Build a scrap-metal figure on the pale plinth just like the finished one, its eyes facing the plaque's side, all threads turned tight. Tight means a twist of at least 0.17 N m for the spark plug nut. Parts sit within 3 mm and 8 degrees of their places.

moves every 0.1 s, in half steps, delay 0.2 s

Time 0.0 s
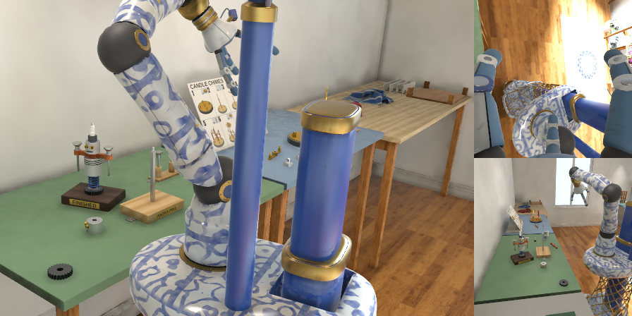C519 R512560586567573512537481409142t500418647i571541647m429541647e453538503

hold
Rt500506500i495497500m505497500
R500502500t500512500i490494500m510494500
Ri490494500m510494500
Rt500509499i491495499m509495499
Rt500506500i491495500m509495500
Rt500505500i490495500m510495500
Rt500506500i490494500m510494500
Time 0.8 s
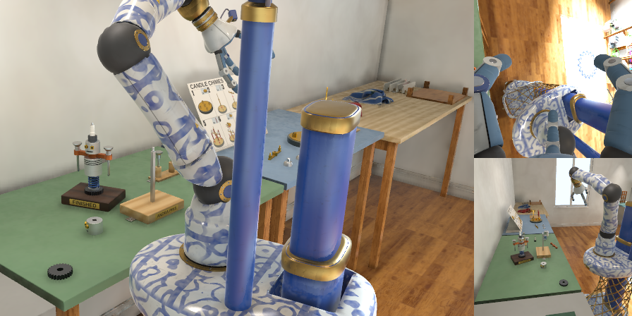C519 R512560586567573512537481409117t500433647i557533647m443533647e453538503

Rt500507500i490494500m510494500
Rt500508500i490494500m510494500
Rt500508500i496498500m504498500
Rt500508500i496498500m504498500 B499497500
Rt500508500i497498500m503498500 B496490500
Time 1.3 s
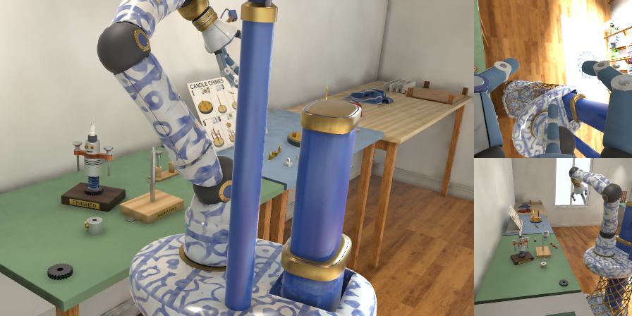C519 R512560586567573512537481409089t500443647i543525647m457525647e453538503

Rt500508500 B491482500
Rt500503500i491495499m509495499 B488474500
Ri499499500m501499500 B485468499
Rt500503500i497498500m503498500 B483463499
Rt500502500i503502500m497502500 B481460500
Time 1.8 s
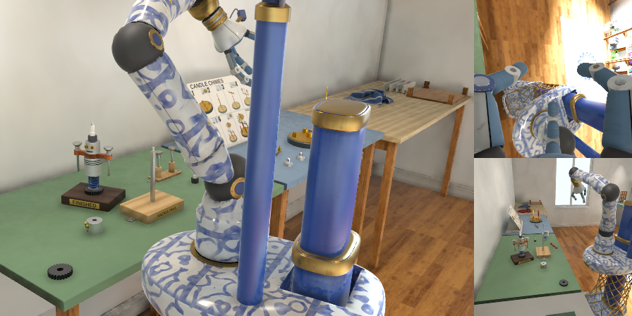C519 R521560594567573512537481409074t500451647i537522646m463522646e461538511

Rt500502500i502501500m498501500 B480458500
B480458500
B481459499
B483463499
B485467500
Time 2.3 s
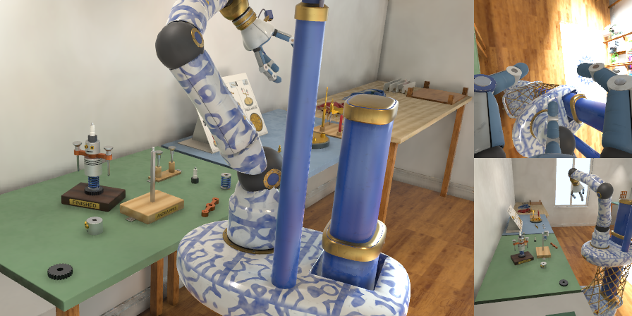C519 R540560610567573512537481409076t500453647i540523647m460523647e480538527

B488473500
B491481500
B495489500
hold
R498500499
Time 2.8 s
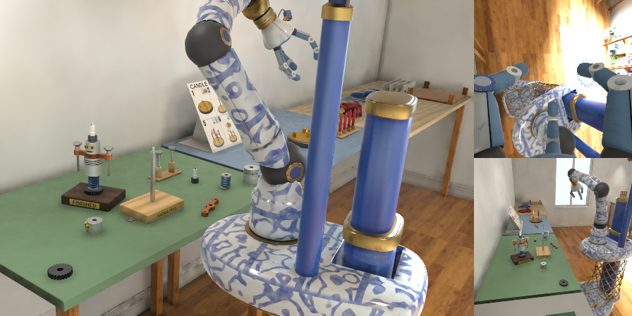C519 R550560619567573512537481409076t500453647i540523647m460523647e490538536

hold
hold
hold
hold
hold
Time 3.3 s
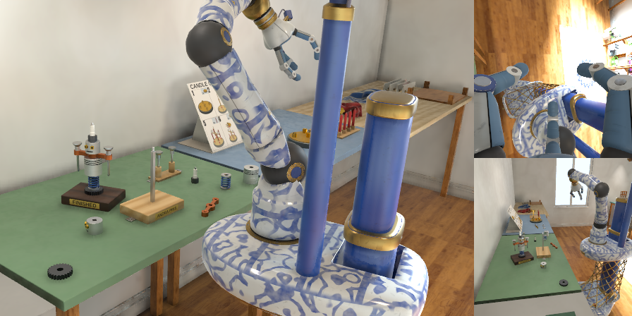C519 R550560619567573512537481409076t500453647i540523647m460523647e490538536

hold
R497500503499494502500
R492502508496488505500
R489504510493482506500
R485506515492476508500
R480508517492468509500
R473510521489460510500
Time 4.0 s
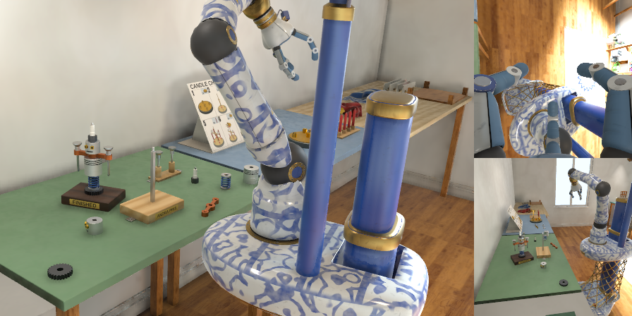C519 R547561622562577517549479416076t500453647i540523647m460523647e494536534

R466512524486454513500e557474483
R457516529486448513500e566472487
R452520531483442514500e568474494
R443524532483436514500e570474504
R433528534481432514500e573476512
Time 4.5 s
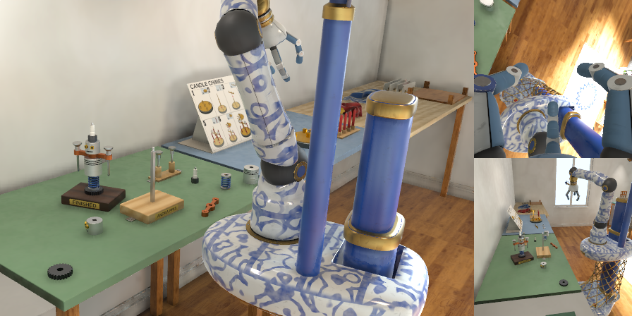C519 R537565629542586529583477449076t500454647i540523647m460523647e509530531

R423534532481426514500e573476523
R410540531481422514500e568478534
R399546526480418511500e563482547
R390552518480416511500e553486560
R377558508480414511500e541490568
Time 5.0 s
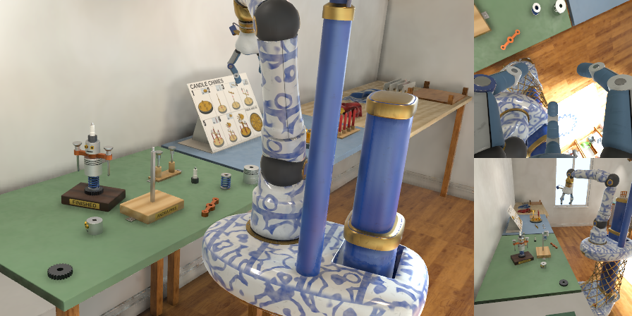C519 R514575636510595531597484518076t500454647i540523647m460523647e527524539

R369566496481410509500e527494575
R362574482482408507500
R357580467483408508500
R356584451484410506500e473510578
R360586436487412505500e455516570
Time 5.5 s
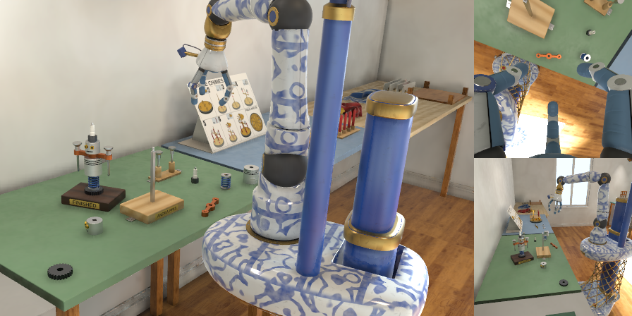C519 R478593633486598510552499585076t500454647i540523647m460523647e532523560

R364582426493414501500e440518553
R370574418500418500500e433520539
R376572410504422500500e427522523
R385572398506424501500e423524508
R395572390507424499500e422526495
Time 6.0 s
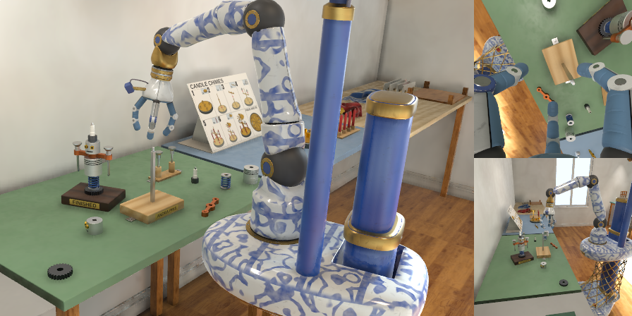C519 R443614612486599492477504597076t500454647i540523647m460523647e515528573

R409572383507426499500e420528483
R421572379507428499500e425528472
R433570378507432499500e429528463
R445568379507436499500e435528455
R459564382507440499500e443528450
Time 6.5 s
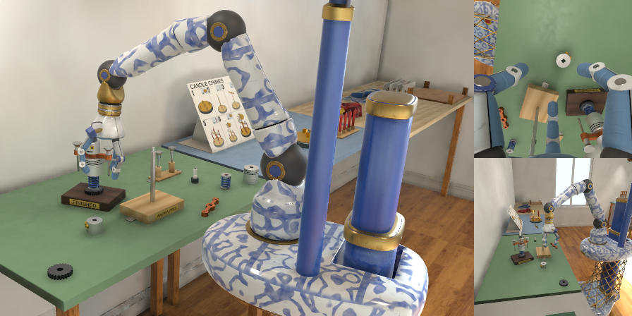C519 R420634581494599492421501561076t500454647i540523647m460523647e494536568

R469558391506444501500e452526449
R476552398506448501500e461526449
R485548409506454501500e467524449
R492542418504460500500e472522453
R496536429504466500500e479518458
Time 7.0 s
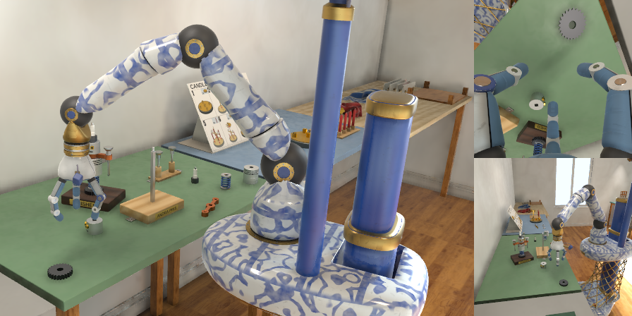C519 R412650552499600497401499515076t500454647i540523647m460523647e481543554

R498530443504472500500e485516465
R499522456503478499500e488512471
R500514470503484499500
R501510483
R501504494500498500500
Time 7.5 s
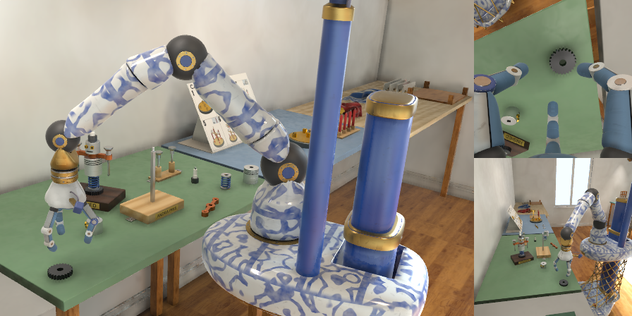C519 R412657538500600500401500490076t500454647i540523647m460523647e477547545

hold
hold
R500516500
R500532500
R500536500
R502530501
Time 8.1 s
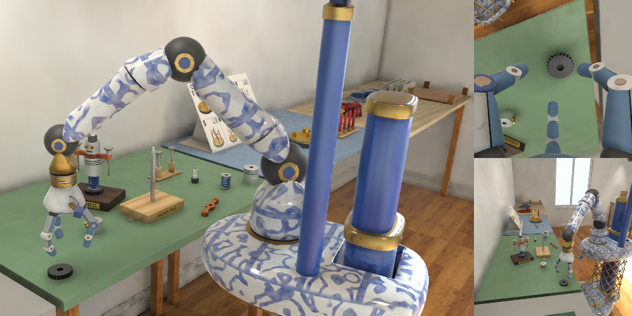C519 R412660537500600500401500489076t500454647i540523647m460523647e475549545

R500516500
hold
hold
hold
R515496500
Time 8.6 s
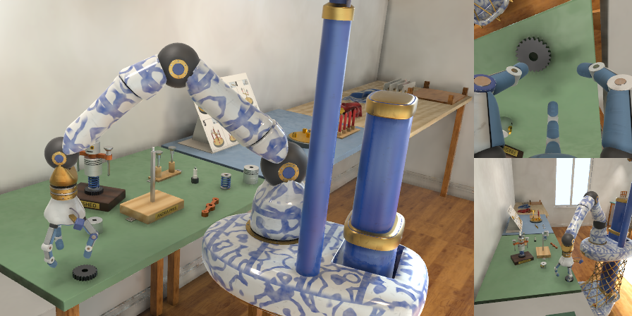C519 R412665537500600500401500489076t500454647i540523647m460523647e474551544

R532494501500498500500
R555502500
R566516498500496500500
R554530497
R529538497
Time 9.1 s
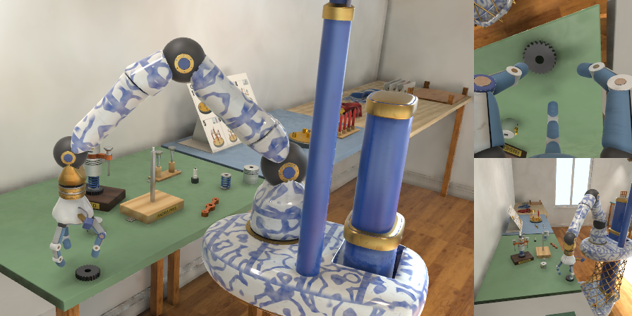C519 R420666537500600500401500488076t500454647i540523647m460523647e479546544

R511542500
R504538502
R502522501
R500506500
hold
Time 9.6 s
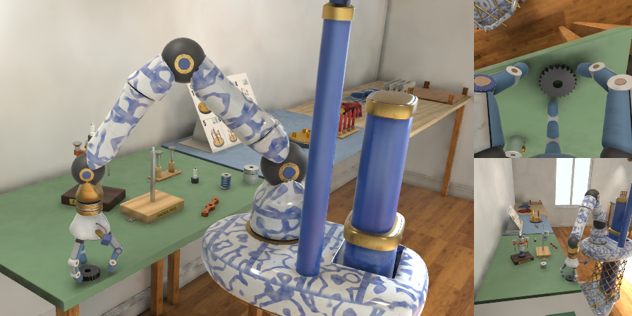C519 R426675537500600500401500487076t500454647i540523647m460523647e476549544

Rt500503500i498499500m502499500
Rt500508500i493496500m507496500
Rt500512500i490494500m510494500
Rt500512500i490494500m511494500
Rt500512500i489494500m511494500
Rt500513500i501501500m500501500
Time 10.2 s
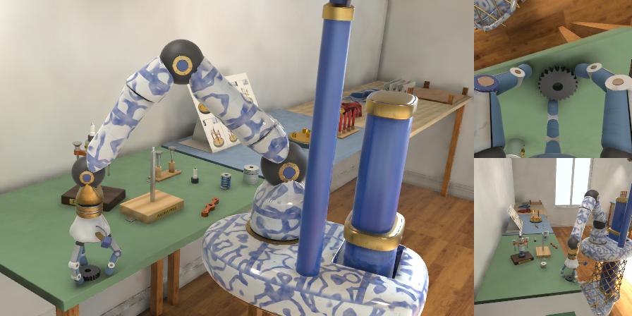C519 R426675537500600500401500487060t500463647i534519647m467519647e476549544

Rt500501499i496499499m504499499
Rt500501498i491496497m509496497
Rt500504497i484491495m515491495
Rt500508497i484491495m516491495
Ri484493496m516493495
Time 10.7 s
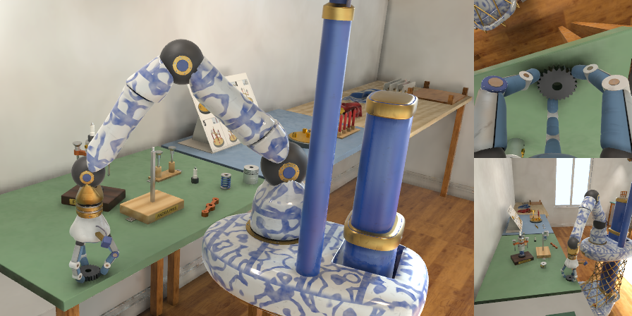C519 R426676537500600500401500487051t500471646i532517646m469516647e476549544

Rm515495495
R500500500
hold
Rm515495495
R500496500
R502474505500502500500
R504448515500504500500
R511434540500510500500
R517430566500516500500
R522426586500520500500
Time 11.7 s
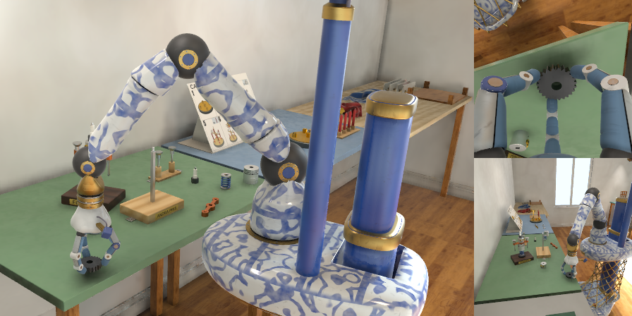C519 R427667541500600500400500491051t500471646i533517647m469516646e481544546

R524420595500524500500
R525420600503528499500
R526424601503528499500
R528426603501528498500
R527426605500528500500
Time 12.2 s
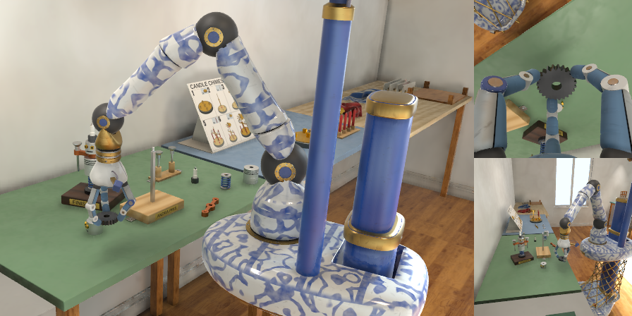C519 R433647566499600500401499513051t500471646i533517647m469516646e496533555

R527426605502530501500
R527428605503530499500
R528434608501530498500
R529440610501528498500
R532446614503528499500
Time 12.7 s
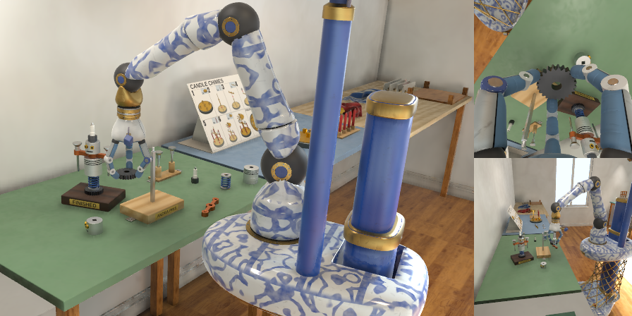C519 R440628594500600500408499539051t500471646i533517647m469516646e506529561

R531454616503530499500
R530466617503530499500
R529476615502528501500
R526488596502522501500
R519496571503516499500
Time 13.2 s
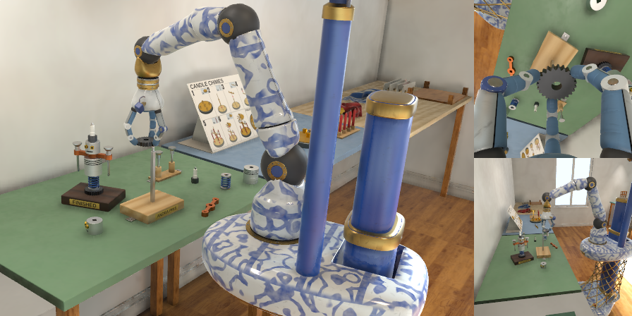C519 R448617625500600501422499562051t500471646i533517647m469516646e504531570

R509500539
hold
R503498499500500500500
R501498498i483494495m516496496
hold
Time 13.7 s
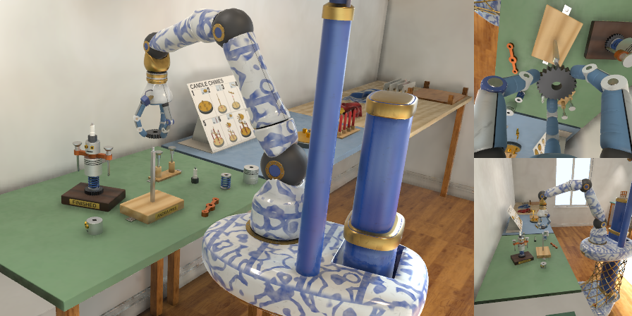C519 R451616635501600501426499568051t500471646i533517647m469516646e502533575

R499500497
R497508488499500502500
R494518478496500505500
R495526481
R496528489
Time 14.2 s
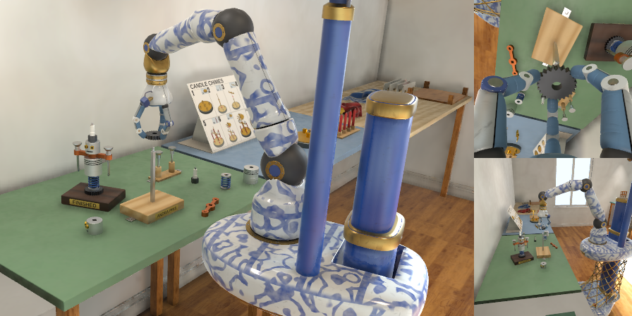C519 R450619632499600500427499568051t500472646i533517647m469517647e502533574

R497528497
R501530498
R500530500
R500530500
R501530498501500503500
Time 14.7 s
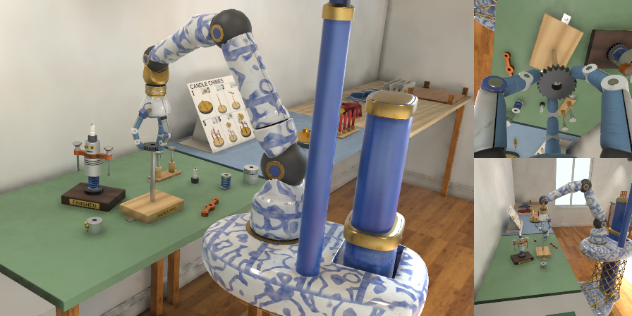C519 R449627631499600499427499568051t500472646i533517647m469517647e501534575

R501532498506500507500
R503532499513500514500
R503530497519500521500
R502530494522500525500
R502532496522500525500
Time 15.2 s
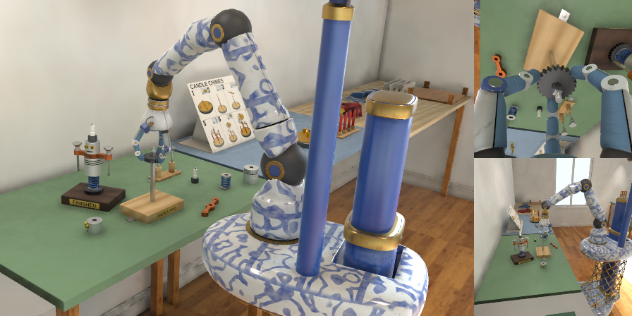C519 R450636631489599508427487567051t500472646i532517647m469517647e503533574

R502534496522498525500
R502540496521500522500
R501550498513500514500
R498560499
R497566501
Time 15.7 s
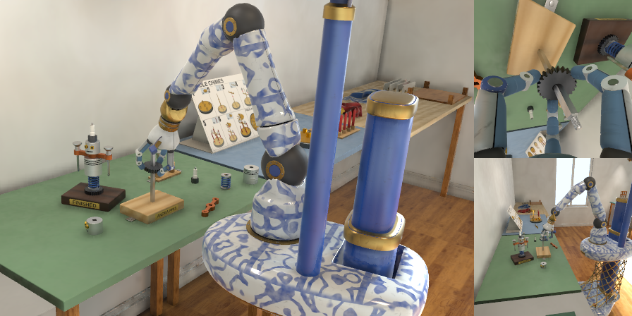C519 R450645630470592526433461563051t500472645i532518647m469518647e507530572

R498568499
R498568499
R498564499
R498552499t500505499m516493495
R498538499
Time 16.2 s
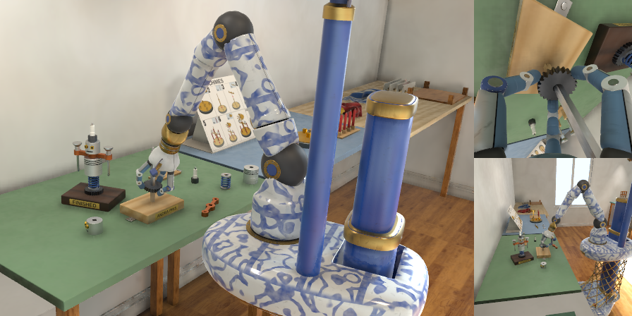C519 R450661631470592526433460562051t500472645i532518647m469518647e501537582

R498524499
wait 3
Rt500503499i491496498m509497498
R497504501t500499500i500500501m501500500
R497502501i501500500m499500500
Rt500498500i501501500m499501500
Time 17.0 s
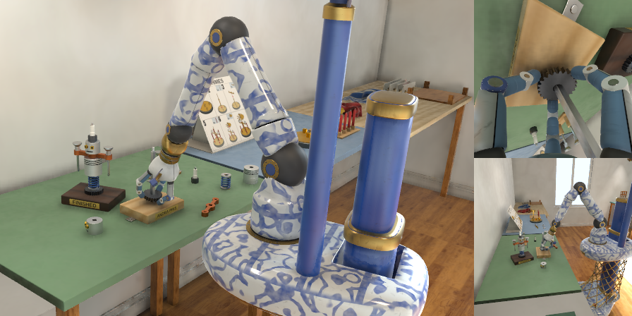C519 R450666630470592526433460562051t500472645i532519647m468518647e500539586

R497498501t500497500i501501499m499501500
R497494501t500496501i502502500m498502500
R497488501t500487501i507504500m494504500
R500482500i505503500m496503500
R500478500i502501500
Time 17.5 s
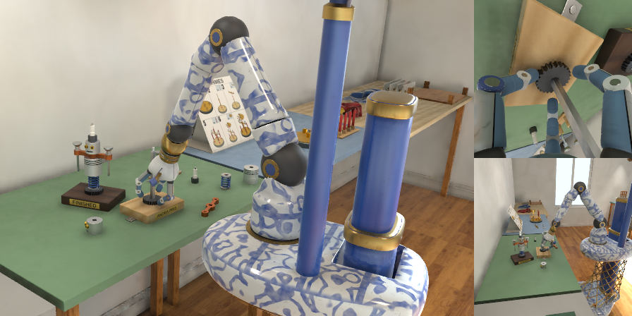C519 R450665630470592526433460562058t500468646i535520647m466519647e500538585

R499480502
hold
hold
hold
R514484487
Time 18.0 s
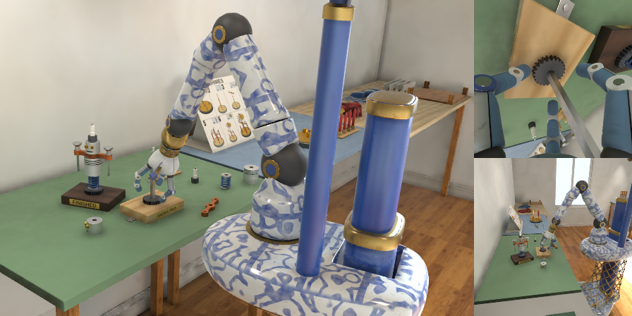C519 R450661630470592526433460562070t500457646i538522647m463521647e502536582

R531470474t500502501i497498500m503498500
R547460468500502500500t500508501i492496500m505497500
R557460474502506501500t500510501i491495500
R567462492503510503500t500505500i495497500m505497500
R576468511506516507500t500504500i496497500m505497500
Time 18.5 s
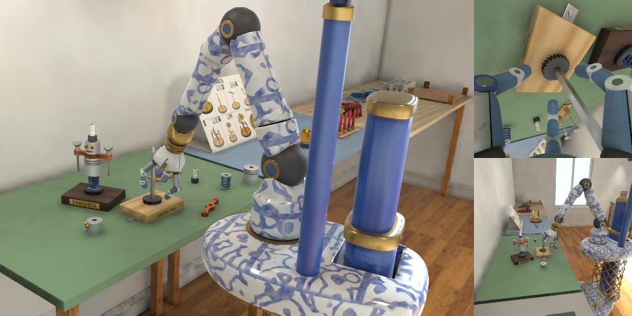C519 R457654625470591527434459563062t500461647i534520647m466520647e511530574

R585472536509524508500t500504499i495497499m506497499
R591474552513530510500t500502500i498499500m502499500
R591478567514532508500m501499500
R588484579514532508500
R578492586517532507500
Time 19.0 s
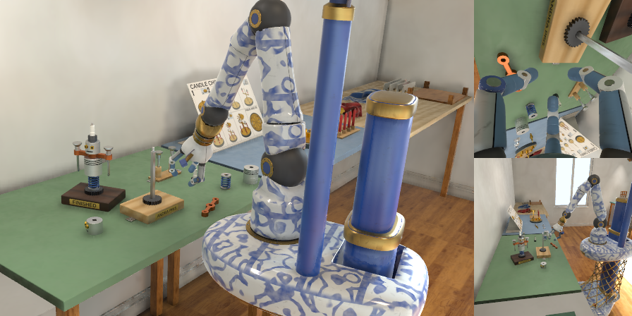C519 R479646633470586541451449571048t500468647i528516647m472516647e527525571

R573502592517530507500
R564516595517526505500e520522570
R558528599519524506500e519534587
R547540599517520505500
R537548592518516503500
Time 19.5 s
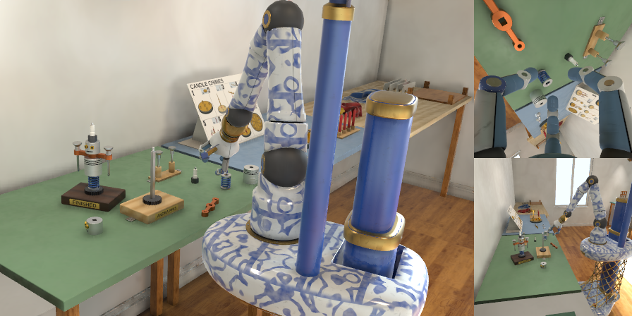C519 R498646658477577559474436573049t500468647i528516647m471516647e533530586

R526544576514512502500
R518534555511506500500
R508520527506502501500
R502508510
hold
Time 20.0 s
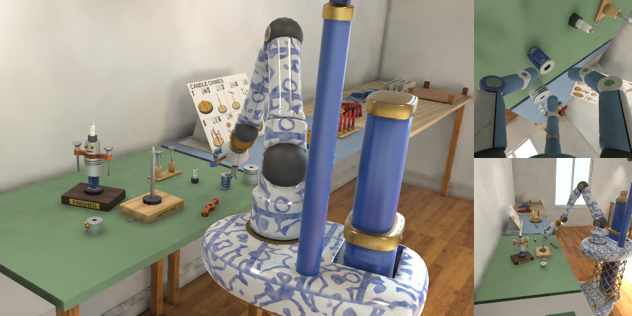C519 R505656678482569570483427567049t500468647i528516647m471516647e535540604

hold
R497516512
R494534524
R495546522
R497548512
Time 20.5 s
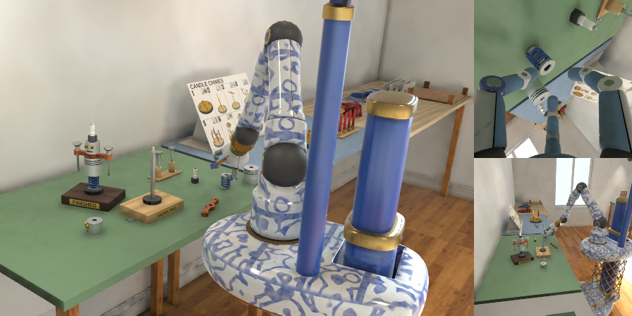C519 R505659680482568571483427566049t500468647i528516647m471516647e534544608

R498542504
R500534500
R500518500
hold
hold
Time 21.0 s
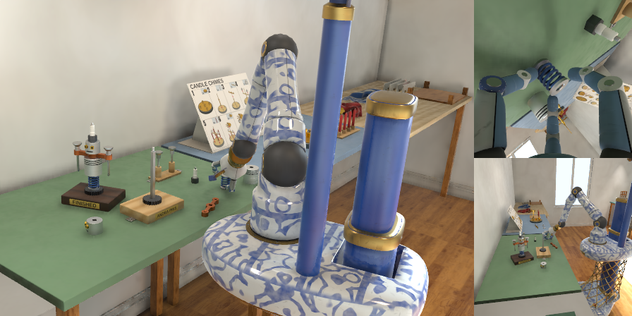C519 R504669683482568571483427566049t500468647i528516647m471516647e534551615

Rt500504500i497498500m503499500
Rt500506500i495497500m505498500
Rm505497500
Rt500505500i495497500m505497500
Rt500503499i497498499m503498499
Rt500505498i493496497m507496497
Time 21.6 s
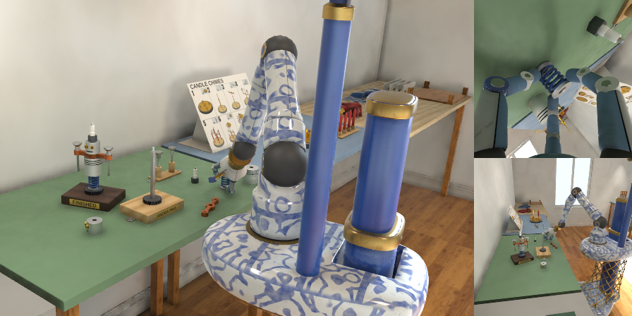C519 R504670683482568571483427566040t500473647i524514647m475514647e534551615

Rt500506497i490494495m510494495
Rt500506497i489494495m511494495
Rt500505498
Ri489496496m511496496
hold
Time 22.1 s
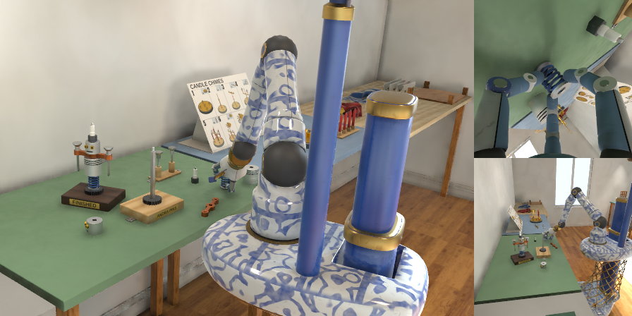C519 R504669683482568571483427566033t500478645i523512646m477512646e534551615

R500496500
R497476497t500503499
R492452492i489497496
R478436480500494500500m512497496
R463430465500490500500i489499496e496446439
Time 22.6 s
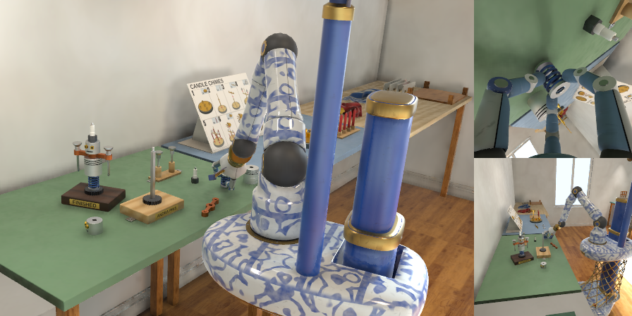C519 R504664682482568571483427566032t500479644i522510646m477511646e533547611

R451422453498486499500i488499496e493442425
R443416445498484499500e489442415
R438416441498482499500
R436418440498482499500i488499496
R436418440498480499500t500501500m513498496
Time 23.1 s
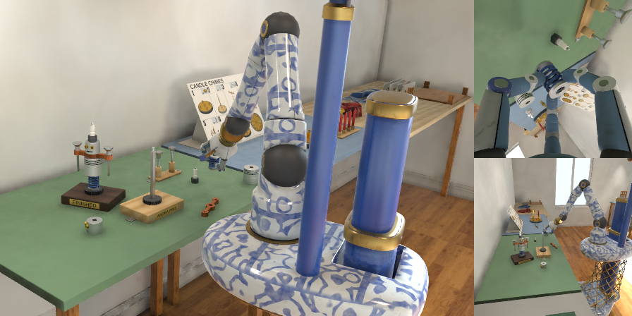C519 R490644669474569567474428564031t500479644i522511646m477511646e531532591

R435418439498480499500
R434422437498480499500
R430426435498478499500
R429432432497474501500
R423438430497474501500i487499496m513498495
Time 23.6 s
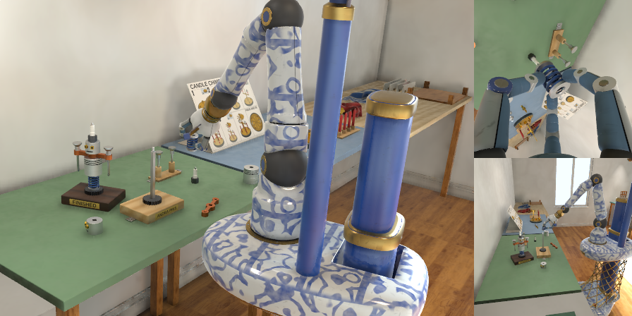C519 R473623652463570560462429559032t500479645i522511646m477512646e530524565

R420452427498474499500
R418466428498474499500
R430482440498478499500i487499496
R446496453500482500500
R468500473500488500500t500501500
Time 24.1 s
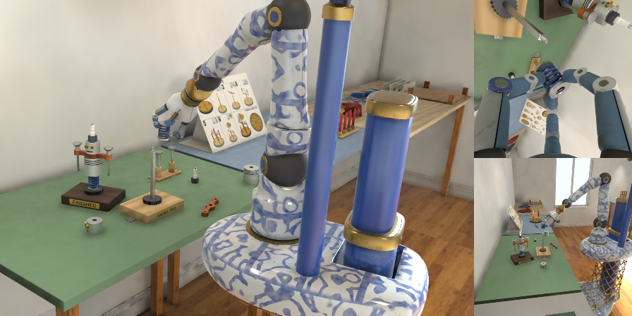C519 R454613633451572549449430550032t500479645i522511646m477512646e532522554

Rt500499500m512499496
Ri487500495
Rm513499496
hold
hold
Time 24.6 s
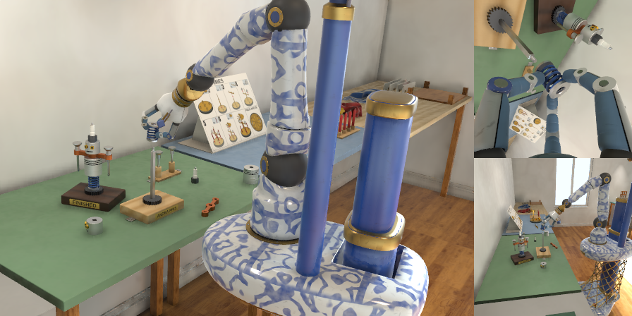C519 R450613630448572547446430548032t500478645i522512646m477512646e532522554

R499506502491500492500
R499512502483500484500i488499496
R500520504488502488500
R500526500495500496500t500504499i490495496m510495496
R501528498
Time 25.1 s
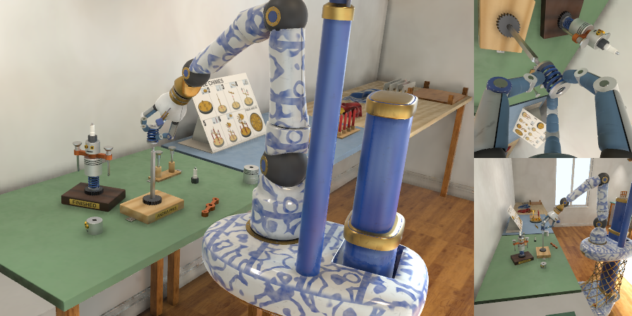C519 R450615630454579541442438553033t500478645i522512646m477512646e530523558

R502530501
R499536502t500502499i490498496m511497496
R500546500
R501556498i489499496m512498496
R499564497
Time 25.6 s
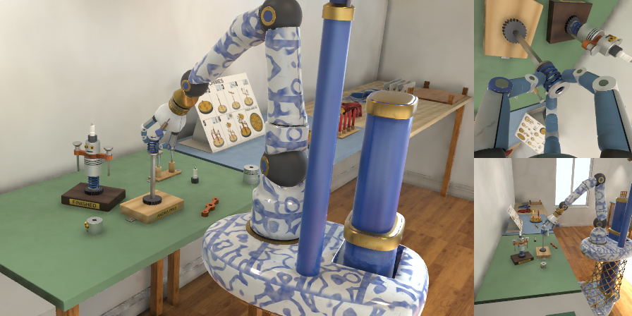C519 R450625630454579540441439553031t500480644i522510645m476511646e527524565

R499570497
R501570498e431520509
R503570499
R500568500
R500570500
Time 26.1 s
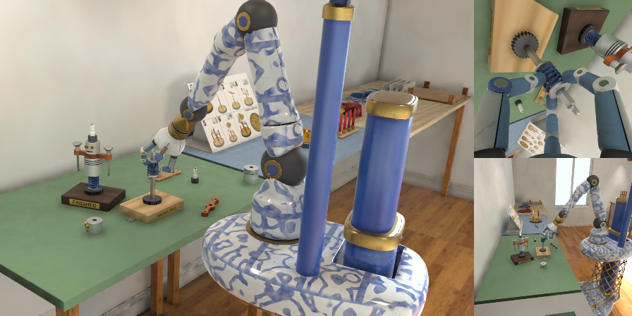C519 R450643630454579540441439553031t500480644i521511645m476512646e511528569

R500566500t500501500m513497495
R500552500m512498496
R501532498i489499496m513497495
R501516498m513498496
hold
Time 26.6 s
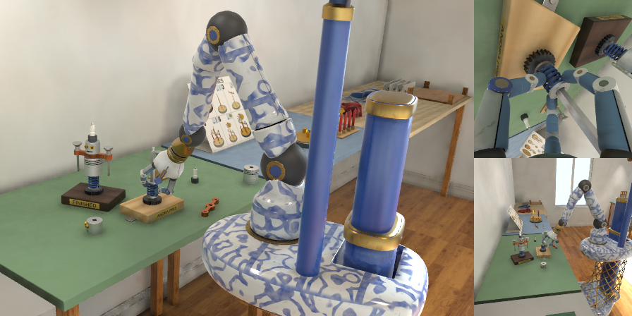C519 R450658630454579540441439553031t500480644i521511645m476512646e498536574

hold
R500500500
Ri491498497m510497497
Ri497499499m504499499
R500498500t500499500i501500500m499500500
Ri501501500m499501500
Rt500497500i501501500m499501500
Rt500497500i502502500m499501500
Rt500496500i503502500m497502500
Rt500497500
Rt500495501m499502500
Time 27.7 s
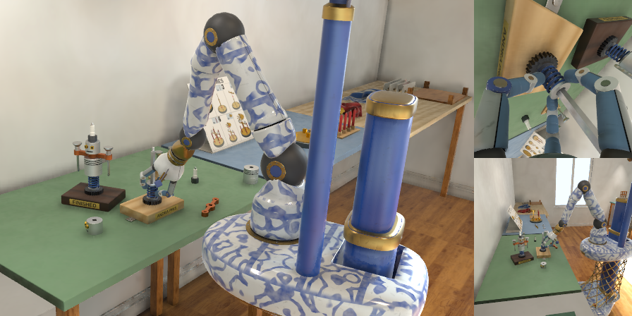C519 R450659630454579540442439553038t500477644i524514646m473514646e497536574

R503498497t500494502i502501501
R517484486t500494502i502501501
R531468474t500494501i503502500m499501500
R543456475501502498500t500490501i507505500m494503500
R549450488499506497500t500487501i511507500m490506500
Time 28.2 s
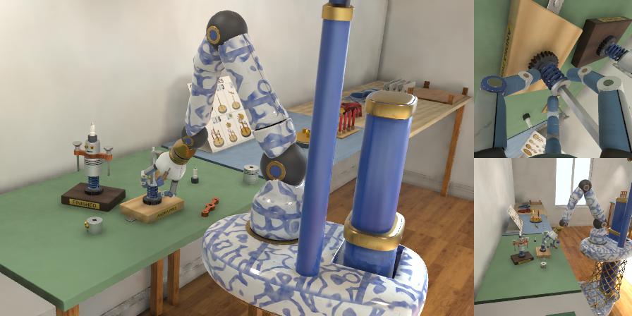C519 R454655627454579540442439553047t500469646i527515647m472516647e502533572

R555450519497514497500
R560452552495522496500
R565462576493528495500
R572472585493530495500
R579486590493532495500
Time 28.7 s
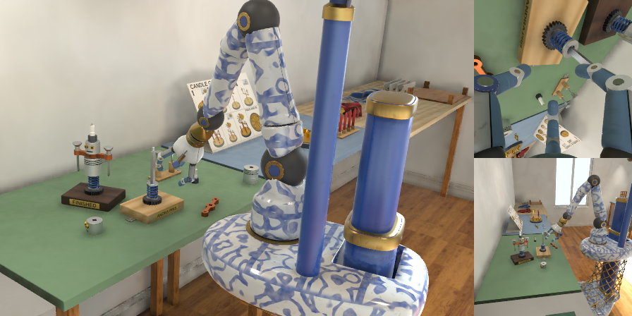C519 R469643635462581544448442563071t500457647i538522647m462522646e519526568

R582498594493532495500
R583512595492530494500
R585524595493530495500
R587532596493528497500
R585536595493526497500
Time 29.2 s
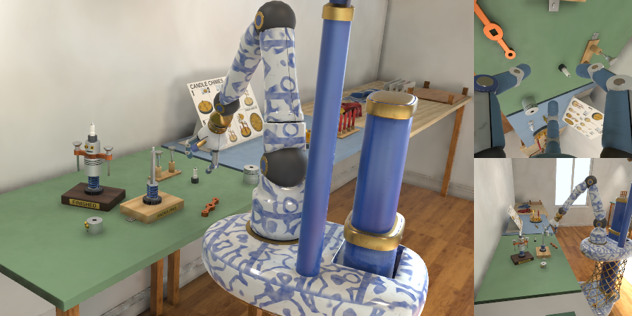C519 R490644659479586547466449579071t500457647i538522647m462522646e528529583

R587534596493526497500
R585530595494526498500e539544571
R587526596494524498500e545548567
R589520597494522498500e545550563
R575514584494518498500
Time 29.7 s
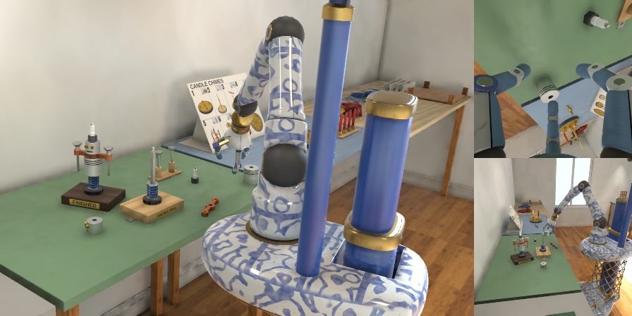C519 R513653685491590543484456588071t500457647i538522647m462522646e538540603

R559508566496514498500
R536504542498508499500
R514502517
hold
R498498499501500498500
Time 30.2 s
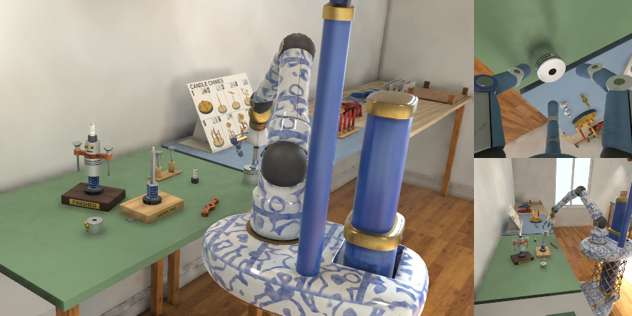C519 R526655700496592540493460591071t500457647i538522647m462522646e545549613

hold
R500500500
R500510504
R498526514
R497540516
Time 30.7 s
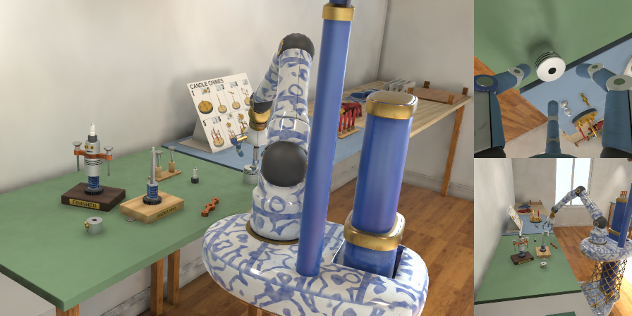C519 R526656700497591540493460591071t500457647i538522647m462522646e544549613

R498546510
R499542502
R500532500
R498520499
hold
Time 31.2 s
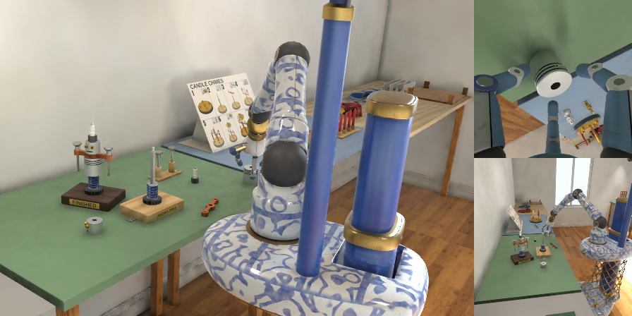C519 R526667703497591540493460591071t500457647i538522647m462522646e542556619

hold
Rt500501500
Rt500507500i495497500m505497500
Rt500512500i490494500m510494500
Ri490494500m510494500
Ri496497500m504497500
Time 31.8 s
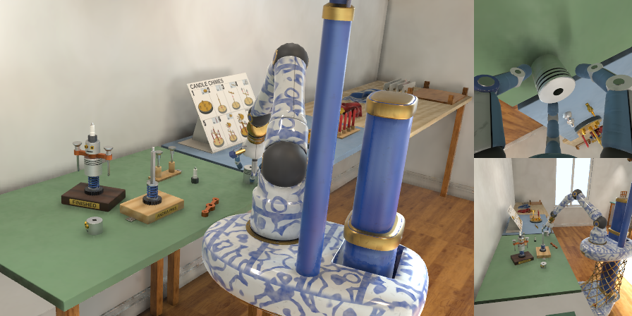C519 R526668703497591540493459591062t500463647i535520647m466520647e542556619

R500500500t500501500i499499500m500500499
Rt500511496i488493496m512493496
Rt500520492i477487490m523487490
Rt500524490i472484486m528484487
Rt500522492i473485488m527485488
Rt500520492
Ri474485488m526486489
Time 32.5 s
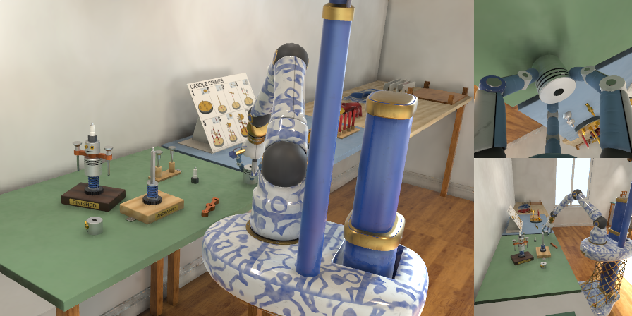C519 R526668703497591540493460591049t500470646i529517646m471516646e542556619

Rt500518493i475486489m525487489
Ri476486490m524487490
R497482497t500517494
R492458492500498500500i476486489m524488490
R478438480500494500500i475487489
R458432460500490500500t500516494i476488490m523490491
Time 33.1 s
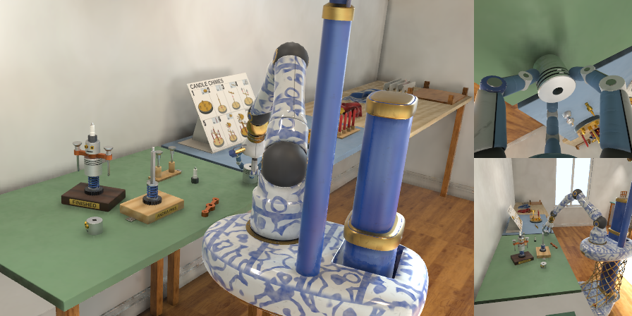C519 R525664702497591540493460591048t500470646i530516646m471515646e542554617

R439428445500486500500i477489490m522491491
R427424436500484500500i477489491m522491492e492446442
R423422430498482499500t500515495e494448439
R422422427498480499500m522491492e490452437
R418426428497478501500e488458436
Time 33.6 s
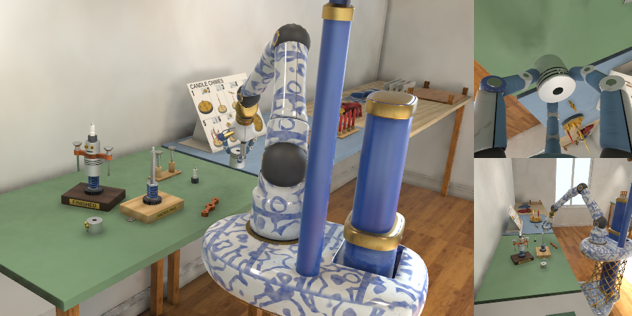C519 R509645687492591540481460589048t500470646i529516646m471516646e540540603

R418428428497476501500i478490491m522492492e489462439
R418428428500476500500e489466439
R417430425500476500500t500513495i479490492m521492492
R415434424497474501500m520493493
R413436424497472501500t500512496i479491492
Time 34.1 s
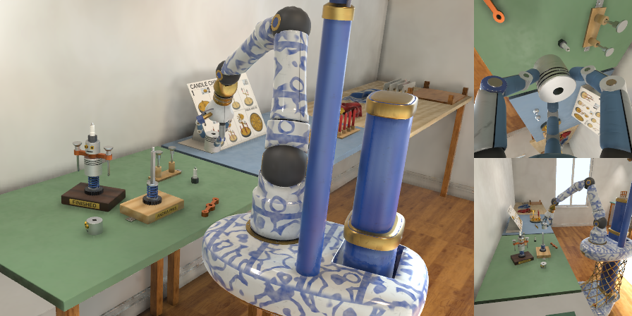C519 R488626668485592537462460583048t500471646i530517646m471516646e537529585

R411444423498470499500
R408452419498470499500
R407462419497468501500
R406472416499468502500
R417484425500472500500
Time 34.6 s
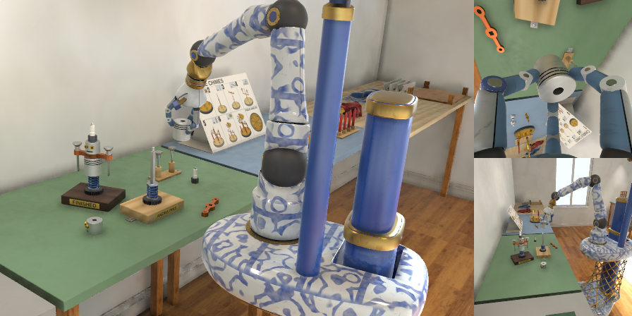C519 R464613646476592531441461571048t500471646i530517646m471516646e532525574

R434496441500478500500
R460500466497486501500
R484500487i480492493m520494493
R497498497499498502500
R500498500
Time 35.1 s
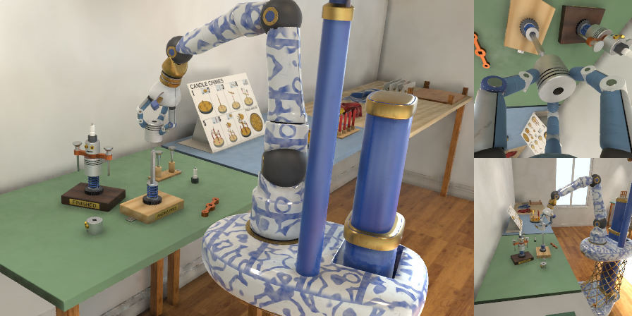C519 R450611633472592526430462560048t500471646i530517646m471517646e529525573

hold
R500504496497500497500
R501512487493500491500t500511496m520494493
R499520487491500490500m519494493e496508529
R501524494t500510497
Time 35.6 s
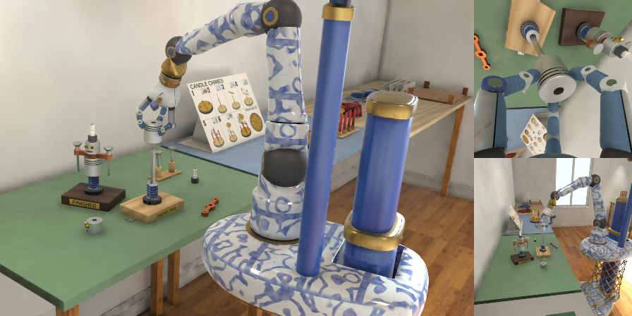C519 R450613632474594524429465561048t500471646i530517646m472517646e529526574

R501528498
R501528498
R500536500
R500550500
R500560500
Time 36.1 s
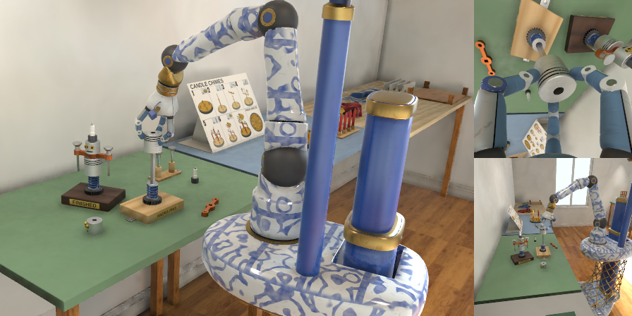C519 R450621631477595522428468562048t500471646i530517646m472517646e528528580

R499566497t500509497i480493493m518495494
R501568498
R501568498
R499558497
R499538497
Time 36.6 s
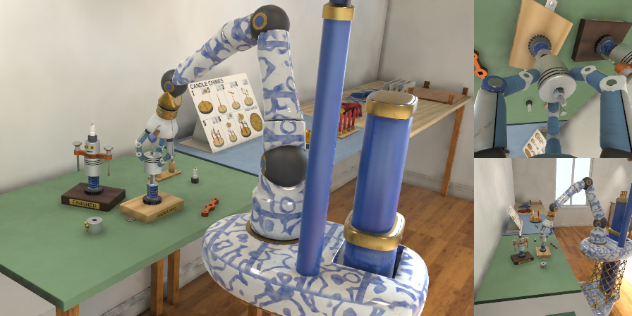C519 R450639631477595522428468562049t500471646i530517646m472517646e523532588

R501520498
hold
hold
Rt500507498m518493494
Rt500503499i491496498m509497498
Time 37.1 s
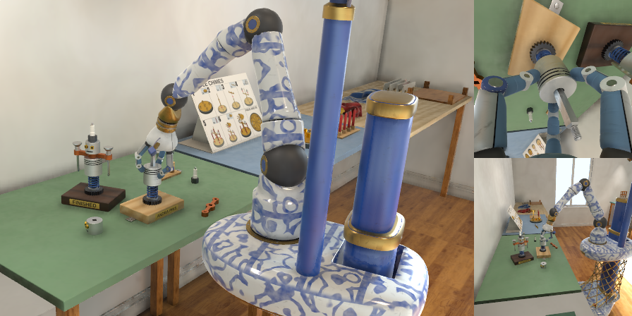C519 R450645631476595522428468562049t500471646i529518646m471518646e520533590

Rt500499500i500500501m500500501
R500500500i501500500m499501500
R500500500t500498500i501501500m499501500
Rt500498500i502501499m499501499
Rt500496500i503502500m498502500
Rt500490501i507504500m493504500
Rt500490500i505502500
Rt500492500m496502500
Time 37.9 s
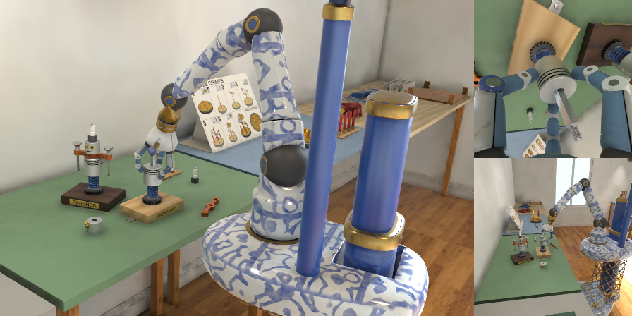C519 R450645631476595522428468562057t500467646i533520647m468519646e520533590

Ri501499500m499500500
R501494498
R503472497
R510450491e530484476
R525440478
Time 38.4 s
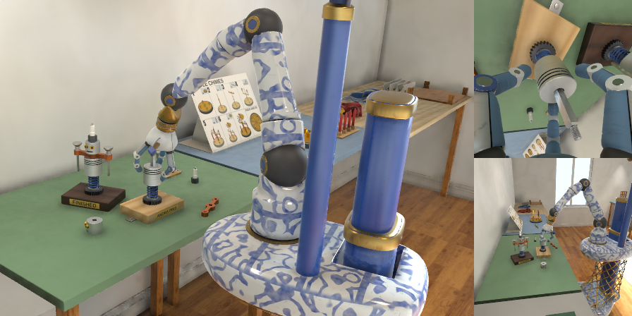C519 R450644630476595522428468562069t500458646i537521647m463522647e521532588

R537446470500498500500t500503501i497498500m503498500
R540464472500490496500t500508501i492496500m508495500
R542490483502478490500t500501500i498499500m502499500
R547522503503462482500t500508498i489494497m511493497
R551548518504446476500t500503500i498499500m502499500
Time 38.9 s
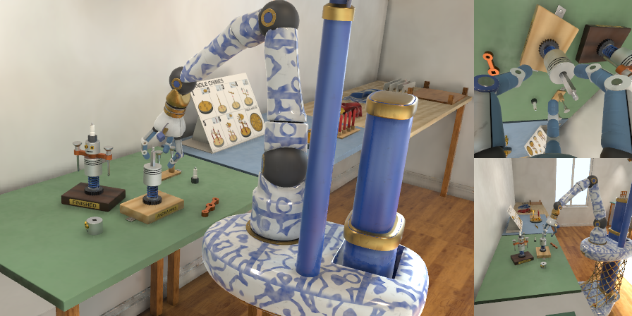C519 R458632625477595521425469558060t500462647i533519647m467519647e530526576

R554562526502436475500t500504500i496498500m504498500
R558564527502432475500t500503501i498499501m501499501
R558564527501432477500t500508498i490494497m510494497
R558566527499432478500t500517494i478487491m522487491e527540575
R558566527495430481500t500503499i496498499m503498499
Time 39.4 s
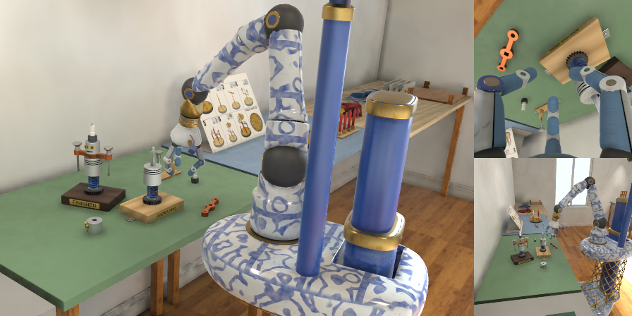C519 R473645630487598514401486508049t500467647i528516646m472516646e534532591

R559566530494430482500t500495502i507504503m493504503
R558564527492432483500
R553560525490436487500
R541548520492450492500
R528532512495466496500
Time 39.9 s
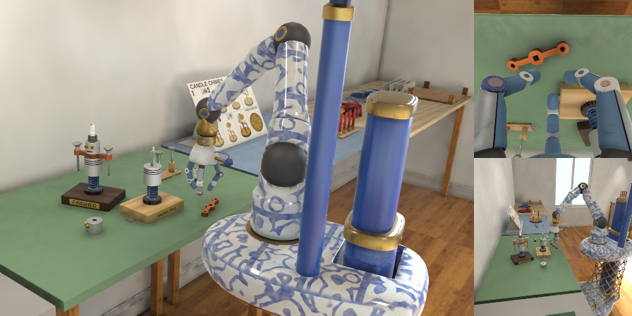C519 R488663637497600503415500447043t500470646i525515646m475515646e543546610

R513514506499484497500
hold
hold
hold
R500516504
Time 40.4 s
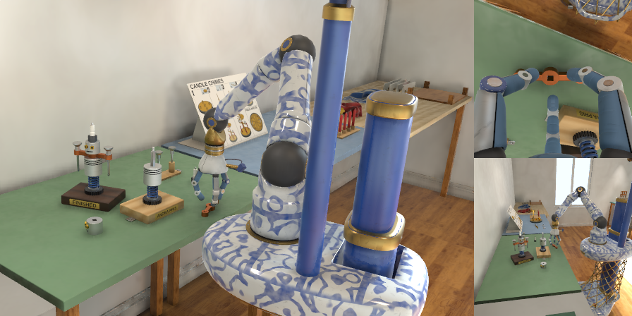C519 R493669639500600500428500430046t500469647i527515647m473515647e546550613

R499532508
R499534508
R499524502
R500512500
R500504500
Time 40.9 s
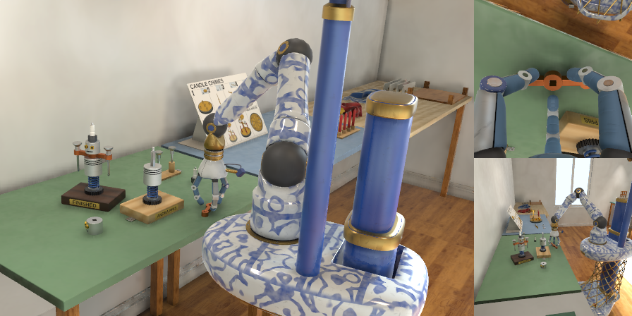C519 R493674641500600500428500431046t500469647i527515647m473515647e544554617

hold
Rt500505500i495497500m505497500
Rt500511500i490494500m510495500
Rt500512500m510494500
Rt500502499i497498499m503498499
Rt500508496i489494494m511493494
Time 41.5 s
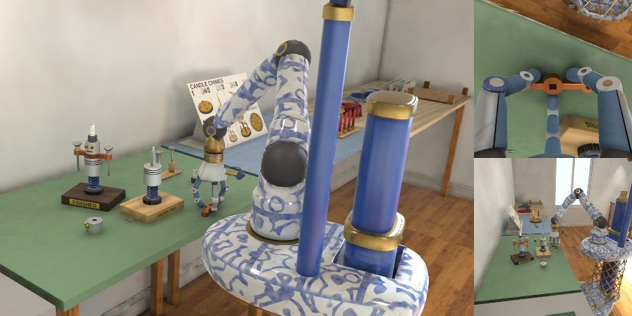C519 R493675641500600500428500431034t500476647i522513647m478513647e543554617

Rt500516491i479489487m522487486
Rt500522488i474486483m528483481
Rt500519490i476489486
hold
hold
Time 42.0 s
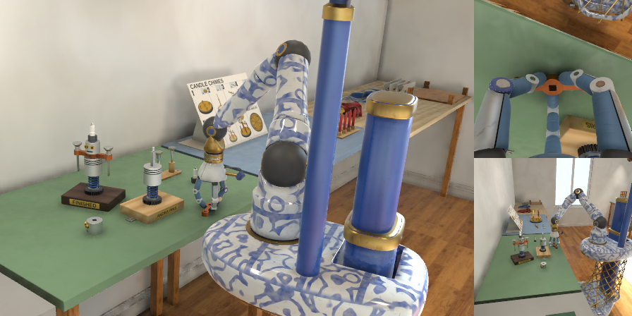C519 R493676641500600500428500431023t500481644i517508644m481511645e543554617

hold
Ri477490487
R500496500
hold
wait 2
R498472499500502500500i476491486m527483481e511490490
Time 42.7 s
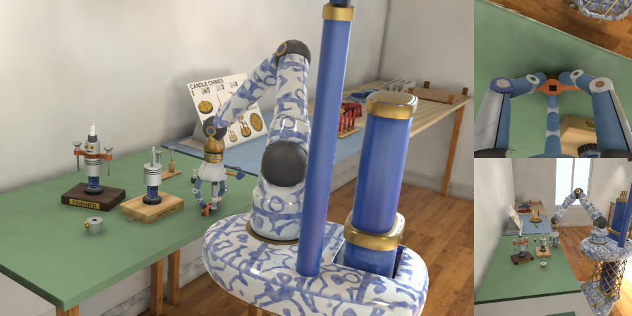C519 R493675641500600500428500431023t500481644i517508644m481511645e543554617

R492442499500504500500
R480414496500510500500
R463398495500516500500
R453390493499518502500
R447390491499518502500e489462460
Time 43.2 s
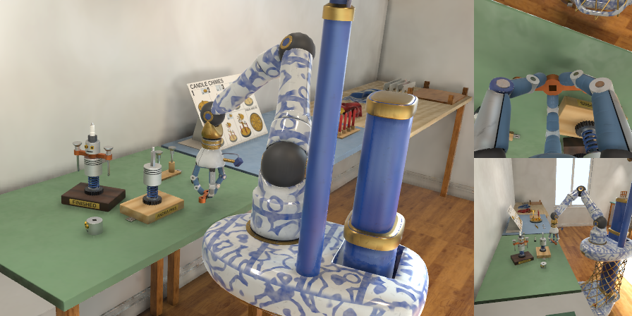C519 R489659640500600501423500436023t500481644i516508644m481510645e544546609

R439392489499518502500e482470466
R433398489499518502500i477492487e473476471
R424406485499516502500e464484478
R418412484499514502500e457492488
R408424482499512502500e448502499
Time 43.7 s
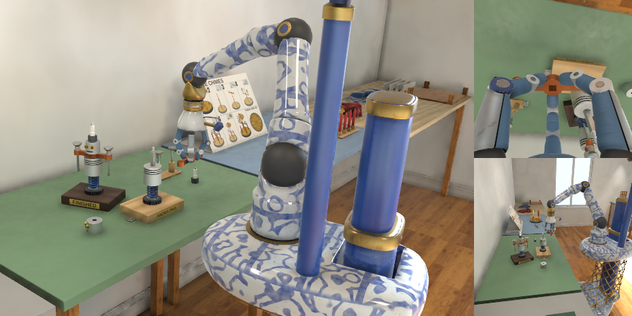C519 R472631636499600501414499449023t500481644i516509644m481510645e538538600

R404442481499512502500e441510510
R414468483499510502500e444516515
R433490489500508500500e454516515
R464500493
Rt499518491i477492487m528483480
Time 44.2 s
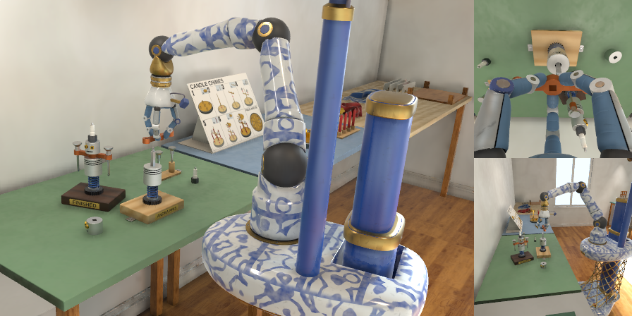C519 R450618632499600500409499458023t500481644i516509644m481510645e524540602

R500498500501500503500
hold
hold
hold
hold
R502500501
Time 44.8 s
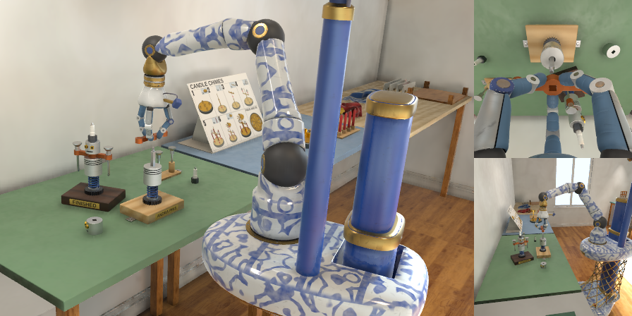C519 R448618632498600501409498459023t500481644i516509644m481510645e523540602

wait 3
R505508498t499517491i477493488m529483480
R508518497501502498500
R507520499
R501520498
R501520498
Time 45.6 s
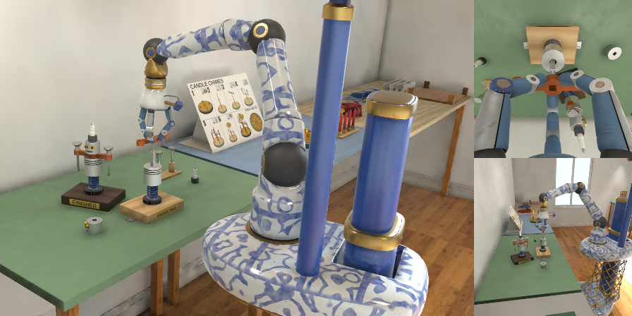C519 R449621631498600501409499459023t500481644i516509644m481511645e524540602

R500518500
R500518500
R500520500
R500524500
R500530500500498500500
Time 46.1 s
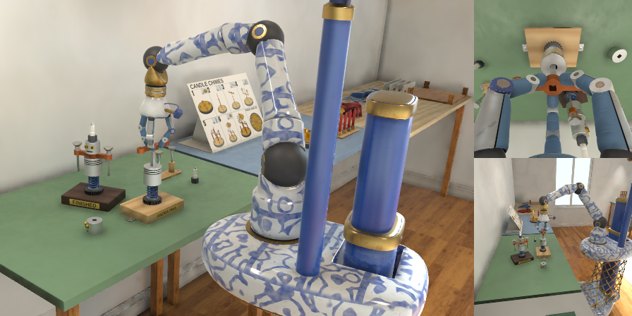C519 R449627631499600501409499459023t500481644i516509644m481511645e523542604

R501538498
R501542498500498500500
R503538499t499517491i478494488m528483480
R503528499t499517491
R501516498t499516491
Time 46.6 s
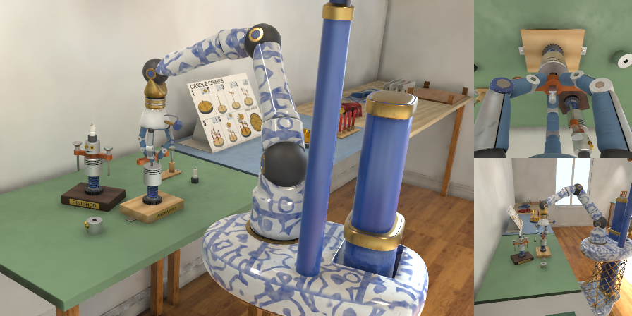C519 R449636631499600501409499458023t500481644i516509644m481511645e521545606

Rt499516492
hold
Rt499516492i479493489
Rt499512494i484494492m523487486
Rt500504498i494498498m508495496
R502498501t500499500i500501500m500500501
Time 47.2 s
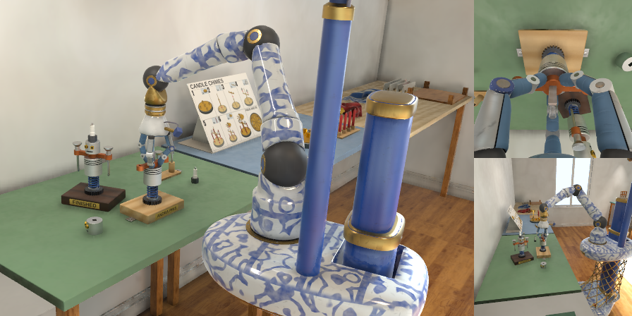C519 R449639631498600501409499458023t500482644i516510644m480510645e521545607

Rt500499500i501501500m499500500
R500500500t500498500i502501500m499500500
Rt500498500i502501500m499501500
Rt500496500i503502500m497502500
Rt500496500m497502500
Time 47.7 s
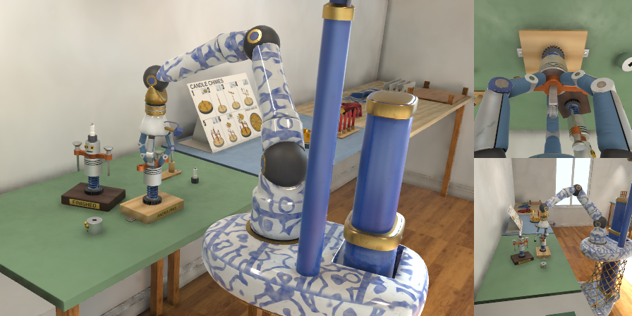C519 R449639631498600501409499458028t500479645i518510644m478512646e521545607

Rt500498500m497502500
R500496500
R500474500m498501500e508496497
R500448500t500499501i502501501m499501501
R500428500t500497501i504502501
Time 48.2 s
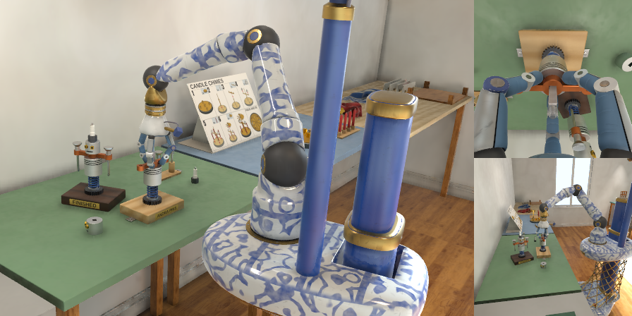C519 R449638631499600501409499458035t500476645i520512644m475514645e522545607

R499424502t500495502i505502502
R496438515503508503500i504502501m500501500
R489460535505520509500t500497501
R483484560511536516500i502501500
R478502582515550522500t500499500
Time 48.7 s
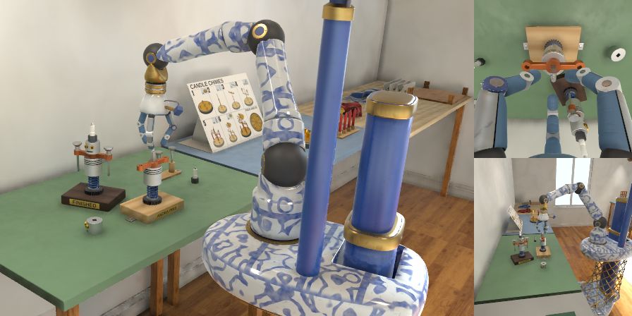C519 R448621634497600503408498462042t500471646i525514646m474515646e524540602

R479518595519560528500
R481530601519564532500e499510513
R488544599517564536500
R492556599516562539500
R499568593517562542500
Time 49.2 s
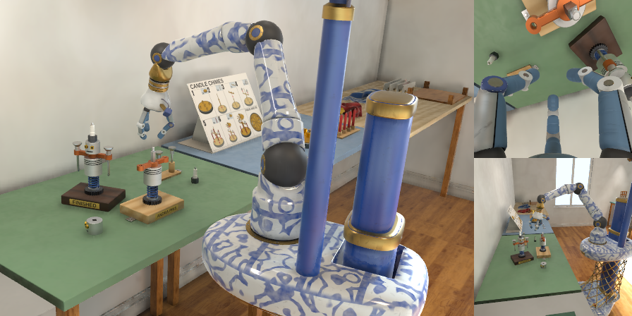C519 R442624657480596522403478509044t500470647i526515646m474515646e522543605

R508574588516560544500
R515572576514554543500
R523570564510550541500
R528564547508542538500
R535552530507534534500
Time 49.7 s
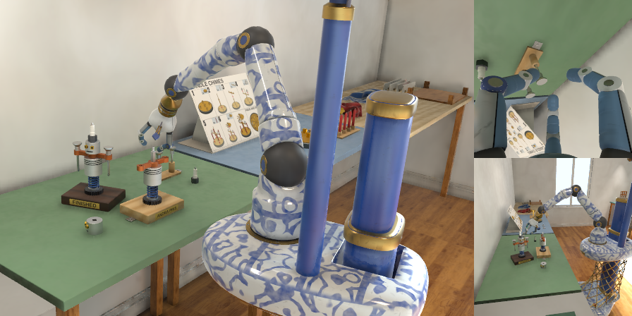C519 R443642681466581548435443550044t500470647i526515646m474515646e512547605

R529528519508524523500
R515506511506512511500e444512469
hold
hold
hold
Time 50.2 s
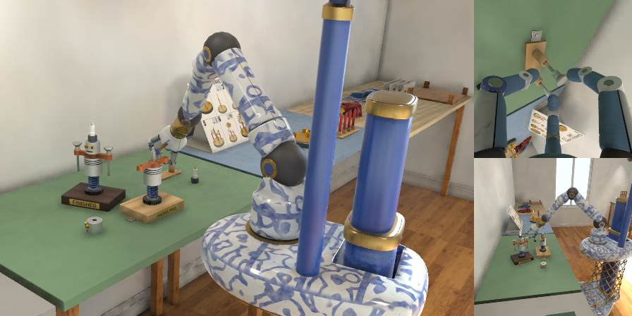C519 R450651688461571559462429559044t500470647i526515646m474515646e495550597

hold
R497510512
R492518523500502500500
R491518527
R488512523
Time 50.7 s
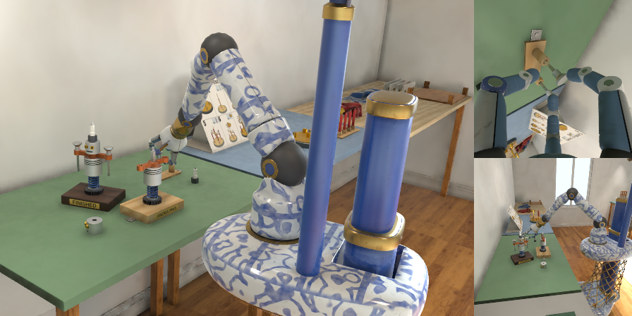C519 R449653690462571560462429559044t500470647i526515646m474515646e494552599

R489510521
R489508519
R493504510
R497500503500500500500
hold
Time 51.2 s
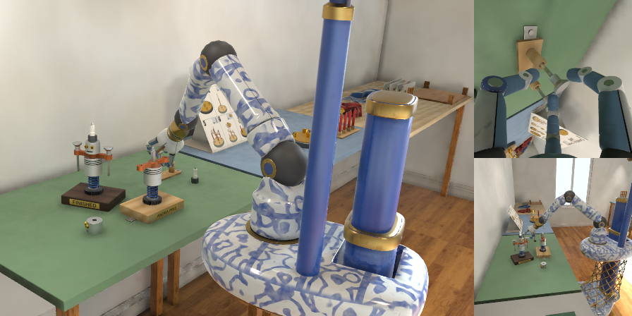C519 R446656696462571560462429560044t500470647i526515646m474515646e494556604

R500500500t500503500i498499500m501499500
Rt500508500i494496500m506496500
Rt500512500i491495500m509494500
Rt500507500i490495500m510494500
Rt500505500i496498500m504498500
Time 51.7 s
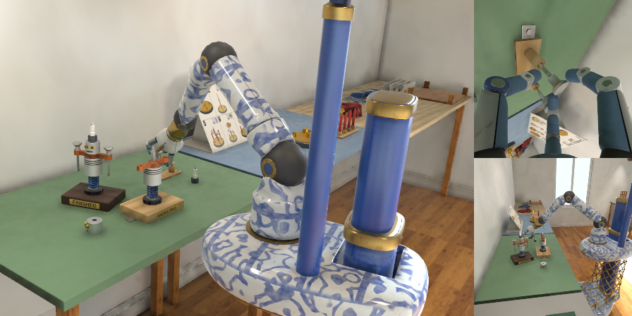C519 R446656696462571560462429560033t500477647i522513646m478512646e494556604

Rt500501499i498499499m502499499
Rt500504498i494497496m507497496
Rt500507496i489494494m511495494
Rt500506497m511495495
Ri490496496
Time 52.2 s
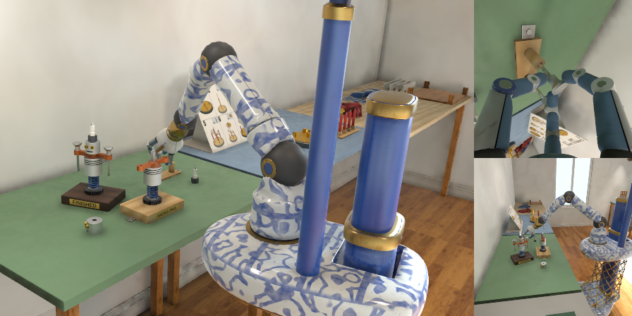C519 R446656696462571560462429560024t500484645i520510646m481509646e494556604

Rt500501500
hold
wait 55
R497486503
R494468504
R495448502
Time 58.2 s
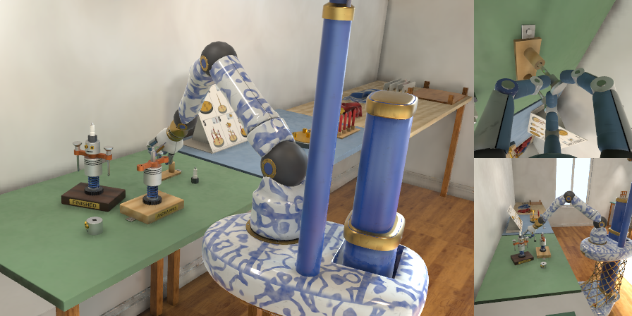C519 R446656696462571560462429560021t500487643i520508645m481508645e495556604

R494436493
R482428477498496499500
R468426458498494499500
R464422432498494499500
R465422409498492499500
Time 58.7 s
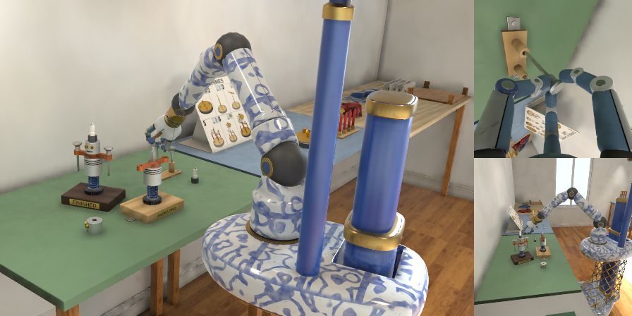C519 R442640693462571559461430559020t500487643i520507645m481507645e506547603

R476428394498490499500
R485438387498490499500
R493448379496490498500e539452425
R499458376496490498500e543456425
R506466374498488499500
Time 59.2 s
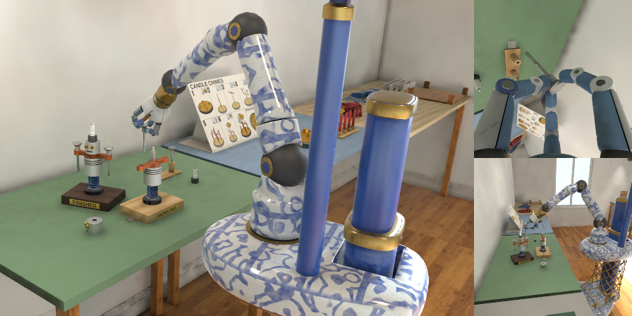C519 R436621667457572555456430557020t500487643i520507645m481507645e514532584

R513472373499488497500
R520478372497488497500
R522484377496488498500
R522492398496490498500
R517498425496492498500
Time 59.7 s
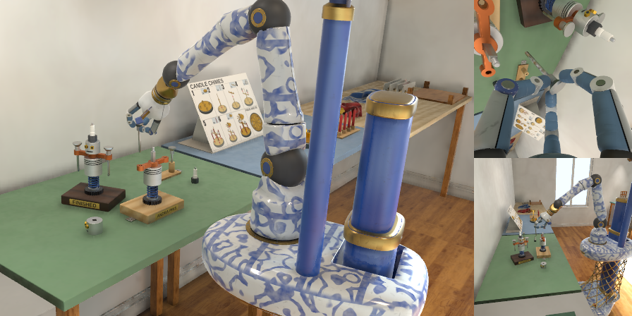C519 R439613633453573550449432552020t500487643i520507645m481507645e527523561

R508502460
R502502486
hold
hold
hold
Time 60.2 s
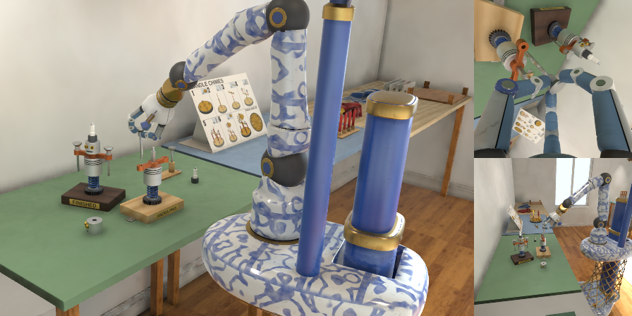C519 R443612620451574547446433551020t500487643i520507645m481507645e531523554

hold
hold
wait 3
Re495500491
R500498500
hold
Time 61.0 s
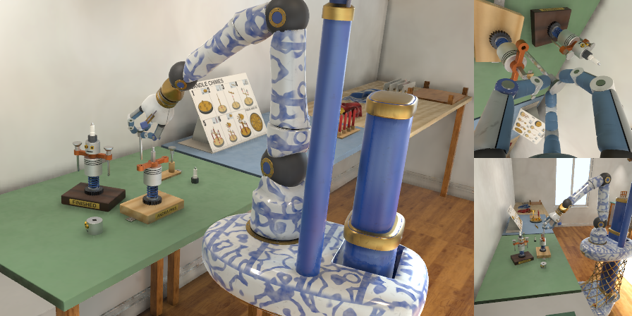C519 R442612620451574546446433551020t500487643i520507645m481507645e531523553

R500500504505500504500e492500483
R502506505509500510500
R504518502507500509500
R500526496
R501524498
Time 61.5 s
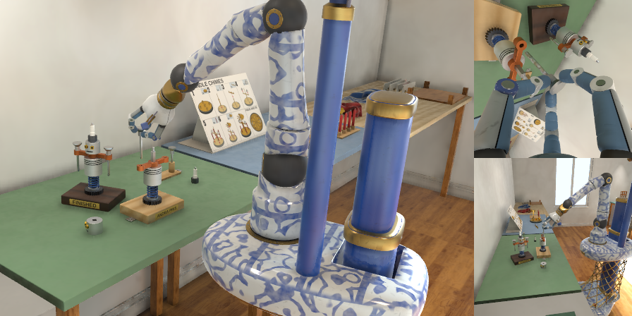C519 R443613620449570550449429548020t500487643i520507645m481507645e527523548

R500522500
R500530500499498502500
R500544500e434518467
R501554498e415528459
R501558498e414536463
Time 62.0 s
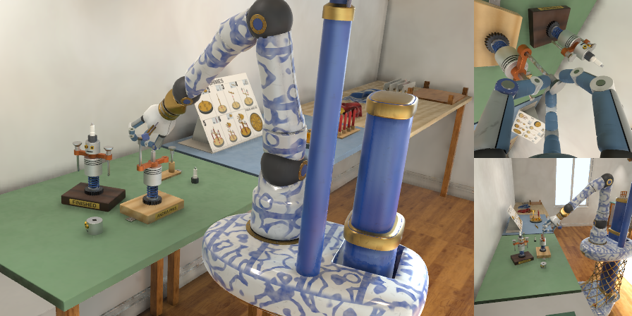C519 R443621620447569549450428548020t500487643i520507645m481507645e515526542

R500552500e426536475
R501540498
R501522498
R500508500
hold
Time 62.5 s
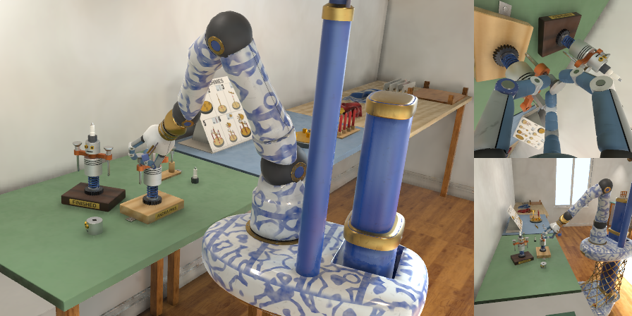C519 R443634620448569550450428548020t500487643i520507645m481507645e498534535

hold
hold
hold
Ri491498497m510498496
Rt500496501i494500498m506500498
Rt500490502i500504500m500504500
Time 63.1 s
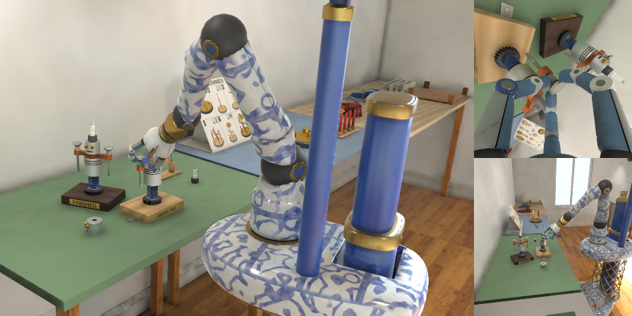C519 R443635620448569549450428548020t500487643i520507645m481507645e498534535

Rt500486503i505506501m496506501
Rt500488502i505507501m495506501
Ri504507502m496505501
Ri501503501m498502501
Rm499501500
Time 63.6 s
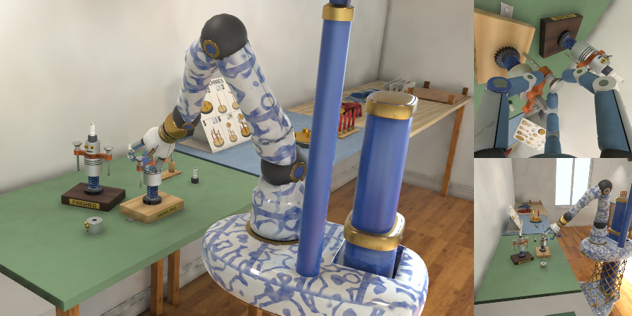C519 R443635620447569549450428548037t500473646i524512646m477513646e498534535

hold
hold
R514480487
R525464476
R521474481e542484483
Re493508471
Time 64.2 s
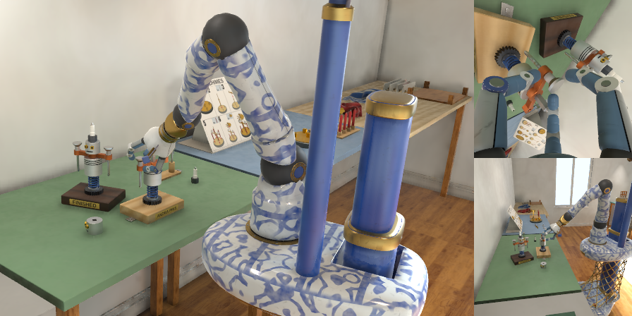C519 R445632618447569549450428548041t500472646i524514647m475515647e506530535

Re472522464
R504488502500502500500t500498500i502501500m498501500e494510473
R515464504500504500500e546480504
R518448519500506500500e583458540
R515448541498508499500e590458575
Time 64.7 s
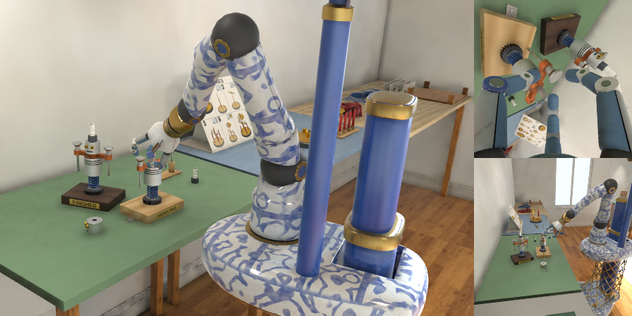C519 R447628617448569550450428548042t500471646i525515647m475515647e508530530

R508450558500510500500e592466600
R510462578501512498500e581478622
R514476600499516497500e574496647
R515490617500518500500e568516662
R516516620500516500500e550534658
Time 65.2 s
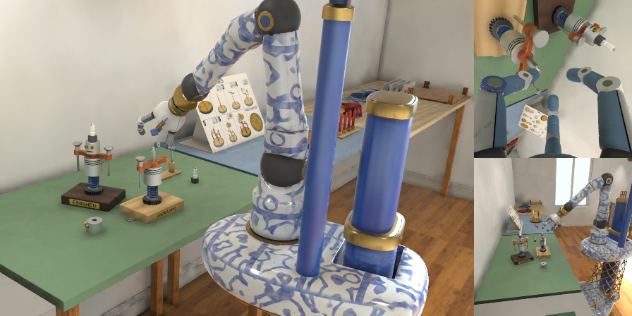C519 R451616631453570553454429553045t500470646i526515647m474516647e531523560

R515544613500514500500e524548641
R513562606502514501500e510558624
R512568603503512499500e504564613
R511568601501510498500
R511570601500510500500
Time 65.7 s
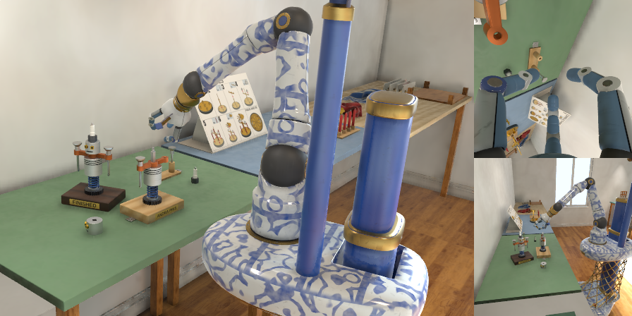C519 R454625662461571559461429559045t500470646i526515647m474516647e539536598

R513568601502508501500
R514566600502508501500
R514564600502508501500
R510554587
R508540569502504501500
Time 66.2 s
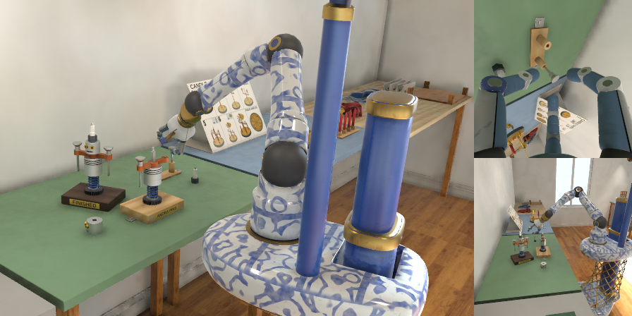C519 R457644689466571562465430562045t500470646i526515647m474516647e536556619

R505520544
R501504518
R500496504
R500496500499500502500
hold
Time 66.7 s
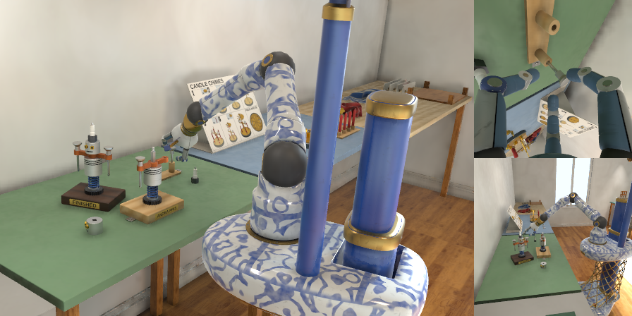C519 R459652702468571563467429563045t500470646i526515647m474516647e535563624

hold
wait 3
R498498499
hold
hold
R499500502
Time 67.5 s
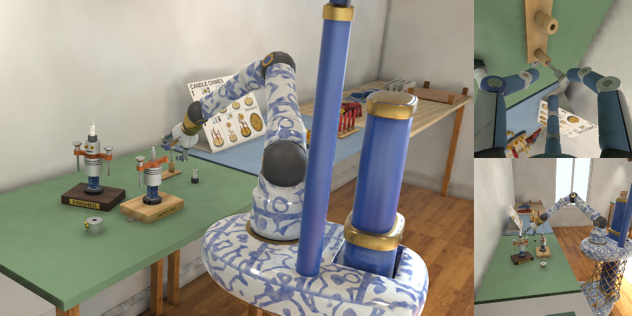C519 R459651702467571563468429563045t500470646i526515647m474516647e535563624

R496506514
R493512525
R490514528
R490512524
R491510522
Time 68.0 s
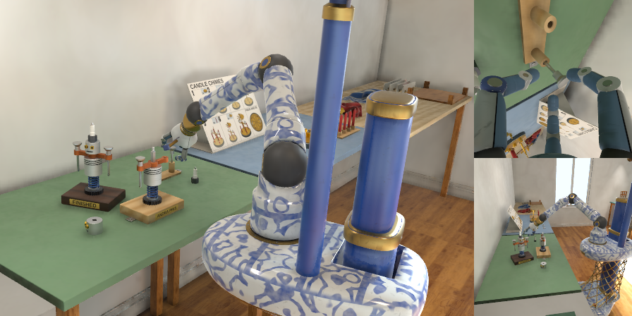C519 R457653706467571563468429563045t500470646i526515647m474516647e532566625

R491508520
R493504510
hold
hold
Rt500502500i497498500m502498500
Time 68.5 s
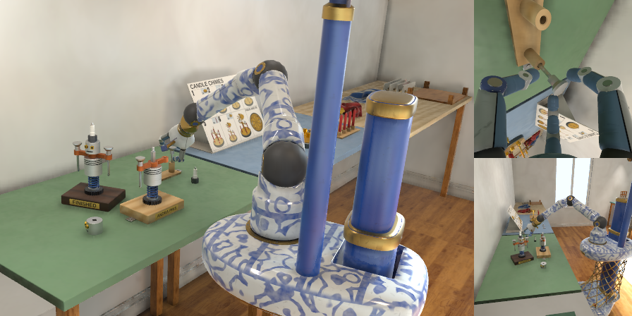C519 R455655710467571563468429563045t500470646i526515647m474516647e530570627

Rt500508500i492495500m507496500
Rt500511500i489494500m510494500
Rt500506500i498499499m505497500
Rt500503499i495497498m505497498
Rt500503497i491495495m509495495
Rt500505497i488494495m511494495
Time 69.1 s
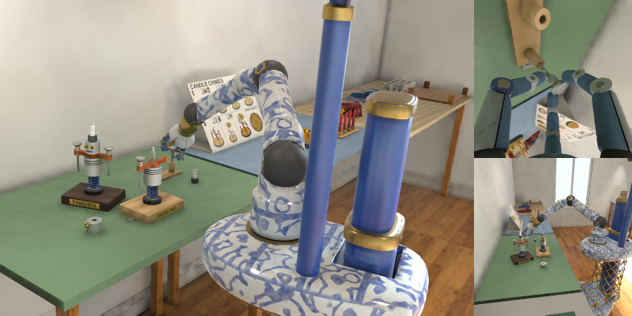C519 R455655710467571563468429563029t500479646i521511647m479511647e530570627

hold
Rm510497496
hold
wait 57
R498490504
R495476507e501496498
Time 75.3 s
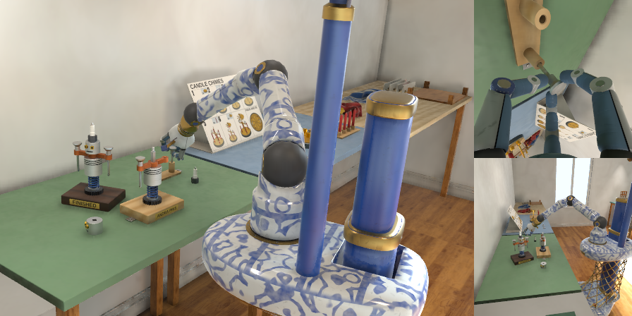C519 R455655710467571563468429563023t500484643i519509646m480508645e530570627

R495458507e507488494
R498446499
R500442480500504500500
R500440459498506499500
R502434435496508498500
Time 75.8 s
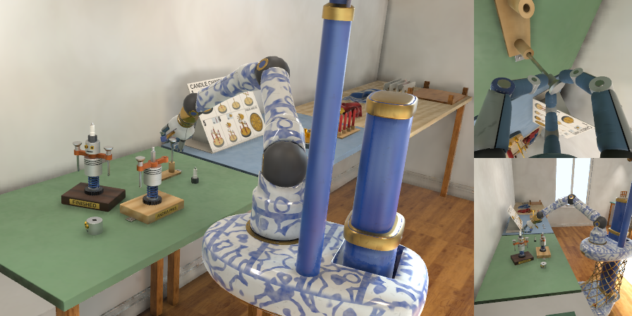C519 R455644709468571563468429563023t500484643i519507646m480508645e531564624

R501430416496510498500e510426446
R501432400496510498500
R502438394494510498500
R503442390494508498500
R502448388496508498500e502436418
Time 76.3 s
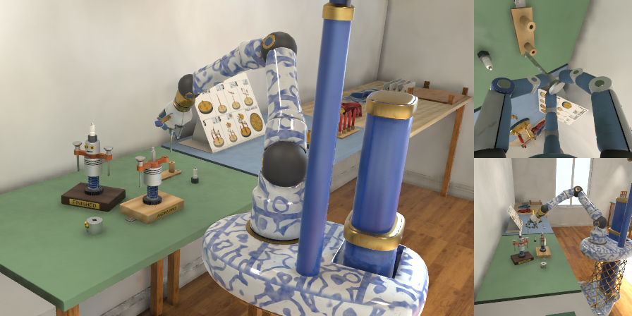C519 R456627687474573563473432568023t500484643i519507646m480508645e533545609

R501454385496508498500e501444416
R501458385496506498500e499448410
R502464383497504497500e496452403
R503472386499504497500e491458398
R502482405
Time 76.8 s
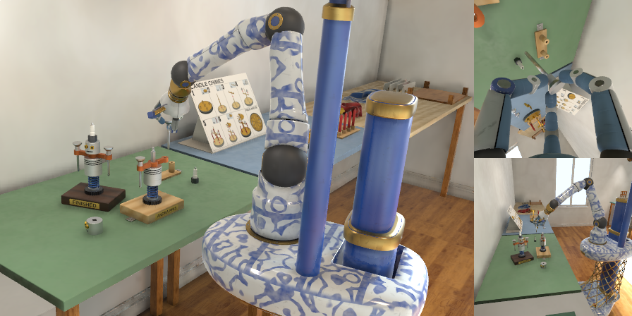C519 R457615656479574563476433570023t500484643i519507646m480508645e533529584

R500490428
R499498461
R499500487
hold
hold
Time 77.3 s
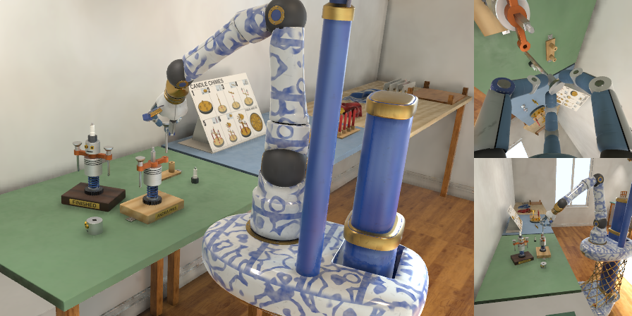C519 R457613640480574564476433570023t500484643i519507646m480508645e531524568

hold
hold
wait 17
R498508499507500503500
R498518499512500507500
R496522498508500506500
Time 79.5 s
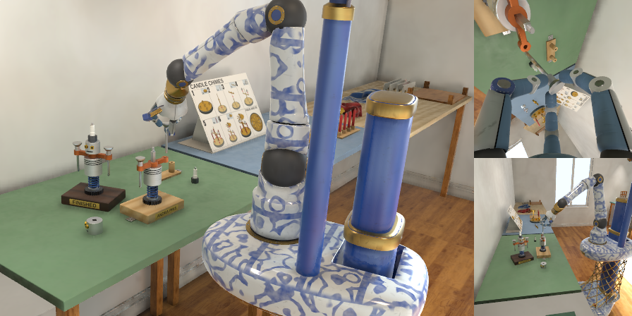C519 R457614641480573565476432569023t500484643i519507646m480508645e531524568

R498526499
R500538500
R500548500
R500558500
R498562499e489528571
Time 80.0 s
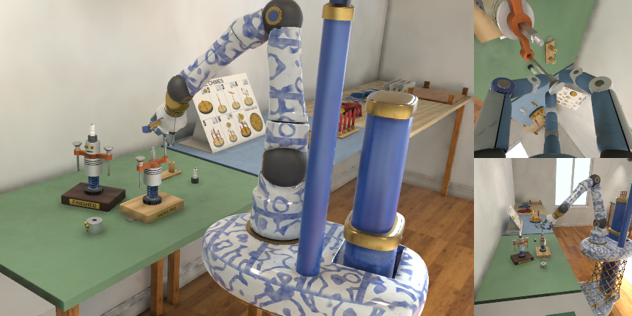C519 R457623641478570568478429567023t500484643i519507646m480508645e530527577

R498554499
R500540500
R501520498
hold
hold
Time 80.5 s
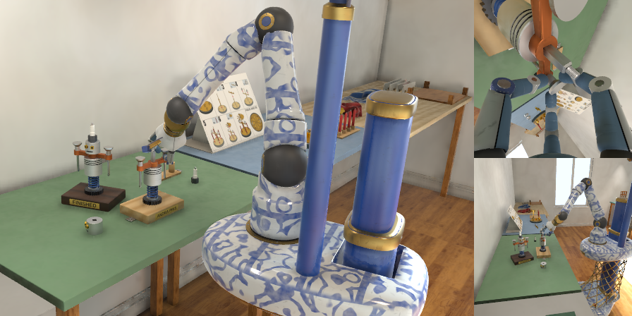C519 R457634641477570568478429567022t500485643i519507646m480508645e527532590

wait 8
Rt500497501i491499496m509499497
Rt500493503i497502499m504502499
Rt500489504i503505501m498505501
Rt500487504i505507501m496506501
Rt500485505i505506501m496505501
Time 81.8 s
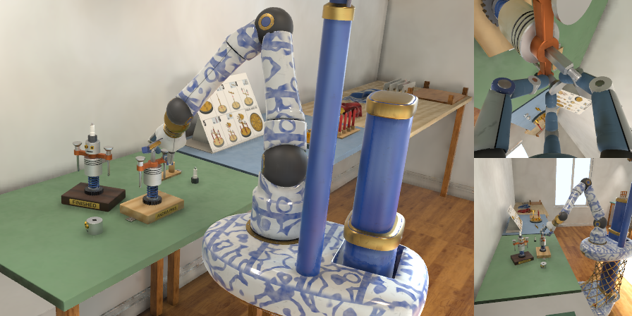C519 R457634641477570568478429567023t500485643i520508646m480509646e527532590

Rt500483505
Ri501501500
Rt500498500
Rt500503499
Rt500504499
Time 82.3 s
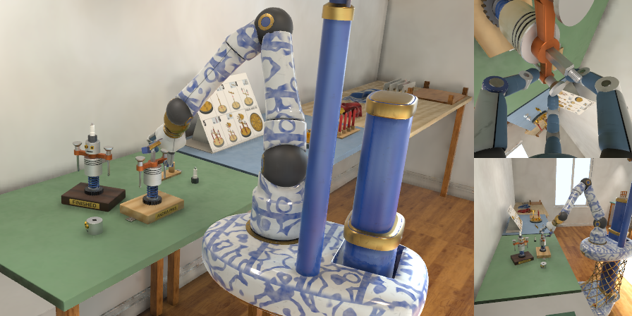C519 R457635641477570568478429567043t500468648i525514647m476514647e527532590

hold
hold
hold
hold
R505478483
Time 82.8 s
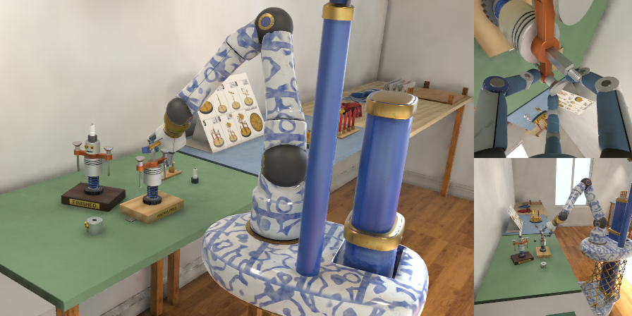C519 R457634641477570568478429567040t500472647i524514647m476514647e527532590

R512458462t500497500i503501500m497501500
R511446439492502503500t500492500i507504500m493504500
R503448427480504507500t500490500i509505500m491505500
R484468410467506510500t500492500
R461492398459506510500
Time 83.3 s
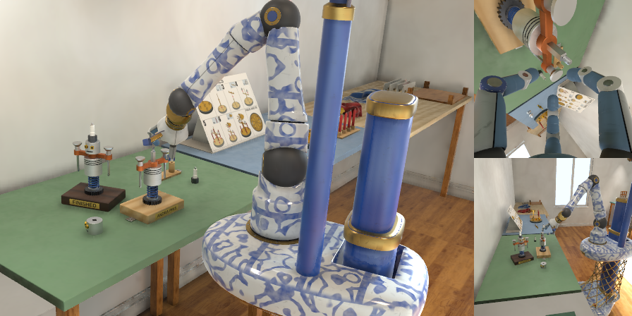C519 R459625629477574563481433571053t500465647i530517647m470517647e530524568

R437524403453506508500
R426550414453508504500e485532642
R420570429455510498500
R414580437459512493500
R413586445464516489500
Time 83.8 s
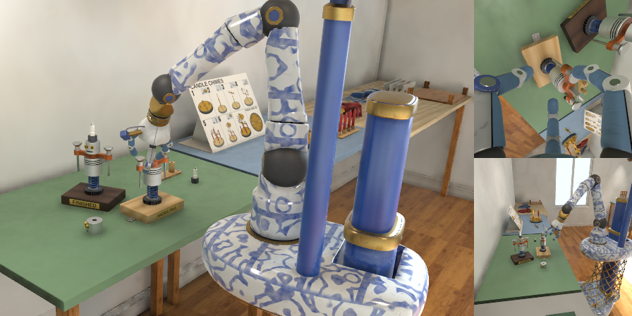C519 R444633605477591533490464593062t500461647i533519647m466519647e524529581

R414590457467520486500e387596591
R415592466470524485500e386608568
R418592473472526484500e391612547
R432578482478522484500
R449556491485518489500
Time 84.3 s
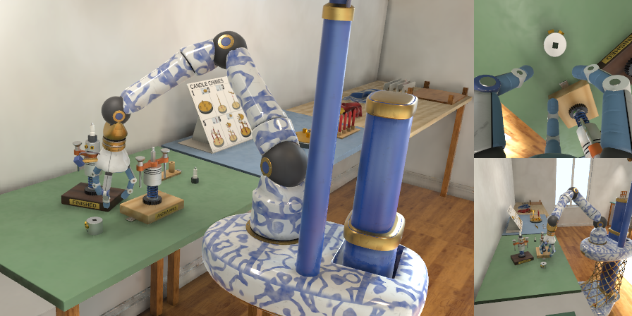C519 R421656592494600507507494600062t500461647i534519647m466519647e494555603

R473528497493510495500
R492508499
hold
hold
hold
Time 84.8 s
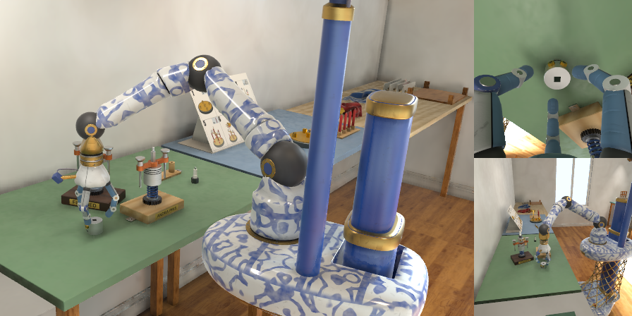C519 R414664590500600500515500599062t500461647i534519647m466519647e485565604

hold
R501518509
R501538513500502500500
R500542511
R498532504
R500518500
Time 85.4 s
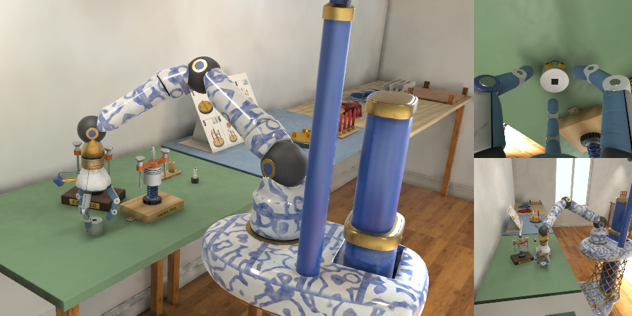C519 R414669592500600500516500599062t500461647i534519647m466519647e484568605

hold
hold
Rt500503500i498499500m503499500
Rt500508500i493496500m507496500
Rt500512500i490494500m511494500
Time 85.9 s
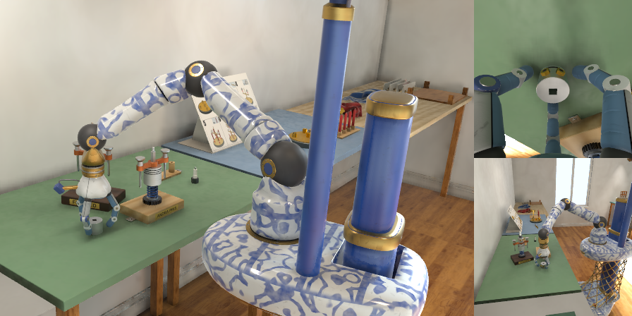C519 R414673592500600500516500599061t500461647i533519647m467519647e483570605

Rt500511500i490494500m510494500
Rt500506498i492496497m508495497
Rt500514495i483490492m517490492
Rt500521490i474485485m526484485
Rt500523490i473485485m528484484
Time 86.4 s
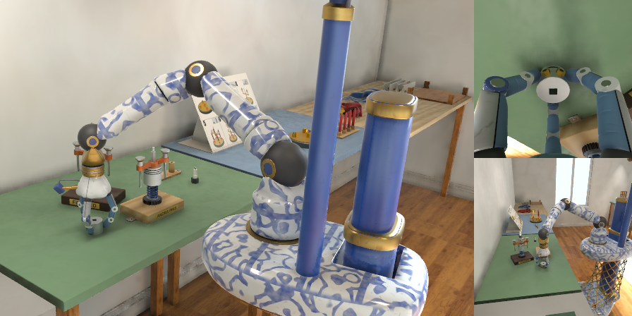C519 R414673592500600500516500599039t500472646i524514646m476514646e483570605

Rt500523489i473484484m528484483
hold
Rm528483483
R502494501
R501470503500494500500e513490506
R503444503500484500500e522478505
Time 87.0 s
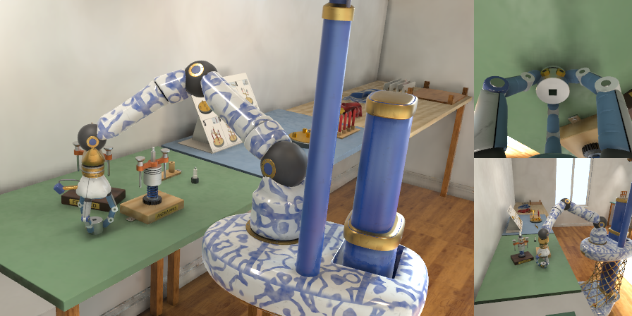C519 R414673592500600500516500599037t500474646i523513645m477514646e483569605

R509424510500462500500e532470507
R514416517500440500500e540470513
R518412523500428500500e543474516
R519414526501426498500
R521416527501426498500
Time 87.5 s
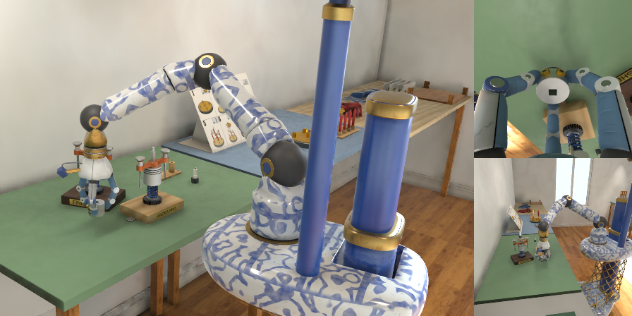C519 R416655595499600500482499598037t500474646i523513645m477514646e492562608

R523416527499424497500e540484513
R527420533499424497500e541488516
R530424537501426498500e541490516
R536426544501426498500e543490516
R541432550501426498500e547494518
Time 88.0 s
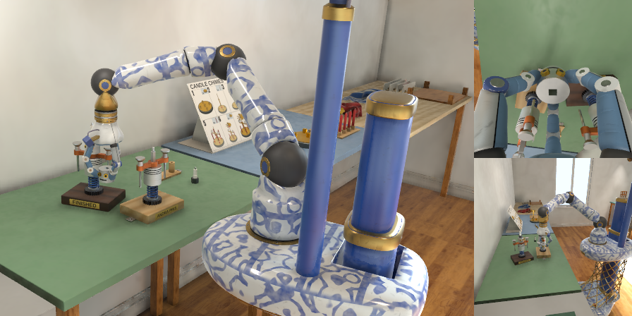C519 R423633603500600500423500564037t500474646i523513645m477514646e504557611

R551442563499426497500e551500522
R558452573499426497500e557504524
R565464578501426498500e558510527
R565476578501428498500e556516526
R558490568501438498500e546520524
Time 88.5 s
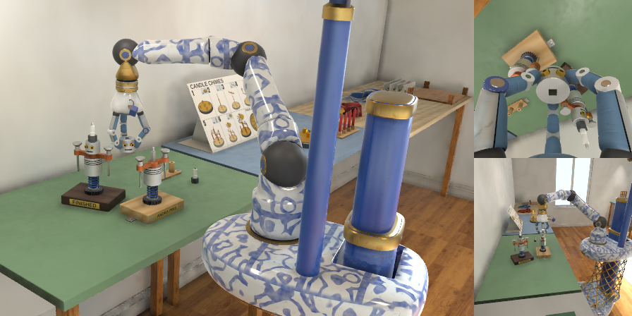C519 R436617619500600500400500500037t500474646i523513645m477514646e519557618

R543502553501454498500
R522504529501474498500
R509502510
hold
hold
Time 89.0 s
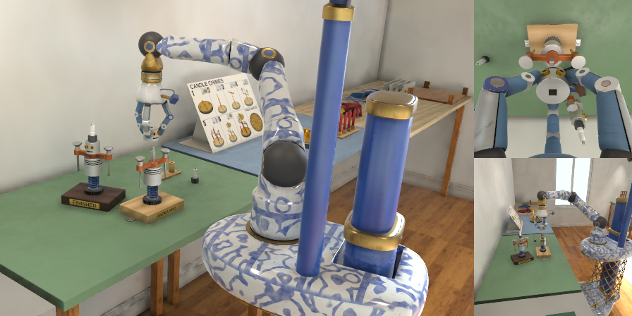C519 R447616633500600501409500459037t500474646i523513645m477514646e527561622

R505508493501500498500
R511516490
R509520493
R503520497
R498520499
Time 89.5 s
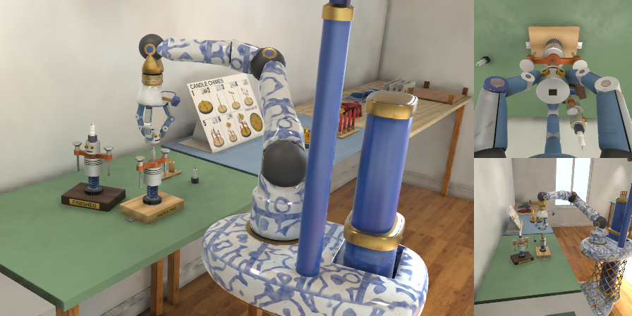C519 R449618632501600501409502459037t500474646i523513645m477514646e528561622

R500520500t500523489i473485485m527482483
R500520500
R500522500
R500530500500502500500e501514509
R500536500500504500500e502518512
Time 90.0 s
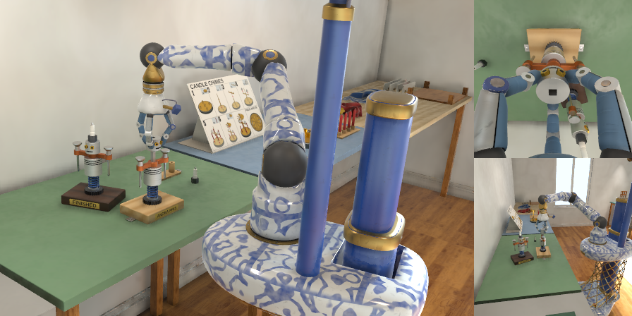C519 R449624632501600501409502459037t500474646i523513645m477513646e528563623

R501536498500506500500
R501530498
R501516498500502500500
hold
hold
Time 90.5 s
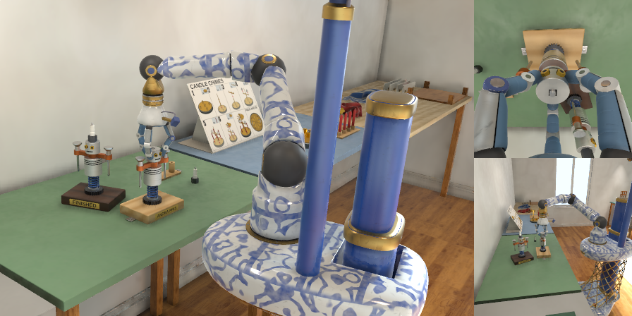C519 R449633632501600501408502462037t500474646i522513645m476513646e528566625

Rt500518493i480487490m522486489
Rt500506498i493496497m508495497
Rt500499500i501500500m499500500
Rt500499500i501501500
R500500500t500498500i501501500m499501500
Rt500498500i502501500m499501500
Rt500494500i505503500m496503500
Rt500494500i506503501m495503500
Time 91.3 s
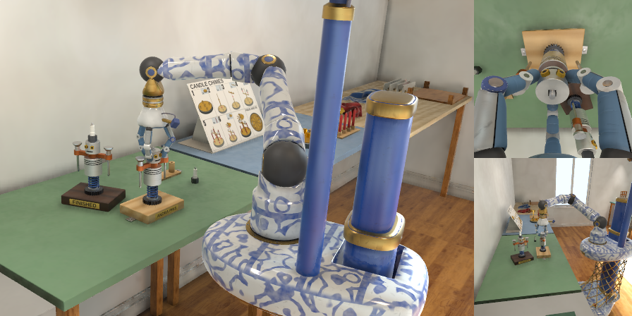C519 R449633632501600501407502462043t500470646i524515645m474515646e528566625

hold
R500494500
R500474500
R502450501t500502500i498499500m502499500
R505434509t500504500i496498500m504498500e503480488
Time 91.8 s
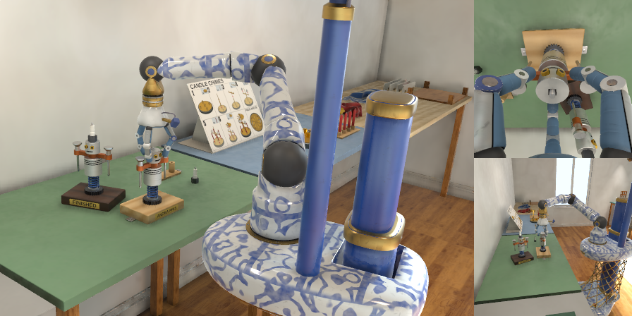C519 R449630632501600501407502462055t500465646i530518646m469518646e528565624

R509434519500502500500e504484491
R519452541500504500500t500504500i496498500m504498500e511492496
R530476563500504500500t500501500m502499500e516504503
R540506585498504499500t500509498i488493496m512493496e521518511
R545530598500504500500t500501500i499499500m501499500e520530519
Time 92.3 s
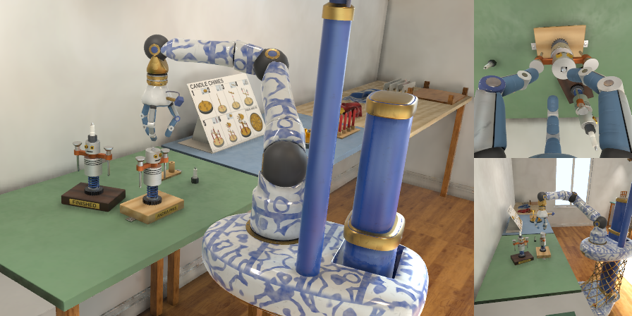C519 R453617640501600501407501464045t500469646i525515646m473515646e531562623

R545552598t500509498i489493496m511494497e521538522
R543566592t500497501i505503502m496503502e518544525
R541576587500500500500e513548525
R540582585e509552524
R538584584502498501500t500498501i504502501e507554520
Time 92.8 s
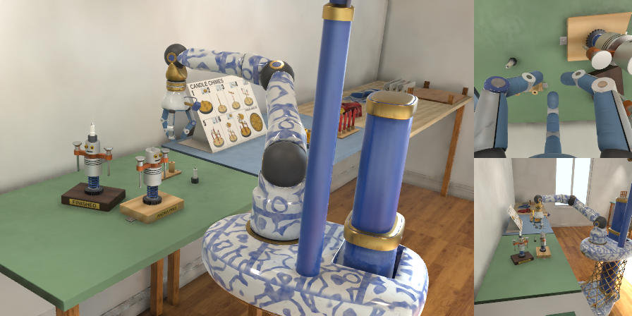C519 R464631665501600499406500466036t500473646i521513646m478513646e535572629

R539584582e500556520
R538584579502496501500e495556517
R535582576e489558515
R528568562503496499500
R520552544
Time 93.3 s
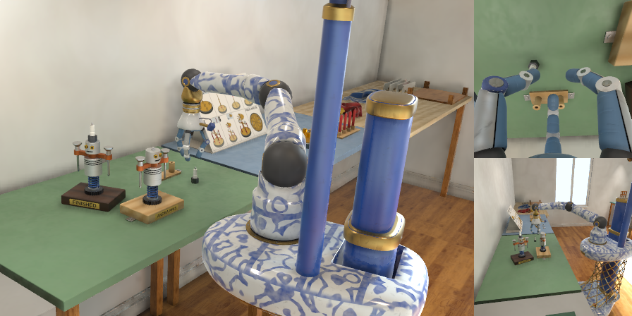C519 R474652687500600499407499464042t500471647i525515646m475515646e534588634

R509528524
hold
hold
hold
R499518506
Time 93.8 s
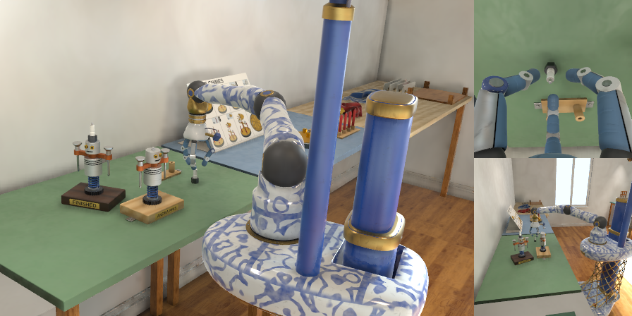C519 R477660693500600500407500462042t500471647i525515646m475515646e532593635

R499538513
R497550507
R499550502
R500542500
R500532500
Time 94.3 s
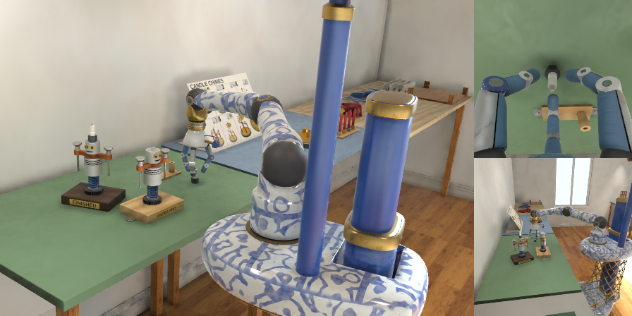C519 R476669695500600500407500462042t500471647i525515646m475515646e530598635

R500518500
hold
hold
Rt500503500i498499500m502499500
Rt500508500i493496500m506496500
Rt500512500i490494500m510494500
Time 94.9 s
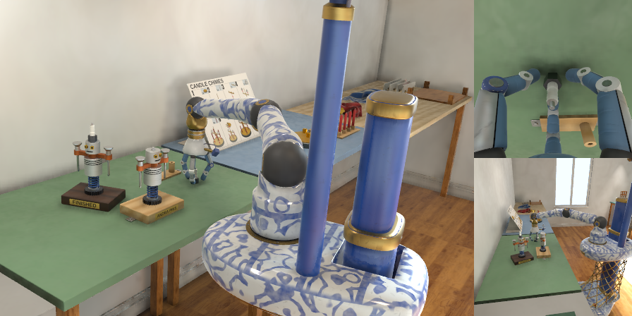C519 R476673695500600500407500463041t500471647i525515647m475515646e530600635

Rt500511500i490494500m510494500
Rt500504498i495497498m504497498
Rt500510495i487492493m513492493
Rt500518490i478487485m522487485
Rt500519490i477487485m524487485
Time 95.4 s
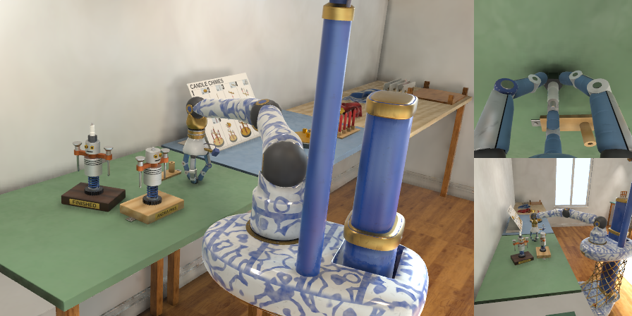C519 R476673695500600500407500463020t500482646i515509646m484509646e530600635

Rt500515493i482490489m518490489
Rm518489489
hold
hold
R500470496500496500500e509492499
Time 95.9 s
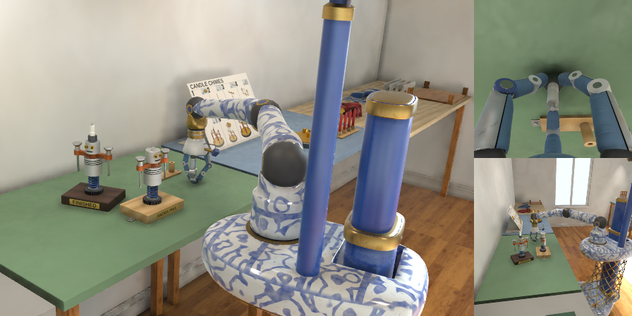C519 R476673695500600500407500463018t500483645i515508645m485509645e530600635

R496438489500488500500
R487414470500470500500
R477404451500450500500t500516492i481489488m519488488
R472398438500438500500t500518490i478487485m522487485e520440489
R469398430498434499500t500520489i475486483m525485483e514446487
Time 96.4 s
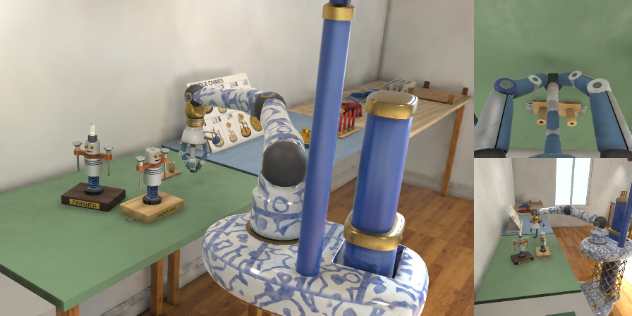C519 R473657689500600501417501444017t500484645i515508645m485509645e534590634

R464402421497430501500t500521488i474485482m526485482e511448485
R462408416497430501500e504452485
R458414410498428499500e498456484
R456422405498426499500e493462486
R454432400498422499500e488468486
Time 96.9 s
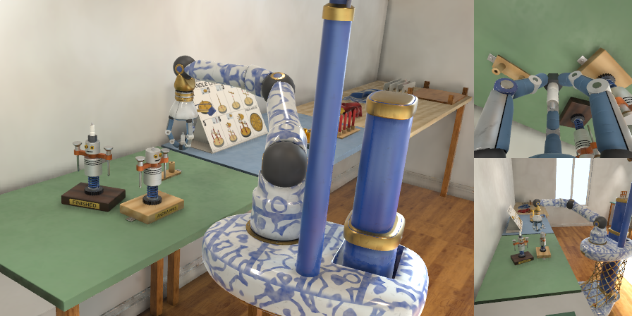C519 R464632668500600501467501406017t500484645i514508645m485508645e536576630

R454442395498422499500e483476488
R450456394500420500500e478484491
R452470394497422501500e472492494
R459486408497434501500e473498497
R469498430498450499500e474502500
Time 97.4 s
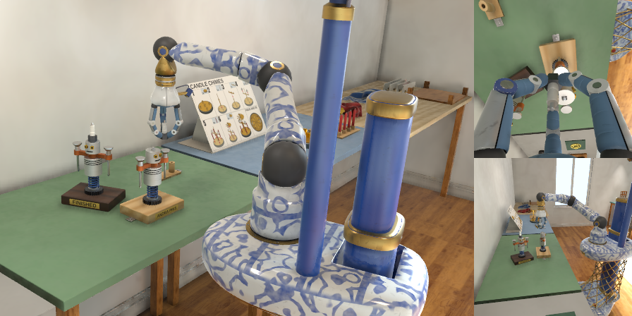C519 R452618640499600502537502407017t500484645i514508645m485508645e532570627

R483502462498472499500
R494502489
R499500497
hold
hold
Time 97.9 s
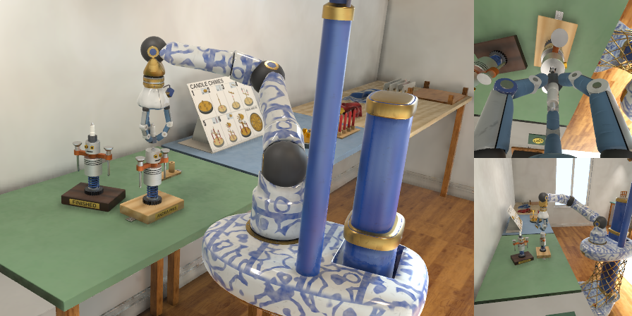C519 R448618631499600501558501419017t500484645i514508645m485508645e528570627

hold
R502506505502500501500
R503512508
R501514507
R499512502
R500510500
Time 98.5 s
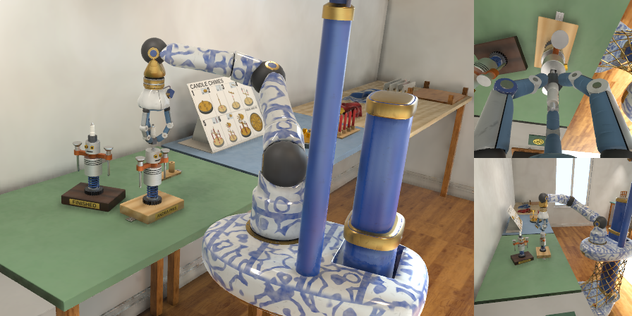C519 R449620632499600502558502419017t500484645i514508645m485508645e529571628

R500510500
R500512500
R500510500
R500506500
Rm525484482
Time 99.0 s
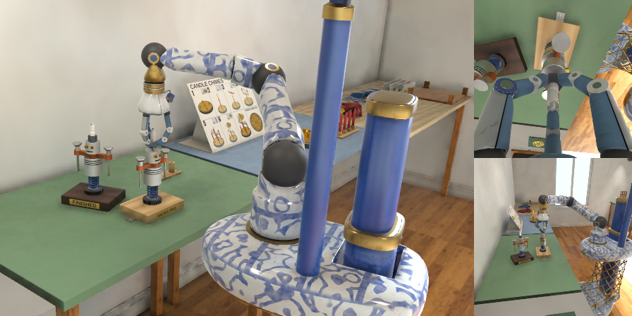C519 R449623632499600502558502418017t500484645i514508645m486509645e529572628

hold
hold
R500502500502546501500e500492496
R500502500500594500500
R500502500500614500500
R500502500500616500500e494470484
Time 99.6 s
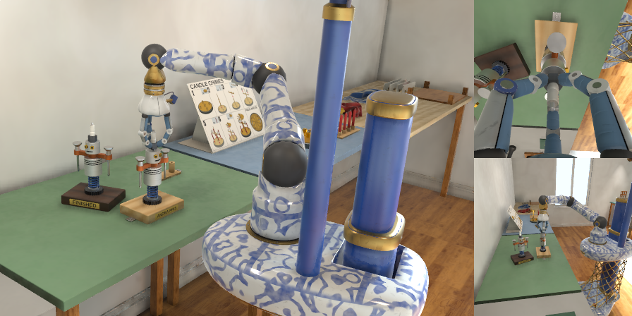C519 R449624632499600502529502404017t500484645i514508645m486508645e529570627

R499502502500618500500
R499502502500618500500e492472483
R499502502500616500500
R499502502500616500500
R499500502500616500500e493472480
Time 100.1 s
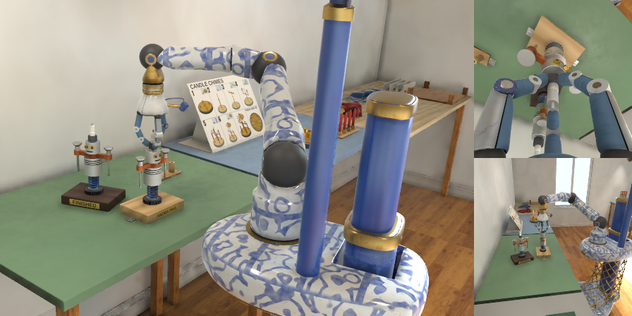C519 R449624632502600501430502429017t500484645i515508645m486509645e528562622

R499500502500616500500
R501500503500616500500
R501500503500616500500e496472479
R501500503499616502500
R501500503499616502500
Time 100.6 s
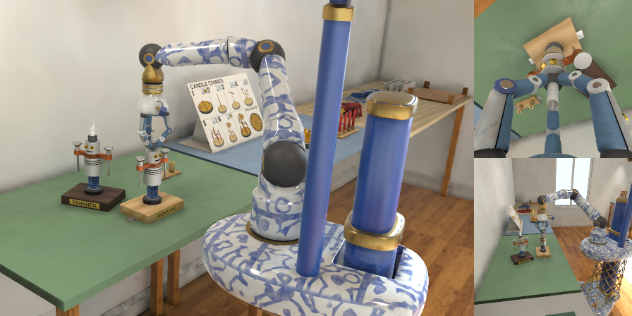C519 R449624632502600499404503528017t500484645i515508645m486509645e526554616

R501500503500616500500e492472473
R501500503500614500500i474487482m524483482
R501500503500614500500e493474471
R502500501500616500500
R501500503500616500500e491474470
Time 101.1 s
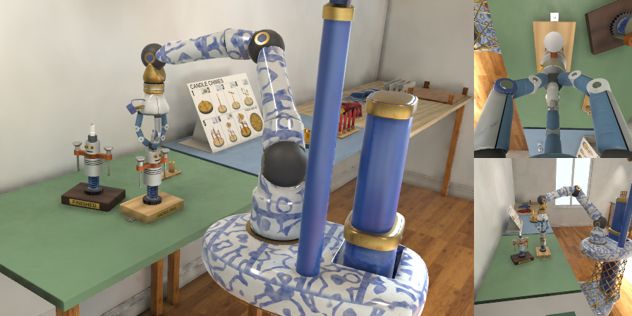C519 R449624632500600497478503597017t500484645i515508645m486508645e524546609

R502500501500614500500
R502500501500614500500e487478468
R502498501502616501500
R502498501502616501500e487482470
R502500501500616500500
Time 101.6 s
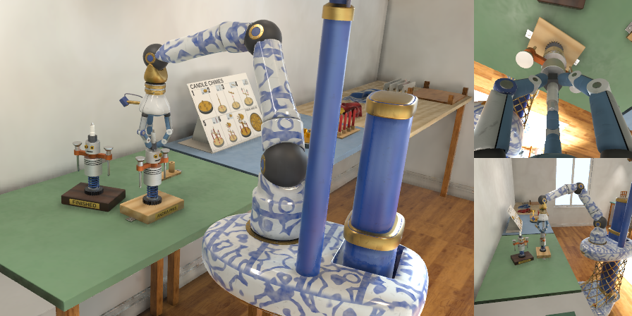C519 R449624632498600499575503566017t500483645i514508645m485508645e521540600

R501498503500614500500
R499498502500606500500
R499498502500568500500
hold
R501498503502504501500
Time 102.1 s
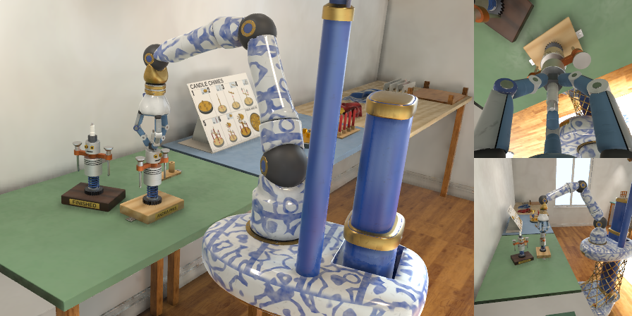C519 R449624632498600500598502480017t500484645i514508645m485508645e517537594

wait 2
Rt500517491i481489488m520488487
Rt500506498i493496497m507495497
Rt500499500i501500500m499500500
Rt500499500i501501500m499500500
Rt500498499i502501499m499501499
R500500500
hold
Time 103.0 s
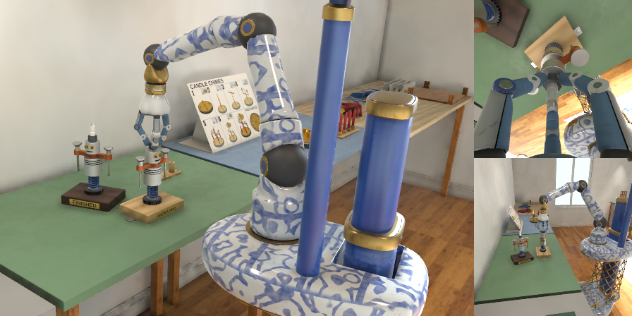C519 R449624632497600501598503478021t500481646i515509645m482509646e517536593

Ri501500500
R500500500501492498500t500497500i503502500m498501500e502504510
R498500499500452496500t500495501i505503501m495503501
R499500497498408495500t500494501m495504501
R499500497499388497500t500496501i504502502m497503501e510516526
R500500500501384498500
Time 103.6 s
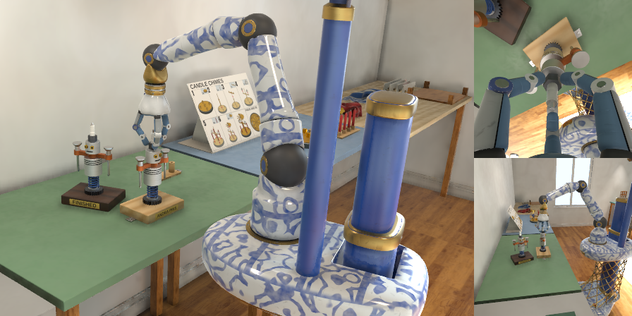C519 R448624632499600501600501502030t500477646i519511645m479511645e518538596

R500500500501382498500i502501501e516516529
R500500500500382500500
R500502500498384499500
R500500500498384499500e516522533
R500500500500384500500
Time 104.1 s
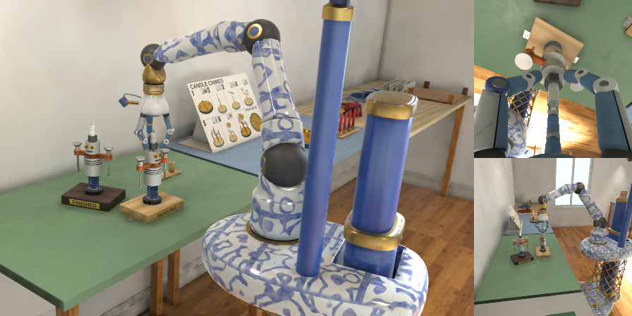C519 R449624632500600500545500589036t500474646i523513647m478513646e522542603

R502500501500384500500e519526532
R500500500501382498500t500499500
R499500502500384500500e514530534
R500502500500384500500
R500502500500384500500e511532531
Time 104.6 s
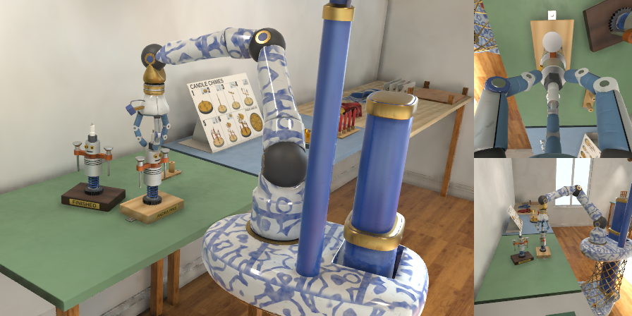C519 R448624632500600500442500581036t500474646i523513647m478513646e526549612

R499500497501384498500
R500500500500384500500e507536529
R500500500500382500500
R500500500500382500500e505538528
R501500498501384498500
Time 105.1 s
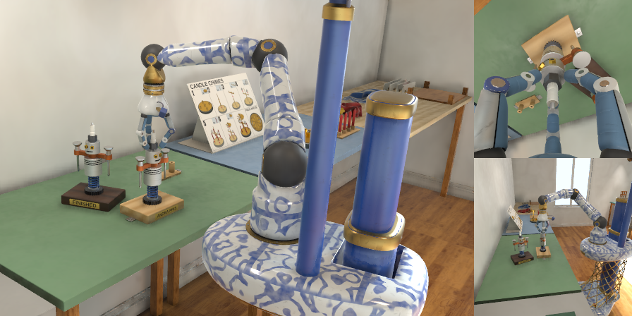C519 R449624632500600500401500487037t500473646i523513647m478513646e529557619

R500502500501384498500e501536524
R500502500500382500500
R500500500500382500500t500502500i498499500m501499500e500536520
R500500500500384500500t500503499i496497498m503498499
R500500500500392500500t500509497i488493495m511493496e498530514
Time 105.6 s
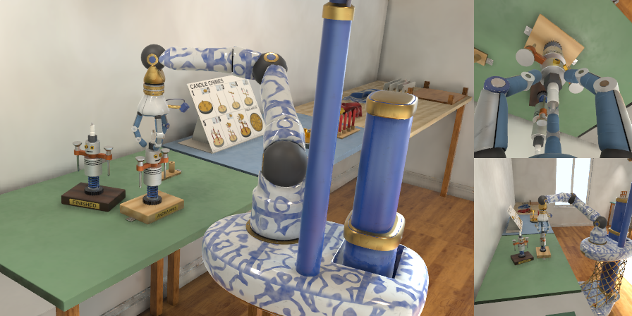C519 R449624632500600500466500406037t500473646i523513647m478513646e529567626

R500500500500430500500t500503500i497498500m503498500
Rt500507501i499500501m501499501
Rt500500502i505503502m496503502
Rt500503501
Rt500503499i496497499m504498499
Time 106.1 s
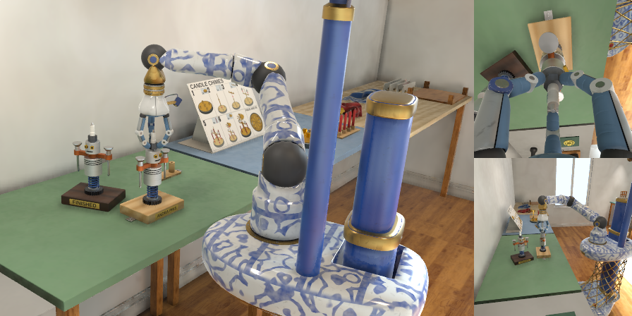C519 R449624632500600500528500404024t500481646i518510646m482510646e529571628

Rt500512494i483490492m516490492
Rt500520489i473484484m526485484
Rt500522487i474485482m526485482
Rt500521488
R501498498500508500500
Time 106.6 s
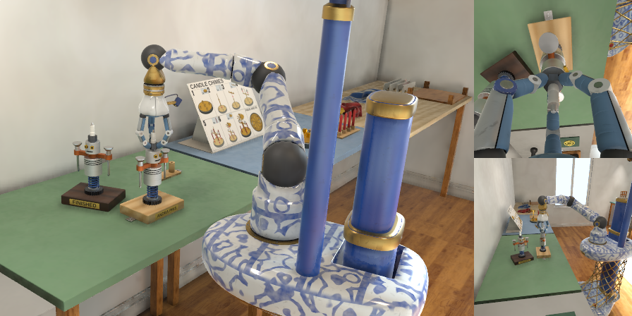C519 R449624632500600500528500404017t500484645i515508645m485508644e529571628

R501498498500548500500
R500498500500590500500e500476489
R500498500500612500500
R500496500500616500500e499468482
R501496498500618500500
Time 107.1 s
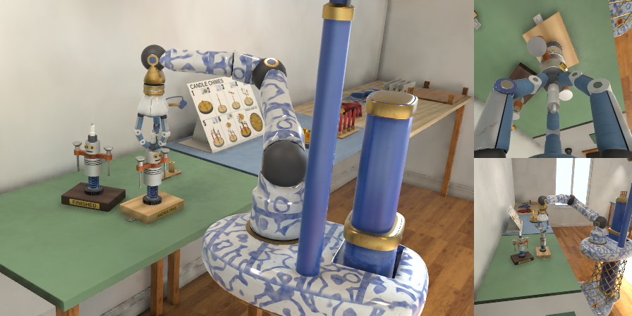C519 R449625632500600500473500404017t500484645i515508645m486509644e529566625

R500496500500618500500e498466480
R500496500500618500500
R500496500500618500500e495466476
R498496499500616500500m523485483
R498496499500616500500e492468473
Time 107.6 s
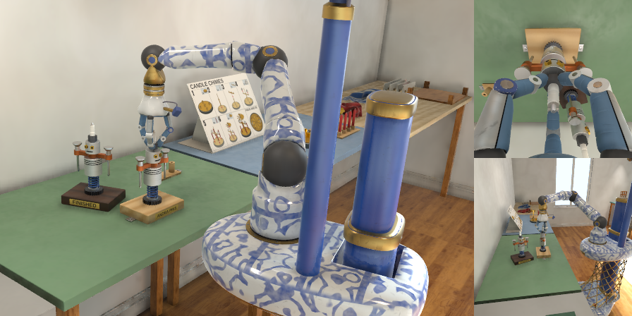C519 R449625632500600500402500480017t500484645i515508645m486509644e528557620

R500496500502618501500
R500496500500618500500e491468470
R500496500500616500500
R500496500500616500500e488472471
R500496500502618501500
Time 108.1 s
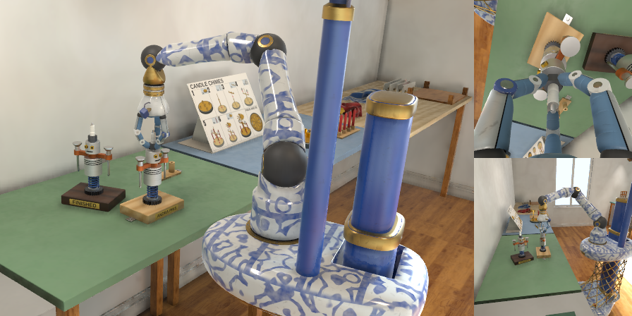C519 R449625632501600500436501577017t500484645i515508645m486508644e526549612

R500496500502618501500e487474468
R500494500502616501500
R500494500499616502500
R500496500499618502500e484480471
R500494500500616500500
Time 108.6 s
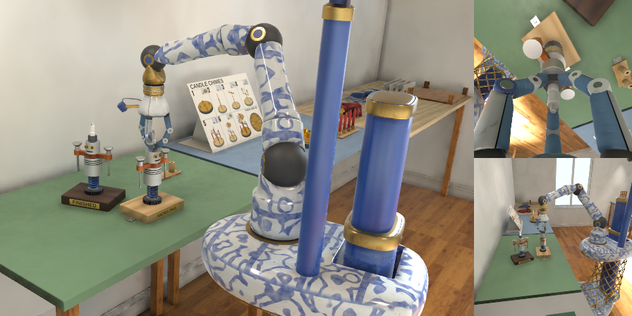C519 R448625632500600500538500592017t500484645i515508645m485508644e522542603

R500494500500616500500e485484474
R500494500502618501500
R500494500502618501500
R500494500500608500500e487490479
R500494500500568500500
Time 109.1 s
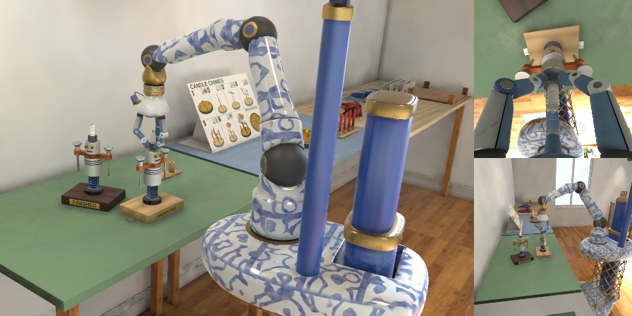C519 R448625632500600500600500509017t500484645i515508645m485508644e517538596

R500494500500526500500
hold
hold
Rt500516492i480489488m518488489
Rt500505498i493496497m506496497
Rt500499500i501500500m499500500
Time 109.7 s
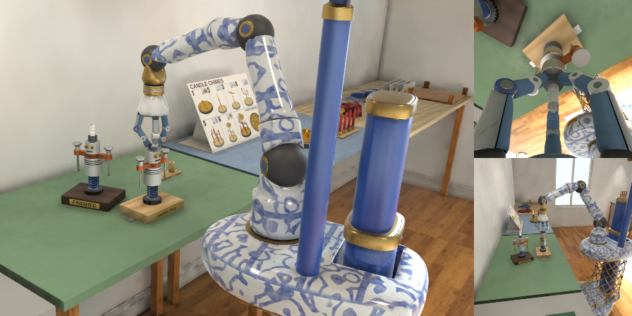C519 R448625632500600500598500478017t500484645i515508645m485509645e516537595

Rt500499500i501500500m499501500
Rt500498499i501501499m499501499
Rm500500499
hold
hold
R501500498500492500500t500497500i502501500m498501500
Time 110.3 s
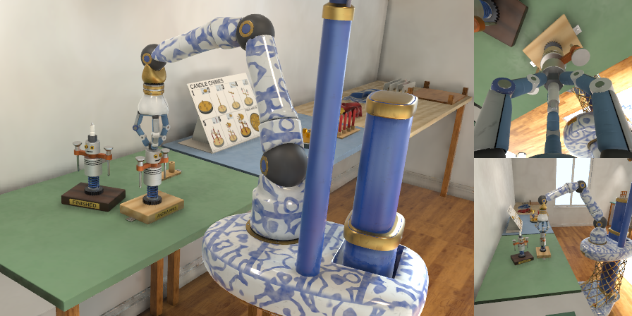C519 R448624632500600500598500478023t500481645i517510645m483510645e516537595

R500500500500452500500t500495501i504503501m495502501
R502500501500408500500t500494501i505503501m495503501e513510521
R502500501501386498500m496502501
R502500501500382500500t500497501i502502501m498502501e517514527
R500500500500382500500i501501501
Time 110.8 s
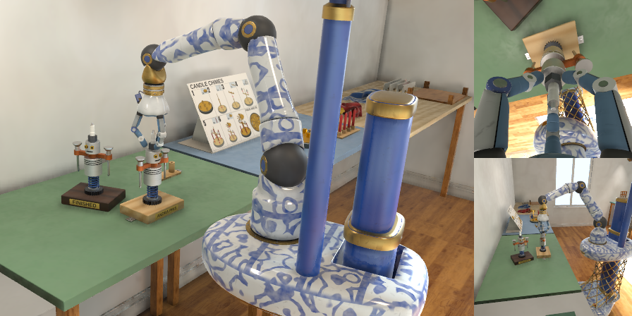C519 R449624632500600500594500534033t500475646i521512646m479512645e518539598

R499500502500382500500m499501501e518518529
R500500500500382500500
R500500500500382500500e517522531
R500500500501382498500
R500500500500384500500e515528535
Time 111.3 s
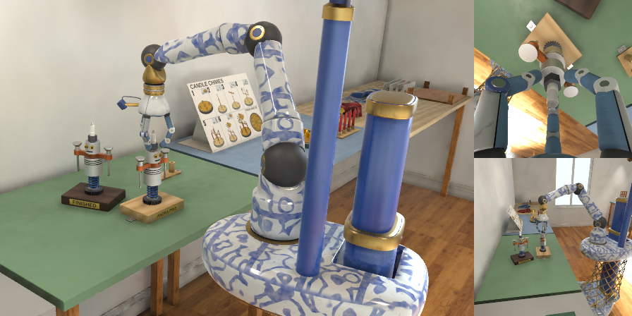C519 R449624632500600500512500599037t500474646i523513647m477514647e523543605

R500500500498382499500
R502500501500382500500e514530534
R498502499500382500500
R500502500501384498500e511532531
R500500500501382498500
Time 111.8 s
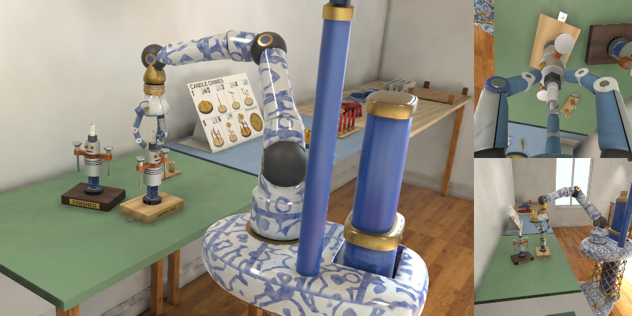C519 R448624632500600500418500557037t500474646i523513647m477514647e527551614

R500500500500382500500e508536527
R500500500500382500500
R500500500500382500500e504536526
R501500498501384498500
R500502500501384498500e501536524
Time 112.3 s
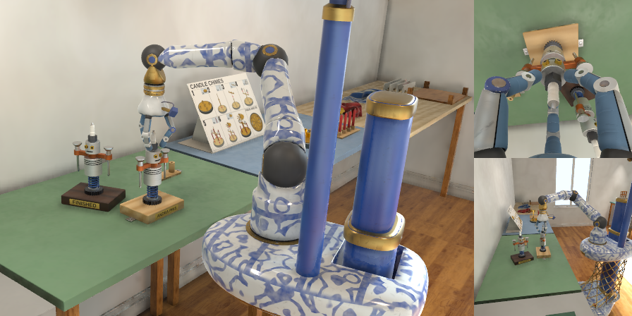C519 R448624632500600500412500452037t500474646i523513647m477514647e529560621

R500502500500382500500
R500500500500382500500t500502500i498499500m502498500e500536520
R501500498500382500500t500504499i495497498m506496498
R500500500500390500500t500502500i498499500m502499500e497532516
R500500500500430500500t500504500i496498500m504498500
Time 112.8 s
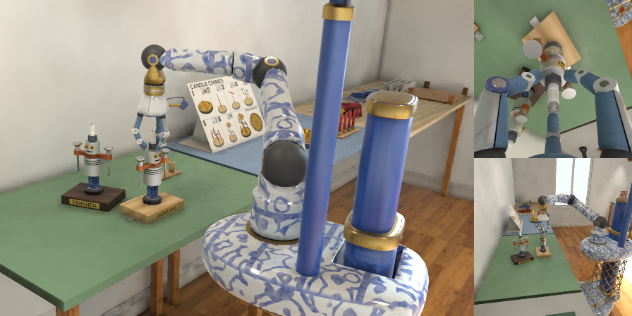C519 R449624632500600500501500400033t500475646i521512646m479512646e529569627

Rm503498501
R500500500500496500500t500504500i497498500
R500500500t500504500i496498500m504497500
Rt500504500i496498500
Rt500502499i497498499m505497498
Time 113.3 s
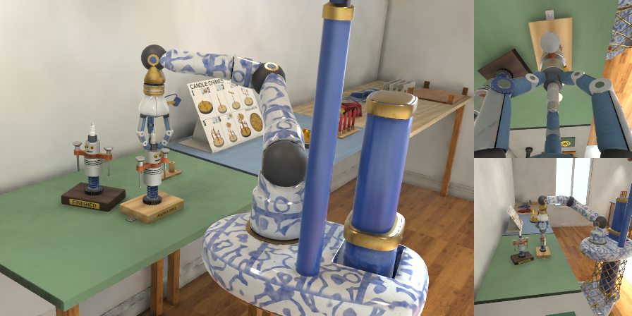C519 R449624632500600500532500405023t500481646i517510646m483510647e529572628

Rt500509495i488493493m513493492
Rt500514492i482489488m520489487
Rt500513493i483490489m519489488
R500498500500508500500t500514493i482489488m519489488
R500498500500548500500i481489488m520489487
R500498500500592500500i481490489m519489488e501474487
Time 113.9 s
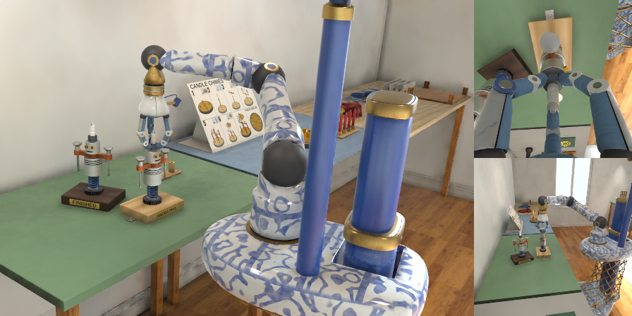C519 R449625632500600500532500405018t500483645i515508645m486508646e529572628

R500496500500614500500t500515493i480489488m520488487
R500496500500618500500t500517491i477488485m523486485e499468482
R500498500500620500500t500519489i475486482m525485482
R500498500500618500500t500520489i473486481m527484481e498466480
R500496500500618500500m526484481
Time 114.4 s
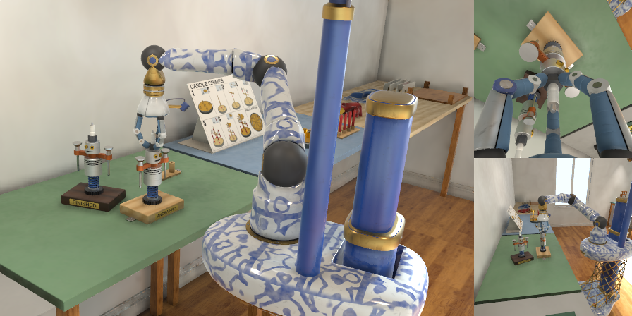C519 R449625632500600500447500416017t500483645i515508645m486508645e529563624

R500496500500618500500e495466476
R500496500500618500500
R500496500500618500500e494466473
R500496500500618500500
R500496500500618500500e491468470
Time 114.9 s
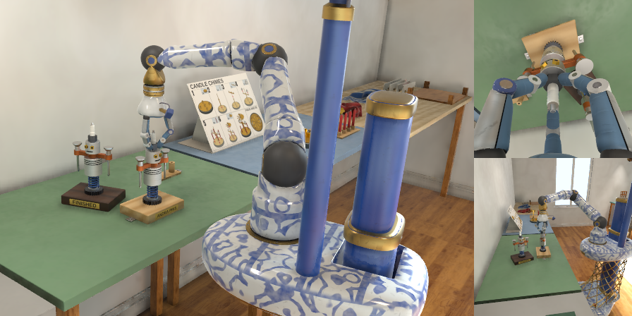C519 R449625632500600500400500509017t500483645i515508645m486508645e528554617

R500496500500618500500
R500496500501618503500e489470469
R500494500502618501500
R500494500500618500500e485474470
R500496500500618500500
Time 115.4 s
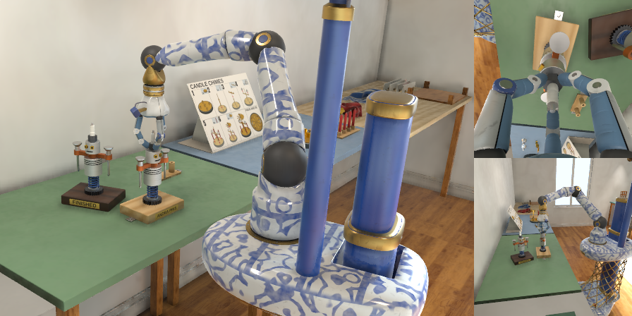C519 R449625632500600500463500593017t500483645i514508645m486508645e524546609

R500494500501616503500e487478470
R498494499502616501500
R500494500500618500500
R498494499500618500500e485482474
R500494500502618501500
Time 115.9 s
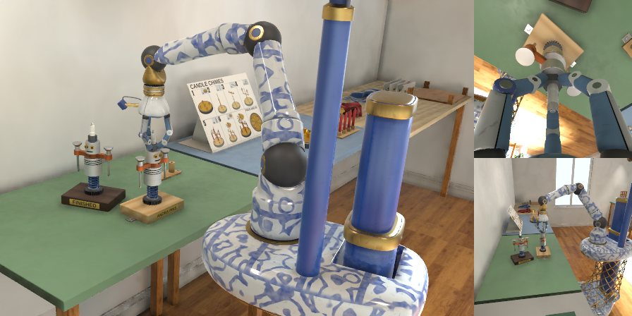C519 R449625632500600500565500576017t500483645i514508645m486508646e520540601

R500494500502618501500
R498494499502610501500e488490477
R500494500500568500500
R500494500500524500500
R500494500500504500500
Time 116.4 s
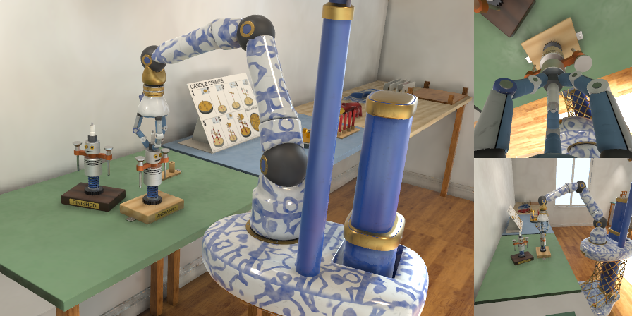C519 R448625632500600500599500483017t500484645i514509645m486508646e516538595

hold
Rt500515492i479489487m521487487
Rt500505497i493496496m508495496
Rt500499500i501500500m499500500
Rt500499500i501500500m499500500
Rt500498500i501501500m499501500
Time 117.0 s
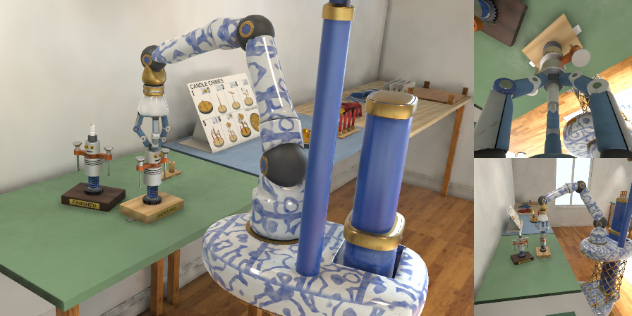C519 R448625632500600500598500479019t500482645i515509646m485509646e516538595

Rt500498500i501501499m499501499
hold
hold
R500500500500492500500t500499500i502501500m498501500
R500500500500452500500t500496501i505502501m495503501
R500500500500408500500t500495501i505502501
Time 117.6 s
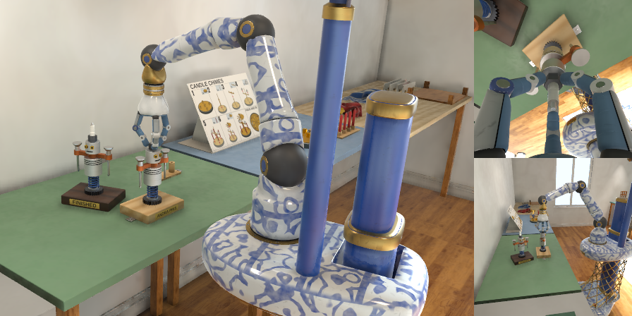C519 R448625632500600500598500481024t500480645i517511645m482510646e516538595

R501500498500386500500t500495501i504502501e517512522
R500500500500382500500m498501500
R502500501500382500500e518516529
R500500500500384500500t500499500
R500500500500384500500e517520531
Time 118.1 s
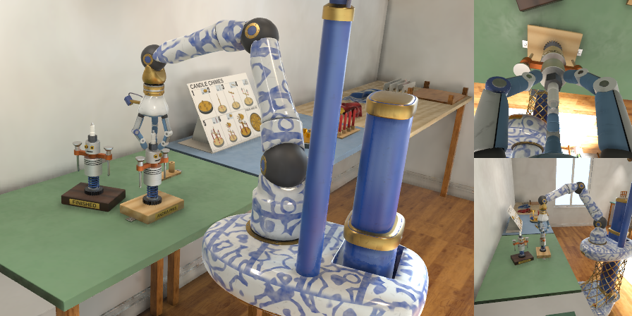C519 R448625632500600500570500571035t500474646i522513646m478513646e520540601

R500500500500382500500
R500500500500382500500e516524533
R500500500501384498500
R500502500501384498500e514530532
R500502500500382500500
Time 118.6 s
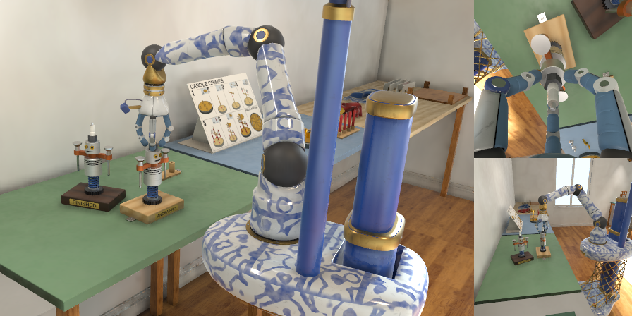C519 R448625632500600500470500595036t500474646i522513646m478513646e525546609

R500500500498382499500
R502500501501384498500e510532533
R500500500500382500500
R500500500500382500500e509536530
R500500500500384500500
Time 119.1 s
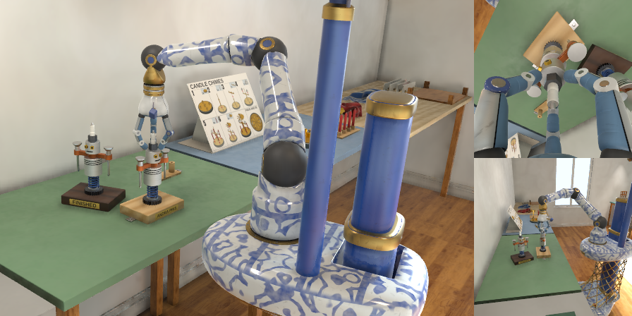C519 R449625632500600500401500517036t500474646i522513646m478513646e528554617

R500502500501384498500e502536525
R500502500501382498500
R500500500500382500500e501536522
R501500498500382500500
R500500500500382500500t500502500i499499500m502499500e498536519
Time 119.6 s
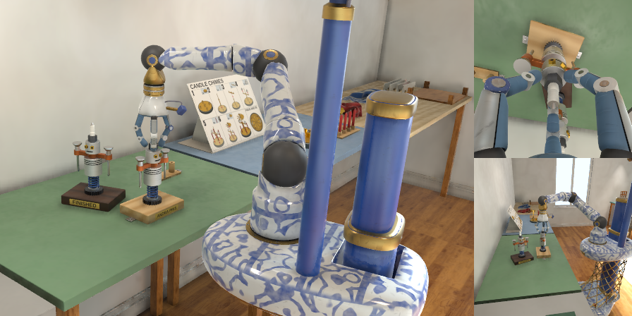C519 R449625632500600500440500420036t500474646i522513646m478513646e529564624

R500500500500382500500t500504499i495497498m505497498
R500500500500390500500t500502500i499499500m501499500e497532516
R500500500500432500500t500504500i497498500m503498500
R500502500500476500500i498499501m502499501
Rt500504501m503498501
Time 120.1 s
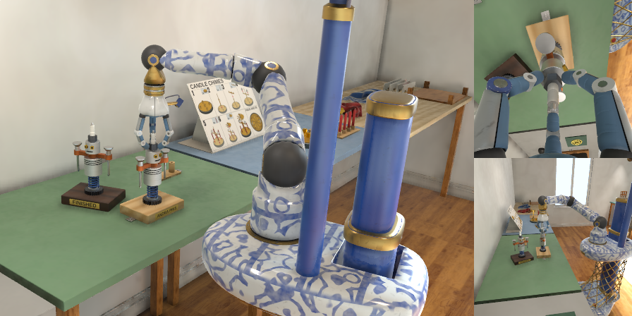C519 R449624632500600499529500404030t500477646i520511646m480512646e529572628

Rt500504500i497498500m503498500
Rt500504500i496498500m504498500
Rt500504500i496498500m504498500
Rt500508497i491495496m510494496
Rt500514493i484491490m517490490
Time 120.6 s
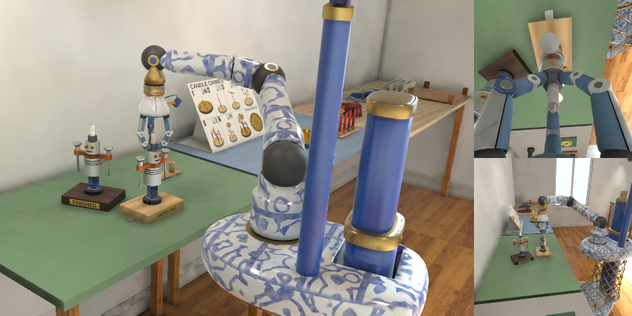C519 R449625632500600499530500405020t500482647i516509647m484509647e529572628

Ri484491490m517490489
R500498500500506500500t500511494i487492492m515491491
R500498500500548500500i488493493m514492492
R500498500501592498500i487493493e501474487
R501496498501614498500t500512494i484492491m515490490
R500496500500618500500t500515492i481490489m518488488e501468483
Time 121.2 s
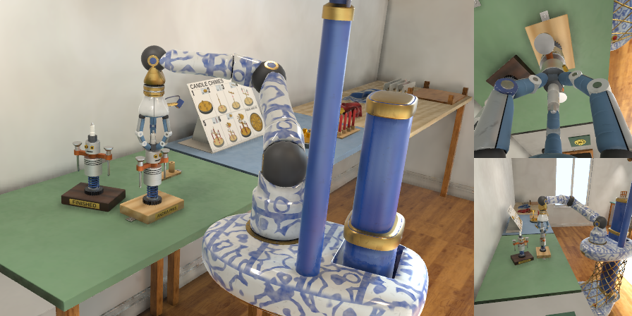C519 R449625632500600500497500400018t500483646i515508646m486509646e529569627

R500496500502618501500t500516491i480489487m520487486
R500496500500616500500t500517491i479489487e498466480
R500496500500618500500
R500496500500618500500i478489486m520486486e497466477
R501496498500618500500t500517491
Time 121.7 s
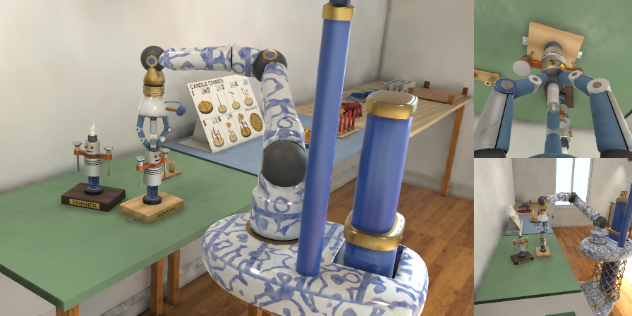C519 R449625632500600500410500457017t500483646i515508646m486509646e529560621

R500496500499618502500e494466473
R500496500502618501500
R500494500500618500500e491468470
R500494500500618500500
R500494500500616500500e488472471
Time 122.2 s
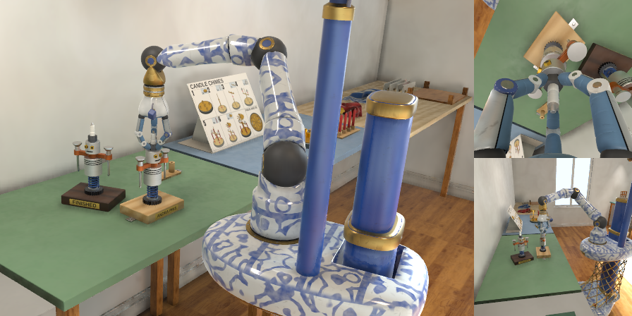C519 R449625632500600500420500560017t500483646i515508645m486508646e527551614

R500494500502618501500
R500494500502618501500e487472468
R500494500502618501500
R500494500499618502500
R500494500499616502500e487480470
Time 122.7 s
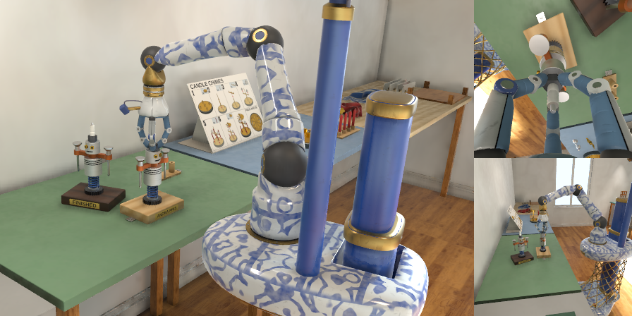C519 R449625632500600500517500599017t500483646i515508645m486508646e523544606

R500494500500616500500
R500494500500618500500e483484473
R500494500502618501500
R500494500502618501500e485486474
R500494500500610500500
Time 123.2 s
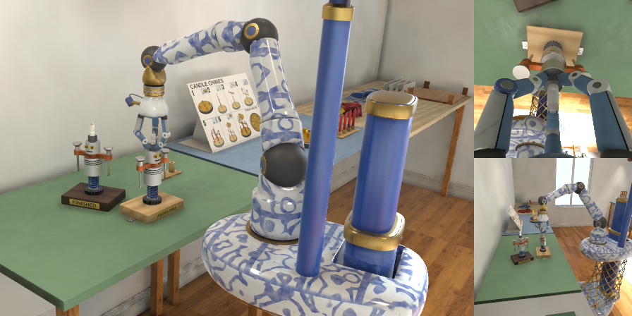C519 R448626632500600500595500531017t500483646i514508645m485508646e518539598

R500494500500568500500
R500494500500524500500
R500494500500504500500
hold
Rt500513493i484492491m516489490
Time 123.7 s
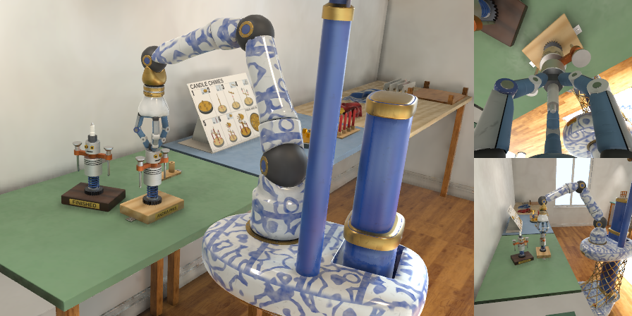C519 R448626632500600499598500478017t500483646i515508645m485508646e516538595

Rt500505498i494497497m506496497
Rt500499500i501500500m499500500
Rt500499500i501500500m499500500
Rt500498500i501501500m499500500
Rt500498499i501501499m499501499
Rt500497499i502501499m498501499
Rt500498500
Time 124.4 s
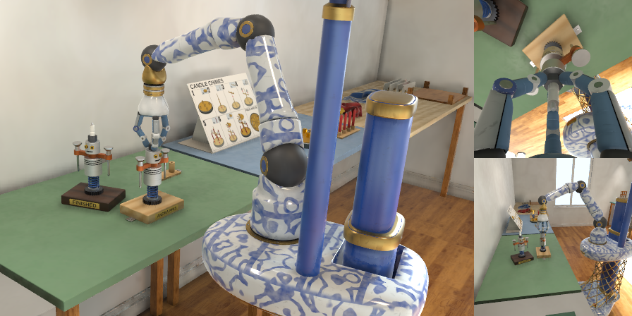C519 R448625632500600500598500479022t500481646i517510646m483510647e516537595

R501500498500492500500t500497500i503501500m497502500
R500500500500452500500t500495501i504502501m496503501
R500500500500408500500i504503501e515510522
R500500500500386500500m497502501
R502500501500382500500e519514528
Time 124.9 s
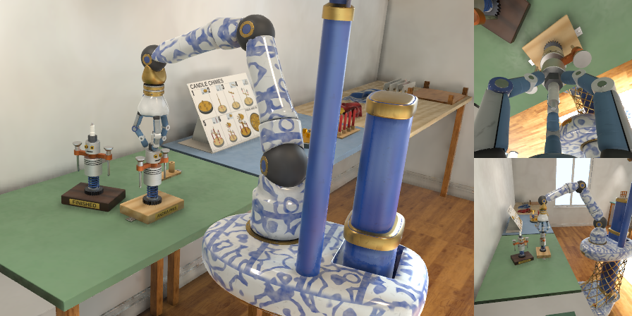C519 R448625632500600500600500503031t500476646i520511646m480512646e518538597

R500500500500382500500t500499500
R500500500500384500500e518518529
R500500500500382500500
R502500501500382500500e517522531
R500500500500382500500
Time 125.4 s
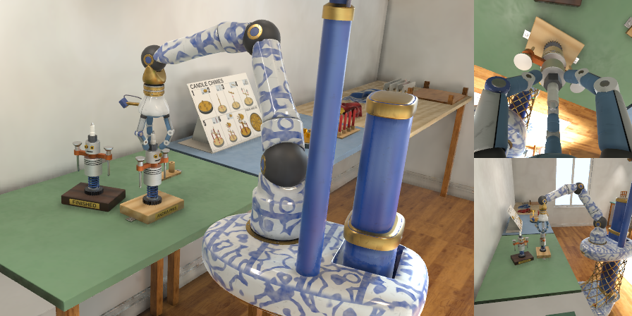C519 R448625632500600500544500590036t500474646i522513646m478513647e522543604

R500500500500382500500e514528532
R500500500501382498500
R500500500501382498500e514530532
R498500499500382500500
R500502500500384500500e513534532
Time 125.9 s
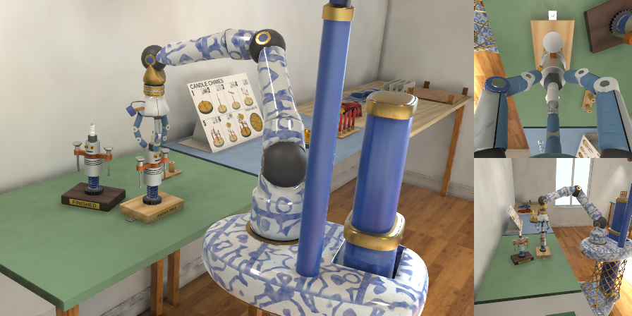C519 R449625632500600500440500580036t500474646i522513646m477513647e526550613

R500500500500382500500
R500500500500382500500e507536529
R500500500501382498500
R500502500501384498500e504536526
R501500498500384500500
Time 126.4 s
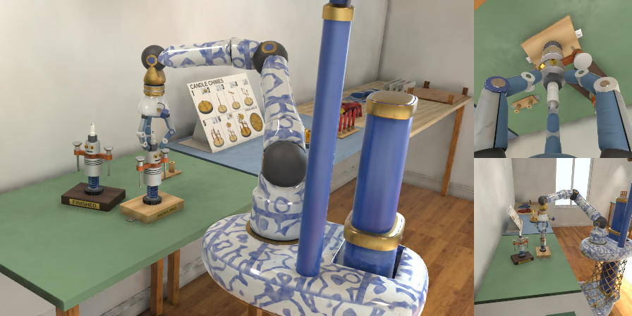C519 R449625632500600500401500483036t500474646i522513646m477513647e529558620

R502500501500382500500e503536523
R500500500500382500500
R498502499501382498500t500502501i499499501m502499500e498536519
R500502500501382498500t500503499i497498499m504497498
R500500500500390500500t500508497i490494496m512493495e498530514
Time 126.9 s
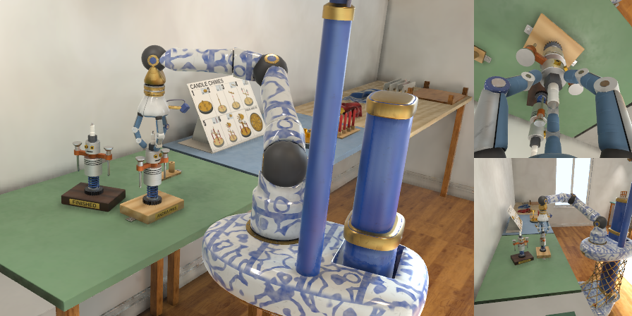C519 R449625632500600500470500405036t500474646i522513646m477513647e529568626

R500500500500432500500t500504500i497498500m504498500
R501500498500474500500t500508501i494497501m506497501
Rt500500501i499499500m501499500
Rt500512495i484491492m516491492
Rt500515491i480488487m520488487
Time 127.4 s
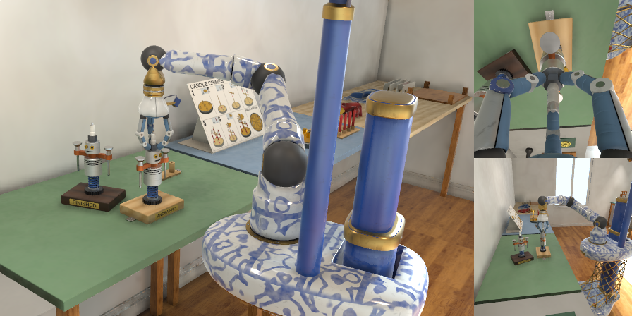C519 R449625632500600500533500406022t500481647i517510646m484509646e529572628

R500498500500510500500t500515492
R500498500500548500500t500515492i481489489m520488488
R500498500500590500500t500514493m519489488e500478489
R500498500500610500500t500515492i480489488m520488487
R502498501500616500500t500518491i477488486m522486485e501468483
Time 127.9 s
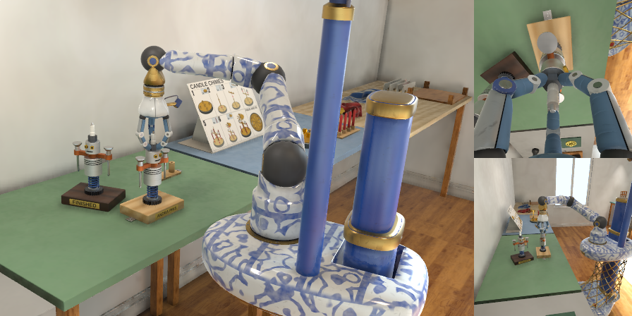C519 R449625632500600500510500400018t500483645i515508645m486508645e529569627

R502498501500616500500t500520489i475486483m525485482
R502498501500614500500t500521488i474485482m526484481e499468482
R500496500500614500500
R500496500500616500500e497466477
R500496500500616500500
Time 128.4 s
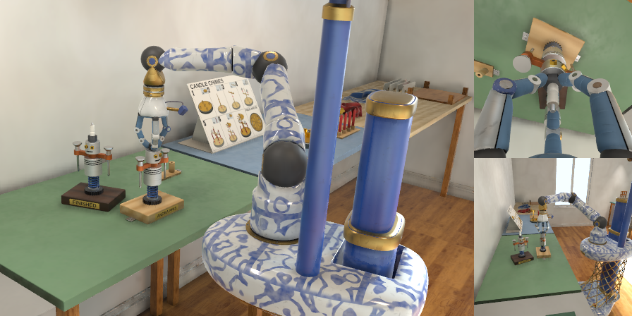C519 R449625632500600500418500443017t500483645i514508645m486508645e529561622

R500496500500614500500e494468473
R500496500500614500500
R500496500500616500500e492468473
R501496498500616500500
R501496498502614501500e491470470
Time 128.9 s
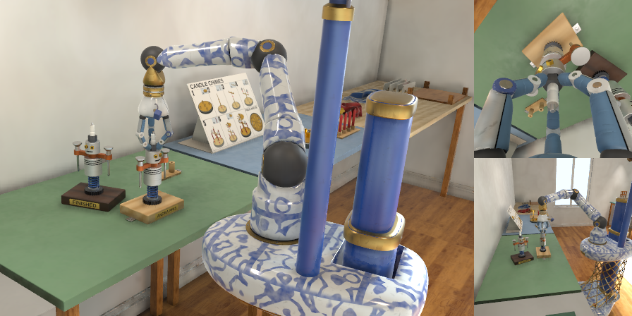C519 R448625632500600500411500545017t500483645i515508645m487508645e527552615

R501496498502614501500
R500496500499616502500
R500496500499616502500e487474470
R500496500500614500500
R498496499500614500500e484480471
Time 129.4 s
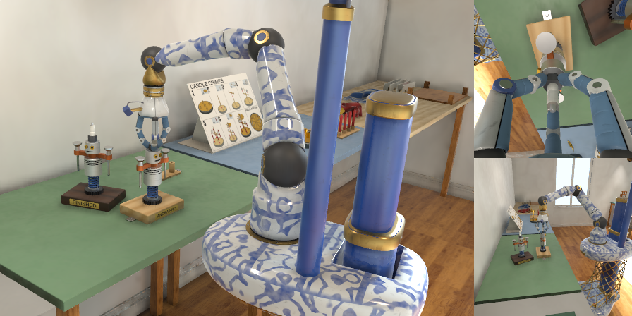C519 R449626632500600500497500600017t500483645i514508645m486508645e523544607

R498494499502614501500
R498494499500616500500e486482472
R498494499500616500500i473486482m526483481
R500494500500616500500
R498494499502606501500e488488477
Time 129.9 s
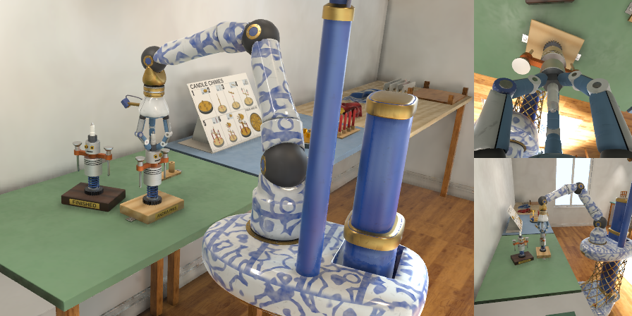C519 R449626632500600499586500551017t500483645i515507645m487509645e519540599

R497494501502568501500i471488481m524481481
R499496502i469489480m522479481
Ri468491480m520477482
hold
R499496502500504500500i468492479m519476481
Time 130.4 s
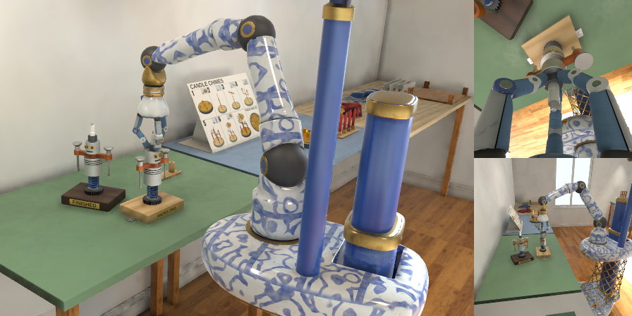C519 R448626631500600500600500492017t500483645i517505646m490512645e517538596

R499496502500528500500
R499496502500554500500e482490475
R499498502500558500500i467493480m519475481e465484455
R501498503500550500500e450482435
R501496503501544498500e442488427
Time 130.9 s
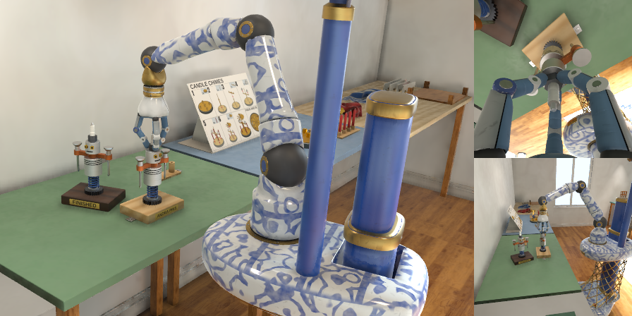C519 R448626631500600500594500467017t500483645i517505645m489511645e513536591

R501494503503530499500t501520489i467494480m518474481e459494450
Rt501520489i466495480m518473481
Rt501520489i465496479m517472480
hold
Rt501517491i470495483m516476484
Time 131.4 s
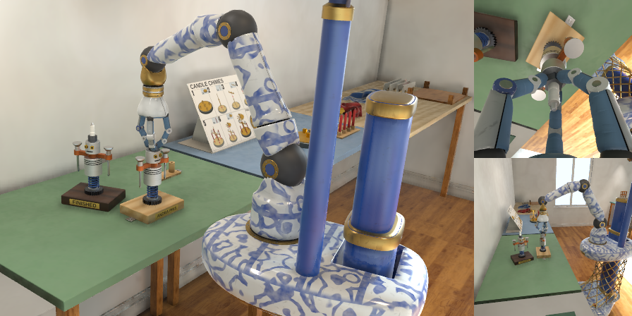C519 R448626631500600500583500444018t500483645i517505646m490512645e505534581

Rt500506497i489497495m507491495
R501492503t500499500i501500500m499500500
Rt500499500i501501500m499500500
R502494501500502500500t500498500i501501500m499500500
Rt500498500i501501500m499500500
Rt500495500i504504500m495501500
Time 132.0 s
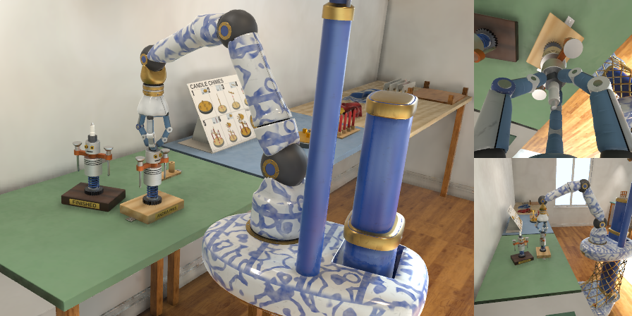C519 R448625632500600500583500444023t500480646i519506646m487514646e505534581

Rt500494500i503505500m491500500
Ri503505500
Rt500498501i501504501
R502502501m497499501
Rm499499500
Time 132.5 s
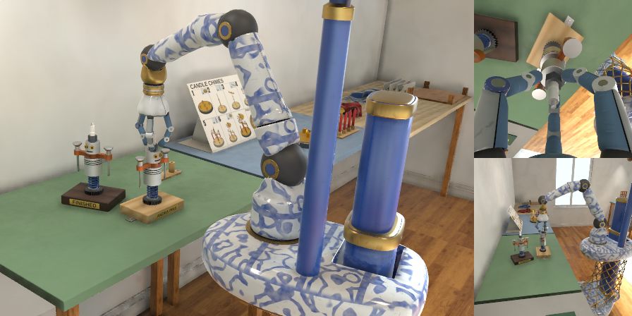C519 R448625632500600500582500443035t500474646i523511646m479514646e505534581

Ri500501500
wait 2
R500474500
R501448498
R502430496501494503500
R504428495503486503500t500497500i502502500m497501500
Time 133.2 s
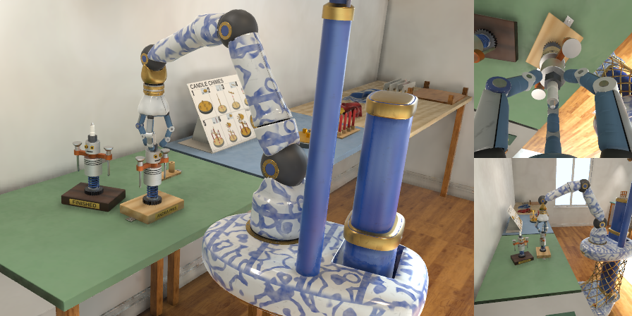C519 R449621632500600500583500444035t500474647i523513647m478513646e506533580

R510446491508464506500t500493500i506504500m493503500
R517468486515444511500t500493500
R521482481519434511500
R522486479520432509500
R521490481523432508500
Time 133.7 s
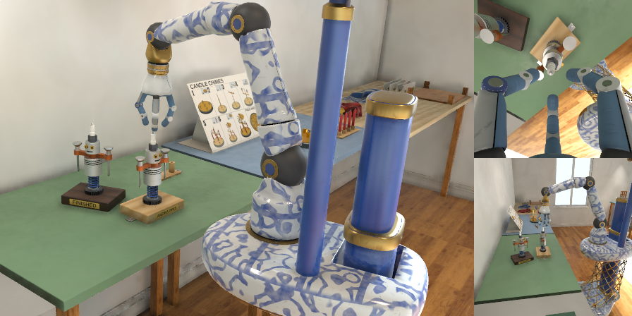C519 R451608629492599507596510472048t500468647i527516647m472515646e516527571

R521490481525432507500
R521490481527432503500
R521490481530434502500
R519490482532436501500
R521490481533438499500
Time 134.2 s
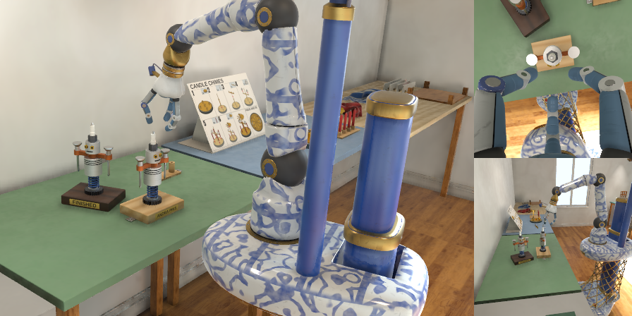C519 R456605625477595521592514537050t500467647i529517647m471516646e530523558

R519492482532442496500
R515492485530450496500
R511494490521464496500
R508498492512478497500
R503500497505490498500
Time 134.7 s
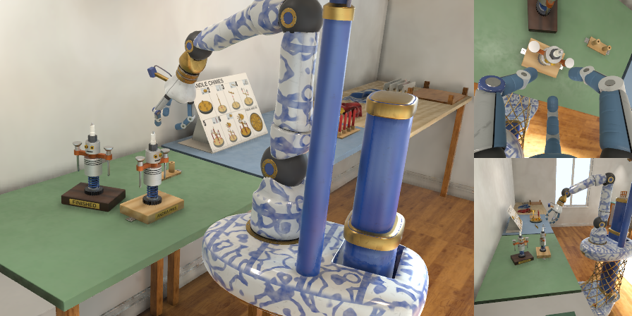C519 R461603620464588533561495579050t500467647i529517647m471516646e540522548

hold
hold
hold
hold
hold
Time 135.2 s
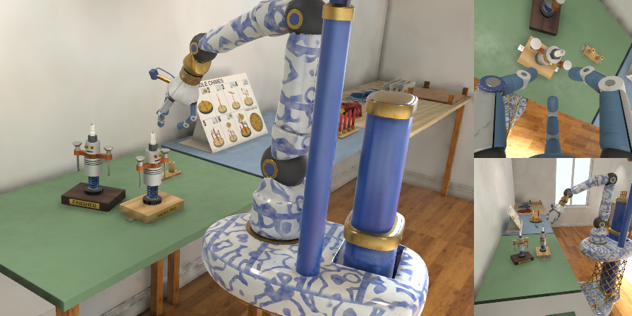C519 R461603620463587533555491583050t500467647i529517647m471516646e541522547

hold
hold
hold
hold
hold
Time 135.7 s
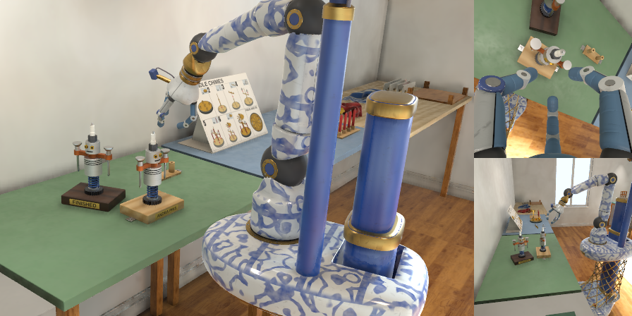C519 R461603620463587533555491583050t500467647i529517647m471516646e541522547

done
